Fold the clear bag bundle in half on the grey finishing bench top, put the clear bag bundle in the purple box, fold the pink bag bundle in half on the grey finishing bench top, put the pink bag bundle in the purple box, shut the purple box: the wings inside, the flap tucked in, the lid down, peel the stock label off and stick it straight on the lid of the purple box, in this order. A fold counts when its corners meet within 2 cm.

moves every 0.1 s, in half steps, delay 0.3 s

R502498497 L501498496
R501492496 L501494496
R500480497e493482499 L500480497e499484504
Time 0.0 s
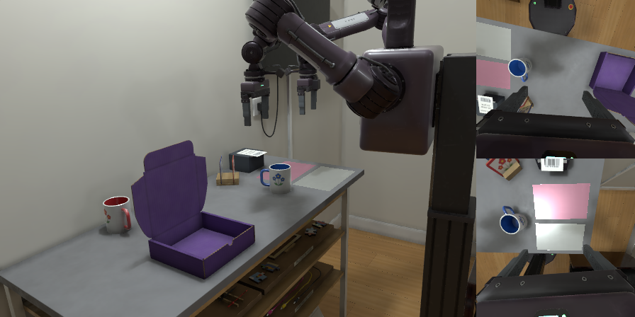C517 R564576641500600500552500586110e638490641 L510569571500600500448500415110e518491497

R501468498e492466501 L501468498e499468504
R502466497e493464502 L502466497e499466504
R502478497e493476502 L504480495e498480503
hold
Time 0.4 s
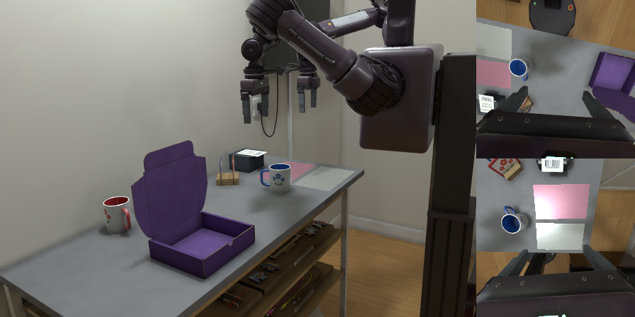C517 R564573641500600500552500586110e638488641 L510566571500600500448500415110e518489497

R500498497 L500498497
hold
hold
hold
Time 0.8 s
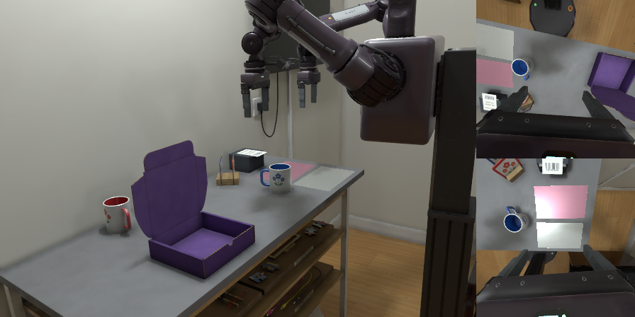C517 R564570641500600500552500586110e638483641 L511563571500600500448500415110e518484497

B499498497
B496492486
B492483470
B487474454
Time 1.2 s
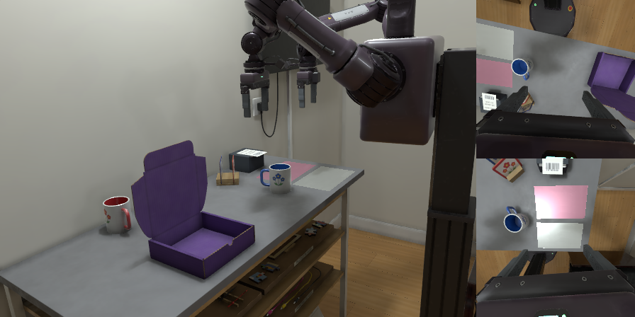C517 R564570641500600500552500586110e638483641 L510563571500600500448500415110e518484497

B483468442
B481464434
B480463432
B481464436
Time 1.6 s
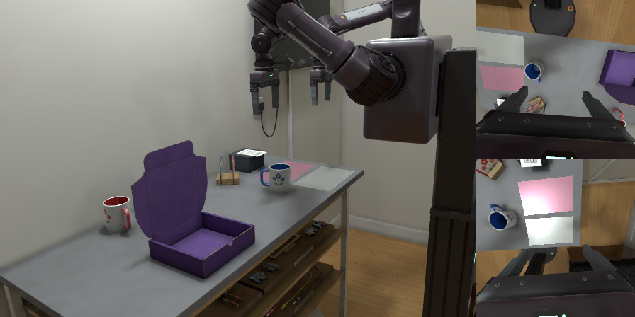C517 R583570651501600500561499580110e654483643 L523563587501600500439501420110e522484509

B484469443
B487475454
B491483469
B496492486
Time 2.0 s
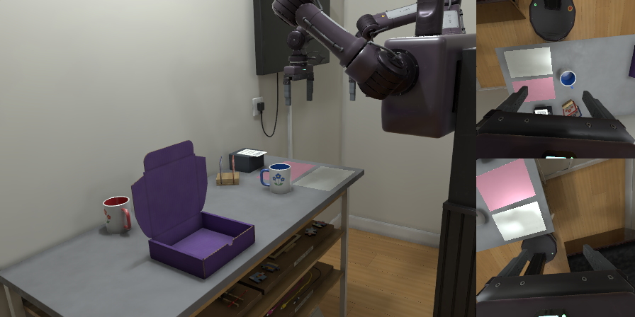C517 R627570665500600499575500566110e693483642 L555562614500600500425500434110e536484537

hold
hold
hold
hold
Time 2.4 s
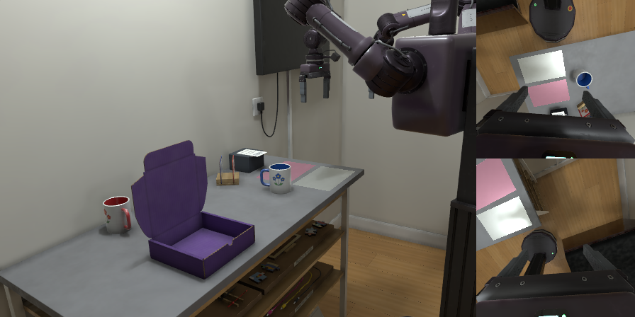C517 R644570667500600500580500560110e711483639 L567562623500600500420500440110e545484550

hold
hold
hold
hold
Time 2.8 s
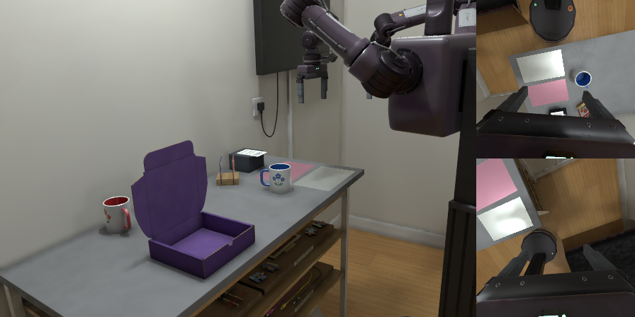C517 R642570667500600500580500560110e711483639 L566563622500600500420500440110e545484550

hold
R523500516506508499460 L501510498504520498460e505492497
R551502538511516499460 L506520502507542498500e505490491
R575504557516522500460e537510489 L510530503510562497500e493504492
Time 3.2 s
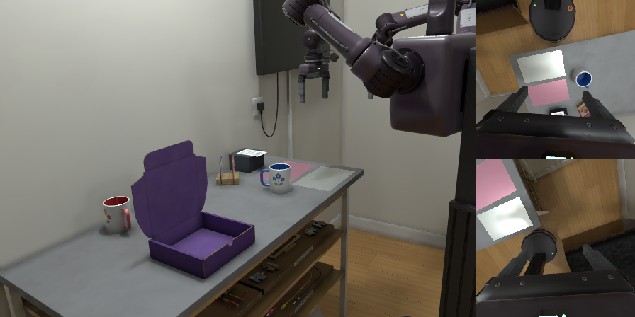C517 R642570667500600500580500560110e711483639 L566563622500600500420500440110e545484550

R589508571518526499500e539506480 L509540505511578496500e478520495
R595514573517528501460e547516483 L509548505514586496500e475524496
R592524571515528504460e546520481 L508548506517588498500e479520494
R591540565513528510469e552534483 L508548506520590501500e485516493
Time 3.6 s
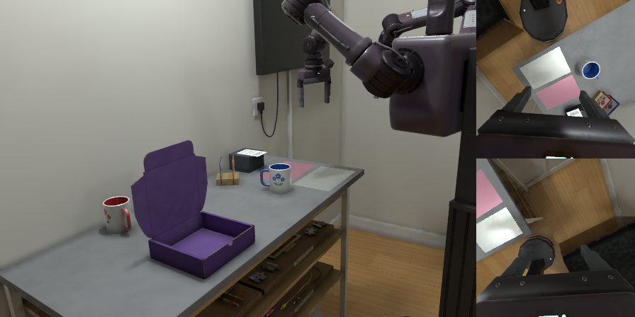C517 R654571677501600508587495549093e717485637 L567568623503600505404504473090e545483548

R588552560510528516500e564558487 L508548506520590503500e487514494
R574572549510526523500e569580491 L509546505522590505500e488514498
R557592541508522529500e562584490 L511546506523590506500e489514501
R530606529504520534500e546572491 L508546506524588509500e485520503
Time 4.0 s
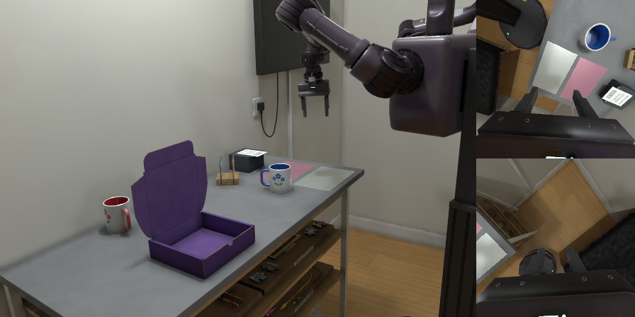C517 R674578693498598518596497529040e729491633 L569579625510599513408504540070e540487546

R505612517504516537500e528554494 L506546505525586510500e473540502
R481614505503514541500e517548501 L506548505528586512500e472546500
R464612494504512544500e510550510 L506548505530588514500e475548503
R451606484504510544500 L509546505530586517500e473550502
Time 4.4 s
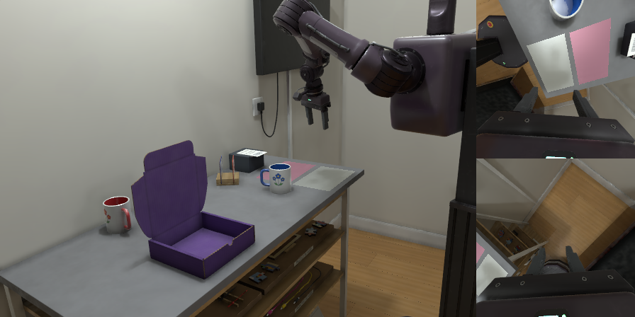C517 R684602702475594523597522512040e744509630 L572591628517596522461486591070e536493546

R440600475502510545500 L509546505532584518500e478550503
R431590465503510548500 L509546505533584519500e482546501
R425582456504510549500 L508546506534584522500e482548501
R421570445504512549500 L508546506537582524500e484546500
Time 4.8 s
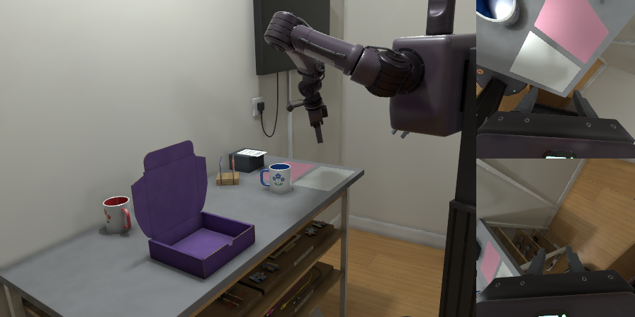C517 R676624700452584527587549506040e745518631 L573600629522593530518466592070e531501546

R417558434506514551500 L508546506538580526500e484550498
R421544426506516551500 L509546505538580526500e486556499
R425532417507516552500 L509544505539578528500e488554498
R433516411507520552500 L508546503542578531500e491552498
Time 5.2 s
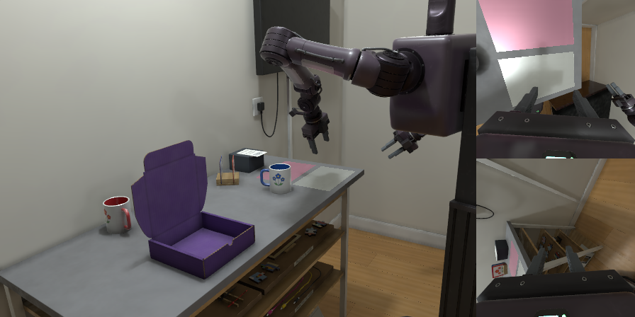C517 R657643689425557534561579500040e743541636 L576612632529587539578455544070e526514545

R445504408507522549500 L509546505543576532500e492554497
R459490411507524546500 L506542505542572531500e496550499
R470484412508524542500 L506538505540566530500e495548496
R479484430507520533500 L506530502533550526500e497534500
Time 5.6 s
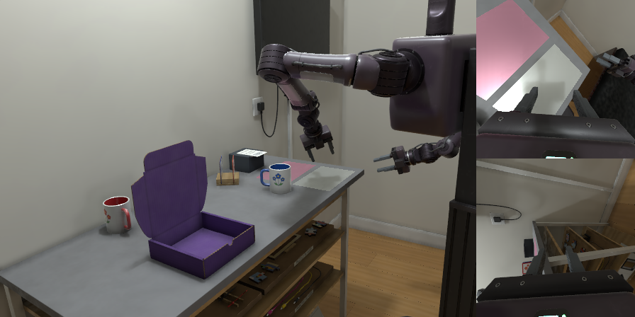C517 R643647673416529546531595498040e739559633 L577621633534582545594468488070e524522544

R487488452505514522500 L504522501522534517500
R494492475503506512500 L502510501511518509500
hold
hold
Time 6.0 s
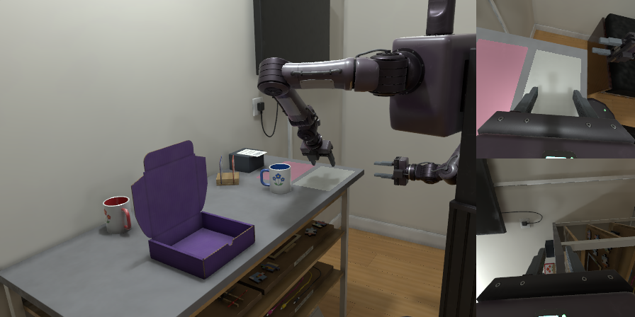C517 R637644655420502560502600500040e733581619 L579629635539577551581498441070e524532544

hold
hold
hold
R500498497 L501498496
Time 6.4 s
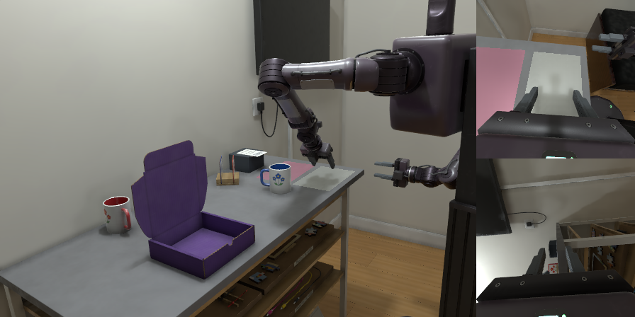C517 R637644655420500561500600500040e733582618 L579630635539577551580500440070e524532544

hold
R500498497
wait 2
R483498512 L501516498e502524501
R463496527 L500536500e502538501
R446496539 L498546499502500501500e505538509
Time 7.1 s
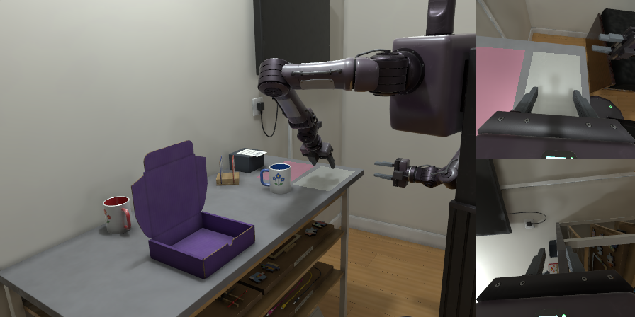C517 R637644654420500561500600500040e733582618 L579630634539577551580500440070e524532544

R437496544 L499542502e505528509
R436494549 L500532500
R438496545 L500524497
R450496537 L500512497
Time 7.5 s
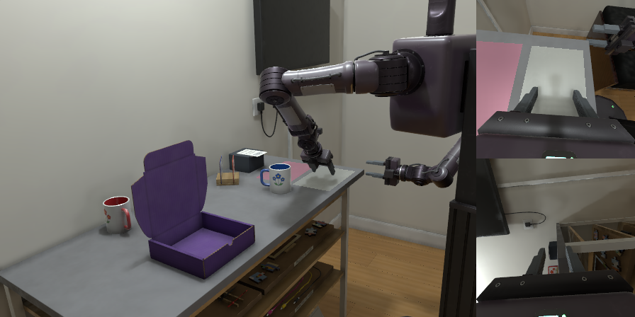C517 R628643661420500561500600500040e729584620 L579638635539577551580500439070e524538545

R464496525
R482498513
R495498503
hold
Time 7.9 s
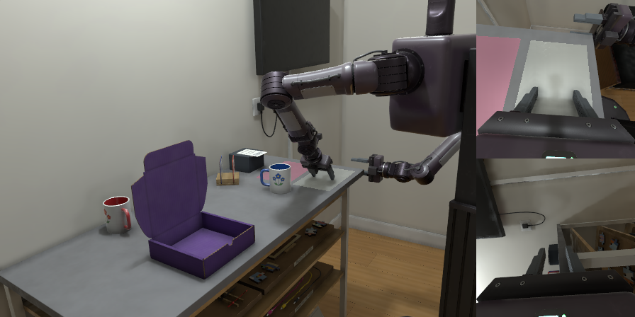C517 R615643671420500561500600500040e722588622 L579642635539577551580500439070e525542546

hold
hold
hold
L501504498
L501508498
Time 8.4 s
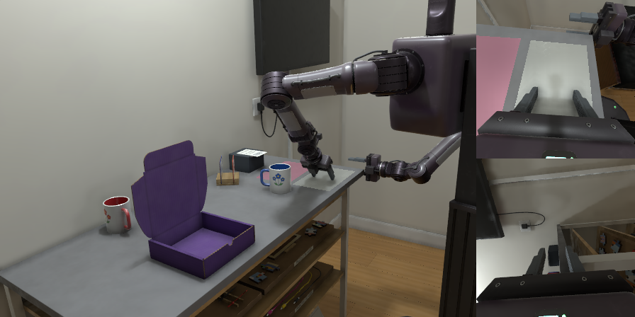C517 R614643672420500561500600500040e720589623 L579642635539576551580500440070e525542546

hold
R500500500
hold
hold
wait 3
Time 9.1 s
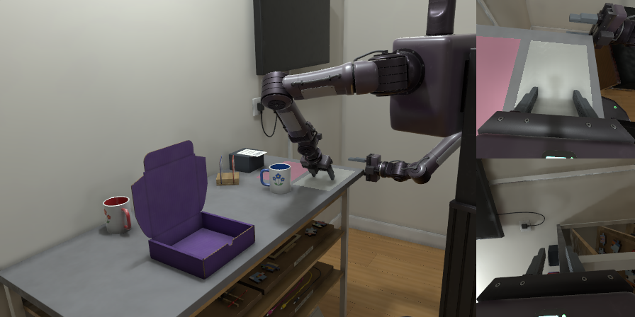C517 R614643672420500560500600500040e720589623 L579642635539576552580500439070e525542546

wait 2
R502502501 L512506504504500498500
R502504501 L523506513508500493500
L534504522512500492500
L540502527513500490500
L539502531513500490500
L535502533512500492500
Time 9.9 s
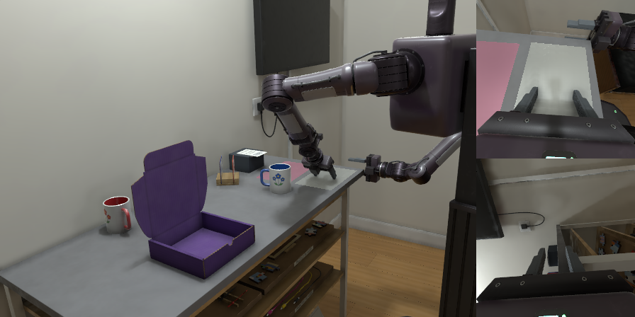C517 R614644672420500560500600500040e720589623 L582642638542572555580500439070e525544546

L529502528509500495500
L521502522507500495500
L511502512
hold
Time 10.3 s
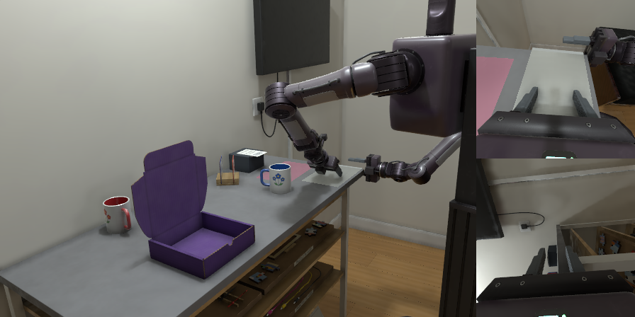C517 R614644672420500561500600500040e720589623 L589642645547564561579500439070e528550549

hold
hold
L501502498500500500500
hold
R501498498500500500460
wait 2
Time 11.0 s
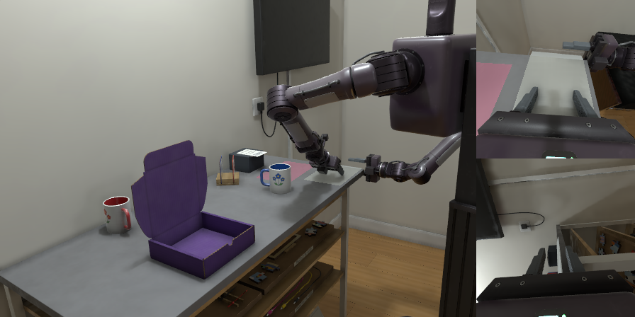C517 R614644672420500560500600500040e720589623 L591642647548561563579500439070e529552551

hold
hold
hold
hold
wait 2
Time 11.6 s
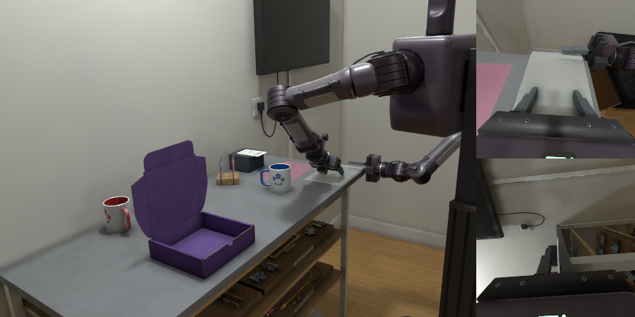C517 R614644672420500560500600500008e720589623 L591642647548561563579500439070e529552551

hold
R500496497503500500500
R498484496512500492500
R498470493524500483500
R495450491538500472500
R490436484550500463500
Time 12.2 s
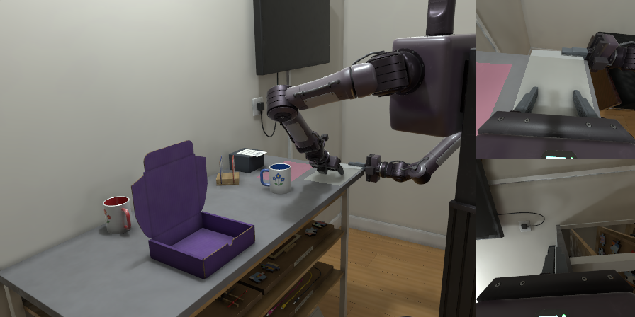C517 R614643672420500561500600501002e720589623 L591642647548561563579500439070e529552551

R484430475556500458500
R479432468558500456500e504476524
R473436463561500456500e497484520
R468444457561500456500e492494514
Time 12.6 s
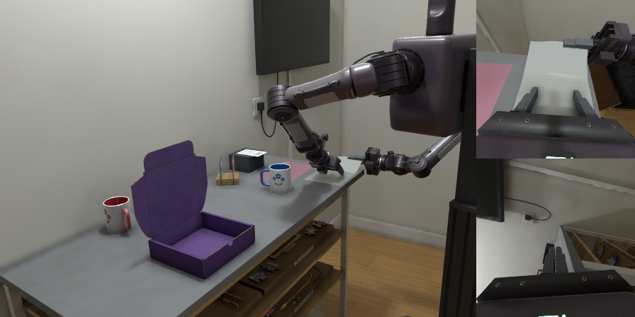C517 R612632670420500561524592532002e724583628 L591642647548561563579500439070e529552551

R463452450561500456500e484506508
R460460445561500456500e478516503
R459468442561500456500e470524499
R459478442558500456500e465528495
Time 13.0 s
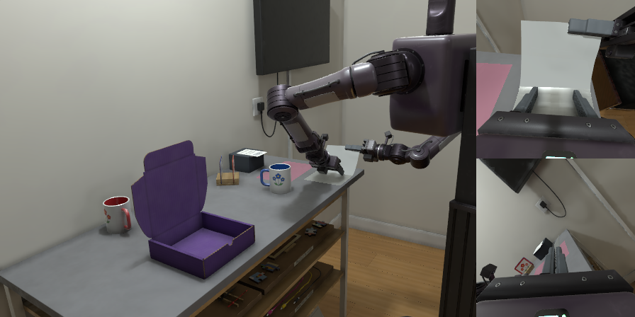C517 R607620663420499560547562563002e724580631 L591642647548561563579500439070e529552551

R463488450551500461500e465528493
R468494457542500470500e466524491 L498500493
R475500464536500475500 L485482478
R478502467532500477500 L468458457
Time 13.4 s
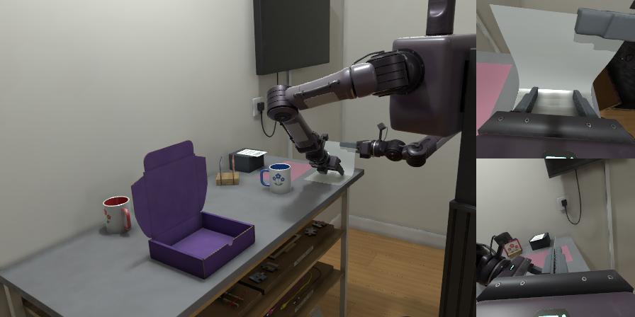C517 R597613649420499560560505580002e716586630 L591642647548561563579500439070e529552551

R479506468529500477500 L453436437
R479508468530500478500 L446424424
R481510469530500478500 L443420421
R481512472530502478500 L445424425
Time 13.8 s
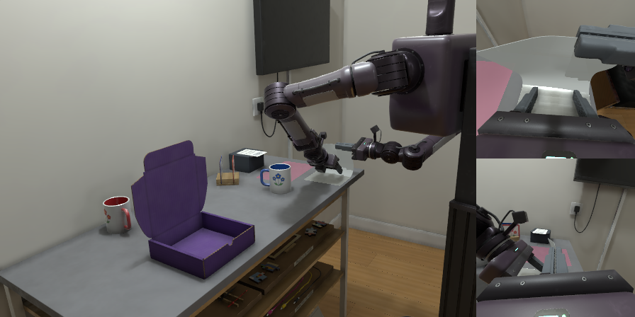C517 R592613643420499559558476578002e712590628 L588637643548562563580500439070e526548546

R481514472529500477500 L456436439
R481518472532500477500 L469452455e502484427
R480526471539500470500e462518490 L484474475
R476536466548500462500e456518485
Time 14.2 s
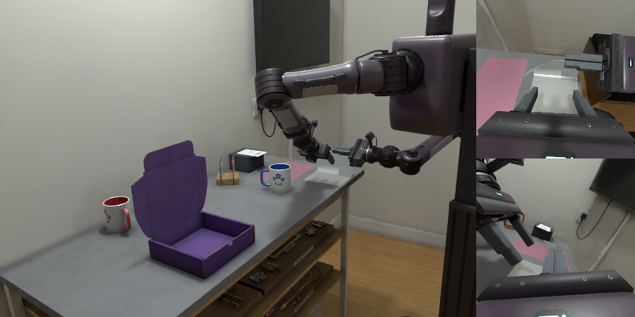C517 R587615637420499560552450569002e706594625 L575621626547561563580500440070e520536523

R475548464556500458500 L502498501
R478556467559500455500e467524461
R486558476549500457500e479520465
R494556485534498463500 L504498501
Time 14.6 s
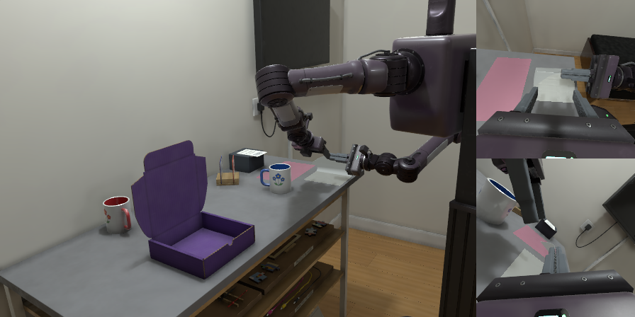C517 R582621630419500559537421549002e699598622 L570615620548561563580500439070e520534512

R501550493522498472500 L513504513492500507500
R501536498513500480500 L525510530483500515500
R502520501507500488500 L538516548474500520500
L548524559467498525500
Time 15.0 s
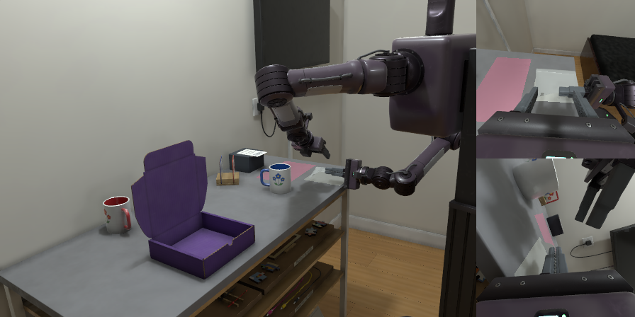C517 R578634624419503559508402516002e693602615 L571615620548561563579500439070e520534512

L549534560464498530500
L546546555464498530500e559480667
L536564541466498527500
L526578528470500525500
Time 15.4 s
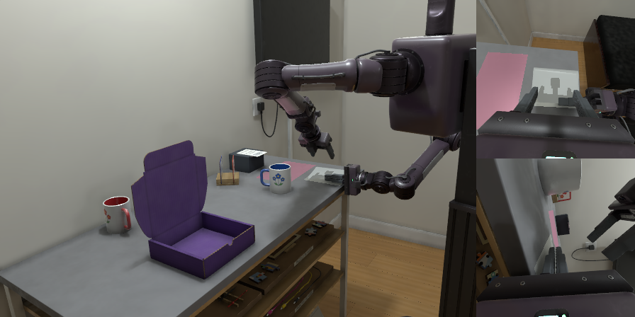C517 R578639624420507559498400509002e692602615 L579620631536580547580500440070e524530543

L518572517478500518500
L511554509486500512500
L504538501
L501526498499500502500
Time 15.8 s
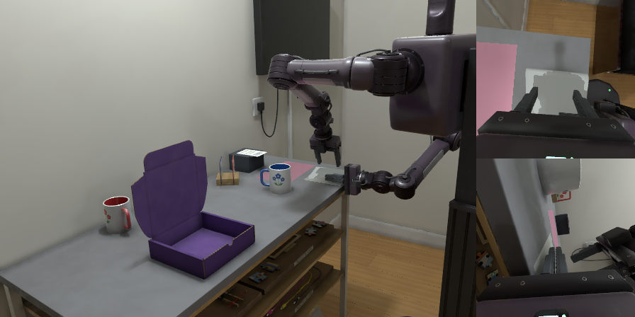C517 R578639624420507559498400510002e692602614 L585633640521594527580500440070e535531566

L500514497
hold
hold
R501498498500500500512
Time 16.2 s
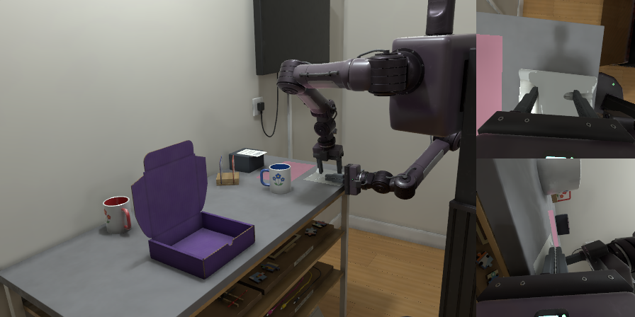C517 R578639624420507559498400510002e692602615 L587643641516597521580500440070e542536573

hold
hold
hold
R507498495
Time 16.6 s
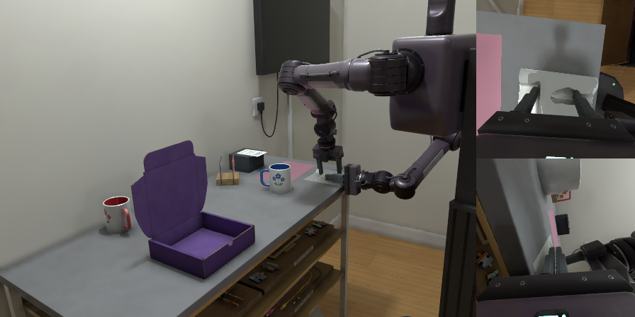C517 R578639624419507559499401510003e692602615 L587643641515597521580500440070e542536573

R514494488
R529492477
R545494467e534500483
R555498460502496501500e549498480
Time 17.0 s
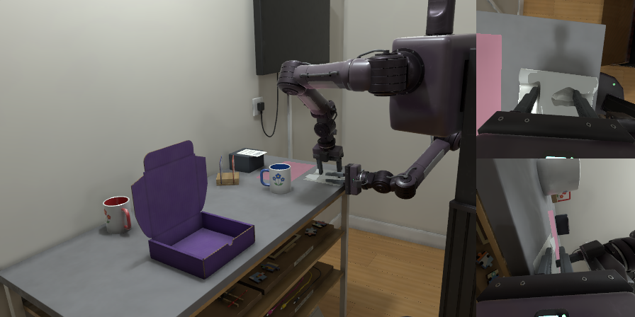C517 R579639624419507559498400510014e692602615 L587643641515597521580500440070e542536573

R564498459504490501500e562492486
R560498466504486501500e562484499 L500492497500506500500
R548498475504484501500 L499476494500516500500
R532500485503488500500 L497468490500532500500
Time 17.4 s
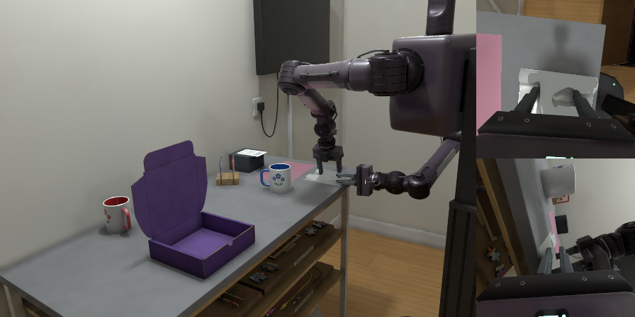C517 R589638616418507557498400509014e700602612 L587643641515597521580500440070e542536573

R513500493503494500500 L494472485500552500500
L494480482500556500500
L494486485500546500500
L496492489498530499500
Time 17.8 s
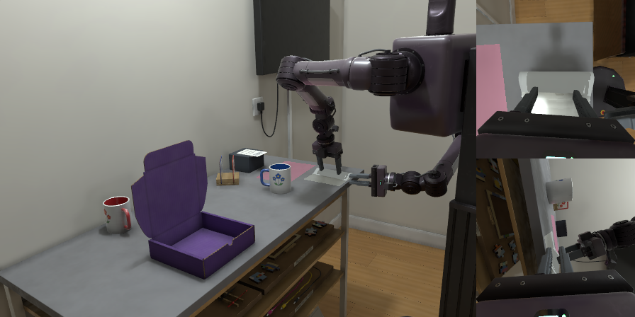C517 R599638612413505549497400506014e711598614 L586638639520597517563501423070e541530572

hold
L500498497500502500500
hold
hold
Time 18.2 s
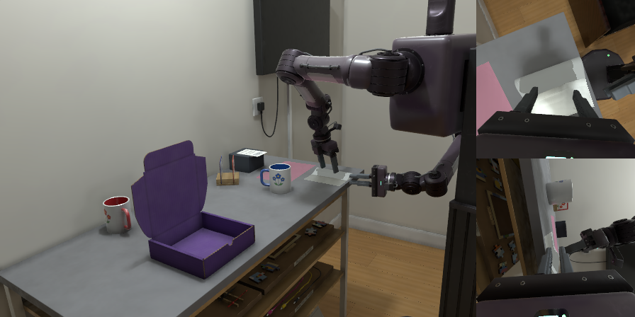C517 R598638612413505549497400506014e711598614 L585636637523597511543500410070e541527573

R503504505502494501540 L504516498
R509508515503486502540 L507534498
R514514524503478502540 L506534499
R517518527504474501540 L503524500
R519518528506472502530 L501512498500490500500
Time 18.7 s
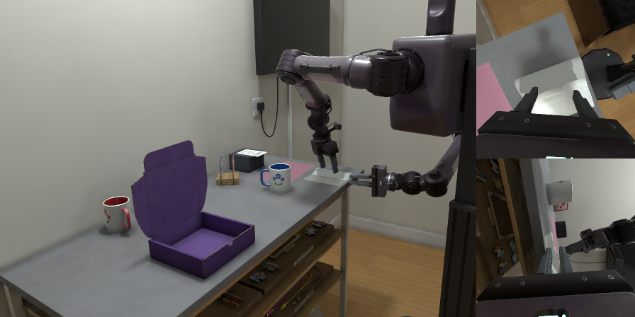C517 R598638612412505547498400506014e711597615 L585637637523597511543500410070e541528573

R516516525505474504500 L501504498500478500500
R513514518503480502500 L501502496500464500500
R508510512503486500500 L501500496500452500500
R503504505503492500500 L501502496500442500500
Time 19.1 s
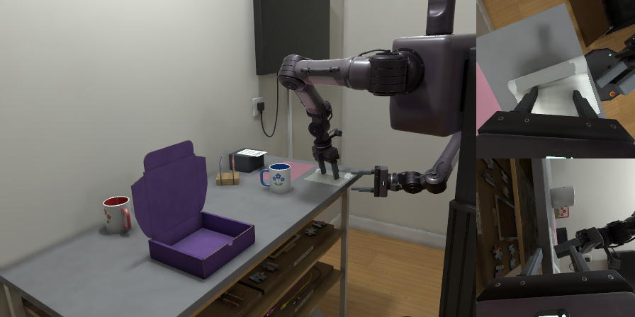C517 R602642618405502531499400502061e715591624 L586643638523597512546500411070e542532574

L505502494500436500500
L506502489500434500500
L509502489500434500500e500520497
L513502487500434500500e505516504
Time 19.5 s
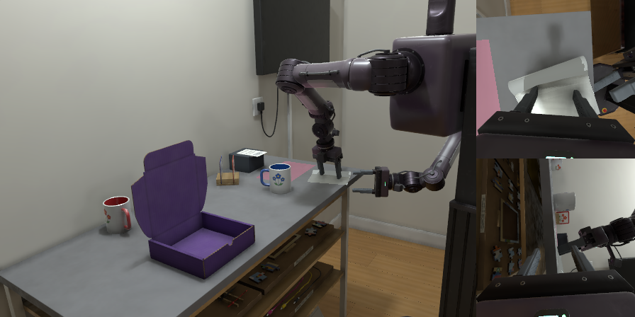C517 R604644622402500520500400500062e717587628 L586643638516597520577500436070e539536571

L517502482500436500500
L520502478500436500500
L524502476500434500500
L526502474500438500500
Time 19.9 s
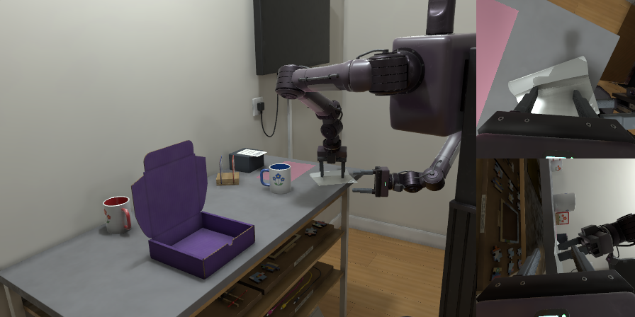C517 R604644622402500520500400500062e717587628 L588643636507597525597500475070e539539571

L526502474500446500500
L519502479500458500500
L514502486500472500500
L507502491500486500500
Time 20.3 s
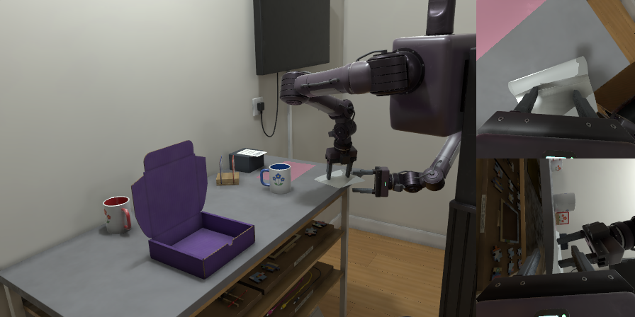C517 R604644622402500520500400500062e717587628 L594643631493596525596500527070e544546574

hold
hold
hold
hold
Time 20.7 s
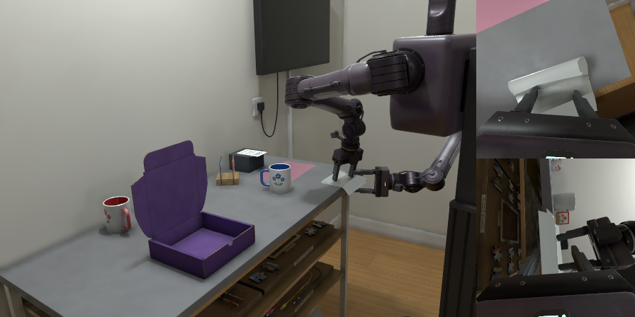C517 R604644622402500520500400500062e717587628 L596643629489596524590500544070e546548575

hold
hold
hold
hold
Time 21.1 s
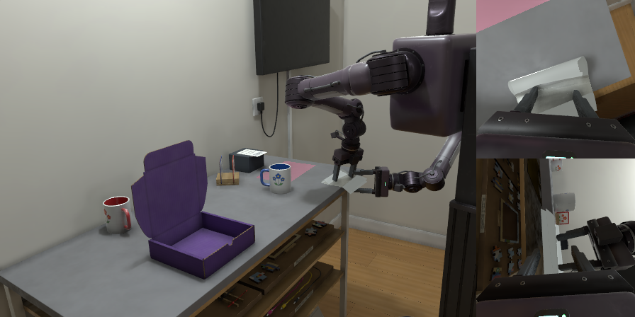C517 R604644622402500520500400500062e717587628 L596643629489596524590500544070e546548575

hold
R501500498500500500460
R501500498500500500460
R500498497500500500460
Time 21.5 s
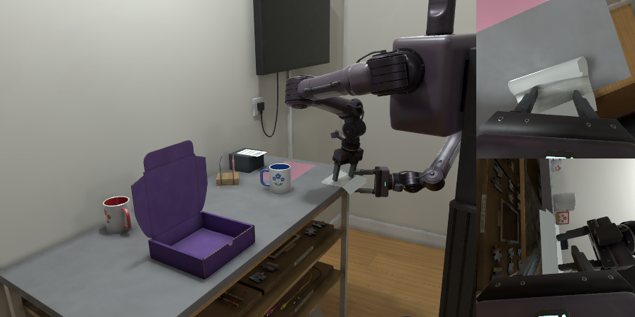C517 R604644622402500520500400500062e717587628 L596643629489596524590500544070e546548575

hold
R498498499500500500460
R498500499500500500464
hold
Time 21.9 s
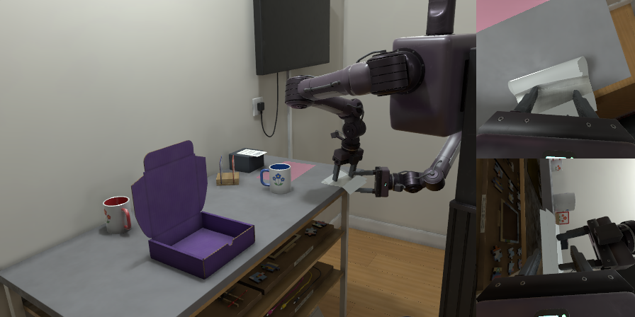C517 R604644622402500520500400500051e717587628 L596643629489596524590500544070e546548575

hold
hold
hold
L498496496
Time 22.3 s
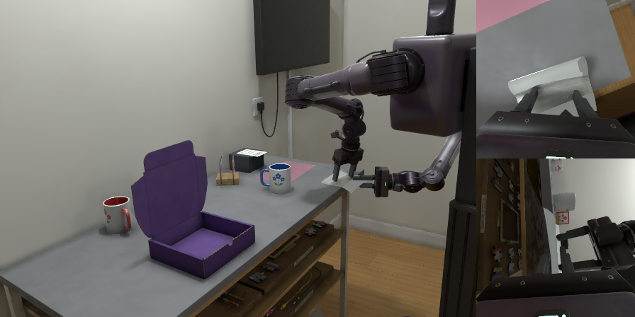C517 R604644622402500520500400500010e717587628 L596643629489596524590500544070e546548575

L498474496
L495448496500504500500
L480428487506518499500
R502496497 L463420476512534497500
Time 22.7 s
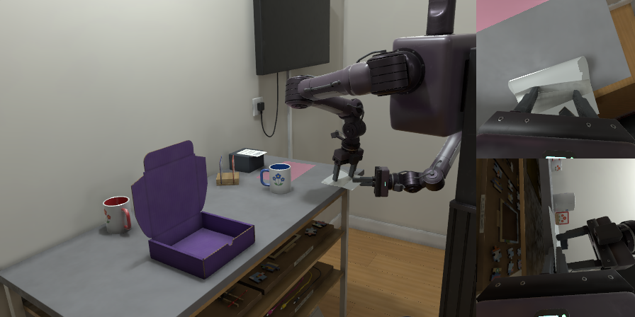C517 R604644622402500520500400500002e717587628 L596642629489597524590500544070e546547575

R501474496 L447420468517548495500
R497450498 L439426461518556494500
R494428501 L436434459519558495500e427460347
R492414504 L434440458519560495500
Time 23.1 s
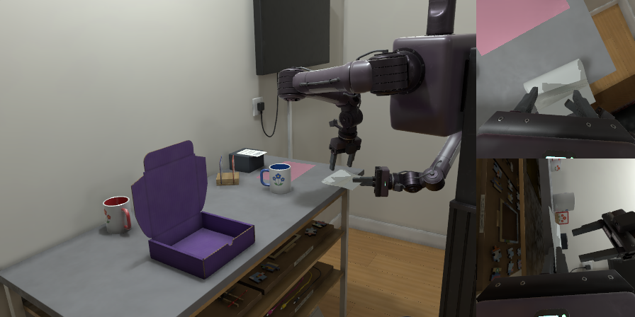C517 R604643622402500520500400500002e718586629 L591626625495595531596496527070e532537562

R487404510 L432448456521562493500
R482400516500504500500e515460530 L428458458522562495500
R475402521497512498500e506470525 L424466457522562495500
R470408528492520494500 L424470457519560495500
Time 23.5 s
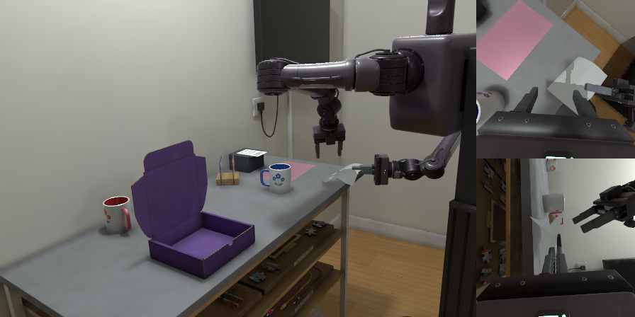C517 R603627623402501520499400500002e723577634 L576612617515589543598492482070e520530526

R468420533491528493500 L428472458518556497500
R471436533489530491500 L437474463517552495500
R480456525491524493500 L452480470514540496500
R489470517494516495500 L471486479510526497500
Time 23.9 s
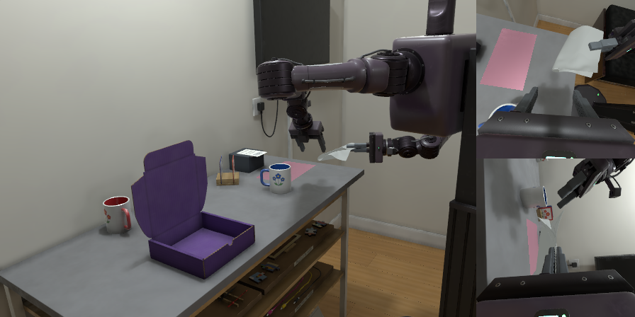C517 R598609627404504528497400503002e724573638 L561606609536582544582495444070e521530506

R497484508497508498500 L487494490503514500500
L500498497
L506498499500500500500
R503500500
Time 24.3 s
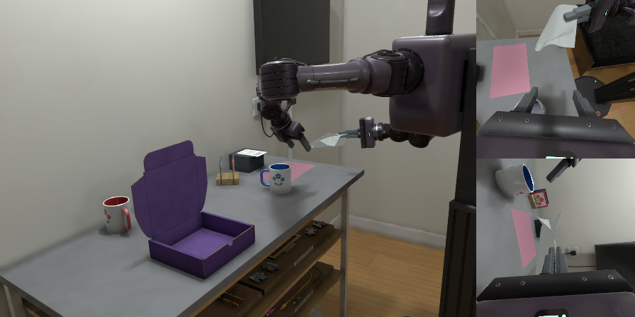C517 R592598633411512545492401511002e718578637 L549601602551576540561500421070e523530501

hold
hold
hold
L503500502
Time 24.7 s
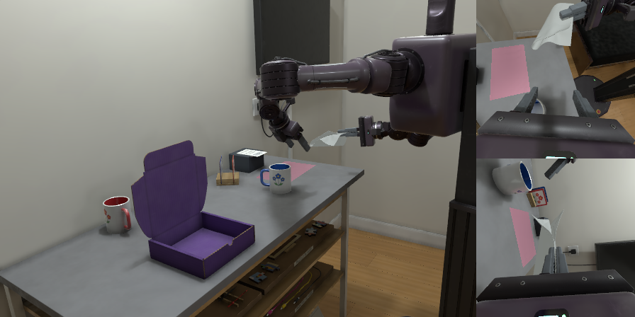C517 R592598633411512545492401511002e718578637 L550601602552576539560500420070e523530500

hold
L503500500
hold
hold
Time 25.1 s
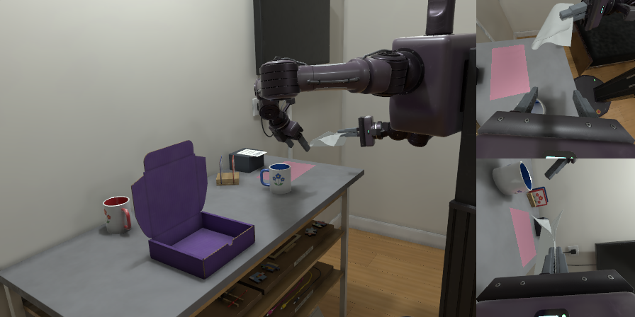C517 R592598633411512545492401511002e718578637 L550601602552576539560500420070e523530501

hold
hold
hold
L503498500
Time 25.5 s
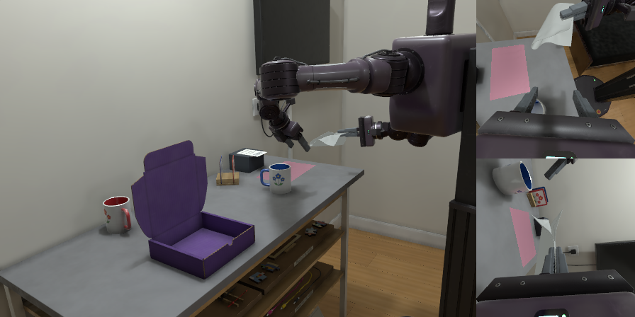C517 R592598633411512545492401511002e718578637 L550601602552576539560500420070e523530501

hold
B500501500
B499505501
B498511503
B497518505
B496524507
B495530509
B494536511
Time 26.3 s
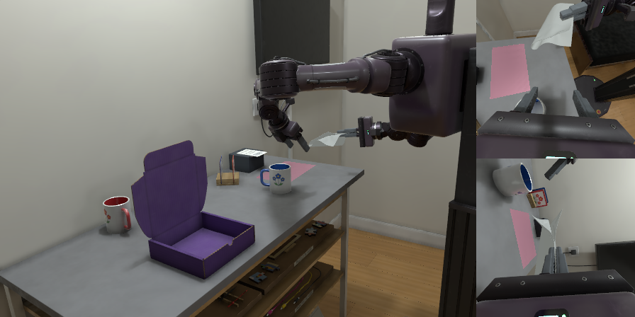C517 R591598632411512544492401511002e717578636 L549601601551576539560500420070e521530499

B493541513
B492546514
B491550515
B491554516
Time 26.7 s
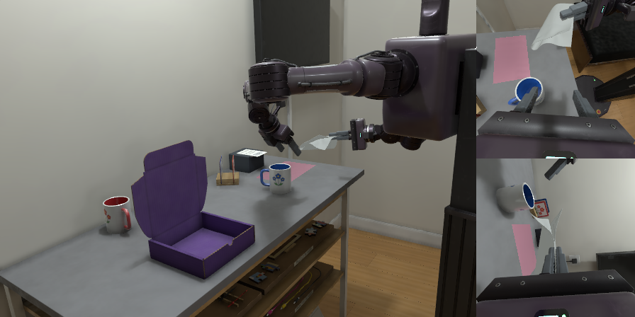C517 R577598619410512542492401511002e701578625 L536601586550576541563500422070e511530481

B490557517
B490560518
B489562519
B489563519
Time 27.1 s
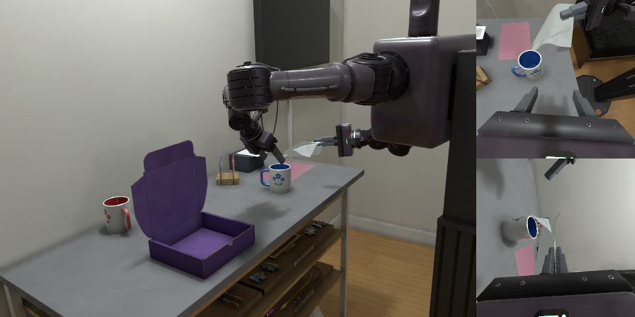C517 R561598601408512538491401511002e686578615 L521601567548576543566500425070e501530464

B489563519
B489563519
B489563519
B489561518
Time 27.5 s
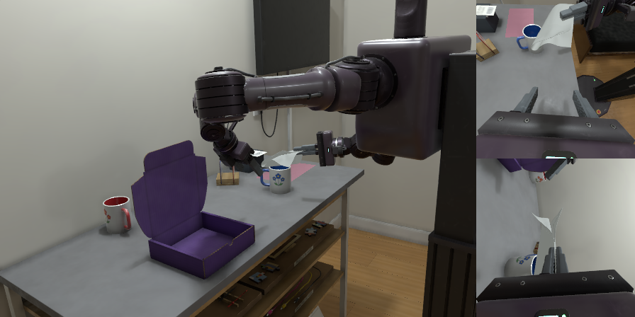C517 R538598576406512533490401510002e663578596 L500601539546576546570500429070e487530435

B489559517
B490556517
R504498501 B491553516
B492549515
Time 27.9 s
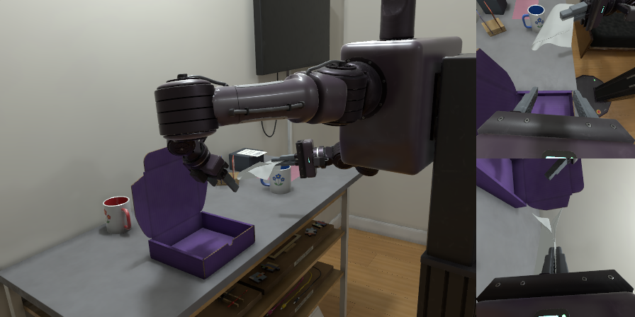C517 R517598548405512527490401509002e641578576 L482601509543576548574500433070e475530405

B492544513
B493539511
B494534510
B496528509
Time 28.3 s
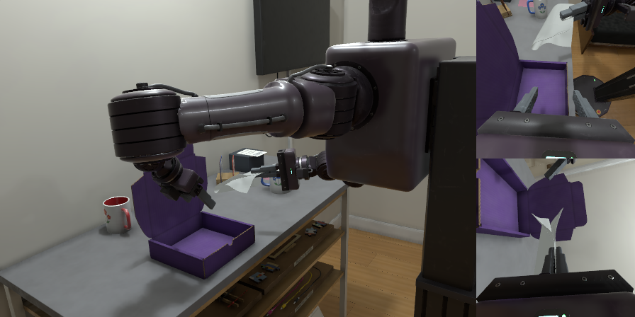C517 R501598524403512523489401509002e623578558 L467601483541576550577500437070e465530379

B497522507
B498516504
B498509502
hold
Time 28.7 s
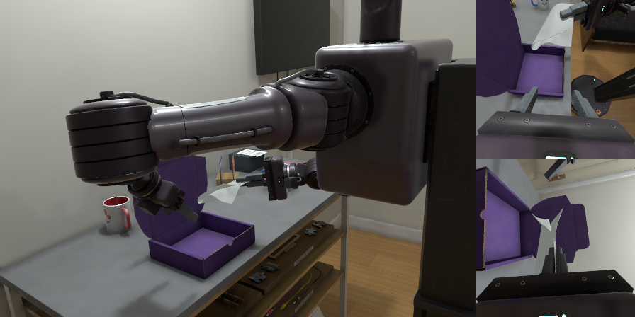C517 R491597508403512519489401508002e612578546 L459601466539576552579500439070e460530362

hold
hold
hold
hold
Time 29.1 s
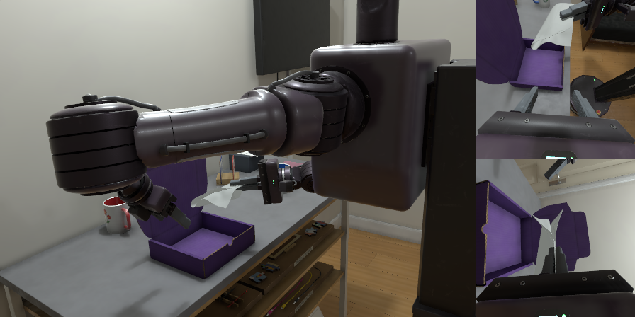C517 R488598503403512519489401508002e609578542 L456601461539576552580500440070e458530357

hold
hold
hold
R478506498493500492500
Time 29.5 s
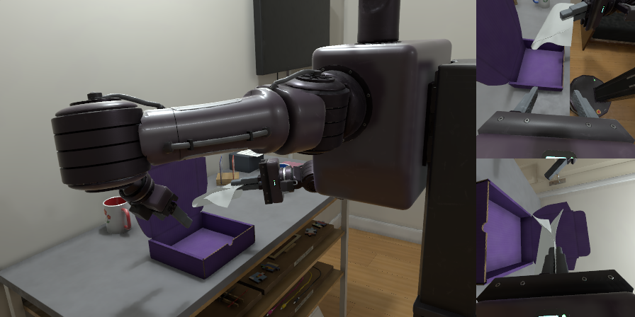C517 R488598504403512519489401509002e609578542 L456601462539576552580500440070e458530357

R449514493487500484500
R423524490482500475500
R414534493478500470500
R424550506477500468500
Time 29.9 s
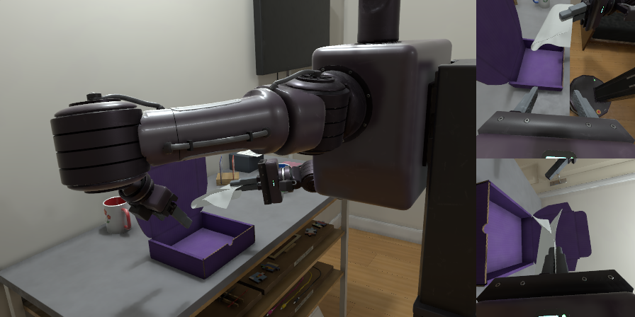C517 R486598503403515518487401510002e607578542 L457601462539576552580500440070e458530357

R445566520477500468500
R474572520478500473500
R495570509482500475500
R513562493482500475500
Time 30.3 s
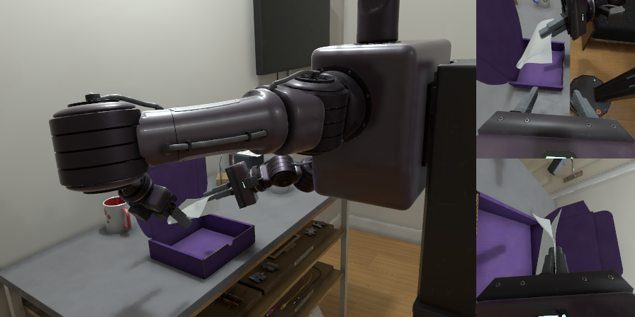C517 R467608503409540514465410527002e592581542 L456601461539576552580500440070e458530357

R524554483480500474500
R530550478482500478500
R534546476485500480500
R532540479488500483500
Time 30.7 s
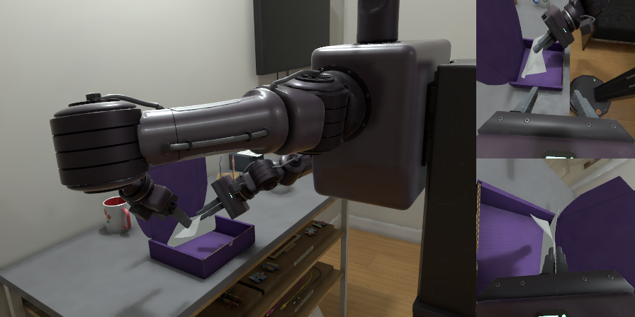C517 R465621504417556508451422538002e591583541 L456601462539576552580500440070e458530357

R527534483490500487500
R516520490493500492500
hold
hold
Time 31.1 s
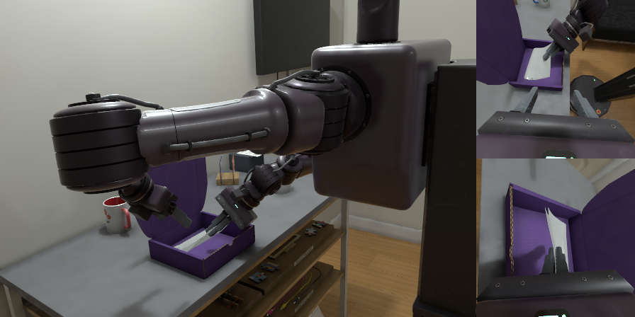C517 R471631500427568501440435547002e592585539 L456601461539576552580500440070e458530357

hold
R503498500500498500514
hold
hold
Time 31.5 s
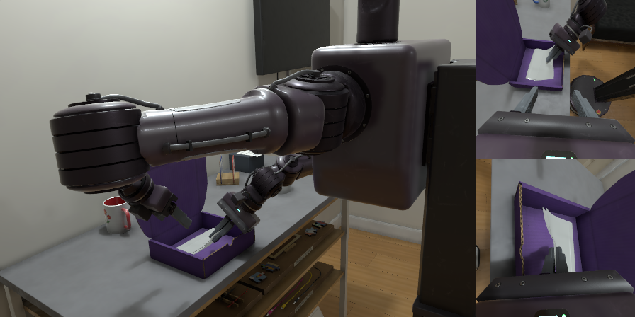C517 R473634498430571499438439548002e592586538 L456601462539576552580500440070e458530357

hold
hold
R511482493
R521462486500500503500
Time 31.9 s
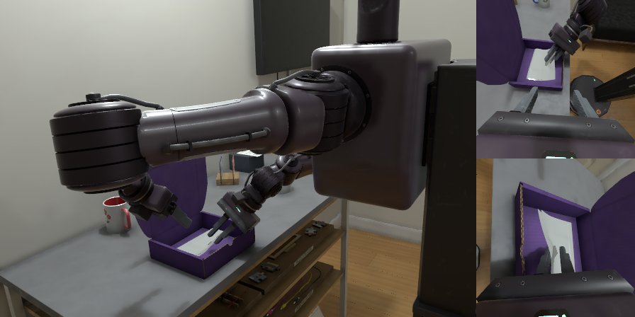C517 R473634498430571499437439548016e592586538 L456601462539576552580500440070e458530357

R524448483507500511500
R520442485515500520500e516480518
R512444492520500526500
R505450497522500530500e509494505
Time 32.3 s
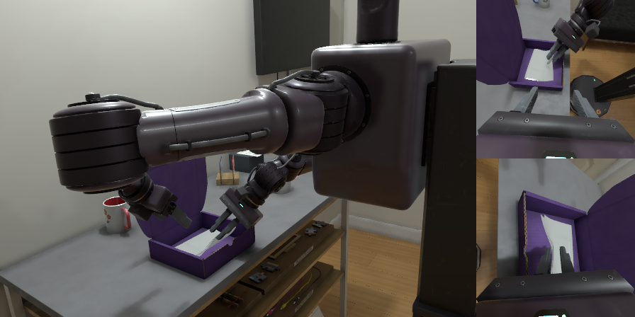C517 R476629497428570499438437547016e594585539 L456601462539576552580500440070e458530357

R504452501521502535500e510510490
R515444510513508541500e520510488
R528434520501512547500
R540432530483516548500
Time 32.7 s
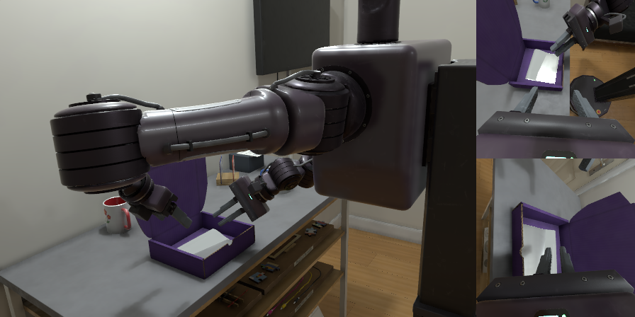C517 R478617495416554508453420537016e597582541 L456601462539576552580500440070e458530357

R544436535469518545500
R535450530471514536500
R525466520480508525500
R513482510490504513500
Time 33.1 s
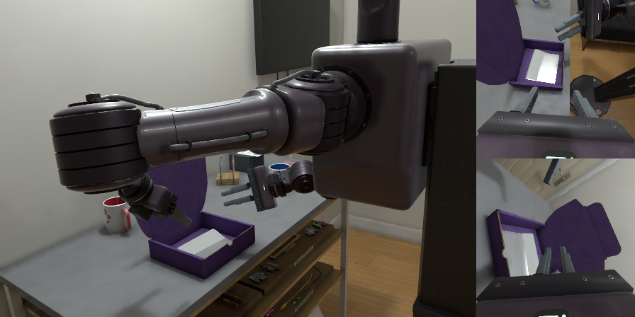C517 R484604499404525515484412545016e605582540 L456601461539576552580500440070e458530357

R503494502496502505500
hold
hold
hold
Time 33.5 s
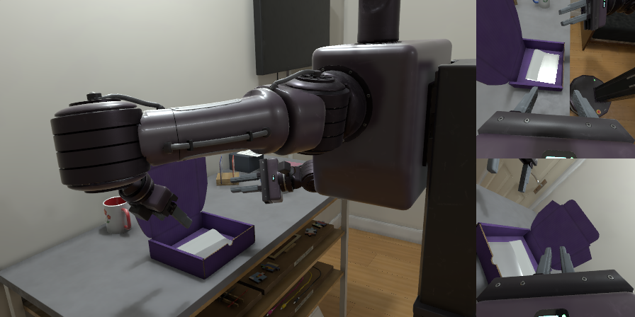C517 R488597503403513518500417556016e611580540 L456601462539576552580500440070e458530357

B500498499
B501492498
R504500501 B502485496
B503477493
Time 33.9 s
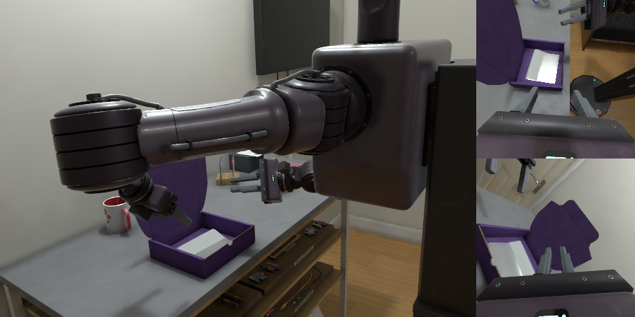C517 R488597503403512519500417556016e611580540 L456601462539576552580500440070e458530357

B504470490
B505463488
B506457487
B507451485
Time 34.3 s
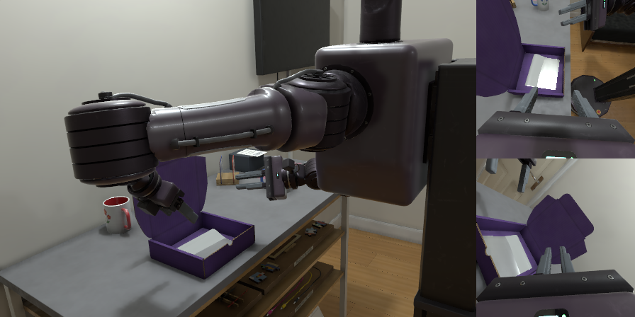C517 R493598511403512520501417556016e616580544 L461601470540576551579500439070e460530364

B507447484
B507442482
B508438481
B509435480
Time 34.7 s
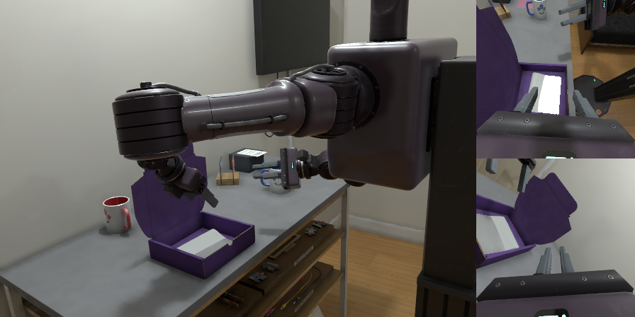C517 R508598535404512525504417556016e634580563 L474601495542576549576500435070e469530391

R504498501 B509434479
B508432478
B508432479
B509433479
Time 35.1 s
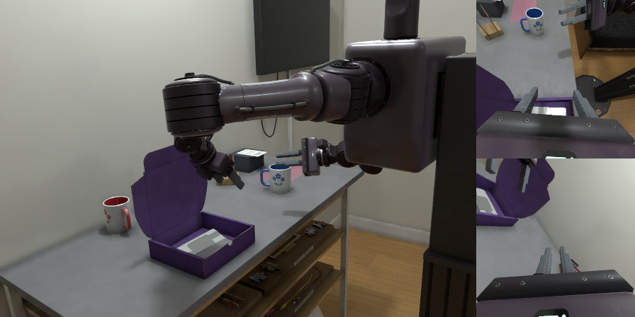C517 R527598559405512530507417556016e650580578 L490601522545576547572500431070e478530414

B509434479
B508436480
B508439481
B507442482
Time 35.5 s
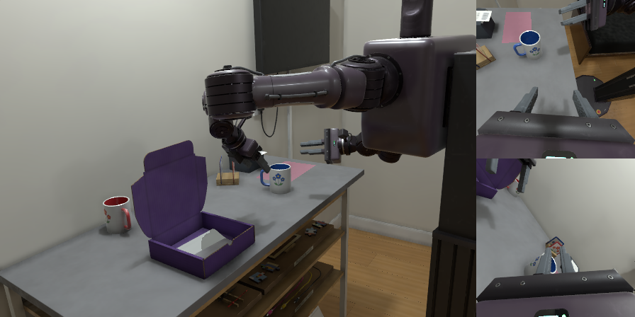C517 R551597588408512536511417555016e675580599 L512601553548576544568500426070e493530445

B507447484
B506453486
B506458487
B505464489
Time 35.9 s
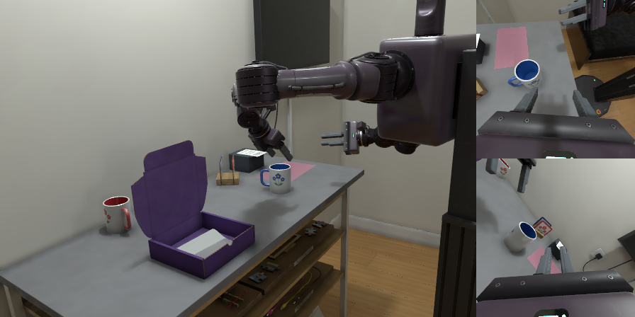C517 R573598612410512541514418555016e699580616 L533601579550576541563500422070e508530474

B504471491
B503478493
B502486495
B501494498
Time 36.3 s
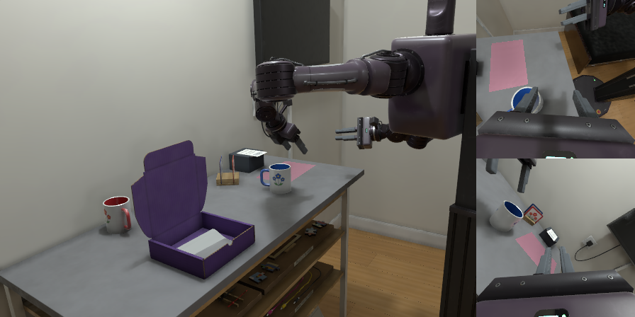C517 R589598627411512545516418554016e716580627 L547601596551576539560500420070e519530493

hold
hold
hold
hold
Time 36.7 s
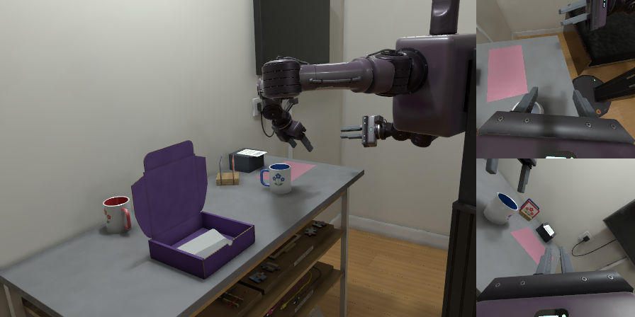C517 R594597632412512546517418554016e722580631 L552601601552576538559500419070e523530500

hold
R523506500484504510524 L500506526500496500500
R542514498467508519500 L496514553500492500500
R560524499451510530500 L492522581499488502500
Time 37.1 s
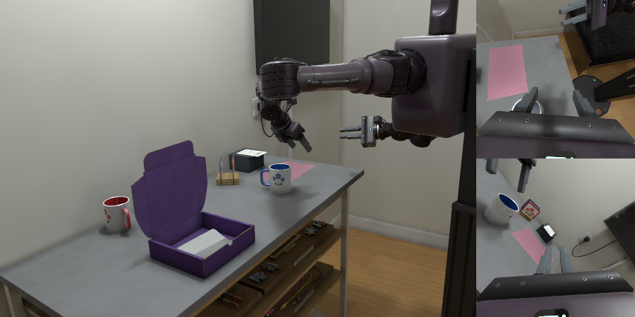C517 R593597631412512546516417554016e722580631 L551601600552576539559500420070e523530500

R572530503439512538500 L490528599499484502500
R576536507431514545500 L490532609502484501500
R575540511429514548500 L488532611502484501500
R570544515429512548500e525476494 L487530610502482501500
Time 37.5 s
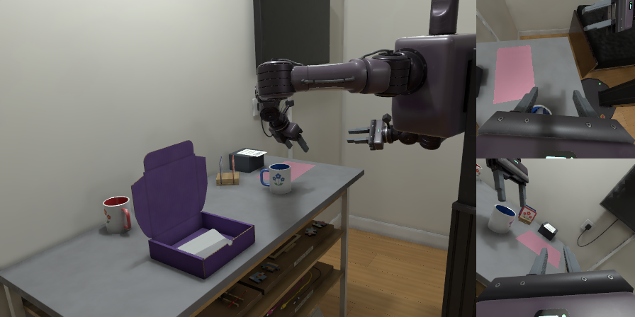C517 R605602631413511548536447577040e731575628 L549606617549577542566499425070e521531514

R562548519429512548500 L486530611502482501500
R555550524429512548500 L487532610500482500500
R551554526427512549500 L486534607500482500500
R548556530429512551500 L489550588500486503500
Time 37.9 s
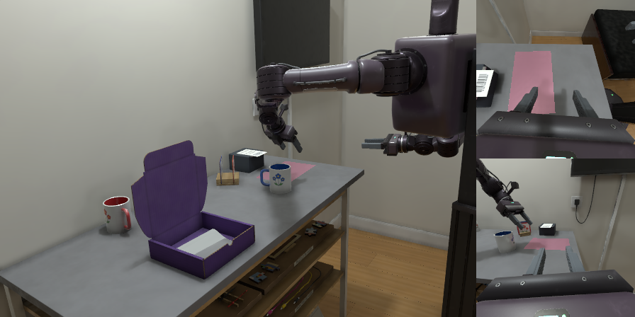C517 R620612635415507552552509585040e737570625 L546613642543576548575500433070e523536535

R542558534429510554500 L493564563500490503500
R534560537431510555500 L495564532502494501500
R529564541432508553500 L497552508
R522564543434506550500e480534487 L497530495502498501500
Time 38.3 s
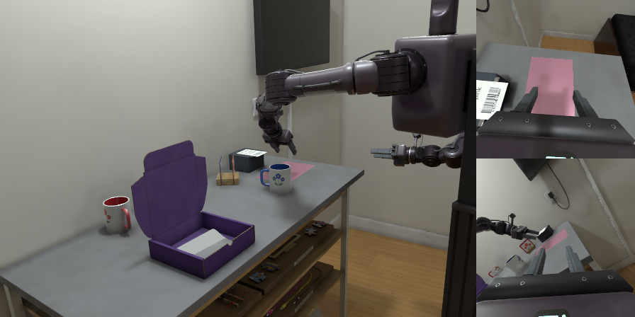C517 R630623641417504556546562564040e739571623 L544623660539577551580499440070e529541551

R515560542440506547500e476534486
R511548534453506537500e480532484
R508534525467504525500e484524488
R504518511482502513500
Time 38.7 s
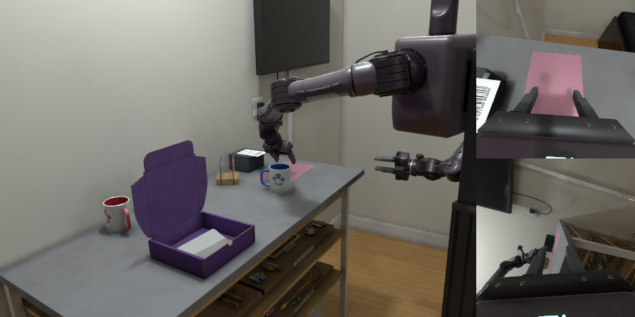C517 R636639652419501559512598515040e735579618 L544632663537577552582500442070e533547557

R500504503
hold
hold
hold
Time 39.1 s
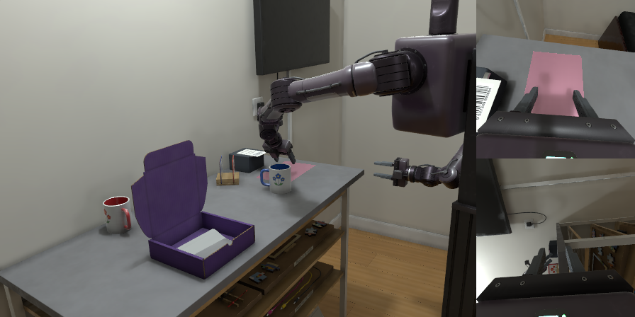C517 R637644655420500560500600499040e733582616 L544632663537577552582500442070e533547557

hold
R498498496 L498498496
L497498495
hold
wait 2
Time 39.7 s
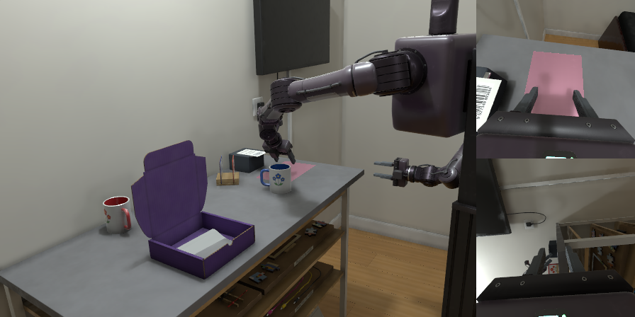C517 R636644655420500561500600499040e733582616 L543632663537577552582500442070e533547557

R483498512 L502518497
R464498525 L502538497
R447498537 L501546496
R438500545 L502540497
R436498549 L521526486501502498500
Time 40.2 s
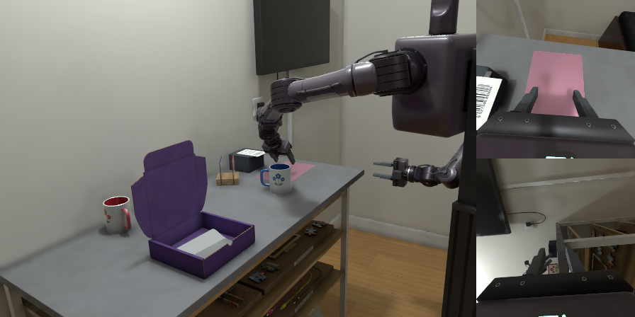C517 R634644657420500560500600500040e731583617 L543635662537577552582500442070e534549558

R439498544e457518519 L542508477504502498500
R451496535 L553502468504502498500
R464496525 L561502465502502497500
R482498513500500500500 L561502465502502497500
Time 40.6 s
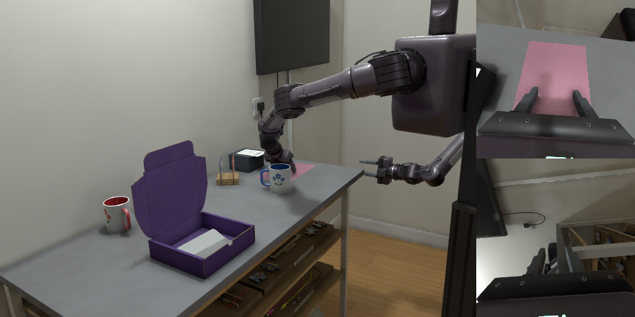C517 R622644666420500560500600500040e725587619 L545642662538576552581500442070e535552558

L563502466504502498500
L564502464504504498500
L564502464502504497500
L563502466502502497500
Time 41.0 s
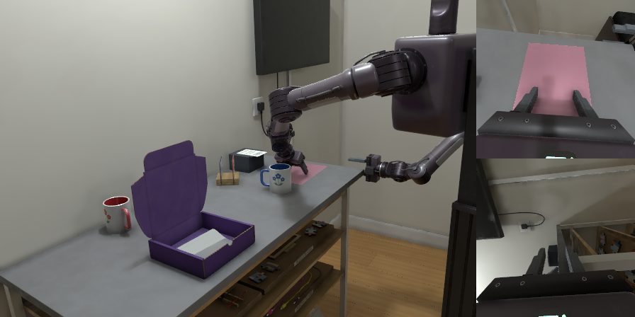C517 R614643672420500561500600500040e720589621 L557642655540574554580500441070e531553550

R500500497 L563502466505502497500
L563502466505504497500e497506485
L562502467502504497500
L561502482505502497500
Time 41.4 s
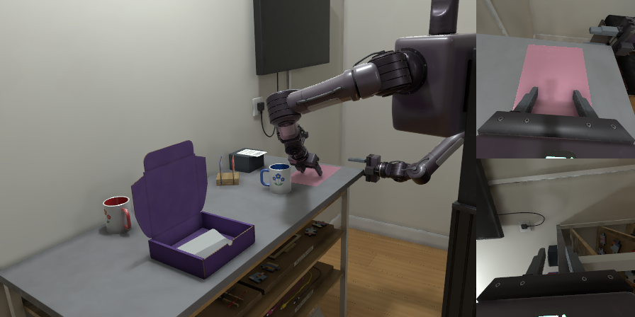C517 R614644672420500561500600500040e720589621 L571642649542571556579500439070e529555544

L557502499508502493500
L546502516509502492500
L533502526509500492500
L518502517507500495500
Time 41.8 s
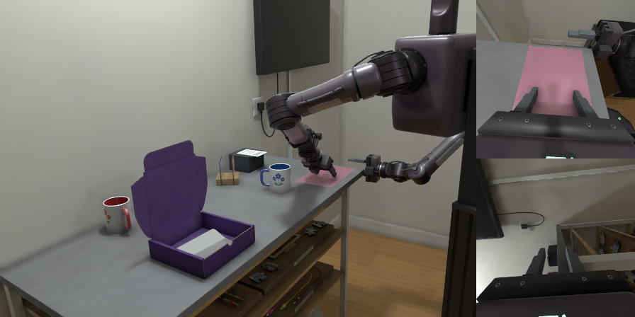C517 R614644672420500561500600500040e719589621 L586642643546567558578500437070e529558541

hold
hold
hold
R501498498500500500460
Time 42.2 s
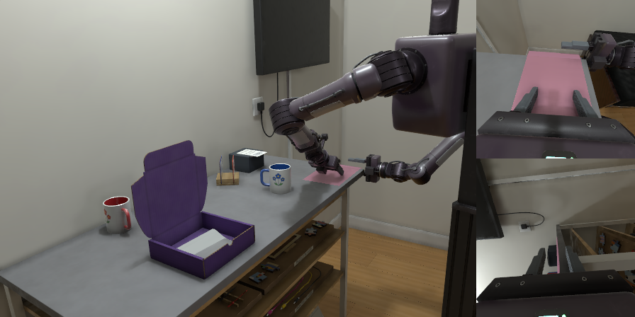C517 R614644672420500561500600500040e719589621 L591642647550561561578500437070e531561543

hold
hold
hold
hold
hold
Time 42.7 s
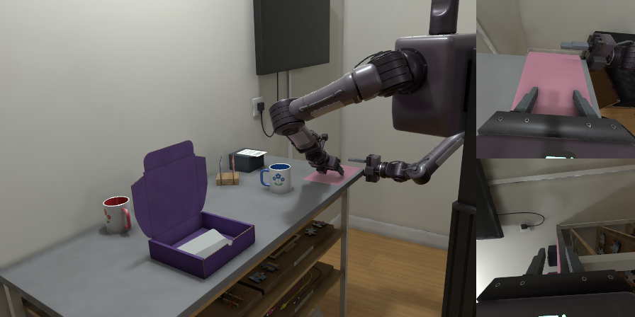C517 R614644672420500561500600500032e719589621 L591641647550561561578500437070e531561543

hold
hold
hold
hold
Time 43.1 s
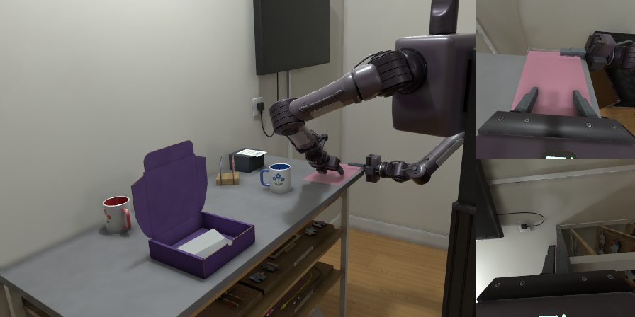C517 R614644672420500561500600500002e719589621 L591641647550561561578500437070e531561543

R500490497507500495500
R498476496517500488500
R495458491532500477500
R491440485546500468500
R486430479555500460500
R481428472558500456500e509472530
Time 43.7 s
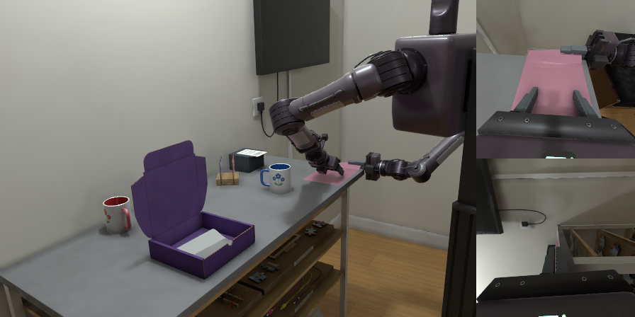C517 R614640672420500561507599509002e720588622 L591642647550561561578500437070e531561543

R476434466559500458500e502478527
R471440459561500456500
R466448453561500456500
R461454446561500456500
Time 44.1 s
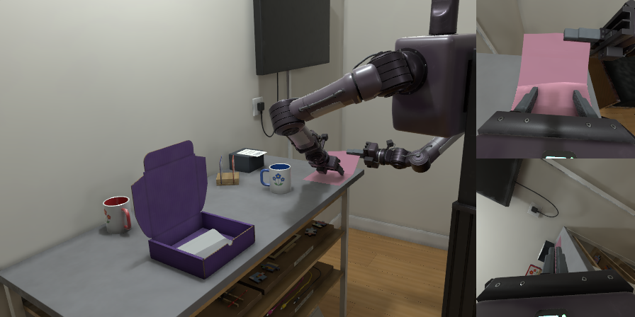C517 R610626667420499561535581547002e724581627 L591641647550561561578500437070e531562543

R458464444561500456500
R456472442561500456500
R460484445555500460500e462524500
R466492453545500467500
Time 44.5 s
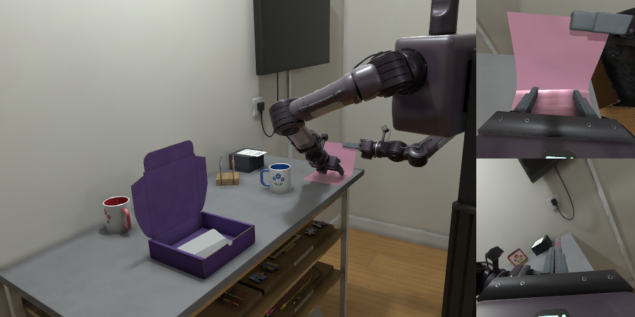C517 R602615656420499560555538574002e722581629 L591641647550561561578500437070e531562543

R473498460538500472500 L490492487
R477500464533500475500 L475472467
R478502467530500478500 L459446449
R479506468530500478500 L447428432
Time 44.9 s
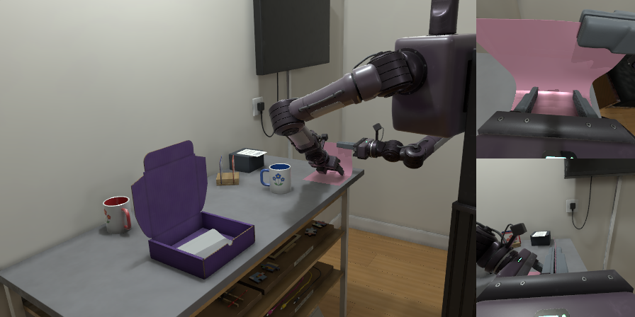C517 R594612646420499560559491580002e715586629 L591641647550561561578500437070e531562543

R481508469530500478500 L442420425
R481512469530500478500 L440420424
R481514472530500478500e468514492 L448430433
R483516473530500478500e467512494 L458444446
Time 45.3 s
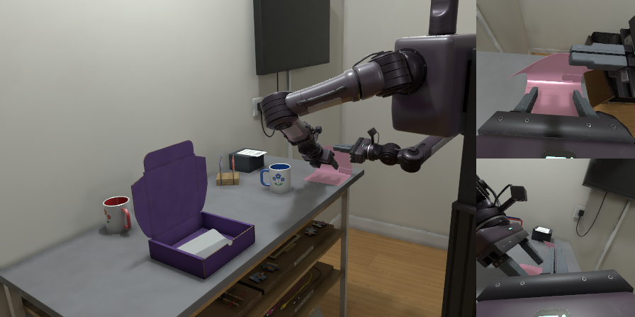C517 R589613639419499559555463575002e709590626 L581629635549562562578500437070e525554531

R481522472534500473500 L475462464
R478530467542500467500 L491482485
R476542463552500460500
R475552464561500456500
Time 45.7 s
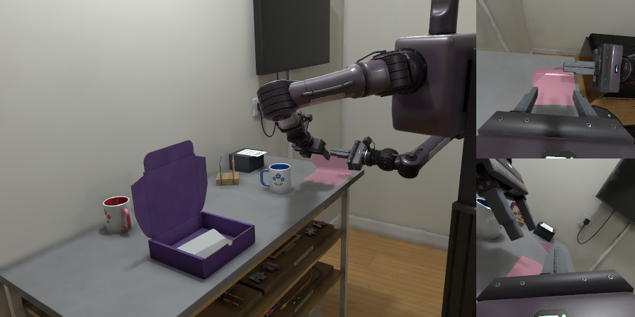C517 R585617633419498559547438563002e703594624 L570616622549561562578500437070e522544512

R480560471556500455500e467524464
R489560481542500460500
R499554489529498467500 L508502506495500503500
R501542496517498475500 L518506519487498510500
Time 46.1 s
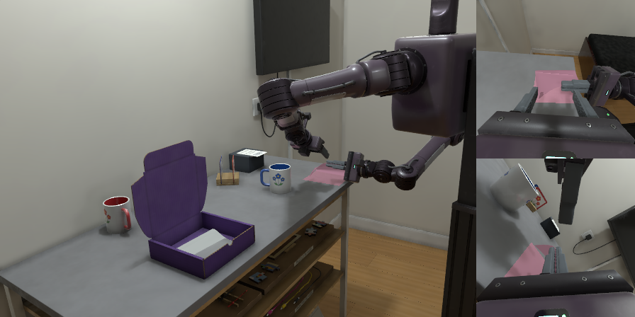C517 R579627625419499558522407530002e695598619 L570615621550562561578500437070e522542509

R502528501511500483500 L531514538479496517500
R502512501 L543522552471496523500e504492623
L548528559465496528500e517484652
L548540556462496531500
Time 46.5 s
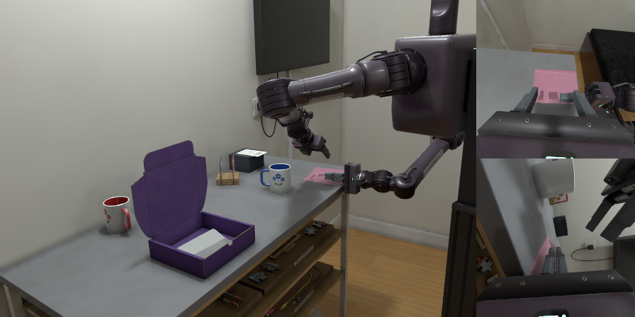C517 R578639623419507558499400510002e691601614 L573616625545570556578500438070e521543518

L541556545464496530500
L531572535467498525500
L521576522474500520500
L514564511483500515500
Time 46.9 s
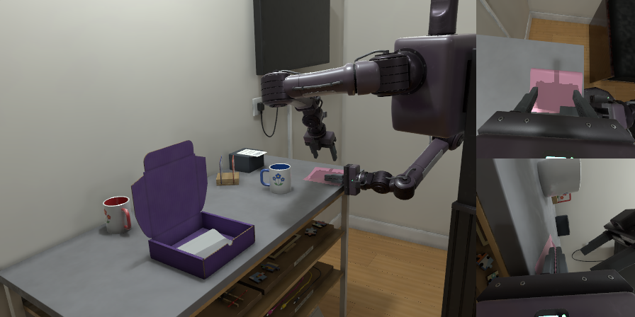C517 R578639624419507559498400510002e691601614 L582624636529588538580500440070e525540544

L506546505490500510500
L502532501
L501520498
L500508497
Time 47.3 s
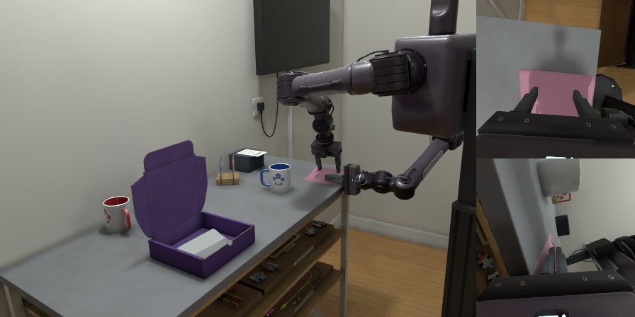C517 R578639624419507559499400510002e691601614 L586639641516596521580500440070e538544566

hold
hold
R501500498500500500512
hold
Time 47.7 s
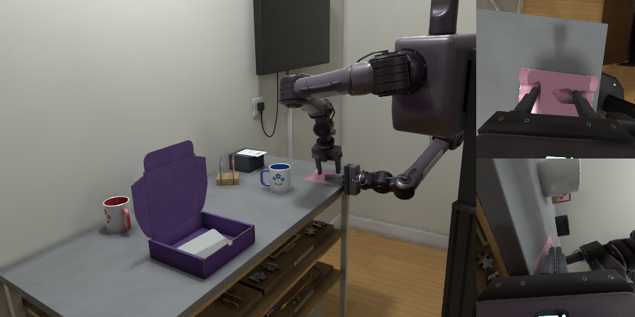C517 R578639623419507558499400510002e691601614 L586643641515597520580500440070e541546568

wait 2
R501498498
hold
R502498497
R509494492
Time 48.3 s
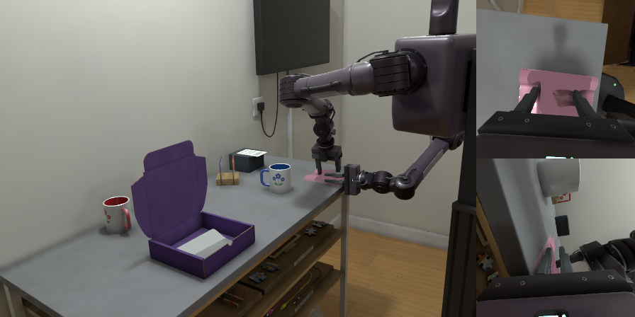C517 R578639623419507558499401510014e691601614 L586643641515597520580500440070e541546568

R520490485
R535492472
R551498461e542502480
R561500459503494500500e559498481
R564498464504488501500e567490490 L502498497500502500500
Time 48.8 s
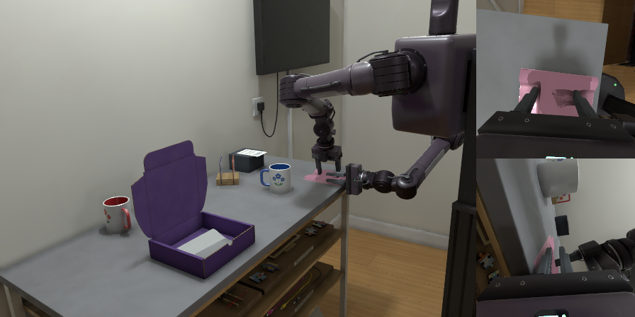C517 R580638622419507558498401510014e692601614 L586643641515597521580500440070e541546568

R557498474504486501500e559482506 L501484496500510500500
R545500482504486501500 L498468493500522500500
R525500492504490501500 L494468488501542498500
L494478482500558497500
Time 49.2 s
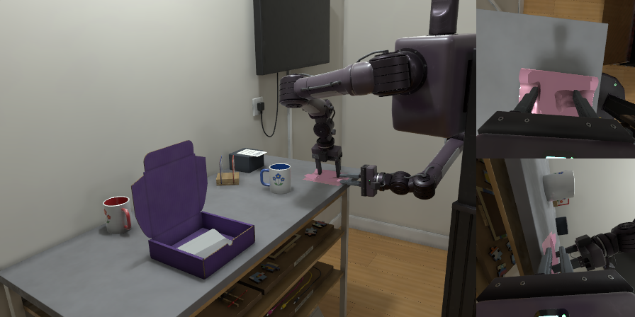C517 R592638614417506555498400508014e704600611 L586643641515597521580500440070e541546568

L494484482500552500500
L496488486500538500500
L499494492500520500500
L500498497500506500500
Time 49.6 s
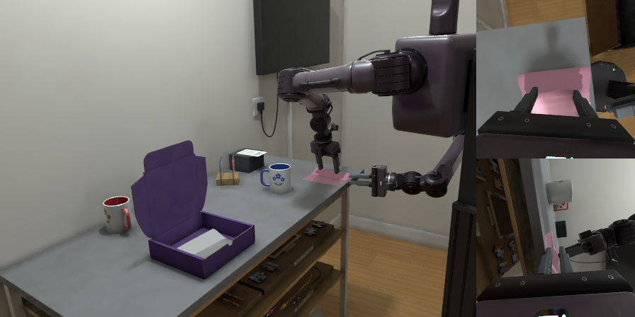C517 R598638612413505549498400506014e710597613 L584637639522597514555500416070e539539568

hold
L501498498
R501500498500500500540 L501502498500500500500
R503502505502494501540 L502516497
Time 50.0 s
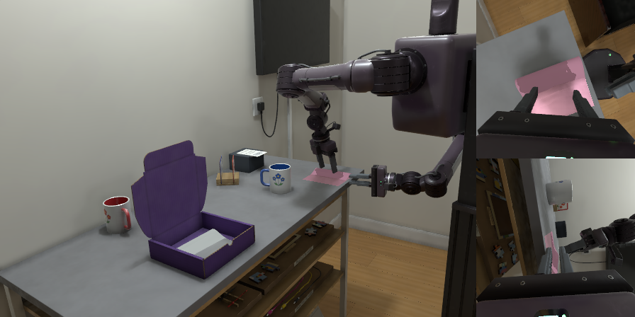C517 R598638612413505549498400506014e710597613 L584636638523597511543500410070e539538568

R507508511502486501540 L504532495
R512514520503478502540 L504532498
R516518525506474502540 L502524497
R516518528506472502540 L501514498500492500500
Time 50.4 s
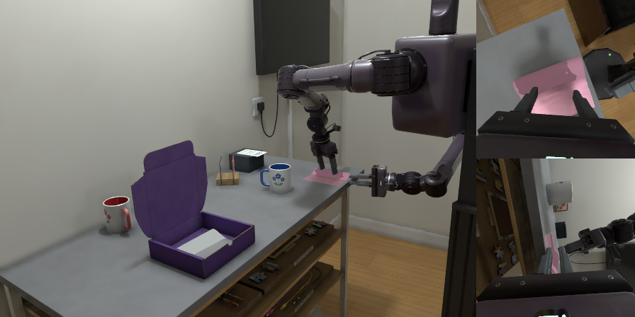C517 R598638613411504546498400505014e711597614 L584638637523597511543500410070e540539568

R515518522505474504500 L501504498500480500500
R512514517503480502500 L501500496500464500500
R508510512503486500500 L499502494500450500500
R505504507 L502502494500442500500
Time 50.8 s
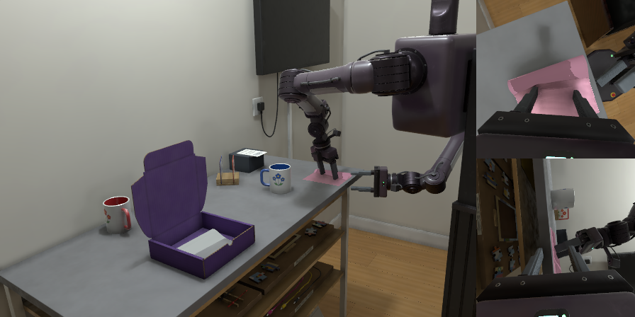C517 R602643619404501526500400501054e715589624 L585643638522597513550500413070e540542568

R503500500500498500500 L503502492500438500500
R500498497 L507502491500434500500
L510502487500434500500
L514502486500434500500
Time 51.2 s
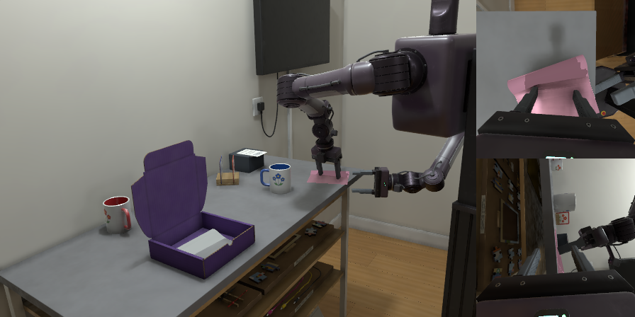C517 R603644621402500520500400500062e716587627 L585643637517597520577500436070e539545565

L517502482500434500500
L520502478499434502500e517518514
L524502476499434502500
L528502474500440500500
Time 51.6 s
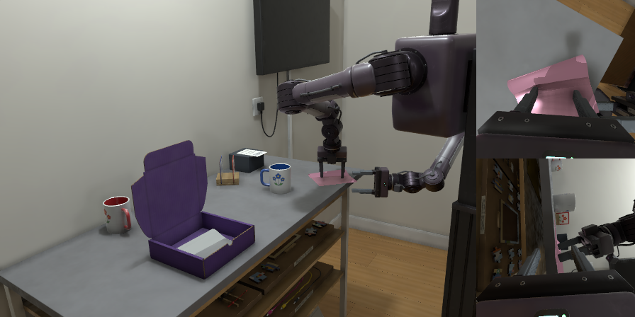C517 R603644621402500520500400500062e716587627 L588643635505597526598500480070e539550564

L527500473500446500500
L520500478500458500500
L515500484500472500500
L507500491499486502500
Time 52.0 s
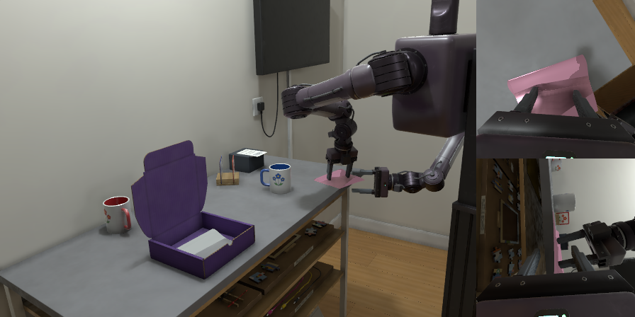C517 R603644621402500520500400500062e716587627 L593643630492597525595500531070e544556567

L502500494
hold
hold
hold
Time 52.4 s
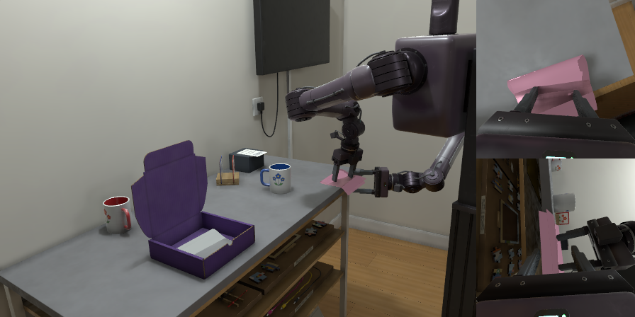C517 R603644621402500520500400500062e716587627 L595643628489597523590500544070e546557569

hold
hold
hold
hold
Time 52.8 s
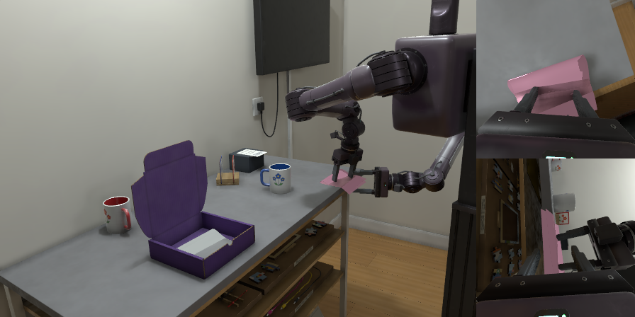C517 R603644621402500520500400500062e716587627 L595643628489597523590500543070e546557569

R500498497500500500460
R500498497500500500460
R500500497500500500460
R498500499500500500460
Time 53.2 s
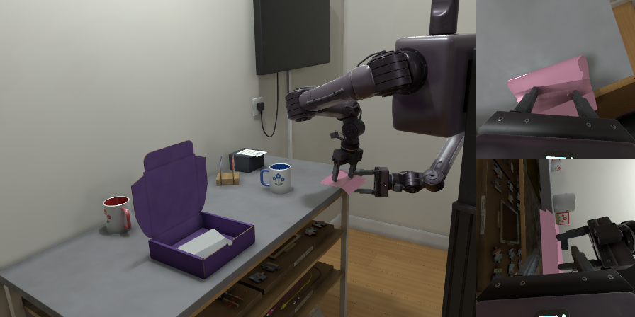C517 R603644621402500520500400500062e716587627 L595643628489597523590500543070e546557569

R498498499500500500460
R500498497501500498472
hold
hold
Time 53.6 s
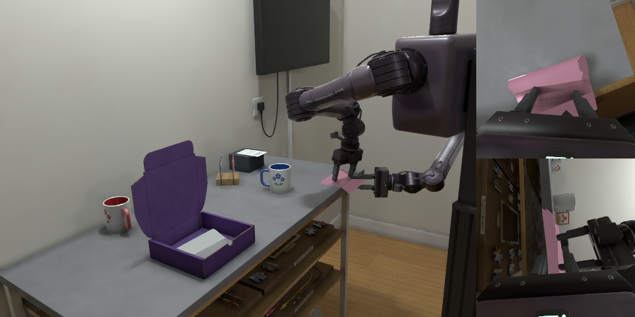C517 R603644621402500520500400501015e716587627 L595643628489597523590500543070e546557569

L500496497
L498476499e497470510
L496450499503502500500e489438514
L482430488507516498500e462424487
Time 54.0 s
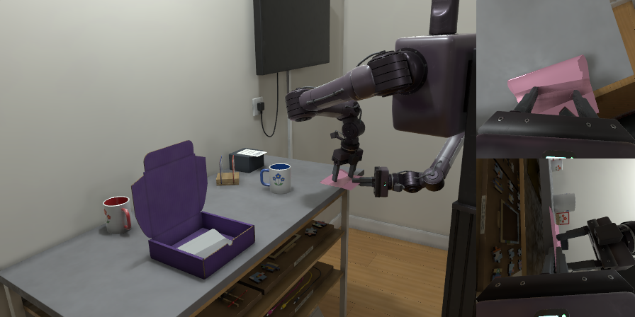C517 R603644621402501520499400500002e716587627 L595643628489597523590500543070e546557569

R500496497500500500500 L463420476510532497500e434434448
R498476496 L448420466514546496500e417446405
R497452498 L440424463518556494500e415466369
R494430501 L437430460521560493500e427480345
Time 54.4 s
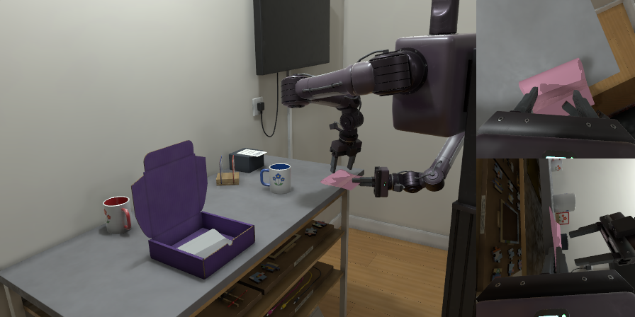C517 R603644621402500520500400500002e716587627 L592629626493596528595498532070e538543565

R492414504 L432438456522560495500e449484334
R488404508 L431450455521562493500e471482341
R484400513499502502500 L429458454521562493500
R477402520497510498500 L428464453521562493500
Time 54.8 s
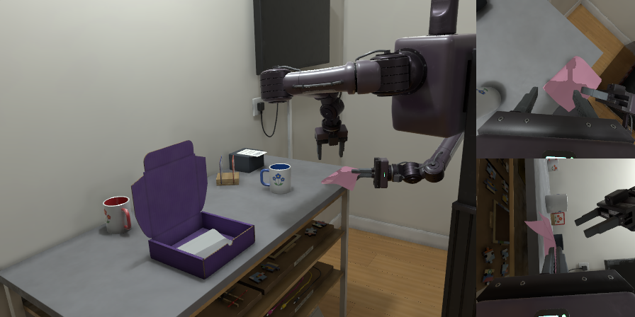C517 R602633621402501520499400500002e719582630 L579615618509591540600493494070e525538542

R471404523494520495500e496484517 L427468454522560495500
R472418526491528493500 L429474454519558495500
R474436526489530491500 L437474457517552495500
R481454521491526493500 L452478467512540497500
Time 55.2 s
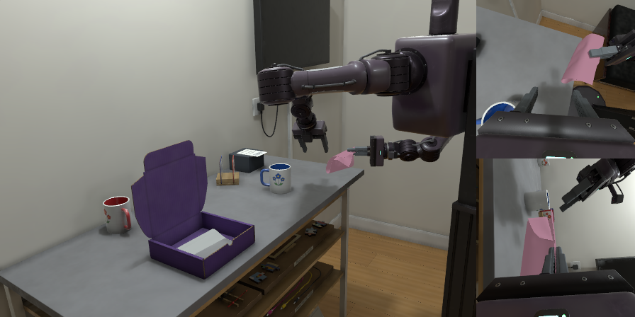C517 R598611625403503525497400502002e724574635 L564606608533583544585493449070e521534510

R490470513495518493500 L469486478510528497500
R496484505497508498500 L487492487506516499500
hold
R503498500500502500500 L503498500
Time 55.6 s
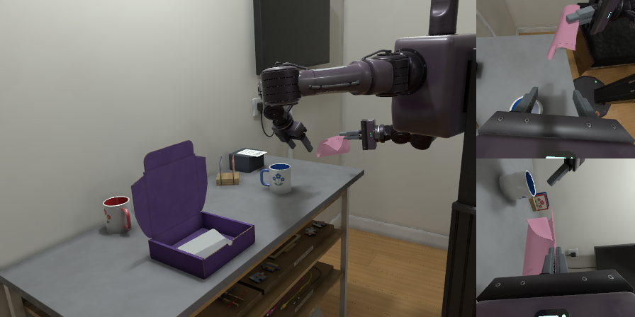C517 R592599630411511543492401510002e719577636 L551601600550577539563499422070e523533499

R503498500
R503498500500500500500
hold
hold
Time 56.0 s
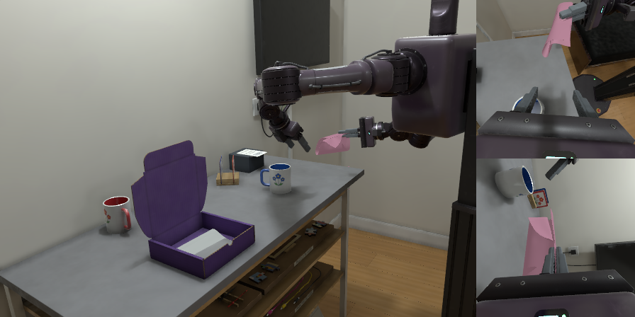C517 R592598630412513546491401511002e717579636 L550601599552577538559500419070e523532499

hold
R503498500 L506500499
R504498501
hold
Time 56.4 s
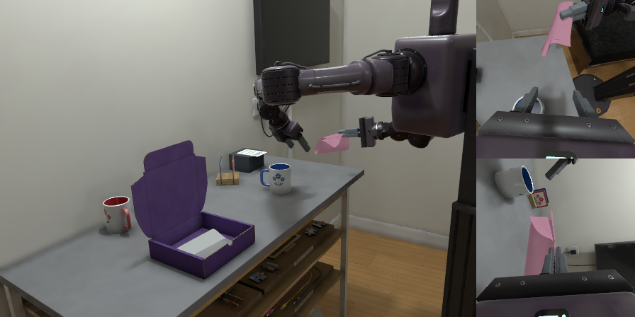C517 R592597630412513546491401511002e717578636 L549601599552577538559500419070e523532499

hold
hold
hold
hold
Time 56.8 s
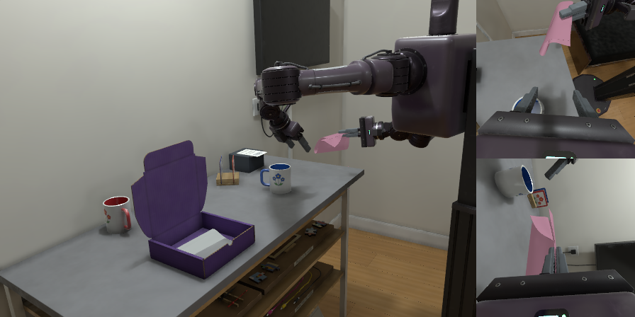C517 R592597631412513546492401511002e717578636 L550601599552577538559500419070e523533499

hold
hold
B500501500
B499505502
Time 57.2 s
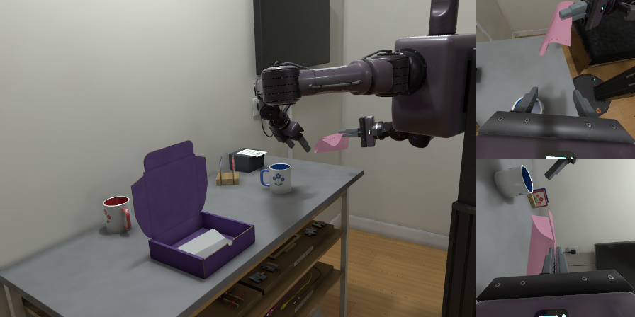C517 R592597631412513546492401511002e717578636 L550601599552577538559500419070e523533499

B498511504
B497518506
B497524507
B496531509
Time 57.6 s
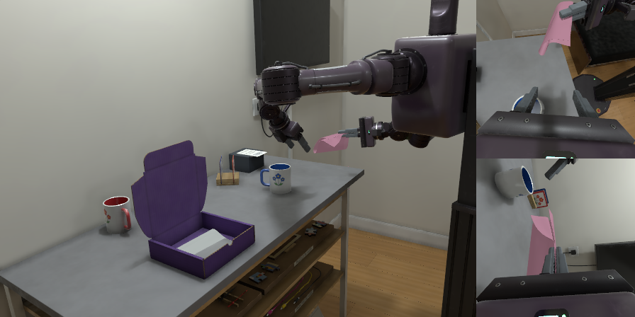C517 R591598630412513545492401511002e717578635 L549601599551577538560500420070e523533498

B494537512
B493542514
R499498494 B493546515
B492551516
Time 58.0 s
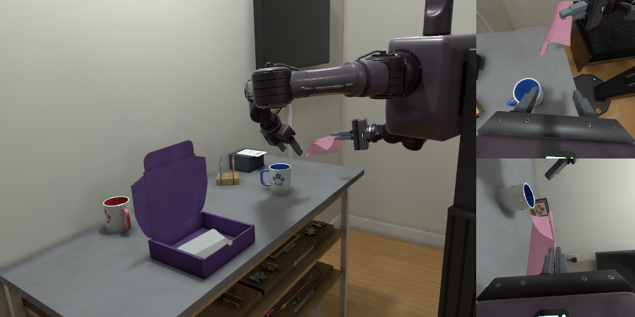C517 R581597620411513543491401511002e707578630 L539601588550577540561500421070e517533488

B491555518
B490558519
B490560519
B490562520
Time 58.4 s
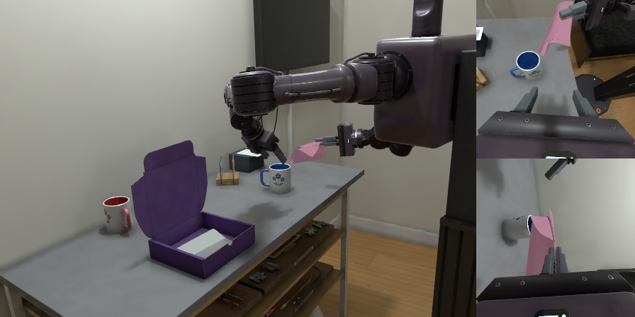C517 R562598601409513539491401511002e689578617 L522601567549577542565500424070e505533467

L503498500 B490563520
B490563520
B490562520
B489561520
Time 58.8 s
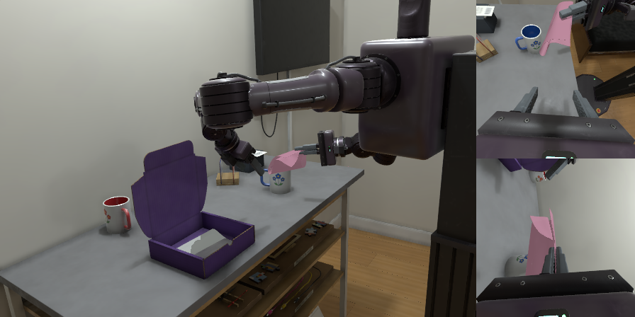C517 R536597572406513532490401510002e659578595 L499601535546577545570500429070e487533432

B490559519
B491556518
B491553517
B492549516
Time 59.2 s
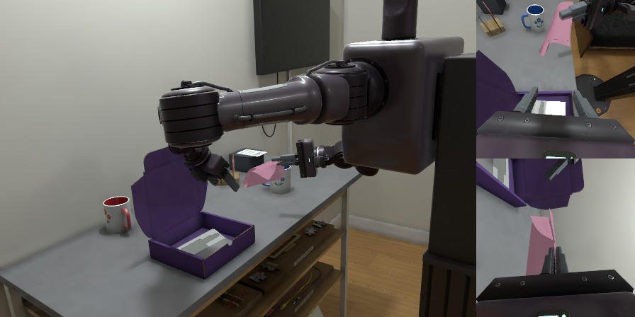C517 R518598549405513527489401509002e642578581 L482601510543577548574500433070e478533409

B493545515
B494540513
B495534511
B496527509
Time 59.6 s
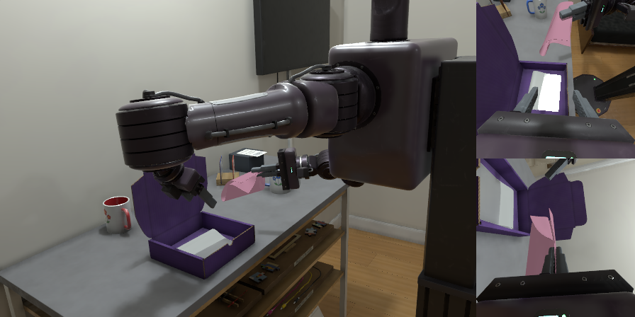C517 R501597525403513522489401509002e624578563 L468601484541577550577500437070e468533383

B497521507
B498515504
B499508502
hold
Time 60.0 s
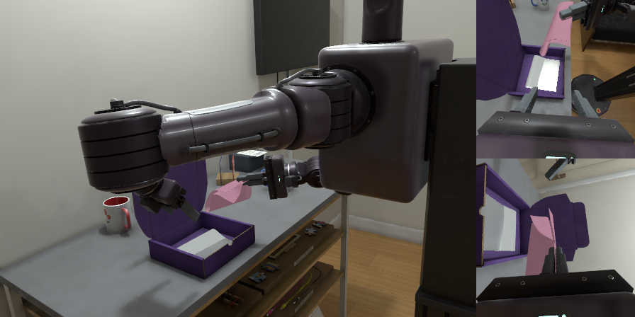C517 R492597510403513519489401508002e612578551 L460601468539576551579500439070e463533366

hold
hold
hold
hold
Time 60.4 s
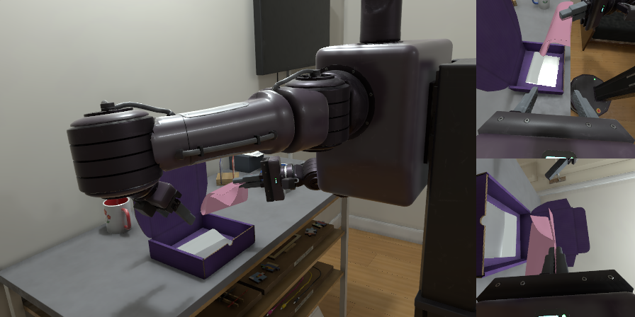C517 R490597507403513519489401508002e609578548 L458601465539577551580500439070e461533361

hold
hold
R478502495497500498500
R451506491493500492500
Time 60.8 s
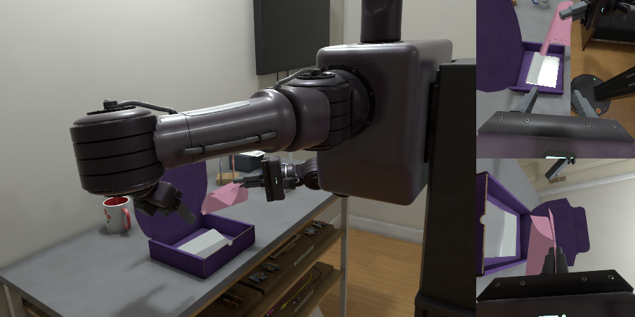C517 R490597507403513519489401508002e609578548 L458601465539577551580500439070e461533361

R423512485492502488500
R408518483488502486500
R413532497485500483500
R429548512485500480500
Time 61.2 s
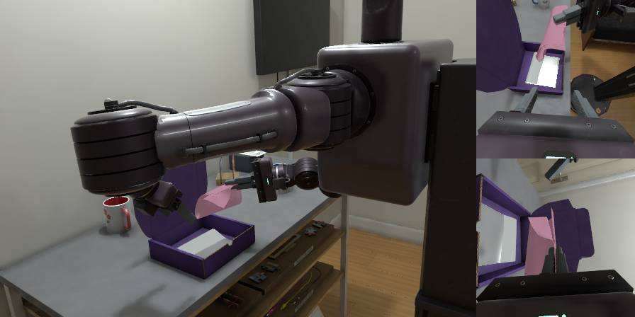C517 R480599505403518519484402512002e600582546 L458601466539577551580500440070e461533361

R451562523485500480500
R471566523485500480500
R494560511482498478500
R513552493480498474500
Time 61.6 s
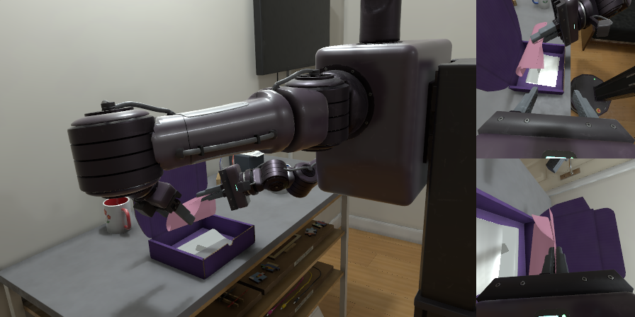C517 R464607506406531517473406521002e590584544 L458601465539577551580500439070e461533361

R530546478477500468500
R541540468475500467500e509506495
R542540470477500471500e507508491
R540542473480500474500
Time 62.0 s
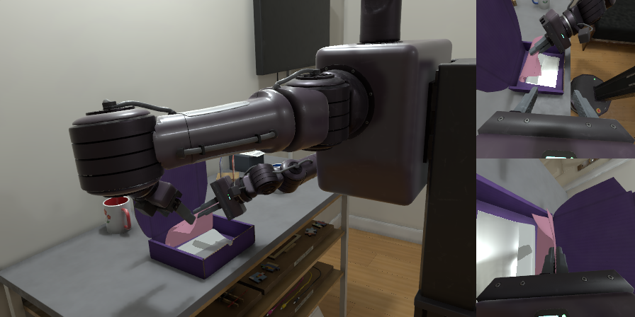C517 R463620507414549511457416534002e589585544 L458601465539577551580500439070e461533361

R534540476483500479500
R527532483488498486500
R516518490
R508506496500500497500
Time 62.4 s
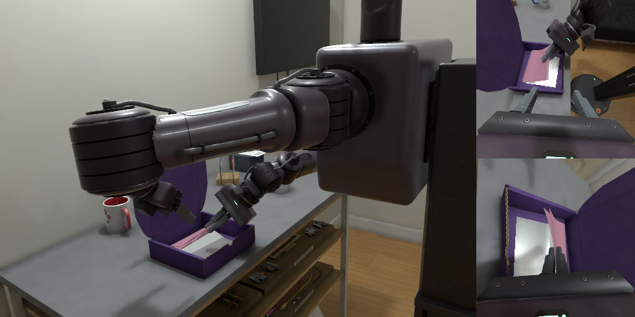C517 R472630500427568501440435547002e592588541 L458601465539577551580500439070e461532361

hold
hold
hold
hold
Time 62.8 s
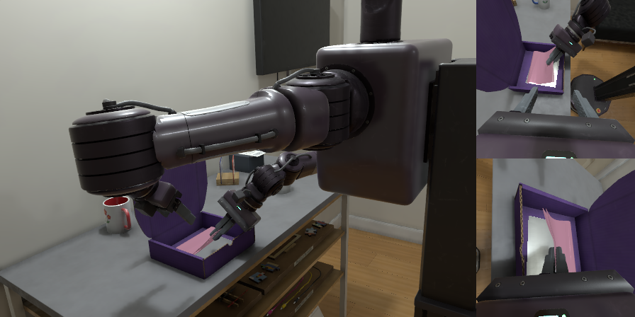C517 R474633499430571499438439548002e592588540 L458601465539577551580500439070e461532361

hold
R503498500499500502514 L503498500500500500470
hold
R503498500500500500500
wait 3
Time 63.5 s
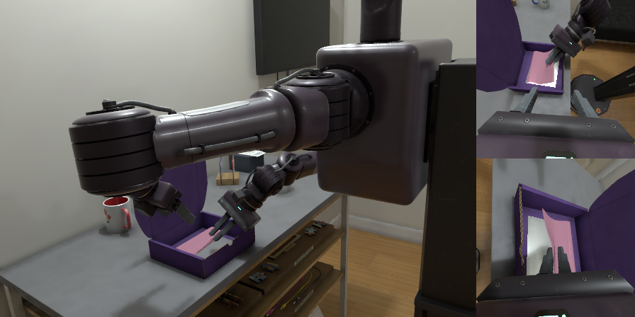C517 R474633499429571499438438548015e593588540 L458601465539577551580500439070e461532361

hold
hold
R508488496
R517470488
R522456485503500505500
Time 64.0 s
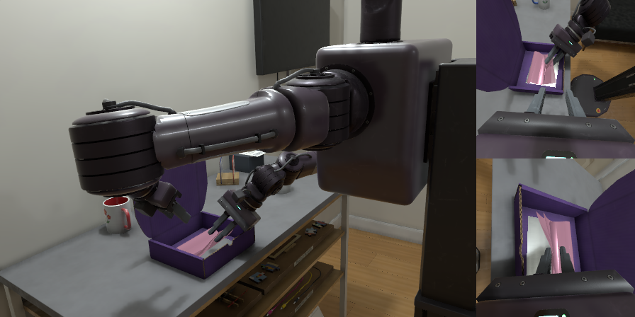C517 R474633499429571499438438548016e592588540 L458601465539577551580500439040e461532361

R521448486512500514500
R514448488518500522500
R508454493520500526500
R504460501522500530500
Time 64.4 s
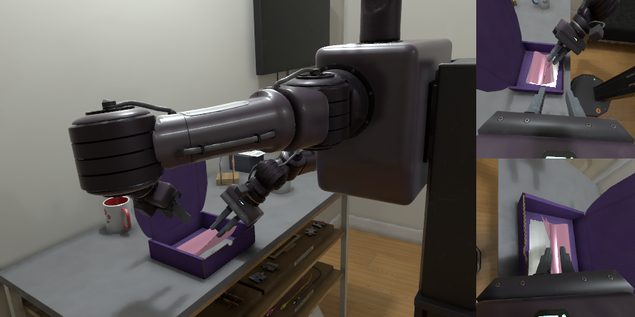C517 R477626496427569501440436547016e595586542 L458601465539576551580500439040e461532361

R515456520522500530500
R532446541519502531500
R549446564511504522500
R560456581500504510500e582422545
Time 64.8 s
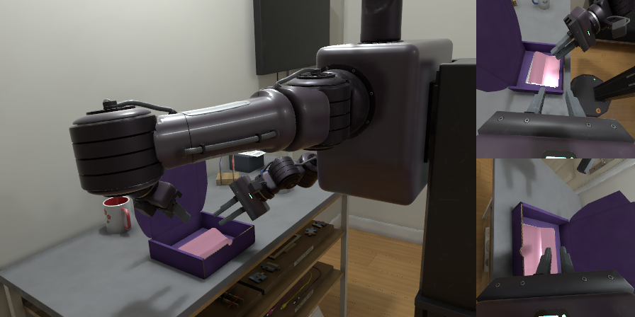C517 R478617495417554508452421537016e594582546 L458601465539577551580500439040e461532361

R563460588493502502500
R561460590490500500500 L502498501
R551458590483496499500 L492498504503500500500
R538456587473492499500 L479494507505500497500
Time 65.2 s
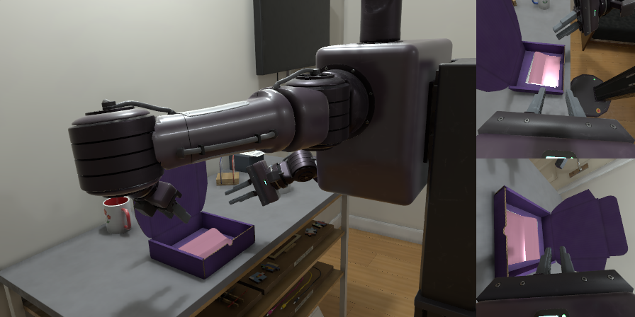C517 R487606508410541514465412532016e606571553 L458601465539576551580500439040e461532361

R512462568461486497500 L463492511508500493500
R485468547454480494500 L451492517509500492500
R464472530449476493500 L443490521512500492500
R455472518448474494500 L437488521513500490500
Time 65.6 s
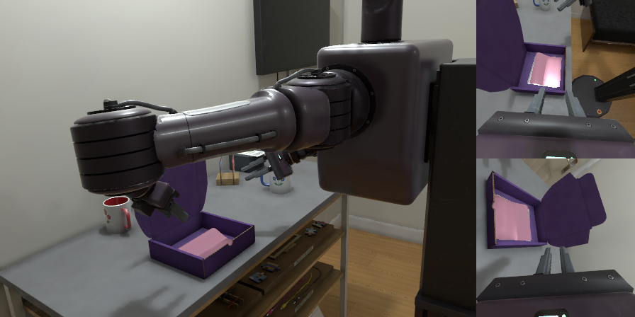C517 R498597527410542506464417542016e627545556 L456600466540575553580500439040e461533362

R453472511450474496500 L434488522514500488500
R454472509451474497500 L436488523517500488500
R455472508451476497500 L440492527518500487500
R455470508451476497500 L448496530521500486500
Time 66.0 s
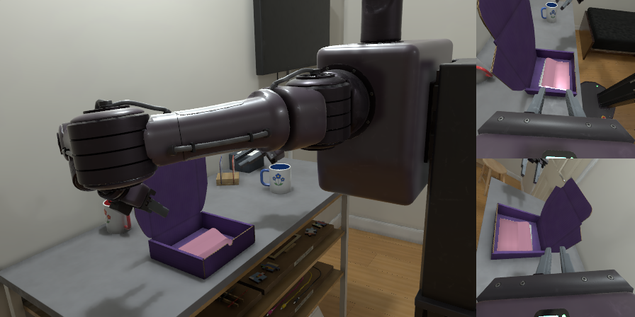C517 R491591535413543475452438562016e626542557 L443598471545567559580500439040e457533369

R454468509451474497500 L459500532522500485500
R456470511451474497500 L471506530522500482500
R457470512454476497500 L482506526520500485500
R460470512457478496500 L489506520517500488500
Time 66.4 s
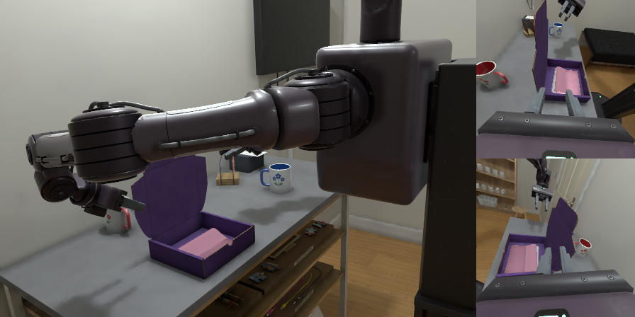C517 R481585538421530446438465570016e612549561 L430597477552554567579500439040e453535381

R471474508464482497500 L494502513515498491500
R481482505476488498500 L497502510511498493500
R492488501487494500500 L499500504505500497500
R500494500
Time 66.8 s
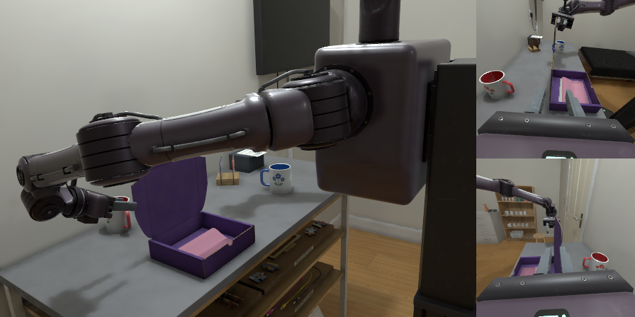C517 R470578541436506424424494564016e588555561 L424599483558535574579500439040e451542392

hold
hold
R501500498500500500500
R501500498
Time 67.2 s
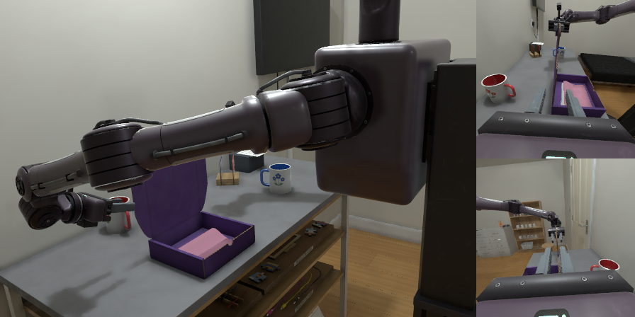C517 R468576542439500421421500561016e585556561 L423599484558531575579500439040e451543394

hold
hold
hold
R504498498500500500520 L516498515504500498500
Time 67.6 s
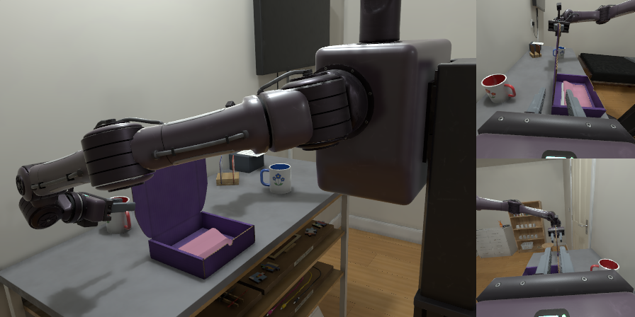C517 R468577542439500421421500561016e584556561 L423599484558531575579500439040e451543394

R501498496 L531500535508500493500
R490498484 L541504548509498492500
R480498471 L543506552511498493500
R474498462 L544504553512500492500
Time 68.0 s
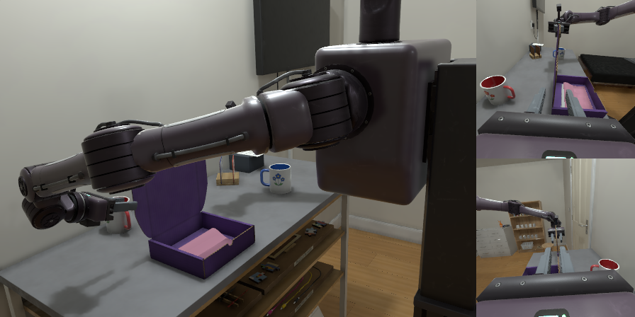C517 R468577542439500421421500561017e584556561 L426599488559528576579500439040e452546394

R473498460 L544502551512500492500
R475498464 L539502544508498493500
R479498468 L531502535507498495500
R489498481 L519500518
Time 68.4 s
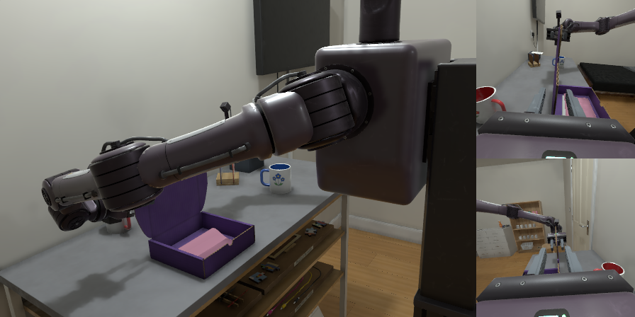C517 R462577535439500421421500561036e581558560 L435601500560518578579500439040e453554396

R499498492
hold
L503498500
R503498500500498500464 L503498500500500500460
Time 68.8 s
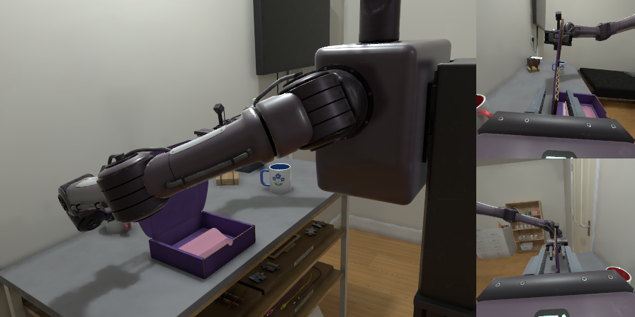C517 R458576531439500421421500561036e578559559 L439601505560514579580500440040e455557397

hold
hold
hold
hold
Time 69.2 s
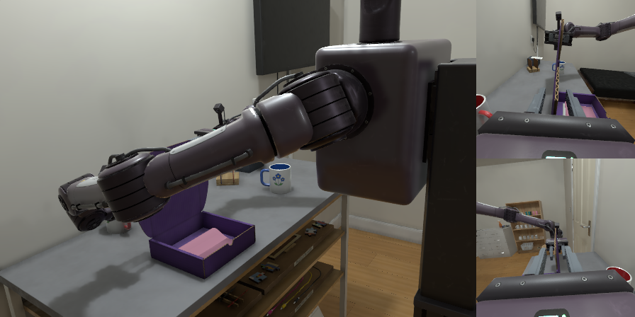C517 R459576531440500420420500560036e578559559 L439601505560514579580500440040e455557398

hold
hold
hold
R504498498502500504500
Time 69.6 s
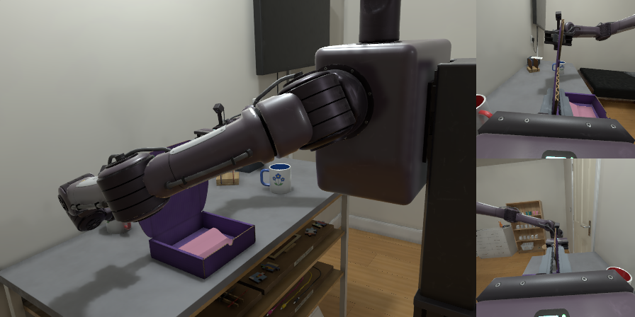C517 R459576531440500420420500560002e578559559 L439601505560514579580500440003e455557398

R505500497510500516500
R509500495520500529500
R512502492533500545500e507486508
R513504490544500558500
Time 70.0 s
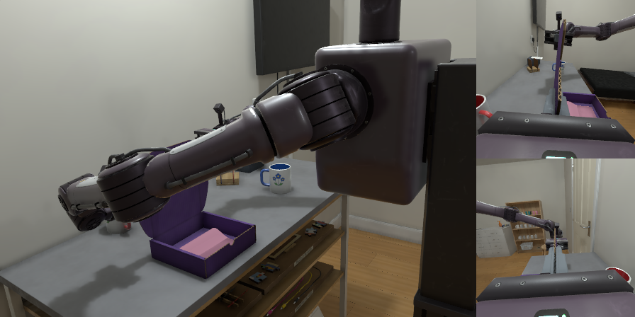C517 R459576530439500420421494560002e578559559 L439601505560514579580500440002e455557397

R515508491549500564500
R513510490553500568500
R512512492554500571500
R511514493554500571500
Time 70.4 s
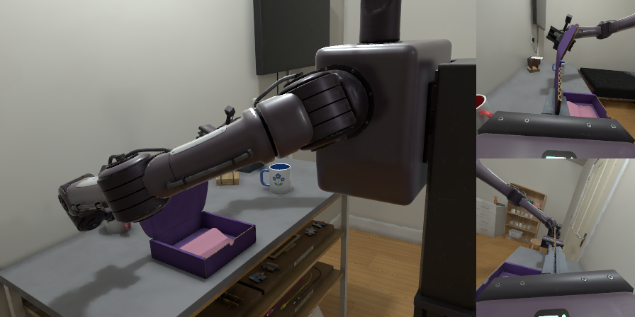C517 R461577529440500420432448552002e582556560 L439601505560514579580500440002e455557397

R509514495553500568500
R505514497553502568500
R504516498554502571500
R500516500552502570500
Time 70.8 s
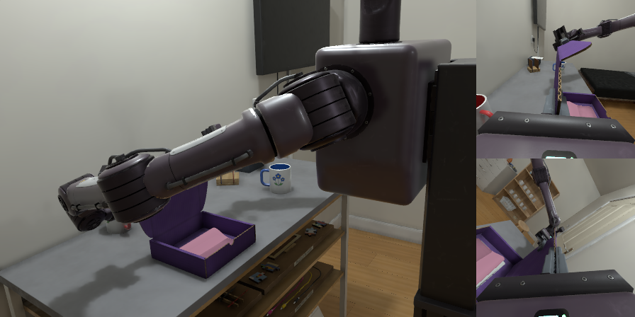C517 R463580527440499420466410526002e583554561 L439601505559514579580500440002e455557397

R499512502550502566500
R496510502545502559500
R496508502535502546500
R498504503524502534500
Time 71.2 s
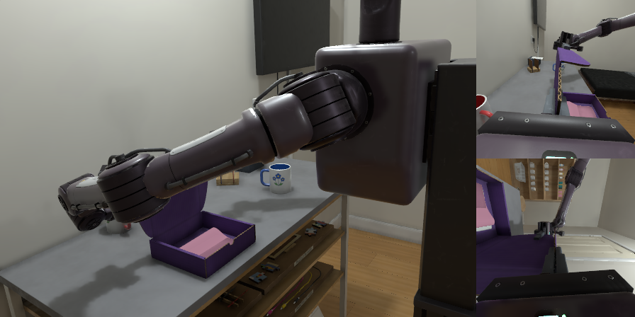C517 R464584527440500420516402489002e582553562 L439601505559514579580500440002e455557397

R500500500513502518500
hold
R503496500500502503500
R502496501
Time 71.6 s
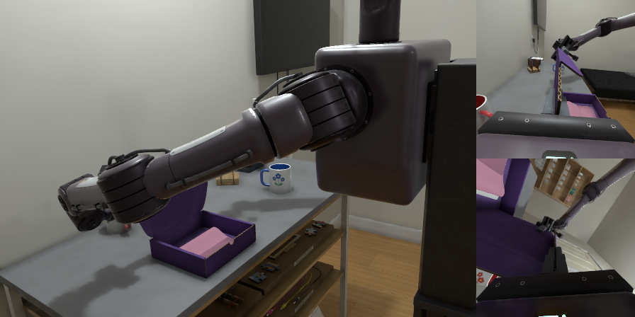C517 R463587527441500420544416467002e579552561 L439601505559514579580500440002e455557397

hold
R500494500497502500500
R501492498487502487500
R504488498477502471500
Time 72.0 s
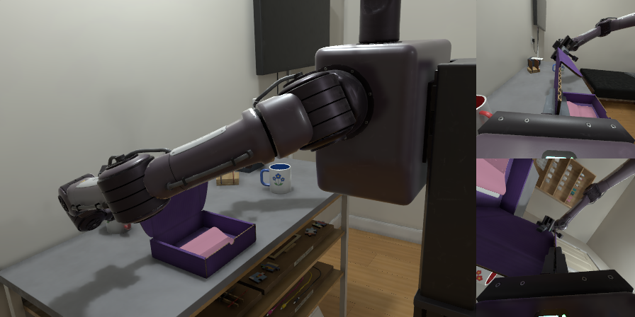C517 R463587527440501420545417466002e579551561 L439601505560513579580500440002e455557397

R505484497464502456500
R505482497454502443500
R504480498452502439500
R502480501455502441500
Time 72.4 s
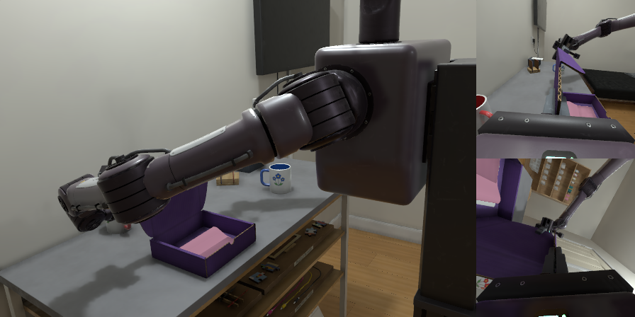C517 R463585527441500420525405481002e581552562 L439601505559513579580500440002e455557397

R502484501463502453500
R502490501473502466500e498502499
R503494500485502483500
hold
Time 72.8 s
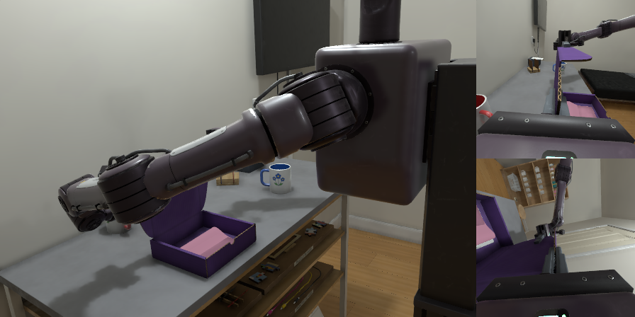C517 R463581527440500420483402512002e583554561 L439601505559513579580500440002e455557397

hold
hold
R501498498500502500538
hold
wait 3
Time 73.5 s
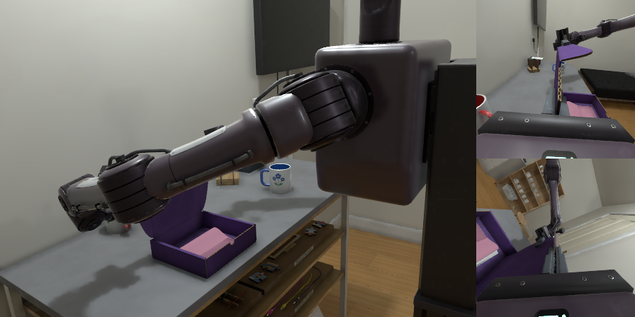C517 R463581527440500420475405519002e583553562 L439601505560514579580500440002e455557397

hold
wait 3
R503500500500500500500
hold
hold
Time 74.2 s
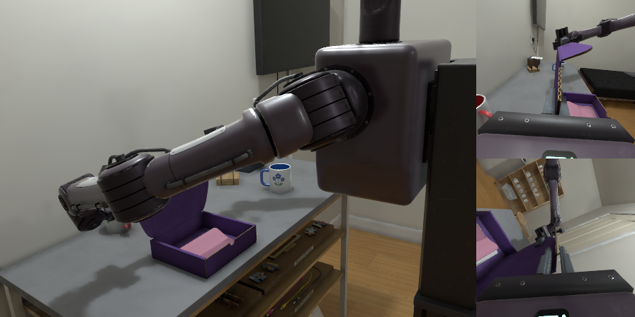C517 R463581527440500420476405519023e583553562 L439601505560514579580500440002e455557397

R506496505493500492500
R515492520483500476500
R524490540470502461500
R530490562458506446500
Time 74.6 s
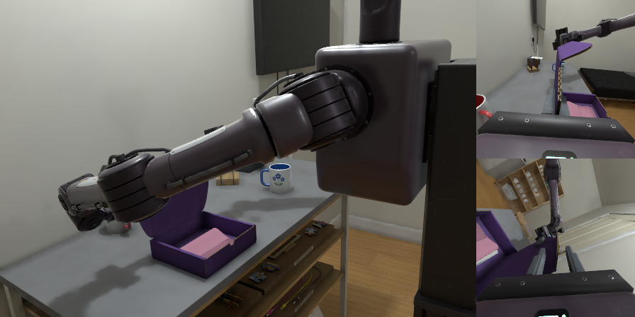C517 R463581527440500420475405519040e583553562 L439601505560514579580500440002e455557397

R520496567455514438500
R501500560455522438500
R489504550458526441500
R485506547459526439500
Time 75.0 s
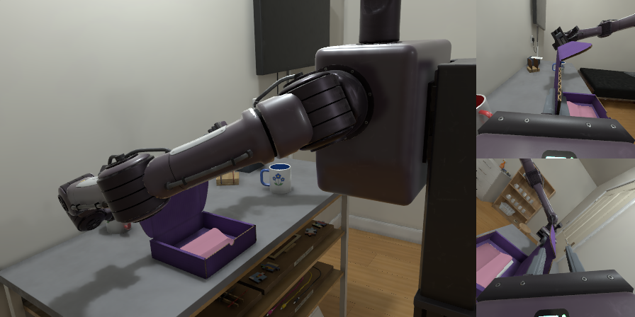C517 R468579538437500423447426543040e587554562 L439601505560514579580500440002e455557397

R487512546462528442500
R486524543467532445500
R491544531479536453500
R497566513497538465500e520506498
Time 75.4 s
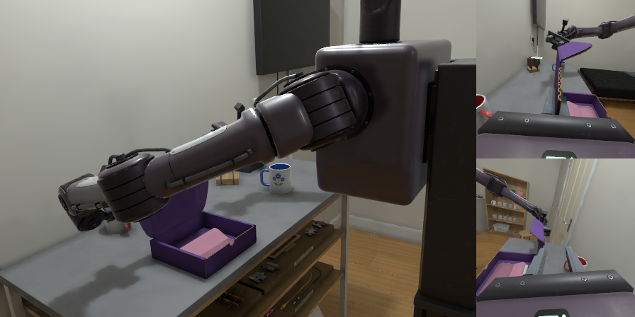C517 R465581550425509435435474571040e591555562 L439601505560514579580500440002e454557398

R501574498508534473500e521508496
R503566490511530480500e514512496
R506546479509520489500
R511524470
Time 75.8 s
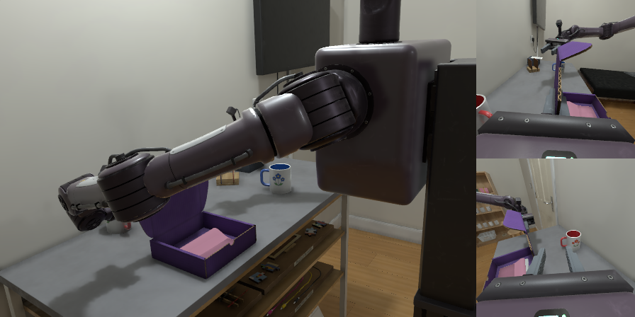C517 R464593555416529455453501588040e595556561 L439601505560514579580500440002e454557398

R515506466501502498500
R517498465
R516498461500496500500
R511498460499490502500
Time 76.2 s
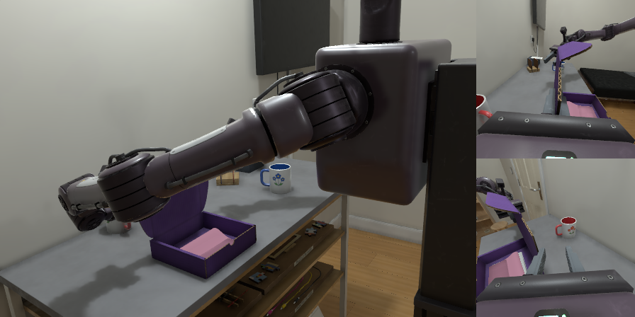C517 R465601551413537467464500593039e599558560 L439601505560514579580500440002e455557398

R501498457499478502500
R490498458500464500500
R482498458500454500500
R477498458500450500500
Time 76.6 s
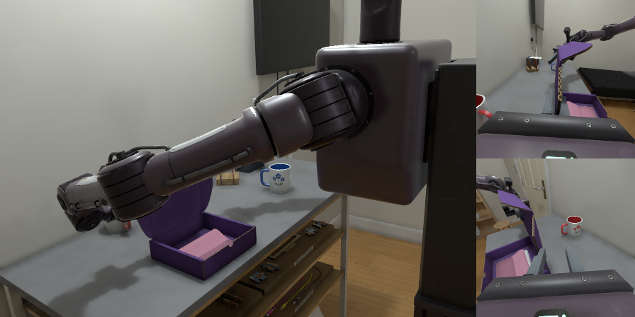C517 R468601544416537461458500591039e601558560 L439601504561514578579500438002e454556398

R473498460500454500500
R472498462500462500500
R471498459499472502500
R471494456500482503500
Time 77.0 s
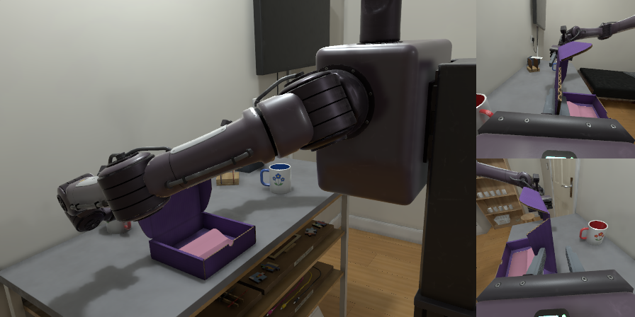C517 R465601538431538438433500574040e589557561 L438601504560514579580500440002e454557398

R476494466502492501500
R489494481
hold
hold
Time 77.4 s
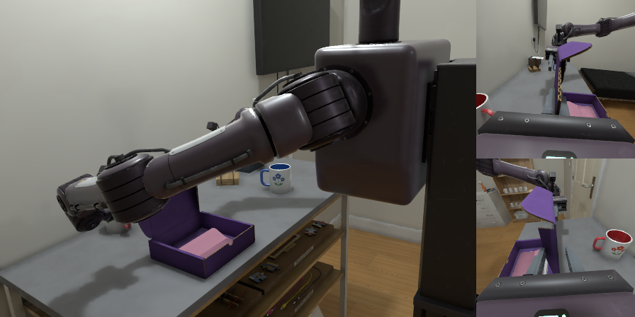C517 R458602531444537426421500561040e573554559 L438601505559514579580500440002e455557397

hold
R501496498499500502460
hold
R500496497500500500500
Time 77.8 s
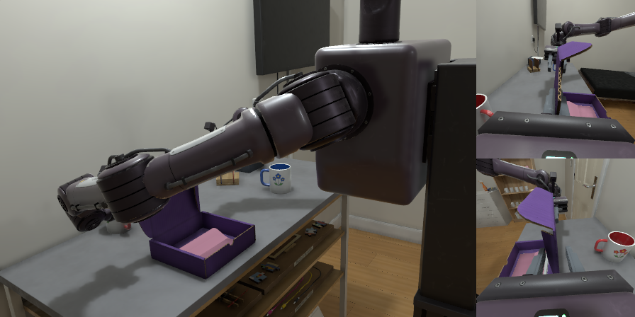C517 R458601529444538426420500561040e571554559 L438601505559514579580500440002e455557397

hold
hold
R502498501
hold
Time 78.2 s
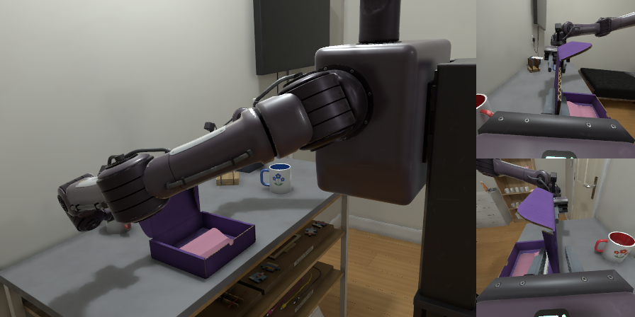C517 R458601529444537426420500560030e571554559 L438601505559514579580500440002e455557397

hold
hold
hold
L504498498500500500530
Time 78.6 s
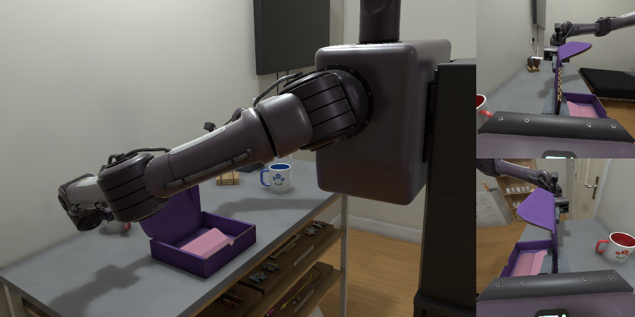C517 R458601529445537425420500559007e570553559 L439601505560514579580500440002e455557398

hold
hold
hold
hold
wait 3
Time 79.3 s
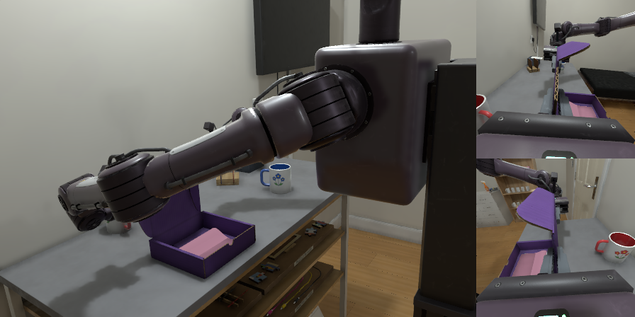C517 R457601529444537426420500560007e571554559 L439601505560514579580500440024e455557398

L496498489499498502500
L481498469495492503500
L464498449491488505500
L451498433488486508500
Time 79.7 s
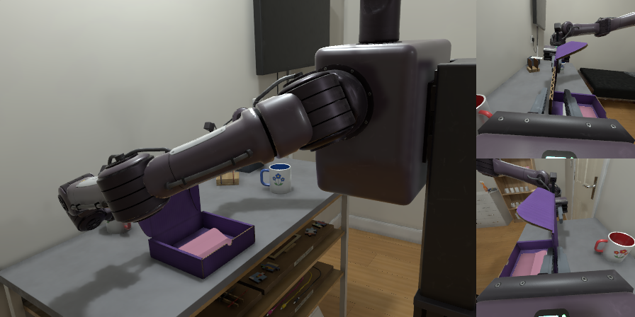C517 R457601529444537426420500560007e571554559 L439601505560514579580500440032e455557398

L448498433487480510500
L454500448487470507500
L459500468488462506500
L462500487488456506500
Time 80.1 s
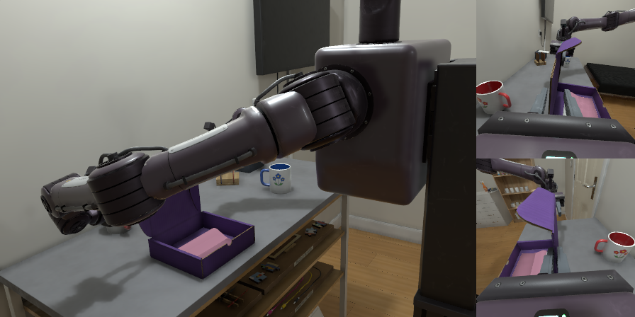C517 R457601529444537426420500560007e571554559 L428601492548525584587500450032e455553384

L465498505489456504500
L473496522490462503500
L490496528493474502500
L520498523497488500500
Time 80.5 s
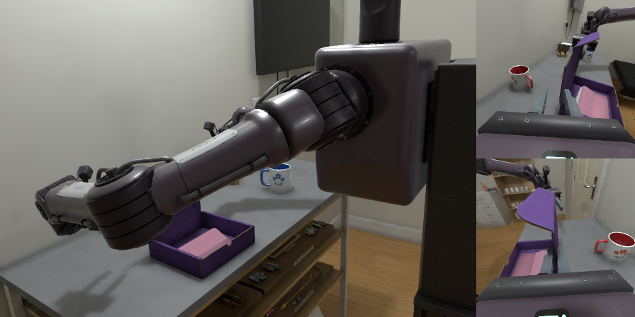C517 R457601529444537426420500560007e571554559 L420601488523533591597500475032e459555373

L537500511e507512495
L541498500e509508489
L544498496e508502486
L545498498e507500488
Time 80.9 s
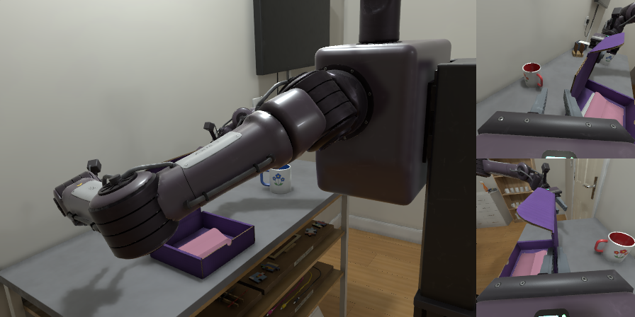C517 R457601529444537426420500560007e570553558 L419601492508537592600500491032e461556369

L546498503500508500500e503506500
L538498510500520500500e491506521
L533500519500534500500
L529500528500544500500
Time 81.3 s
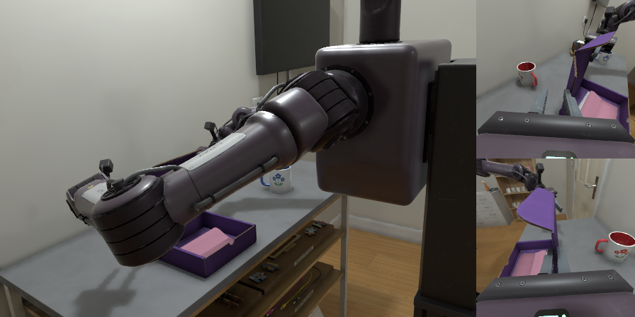C517 R458601530445537425419500559007e570553559 L427601491509538592600500490032e464556365

L528500532501548498500
L527500534501548498500
L524498534500544500500
L522496533500534500500
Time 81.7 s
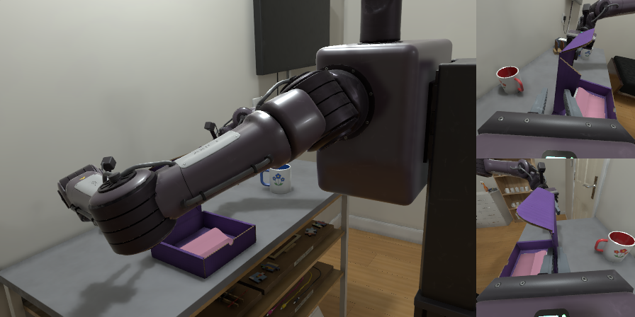C517 R458601530444537426420500560007e570553559 L431601495531538587594500466032e460556373

L518492525502520501500
L513494513
hold
L506496499500502500500
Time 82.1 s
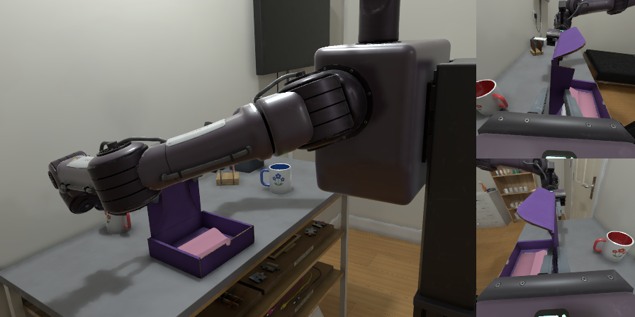C517 R457601530443537427421500561007e571553559 L435602502555537574580500440033e453550396

R502498494
L503496502
hold
L504496501502498501467
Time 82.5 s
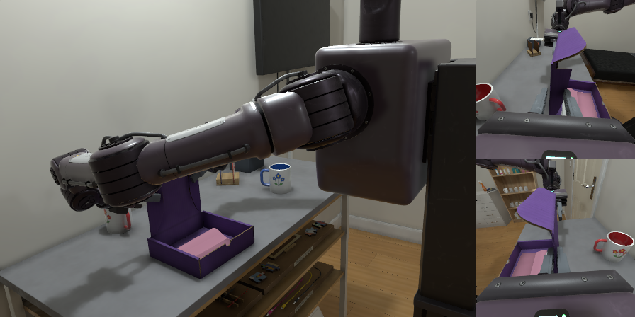C517 R457601530443538427421500561007e571554559 L436601502556537574579500439033e452550397

hold
L503496500500500500500
hold
hold
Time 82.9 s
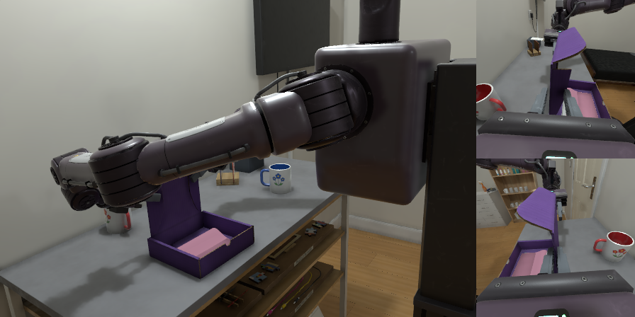C517 R457601530443537426421500561007e571554559 L436601502556538574580500440032e452550397

hold
hold
hold
hold
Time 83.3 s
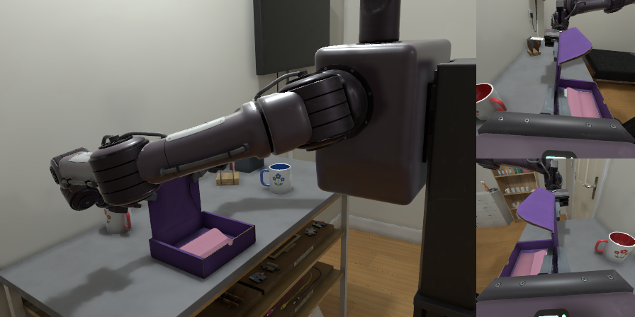C517 R458601529445537425420500560007e570553559 L436601502556538574579500439005e452550397

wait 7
L504498501500498500540
L504498501500498500540
L504498501500498500540
L504498501500498500540
L503498500500498500540
L503498500501498498540
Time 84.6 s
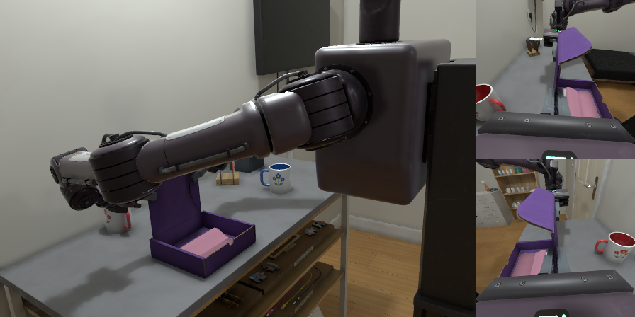C517 R458601530445537425420500559007e570553559 L436601502557538573579500439004e452549398

L503496500501498498540
L504498498500498500540
hold
hold
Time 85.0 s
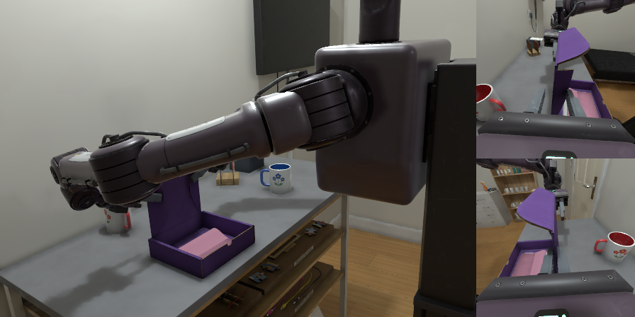C517 R457601529444537426420500560007e571553559 L436601502557537574579500439044e452550398

hold
L503498500
L506498492
L513496477
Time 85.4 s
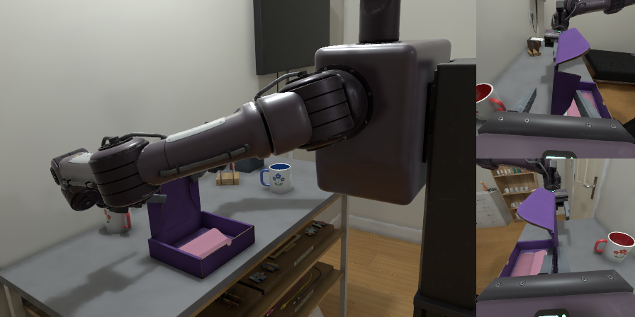C517 R457601529444537426420500560007e571553559 L436601502556537574580500440083e452550397

L507494459
L485492445
L472488442
L475490452
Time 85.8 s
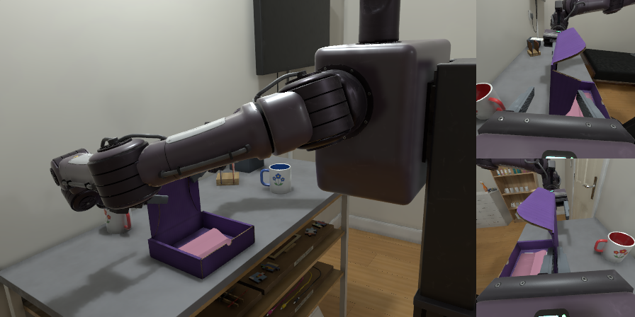C517 R457601529444537426420500560007e571553559 L437601500556537574580500440084e453550394

R508500496503500505500 L484494469497502498500
R521502486513500518500 L498498486489502494500
R532504479520500529500 L510500497482502488500
R541508474525500536500e564512510 L517502501472502483500
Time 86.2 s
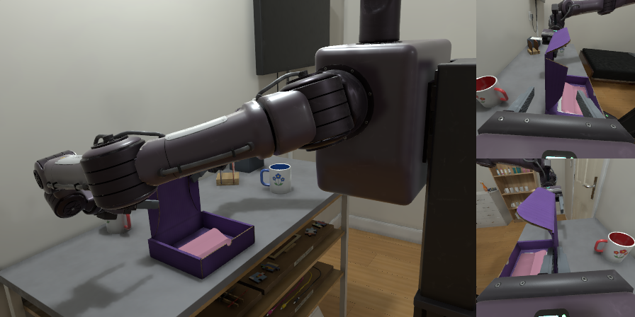C517 R457601529444537426420500560007e571553559 L432599489556537574580500440084e453547388

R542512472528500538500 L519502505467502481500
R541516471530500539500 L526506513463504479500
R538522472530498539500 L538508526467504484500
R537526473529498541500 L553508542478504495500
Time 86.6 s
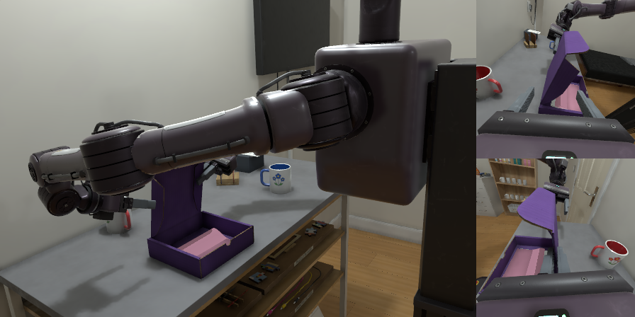C517 R463602525437536432423476559007e582556561 L432600487560541568578485440084e451543394

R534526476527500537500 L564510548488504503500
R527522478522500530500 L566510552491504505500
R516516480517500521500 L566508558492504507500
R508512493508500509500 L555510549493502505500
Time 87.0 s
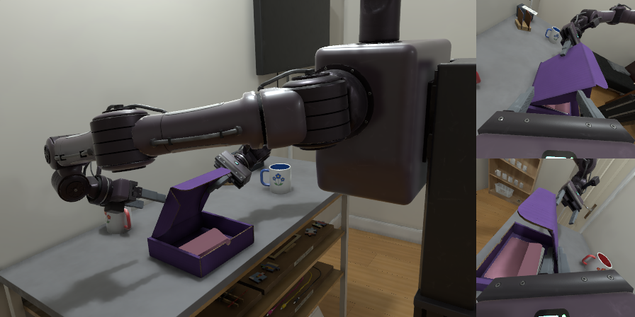C517 R470607519427530439435442549007e595559560 L439602493567549556574463444084e451540406

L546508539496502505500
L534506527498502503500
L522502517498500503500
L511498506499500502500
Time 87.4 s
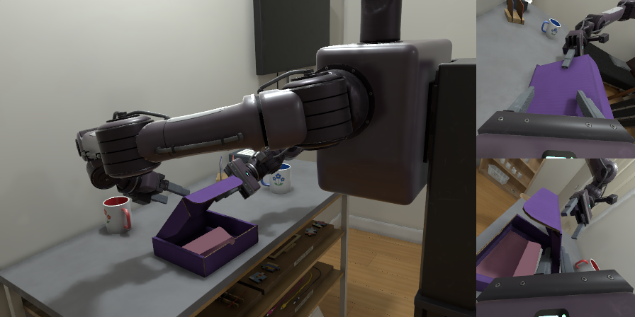C517 R475610516422525443446427541010e600561559 L453604505567555551574462444084e452544409

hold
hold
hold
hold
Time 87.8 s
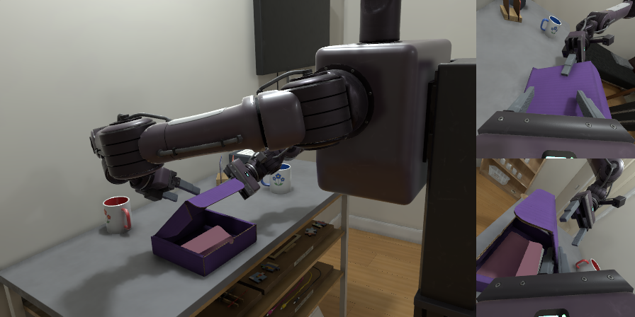C517 R474610517422525442445427541008e600561559 L458605509566557549574463444084e452545411

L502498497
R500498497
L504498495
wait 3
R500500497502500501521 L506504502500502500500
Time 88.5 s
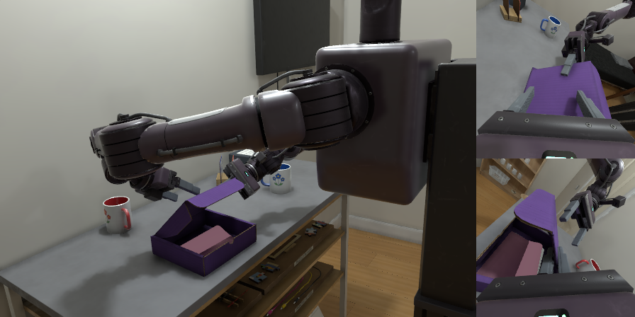C517 R474610516422526442445427541008e600561559 L458605509566557549574463444084e452545411

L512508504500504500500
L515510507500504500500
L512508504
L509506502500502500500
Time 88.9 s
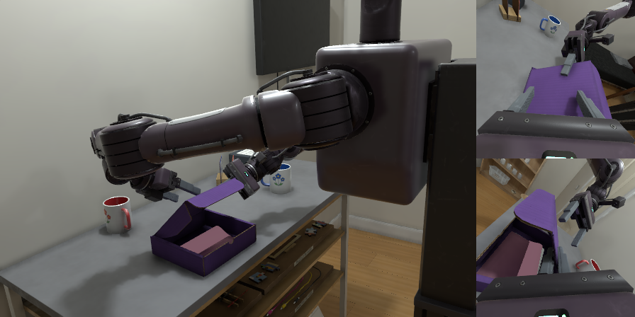C517 R474610516422525442445427541008e600561559 L458606509567557548573462443084e452545412

R503496500 L506502499
R514498511
R524500524
R531500532
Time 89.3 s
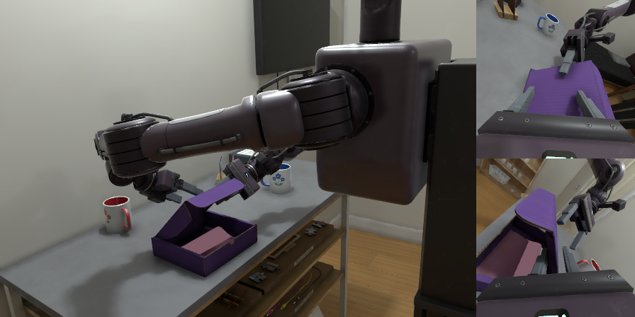C517 R474611516422526442445427541029e600561559 L460607511568557547572462442084e453545415

R534502535 L505504494500500503500
R537502537 L513518487503500505500
R539502534498500499500 L518532484507500508500
R543502506498502493500 L509544492510500513500
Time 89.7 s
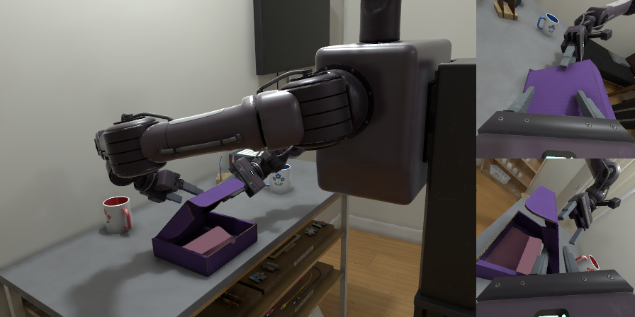C517 R480611523422525443446427541029e605558560 L460607511568557547572462442085e453545414

R551500474497502488500 L496548505513500516500
R567498451498502480500 L481542521512500514500
R581498440497502475500 L471534533508500512500
R588498435496502473500 L467526538508500509500
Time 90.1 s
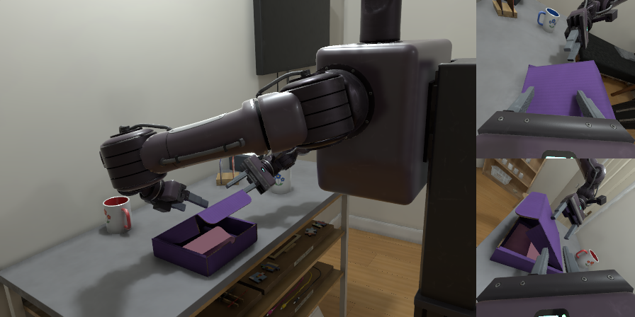C517 R490611525423528443443430543029e613554559 L462616510563559551575472440085e453550409

R583500431494504472500 L470526535503498505500
R553506417495504471500 L483522518488492496500
R515514407495502471500e475514508 L496518499474486484500
R473518412496502476500e435540517 L502516488471484479500
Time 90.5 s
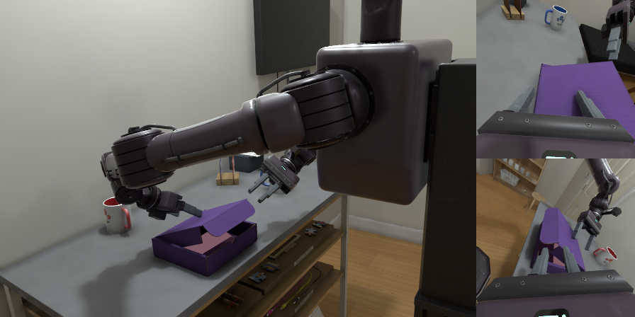C517 R506611513428540444433442546029e623548558 L456622516560560553576479438085e454551417

R445518425498502480500 L506512487472484480500
R446514442498500486500 L506506489483490489500
R463508460499500492500
R483504479
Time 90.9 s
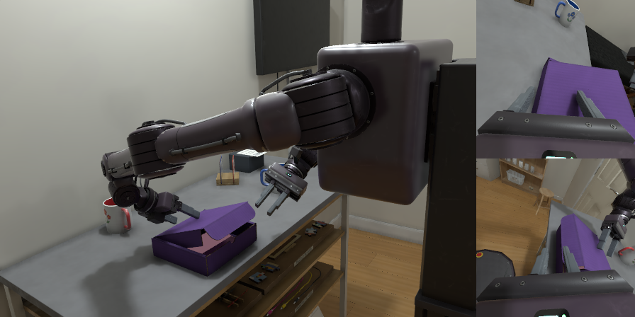C517 R506615495435551444424458549029e620549558 L454626517562562548578460451084e458551427

hold
hold
R501498498
R498500499
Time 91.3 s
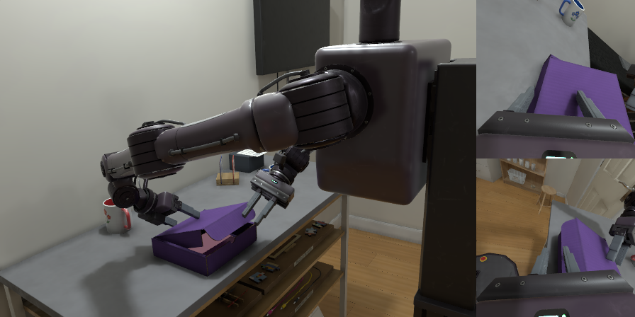C517 R499617488438555444422462550029e607557560 L455627516563562547578455455084e458551428

R496508505500498500500 L501500498500500500500
R496516512
R493518515501498498500 L504498498
R489516514501496498500
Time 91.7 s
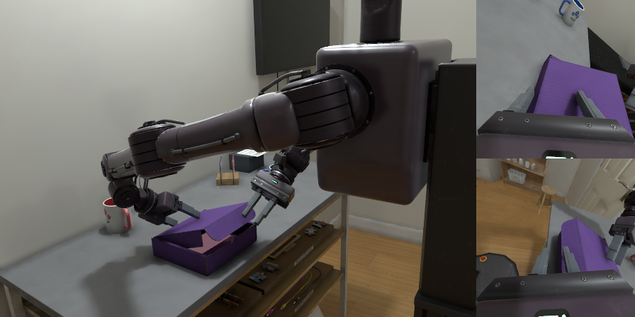C517 R499617488438555443422462549029e607557560 L455627516563562547578455455084e458551428

R483512515500498500500
R478510515
R476506517
R476504517
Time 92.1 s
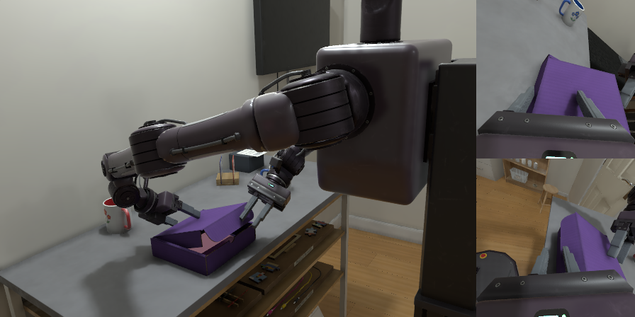C517 R497621492440555442420463547028e605558560 L455627516563562547578455456085e458551429

R487508510 L507504495503502505500
R496514502 L509506495508504509500
R500518497 L511508493510504510500
R501520498 L512508494511504512500
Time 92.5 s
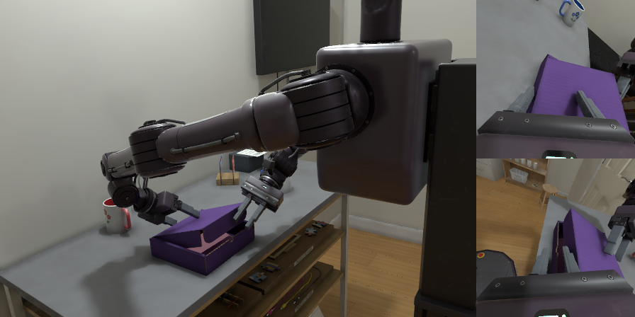C517 R493623495440555442420463547028e602560560 L454626516562562548578457455085e458551428

R501518498 L512508494510504510500
R502510497 L511506496508504509500
R520496488503502502500
R540484488505502504500 L509506495503502502500
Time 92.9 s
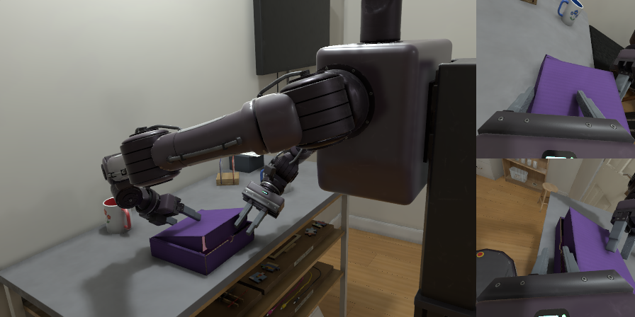C517 R494627494440555442420463548028e602561559 L455627516558563551580466451085e456552422

R543472532510508510500 L509508495505504507500
R534464583515514517500 L508508496508504512500
R529462608518514519500 L507508495513504516500
R525462612519514518500 L505508497515504517500
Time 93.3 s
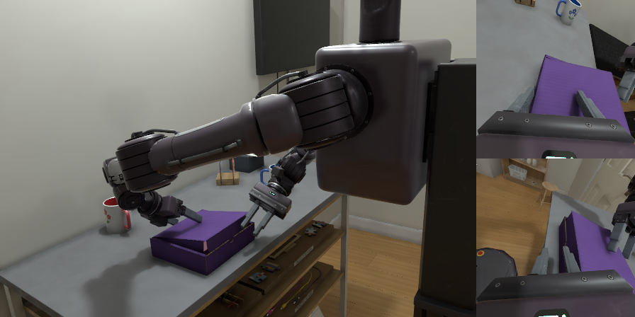C517 R499626494438555444422460548029e606560559 L456628516557563553581471448085e456553419

R521462614519516518500 L502508497513502516500
R520464616522516517500 L502508497510502513500
R519466617522516517500
R519468617520516516500 L500496497503500502500
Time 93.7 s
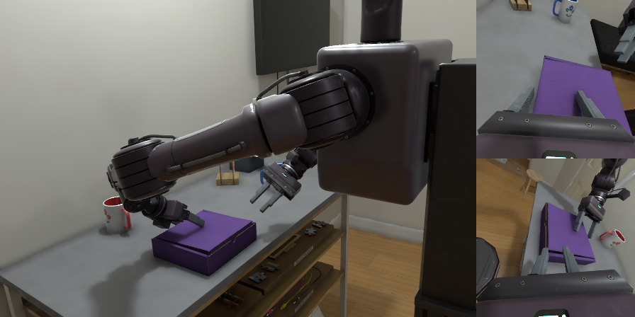C517 R505618518425552460434444550029e622548558 L457629516552564557581484444085e455555413

R518470619522516515500 L500476497
R516470621523518516500 L499452492
R516472618522518515500 L487442462499502504500
R516474618523518513500 L475446429498504506500
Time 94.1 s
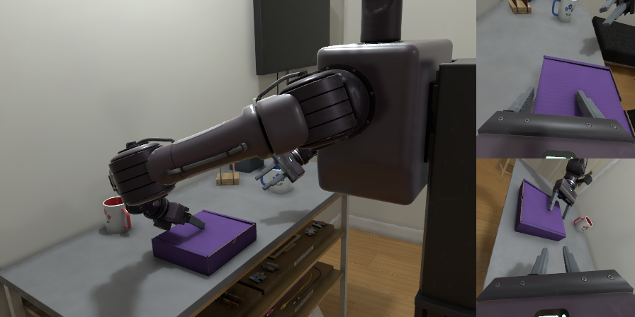C517 R509611544415548478448428546029e633538554 L457629515549564559581490443084e455556410

R513474618523518513500 L465456409498506509500
R512476620521518512500 L462468400498506509500
R511478621521518512500 L460474399498506509500
R511480624523518510500 L461476398497506510500
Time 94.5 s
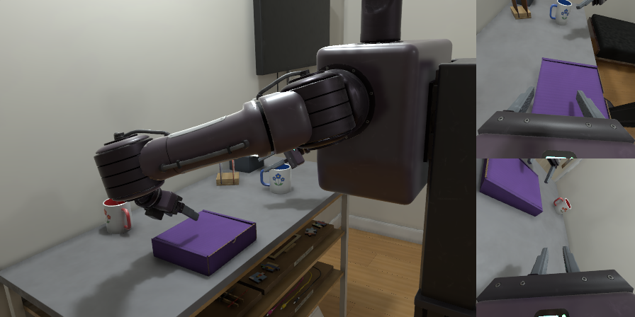C517 R513604574408539499463415538029e636534552 L452617503547567557581493441084e452548397

R511482621523518510500 L463474402497508510500
R509482620523518510500 L465474409497506508500
R508484619522520507500 L473480428498504506500
R507486613521518506500e462528518 L483486448499504504500
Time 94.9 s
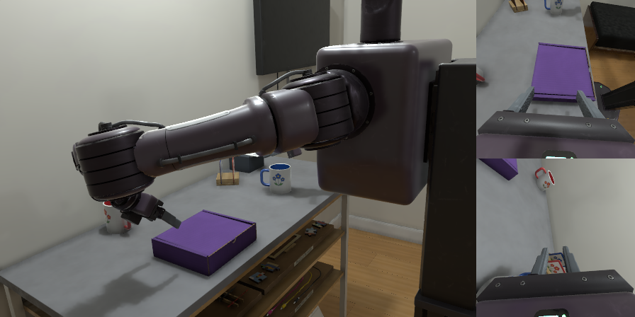C517 R515601599406532515473408528029e635536553 L444612484544571554579498438084e453543385

R506488589516514505500 L491494473
R504490562512512504500 L497498490
R503498531
hold
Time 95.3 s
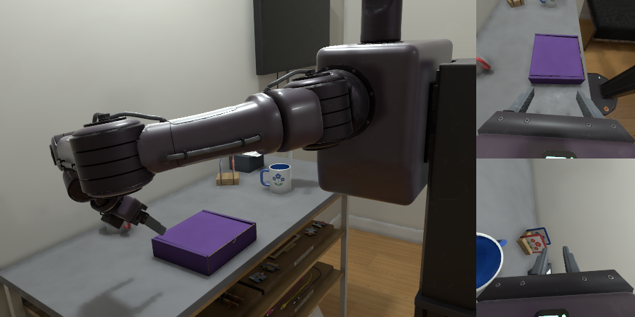C517 R517598624408522531482403516029e629541556 L439608470543574552577501436084e455538375

hold
hold
hold
hold
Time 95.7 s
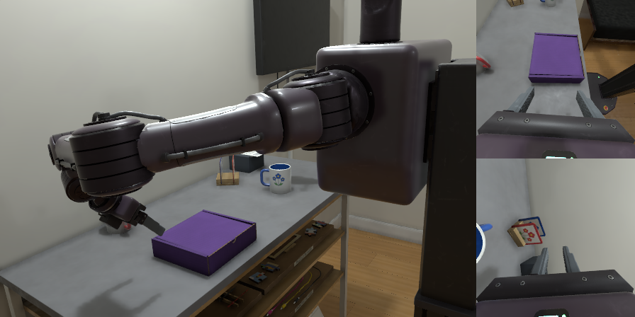C517 R517597630409520535484402514029e626544557 L439608470543574552577500436084e455538375

hold
L498500499
hold
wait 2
B500498501
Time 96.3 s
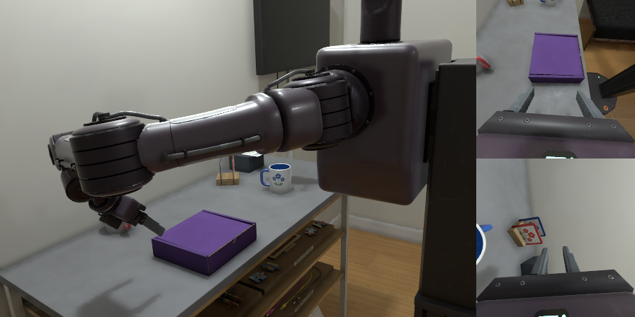C517 R517597630409520535484402514029e626543557 L438608470543574552577500436084e455538375

B501489502
B502476503
B504463505
B505454506
R507504508 B505448507
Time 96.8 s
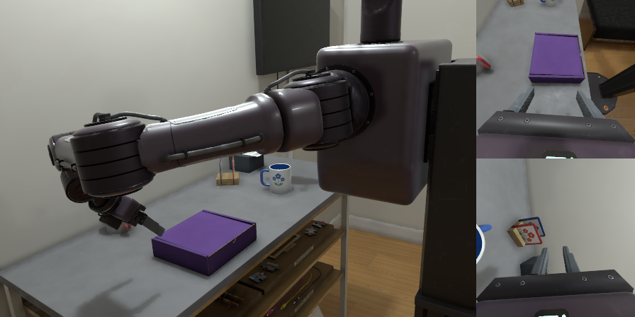C517 R517597631409520535483402513029e627543559 L439609470543574552577500436084e456538376

B505446508
R499494494502500501500 B506448508
L501500493500500500500 B505454507
B504461505
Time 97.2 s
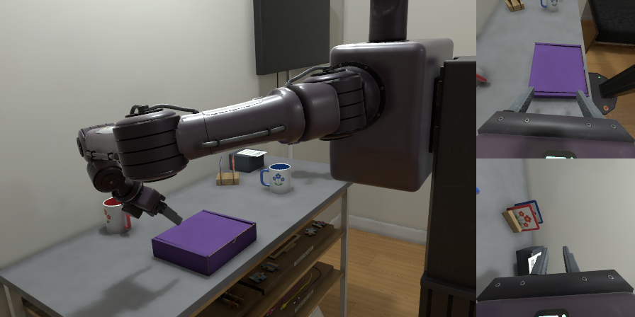C517 R524598647408520534483402513029e634544576 L449608485542574553578500437084e467538391

B503471504
B502483503
hold
hold
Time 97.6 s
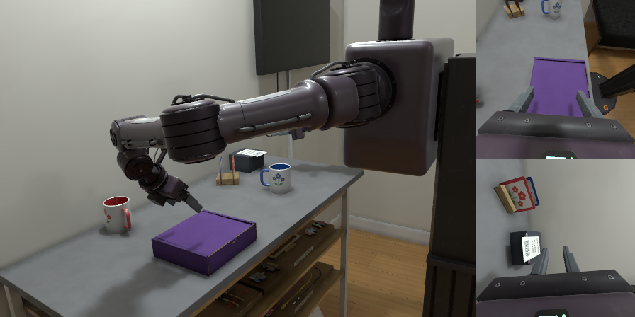C517 R530597664407520532484402513029e642544595 L459609500541574553579500439084e479538406

hold
hold
hold
hold
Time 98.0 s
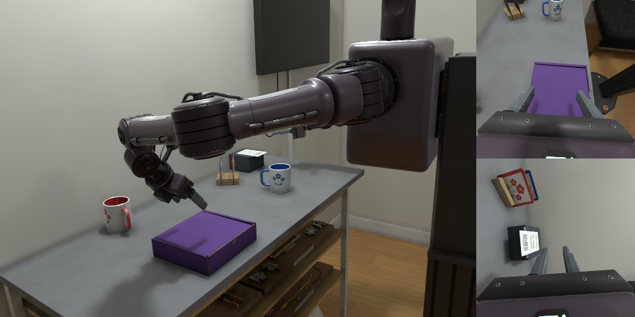C517 R531597667407520531483402512029e644543599 L460609503540574553580500439084e481538409

hold
hold
hold
R500522497500500500506 L501500496500500500460
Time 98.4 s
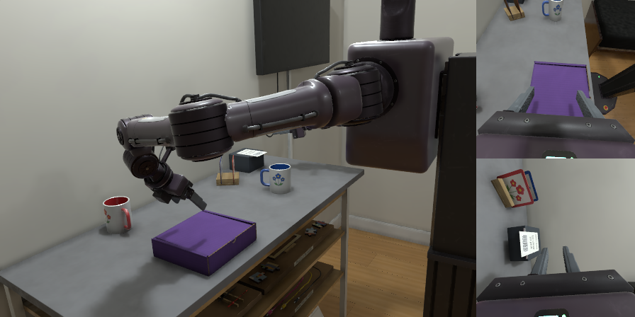C517 R531597667407520531484402513029e643544599 L460609503541574553580500439084e481538409

R502550501 L501498498500500500460
R500578503 L502498501500500500460
R498590506
R488584506 L501500498500500500460
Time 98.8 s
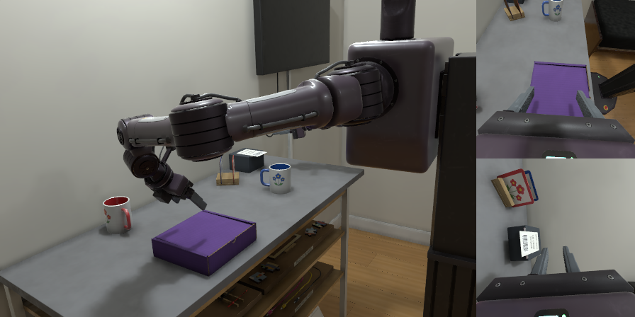C517 R531599667407520531483402512029e642545599 L460609503541574553580500439084e481538409

R475566508
R464542510
R458522510
R460508512
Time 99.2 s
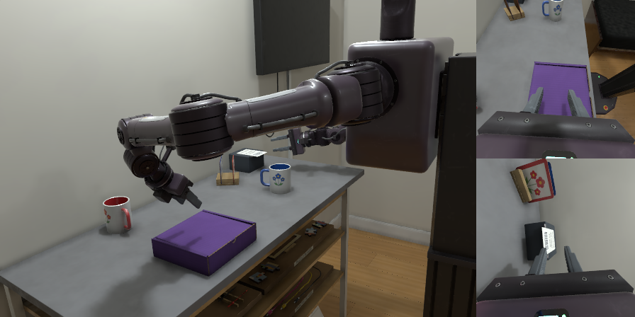C517 R530617669407520531484402513035e633556599 L460608503540574553580500439044e481538410

R467504509
R483502505 L502498497
hold
hold
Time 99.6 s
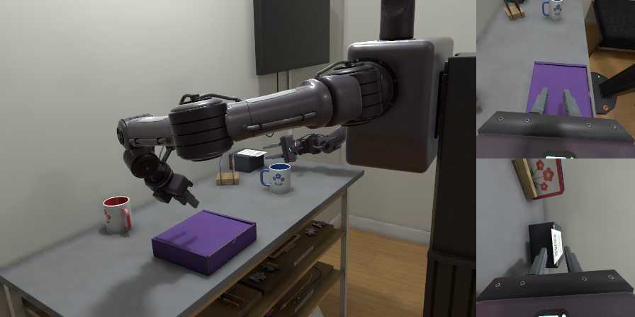C517 R521624672407520531484402513035e622564598 L460609503541574553580500439030e481538409

hold
hold
hold
hold
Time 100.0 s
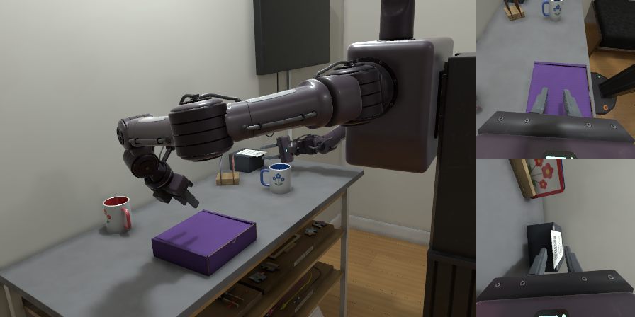C517 R519625673407520531484402513035e619566598 L460608503541574553580500439030e481538409

hold
L503498500
hold
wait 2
R501496498500502500466
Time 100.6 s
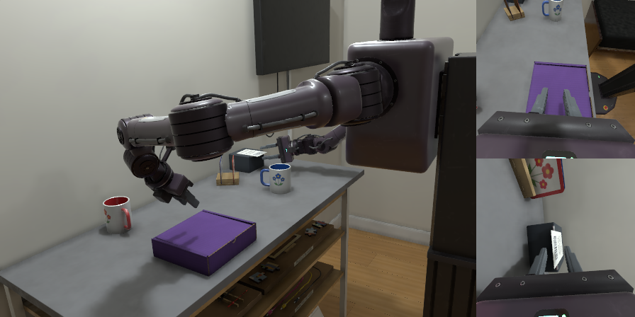C517 R519625672407520531484402513035e619566598 L460608503541574553580500439030e481538409

hold
hold
R502498497
hold
hold
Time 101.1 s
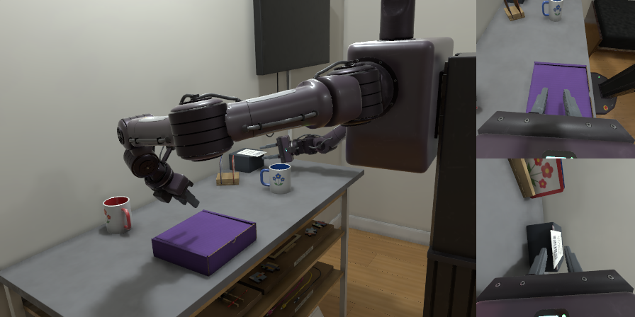C517 R519625673407520532484402513035e619565598 L460608503541574553580500439030e481538409

hold
hold
L501500498
hold
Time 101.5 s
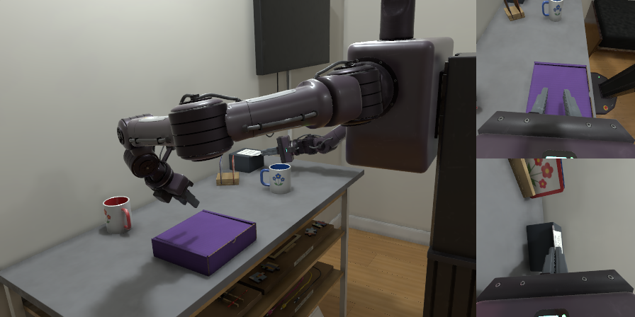C517 R519624673407519532484402512000e619565598 L460608503541574553580500439030e481538409

R502490497
R505470497
R508444496
R509424495
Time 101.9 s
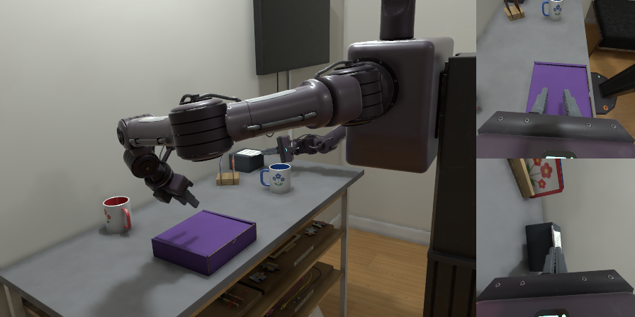C517 R519624673407519532484402512000e619566598 L460609503541574553580500439030e481538409

R503418480
R496422451
R490434423e547448502
R486452399
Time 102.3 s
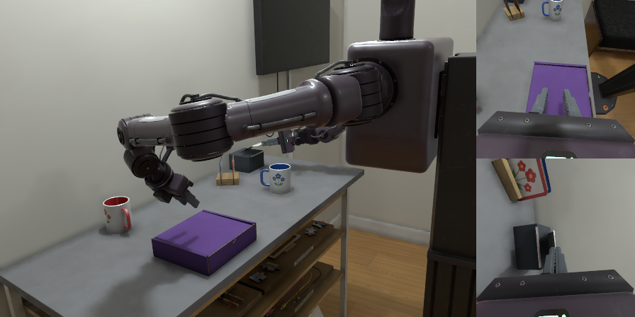C517 R520611672407520532484402513000e627558600 L461608503541574553580500439030e481538409

R483464384500498500500
R481470380
R480470381
R480474381
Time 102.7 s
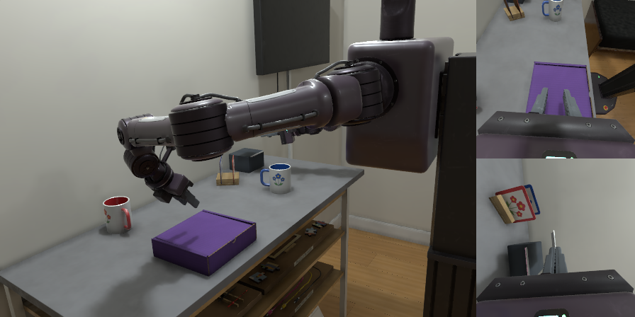C517 R517599654408520532483402513000e638546600 L460609503541574553580500439030e481538410

R477478382500498500500
R477482382
R475484380
R475488380
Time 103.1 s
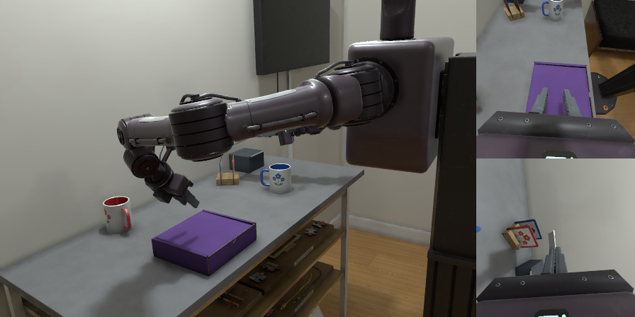C517 R512593625407520532483402513000e644543599 L460609503541574553580500439030e481538410

R475494380498500499500e460530509
R474496379
R472498381
R474504382500498500500
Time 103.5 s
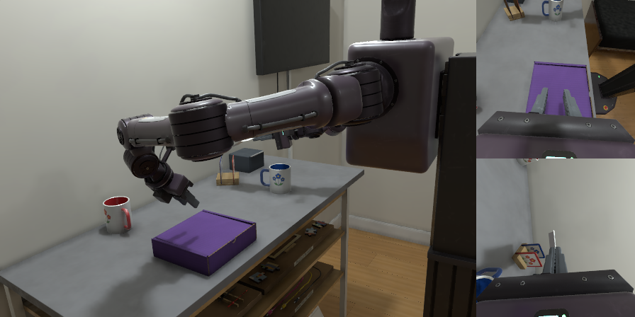C517 R507591599407521531482403513000e639548600 L460609503541574553580500439030e481538410

R471506382
R471510382e405582475
R470514384500500500500e397584462
R468518383e396584445
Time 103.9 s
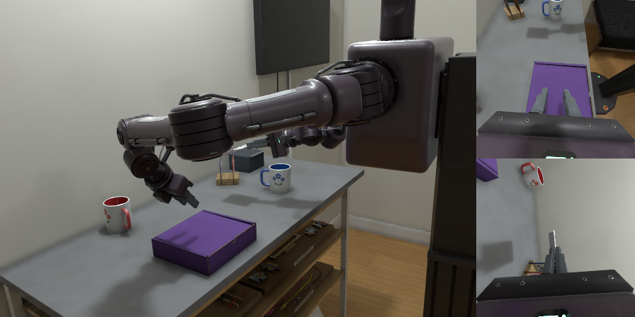C517 R501591576407522531482403513000e629558600 L460609503541574553580500439030e481538410

R469522385498500499500
R469524385
R469528385e430576398
R467530387e462582378
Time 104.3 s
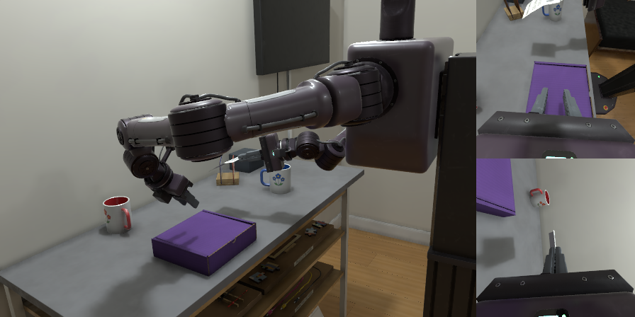C517 R494595551407522530481403513000e608576591 L460609503541574553580500439030e481538410

R468532393500500500500e486576366
R470536397e482550381
R471532411e476526404
R478524431e487518426
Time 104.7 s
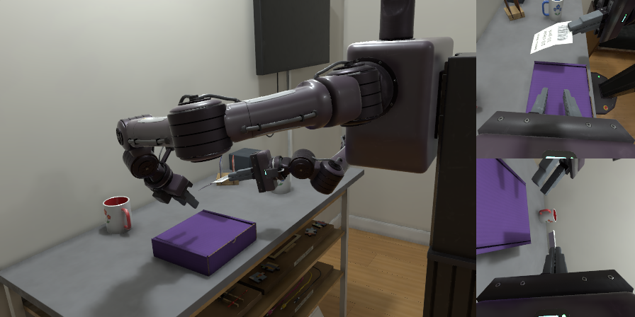C517 R486602526407523530481403514000e593593569 L460609503541574553580500439030e481538410

R488514460e499512450
R498504483e502506478
hold
hold
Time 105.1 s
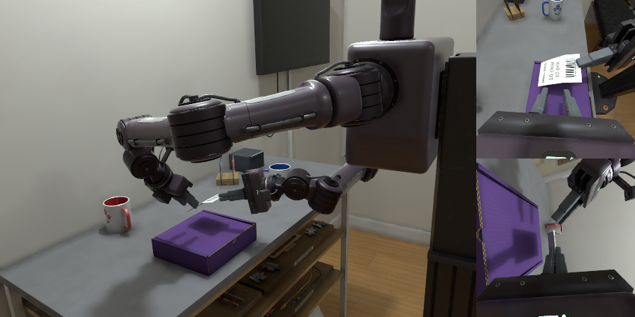C517 R479608508407523530481403514000e590602544 L460609503541574553580500439030e481538410

hold
hold
hold
R505498504
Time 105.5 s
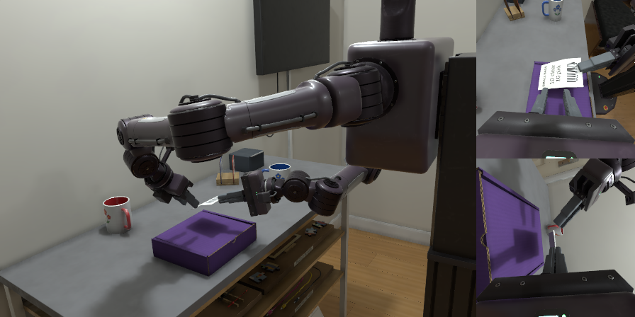C517 R479608507407523530481403514000e590602543 L460609503541574553580500439030e481538410

hold
hold
hold
R499520494
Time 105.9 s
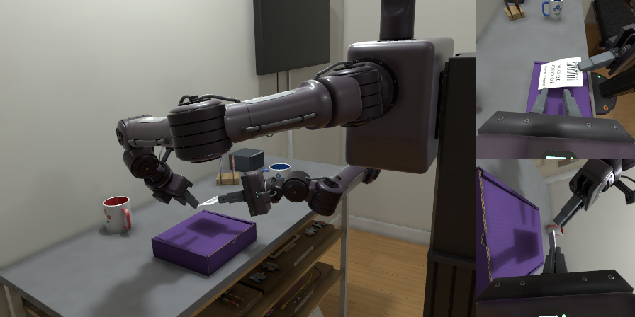C517 R479608507407523530481403514000e590602543 L460609503541574553580500439030e481538410

R497540490
R500550487
R502552488 L506500502
R505544491498500499500 L515512517
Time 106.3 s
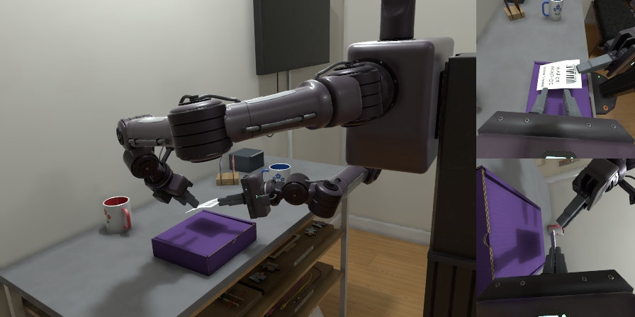C517 R479613506407523530481403514000e591603542 L460609503541574553580500439030e481538410

R507532495 L524528534500498500500
R507526498 L529540546
R507524498 L531544551
R506514499 L524546537502498501500
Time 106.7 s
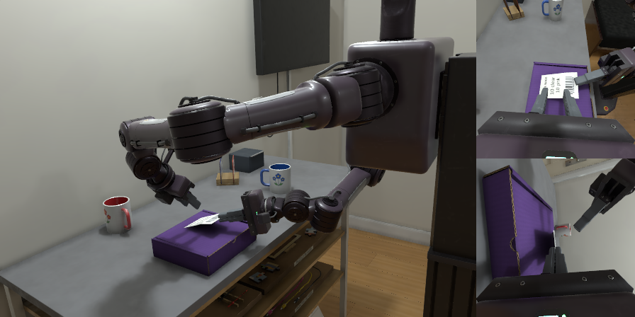C517 R479623504408523530480403514000e592603539 L463612506541574554580500440030e480540411

L515544520
L508540506
L503534502
L502520501
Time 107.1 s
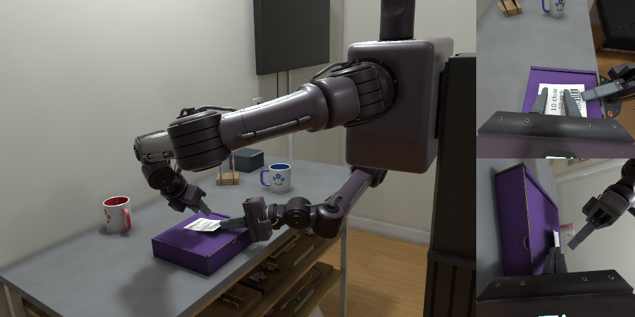C517 R480626504408523530480403515000e593604539 L467621514540574554580500441030e479544416

L503506500
hold
hold
hold
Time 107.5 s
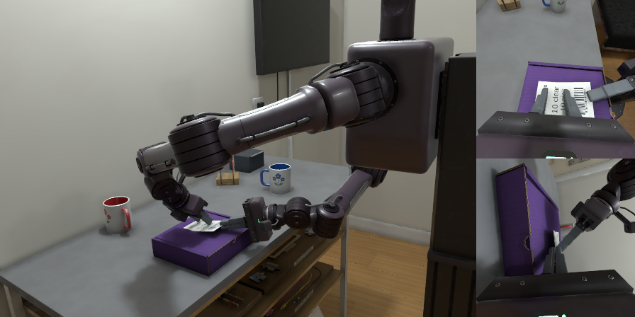C517 R480626504408524530480403515000e593604539 L467627515540574555580500441030e479547418

R502498501502502501513
hold
hold
R503498502499500502500
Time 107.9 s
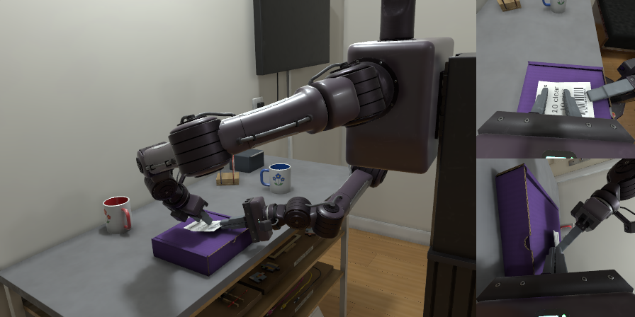C517 R480626504408524530480403515000e593604539 L467627515540574555581500441030e479547418

hold
R503498500
hold
L503502500
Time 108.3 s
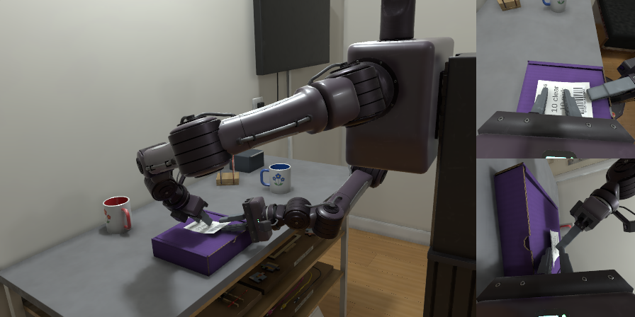C517 R479626504408523531481403515013e593604538 L467627515540574554581500441030e479547418

R510498497 L503506500
R529490492 L504508501
R550482491 L503508502
R573472502e557512509
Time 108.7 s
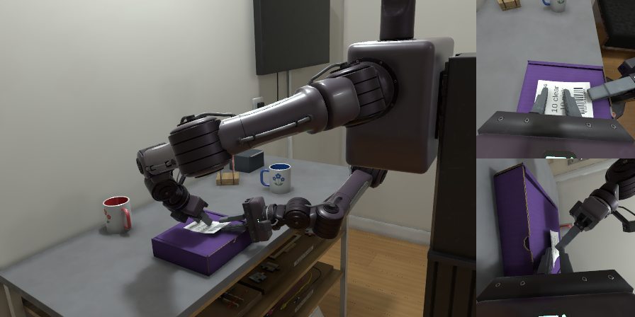C517 R480626504408523531481403515013e593604538 L467628514540574554581500441030e479547418

R583464518e589514507
R584460529e606510502
R579462532e600504503 L504500498
R561470526e572498506 L511486493497500500500
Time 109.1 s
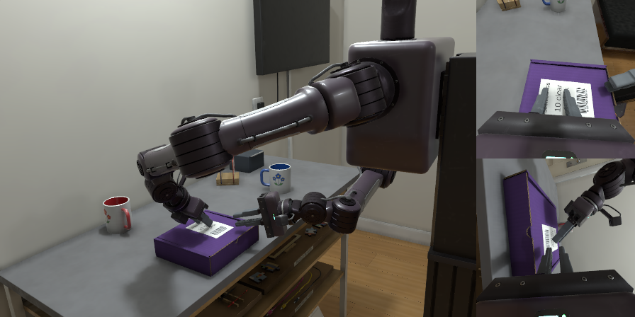C517 R492622503408523530480403515013e600605539 L467628515540573555580501441030e479548418

R540478517e546496503 L522472485
R521488506e524498499 L540472473
R510496500 L550490466
L538508474
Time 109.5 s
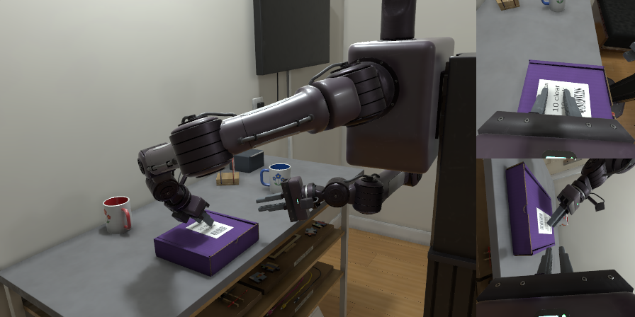C517 R506615509408524530480403515013e620606541 L469627514540574554581500441030e480547417

L520520488
R500500503500500500500 L510524497
L504518501
L503508500
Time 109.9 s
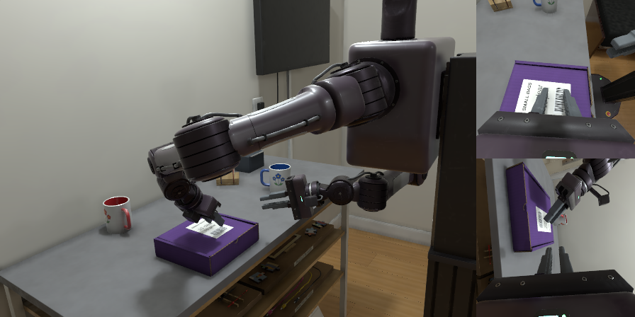C517 R508614509408523530481403515013e623606540 L476626508539574554581501441030e483546408

hold
hold
hold
R508494509500500500540 L502480497498500499540
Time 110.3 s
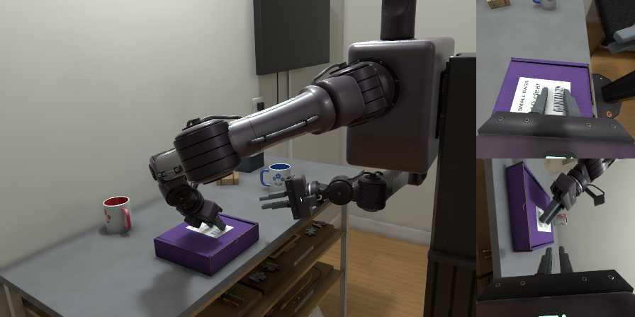C517 R508614510408523530481403515013e623606541 L477629508539574555580501441030e483547408

R513488518500500500540 L501454493
R521482525500500500540 L486428479
R526480528500500500540 L476418460
R525480530500500500540 L467418451
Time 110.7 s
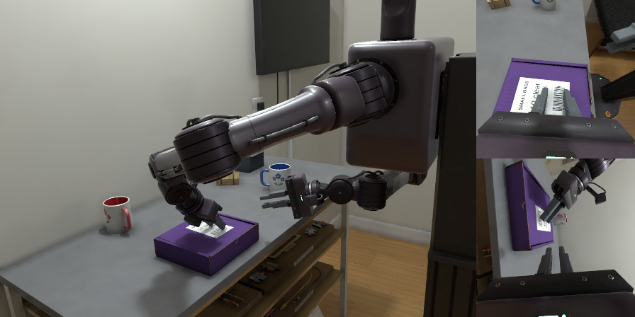C517 R509613511408523530480403515013e624606541 L477626507540574554581500441030e483547408

R522482527502500501531 L467426451
R517486524 L473442460
R515490517 L480458474
R508494509 L490478487
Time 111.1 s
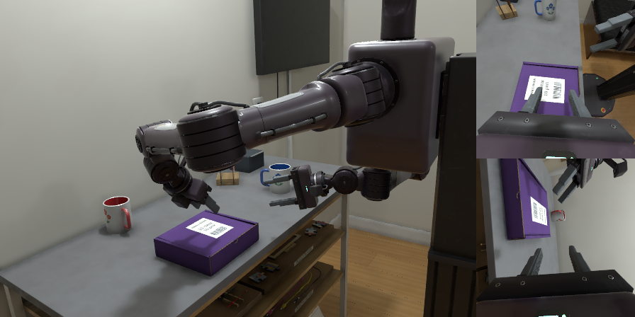C517 R513609517408524530480403514053e628604547 L471609498539574554581501441060e485540401

hold
hold
hold
L504498501
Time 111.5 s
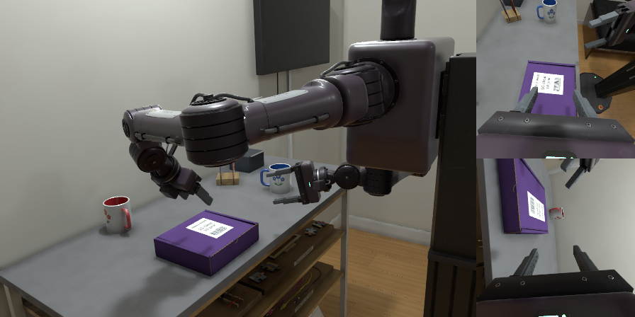C517 R515608520408523530480403514070e631603550 L466602493540574554581500441070e487537398

hold
hold
hold
hold
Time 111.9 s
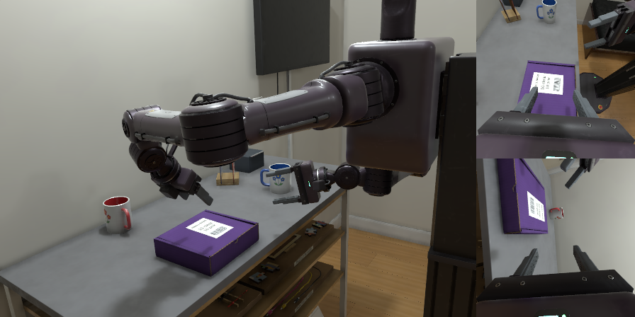C517 R515608520408523530480403514070e631603550 L467602493540574554580500441070e487537398

hold
L504498501
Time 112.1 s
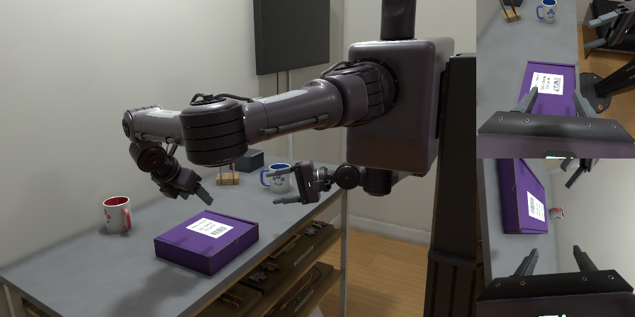C517 R515608520408523530480403514070e631603550 L467602493540574554580500441070e487537398

hold
hold
hold
hold
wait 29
done
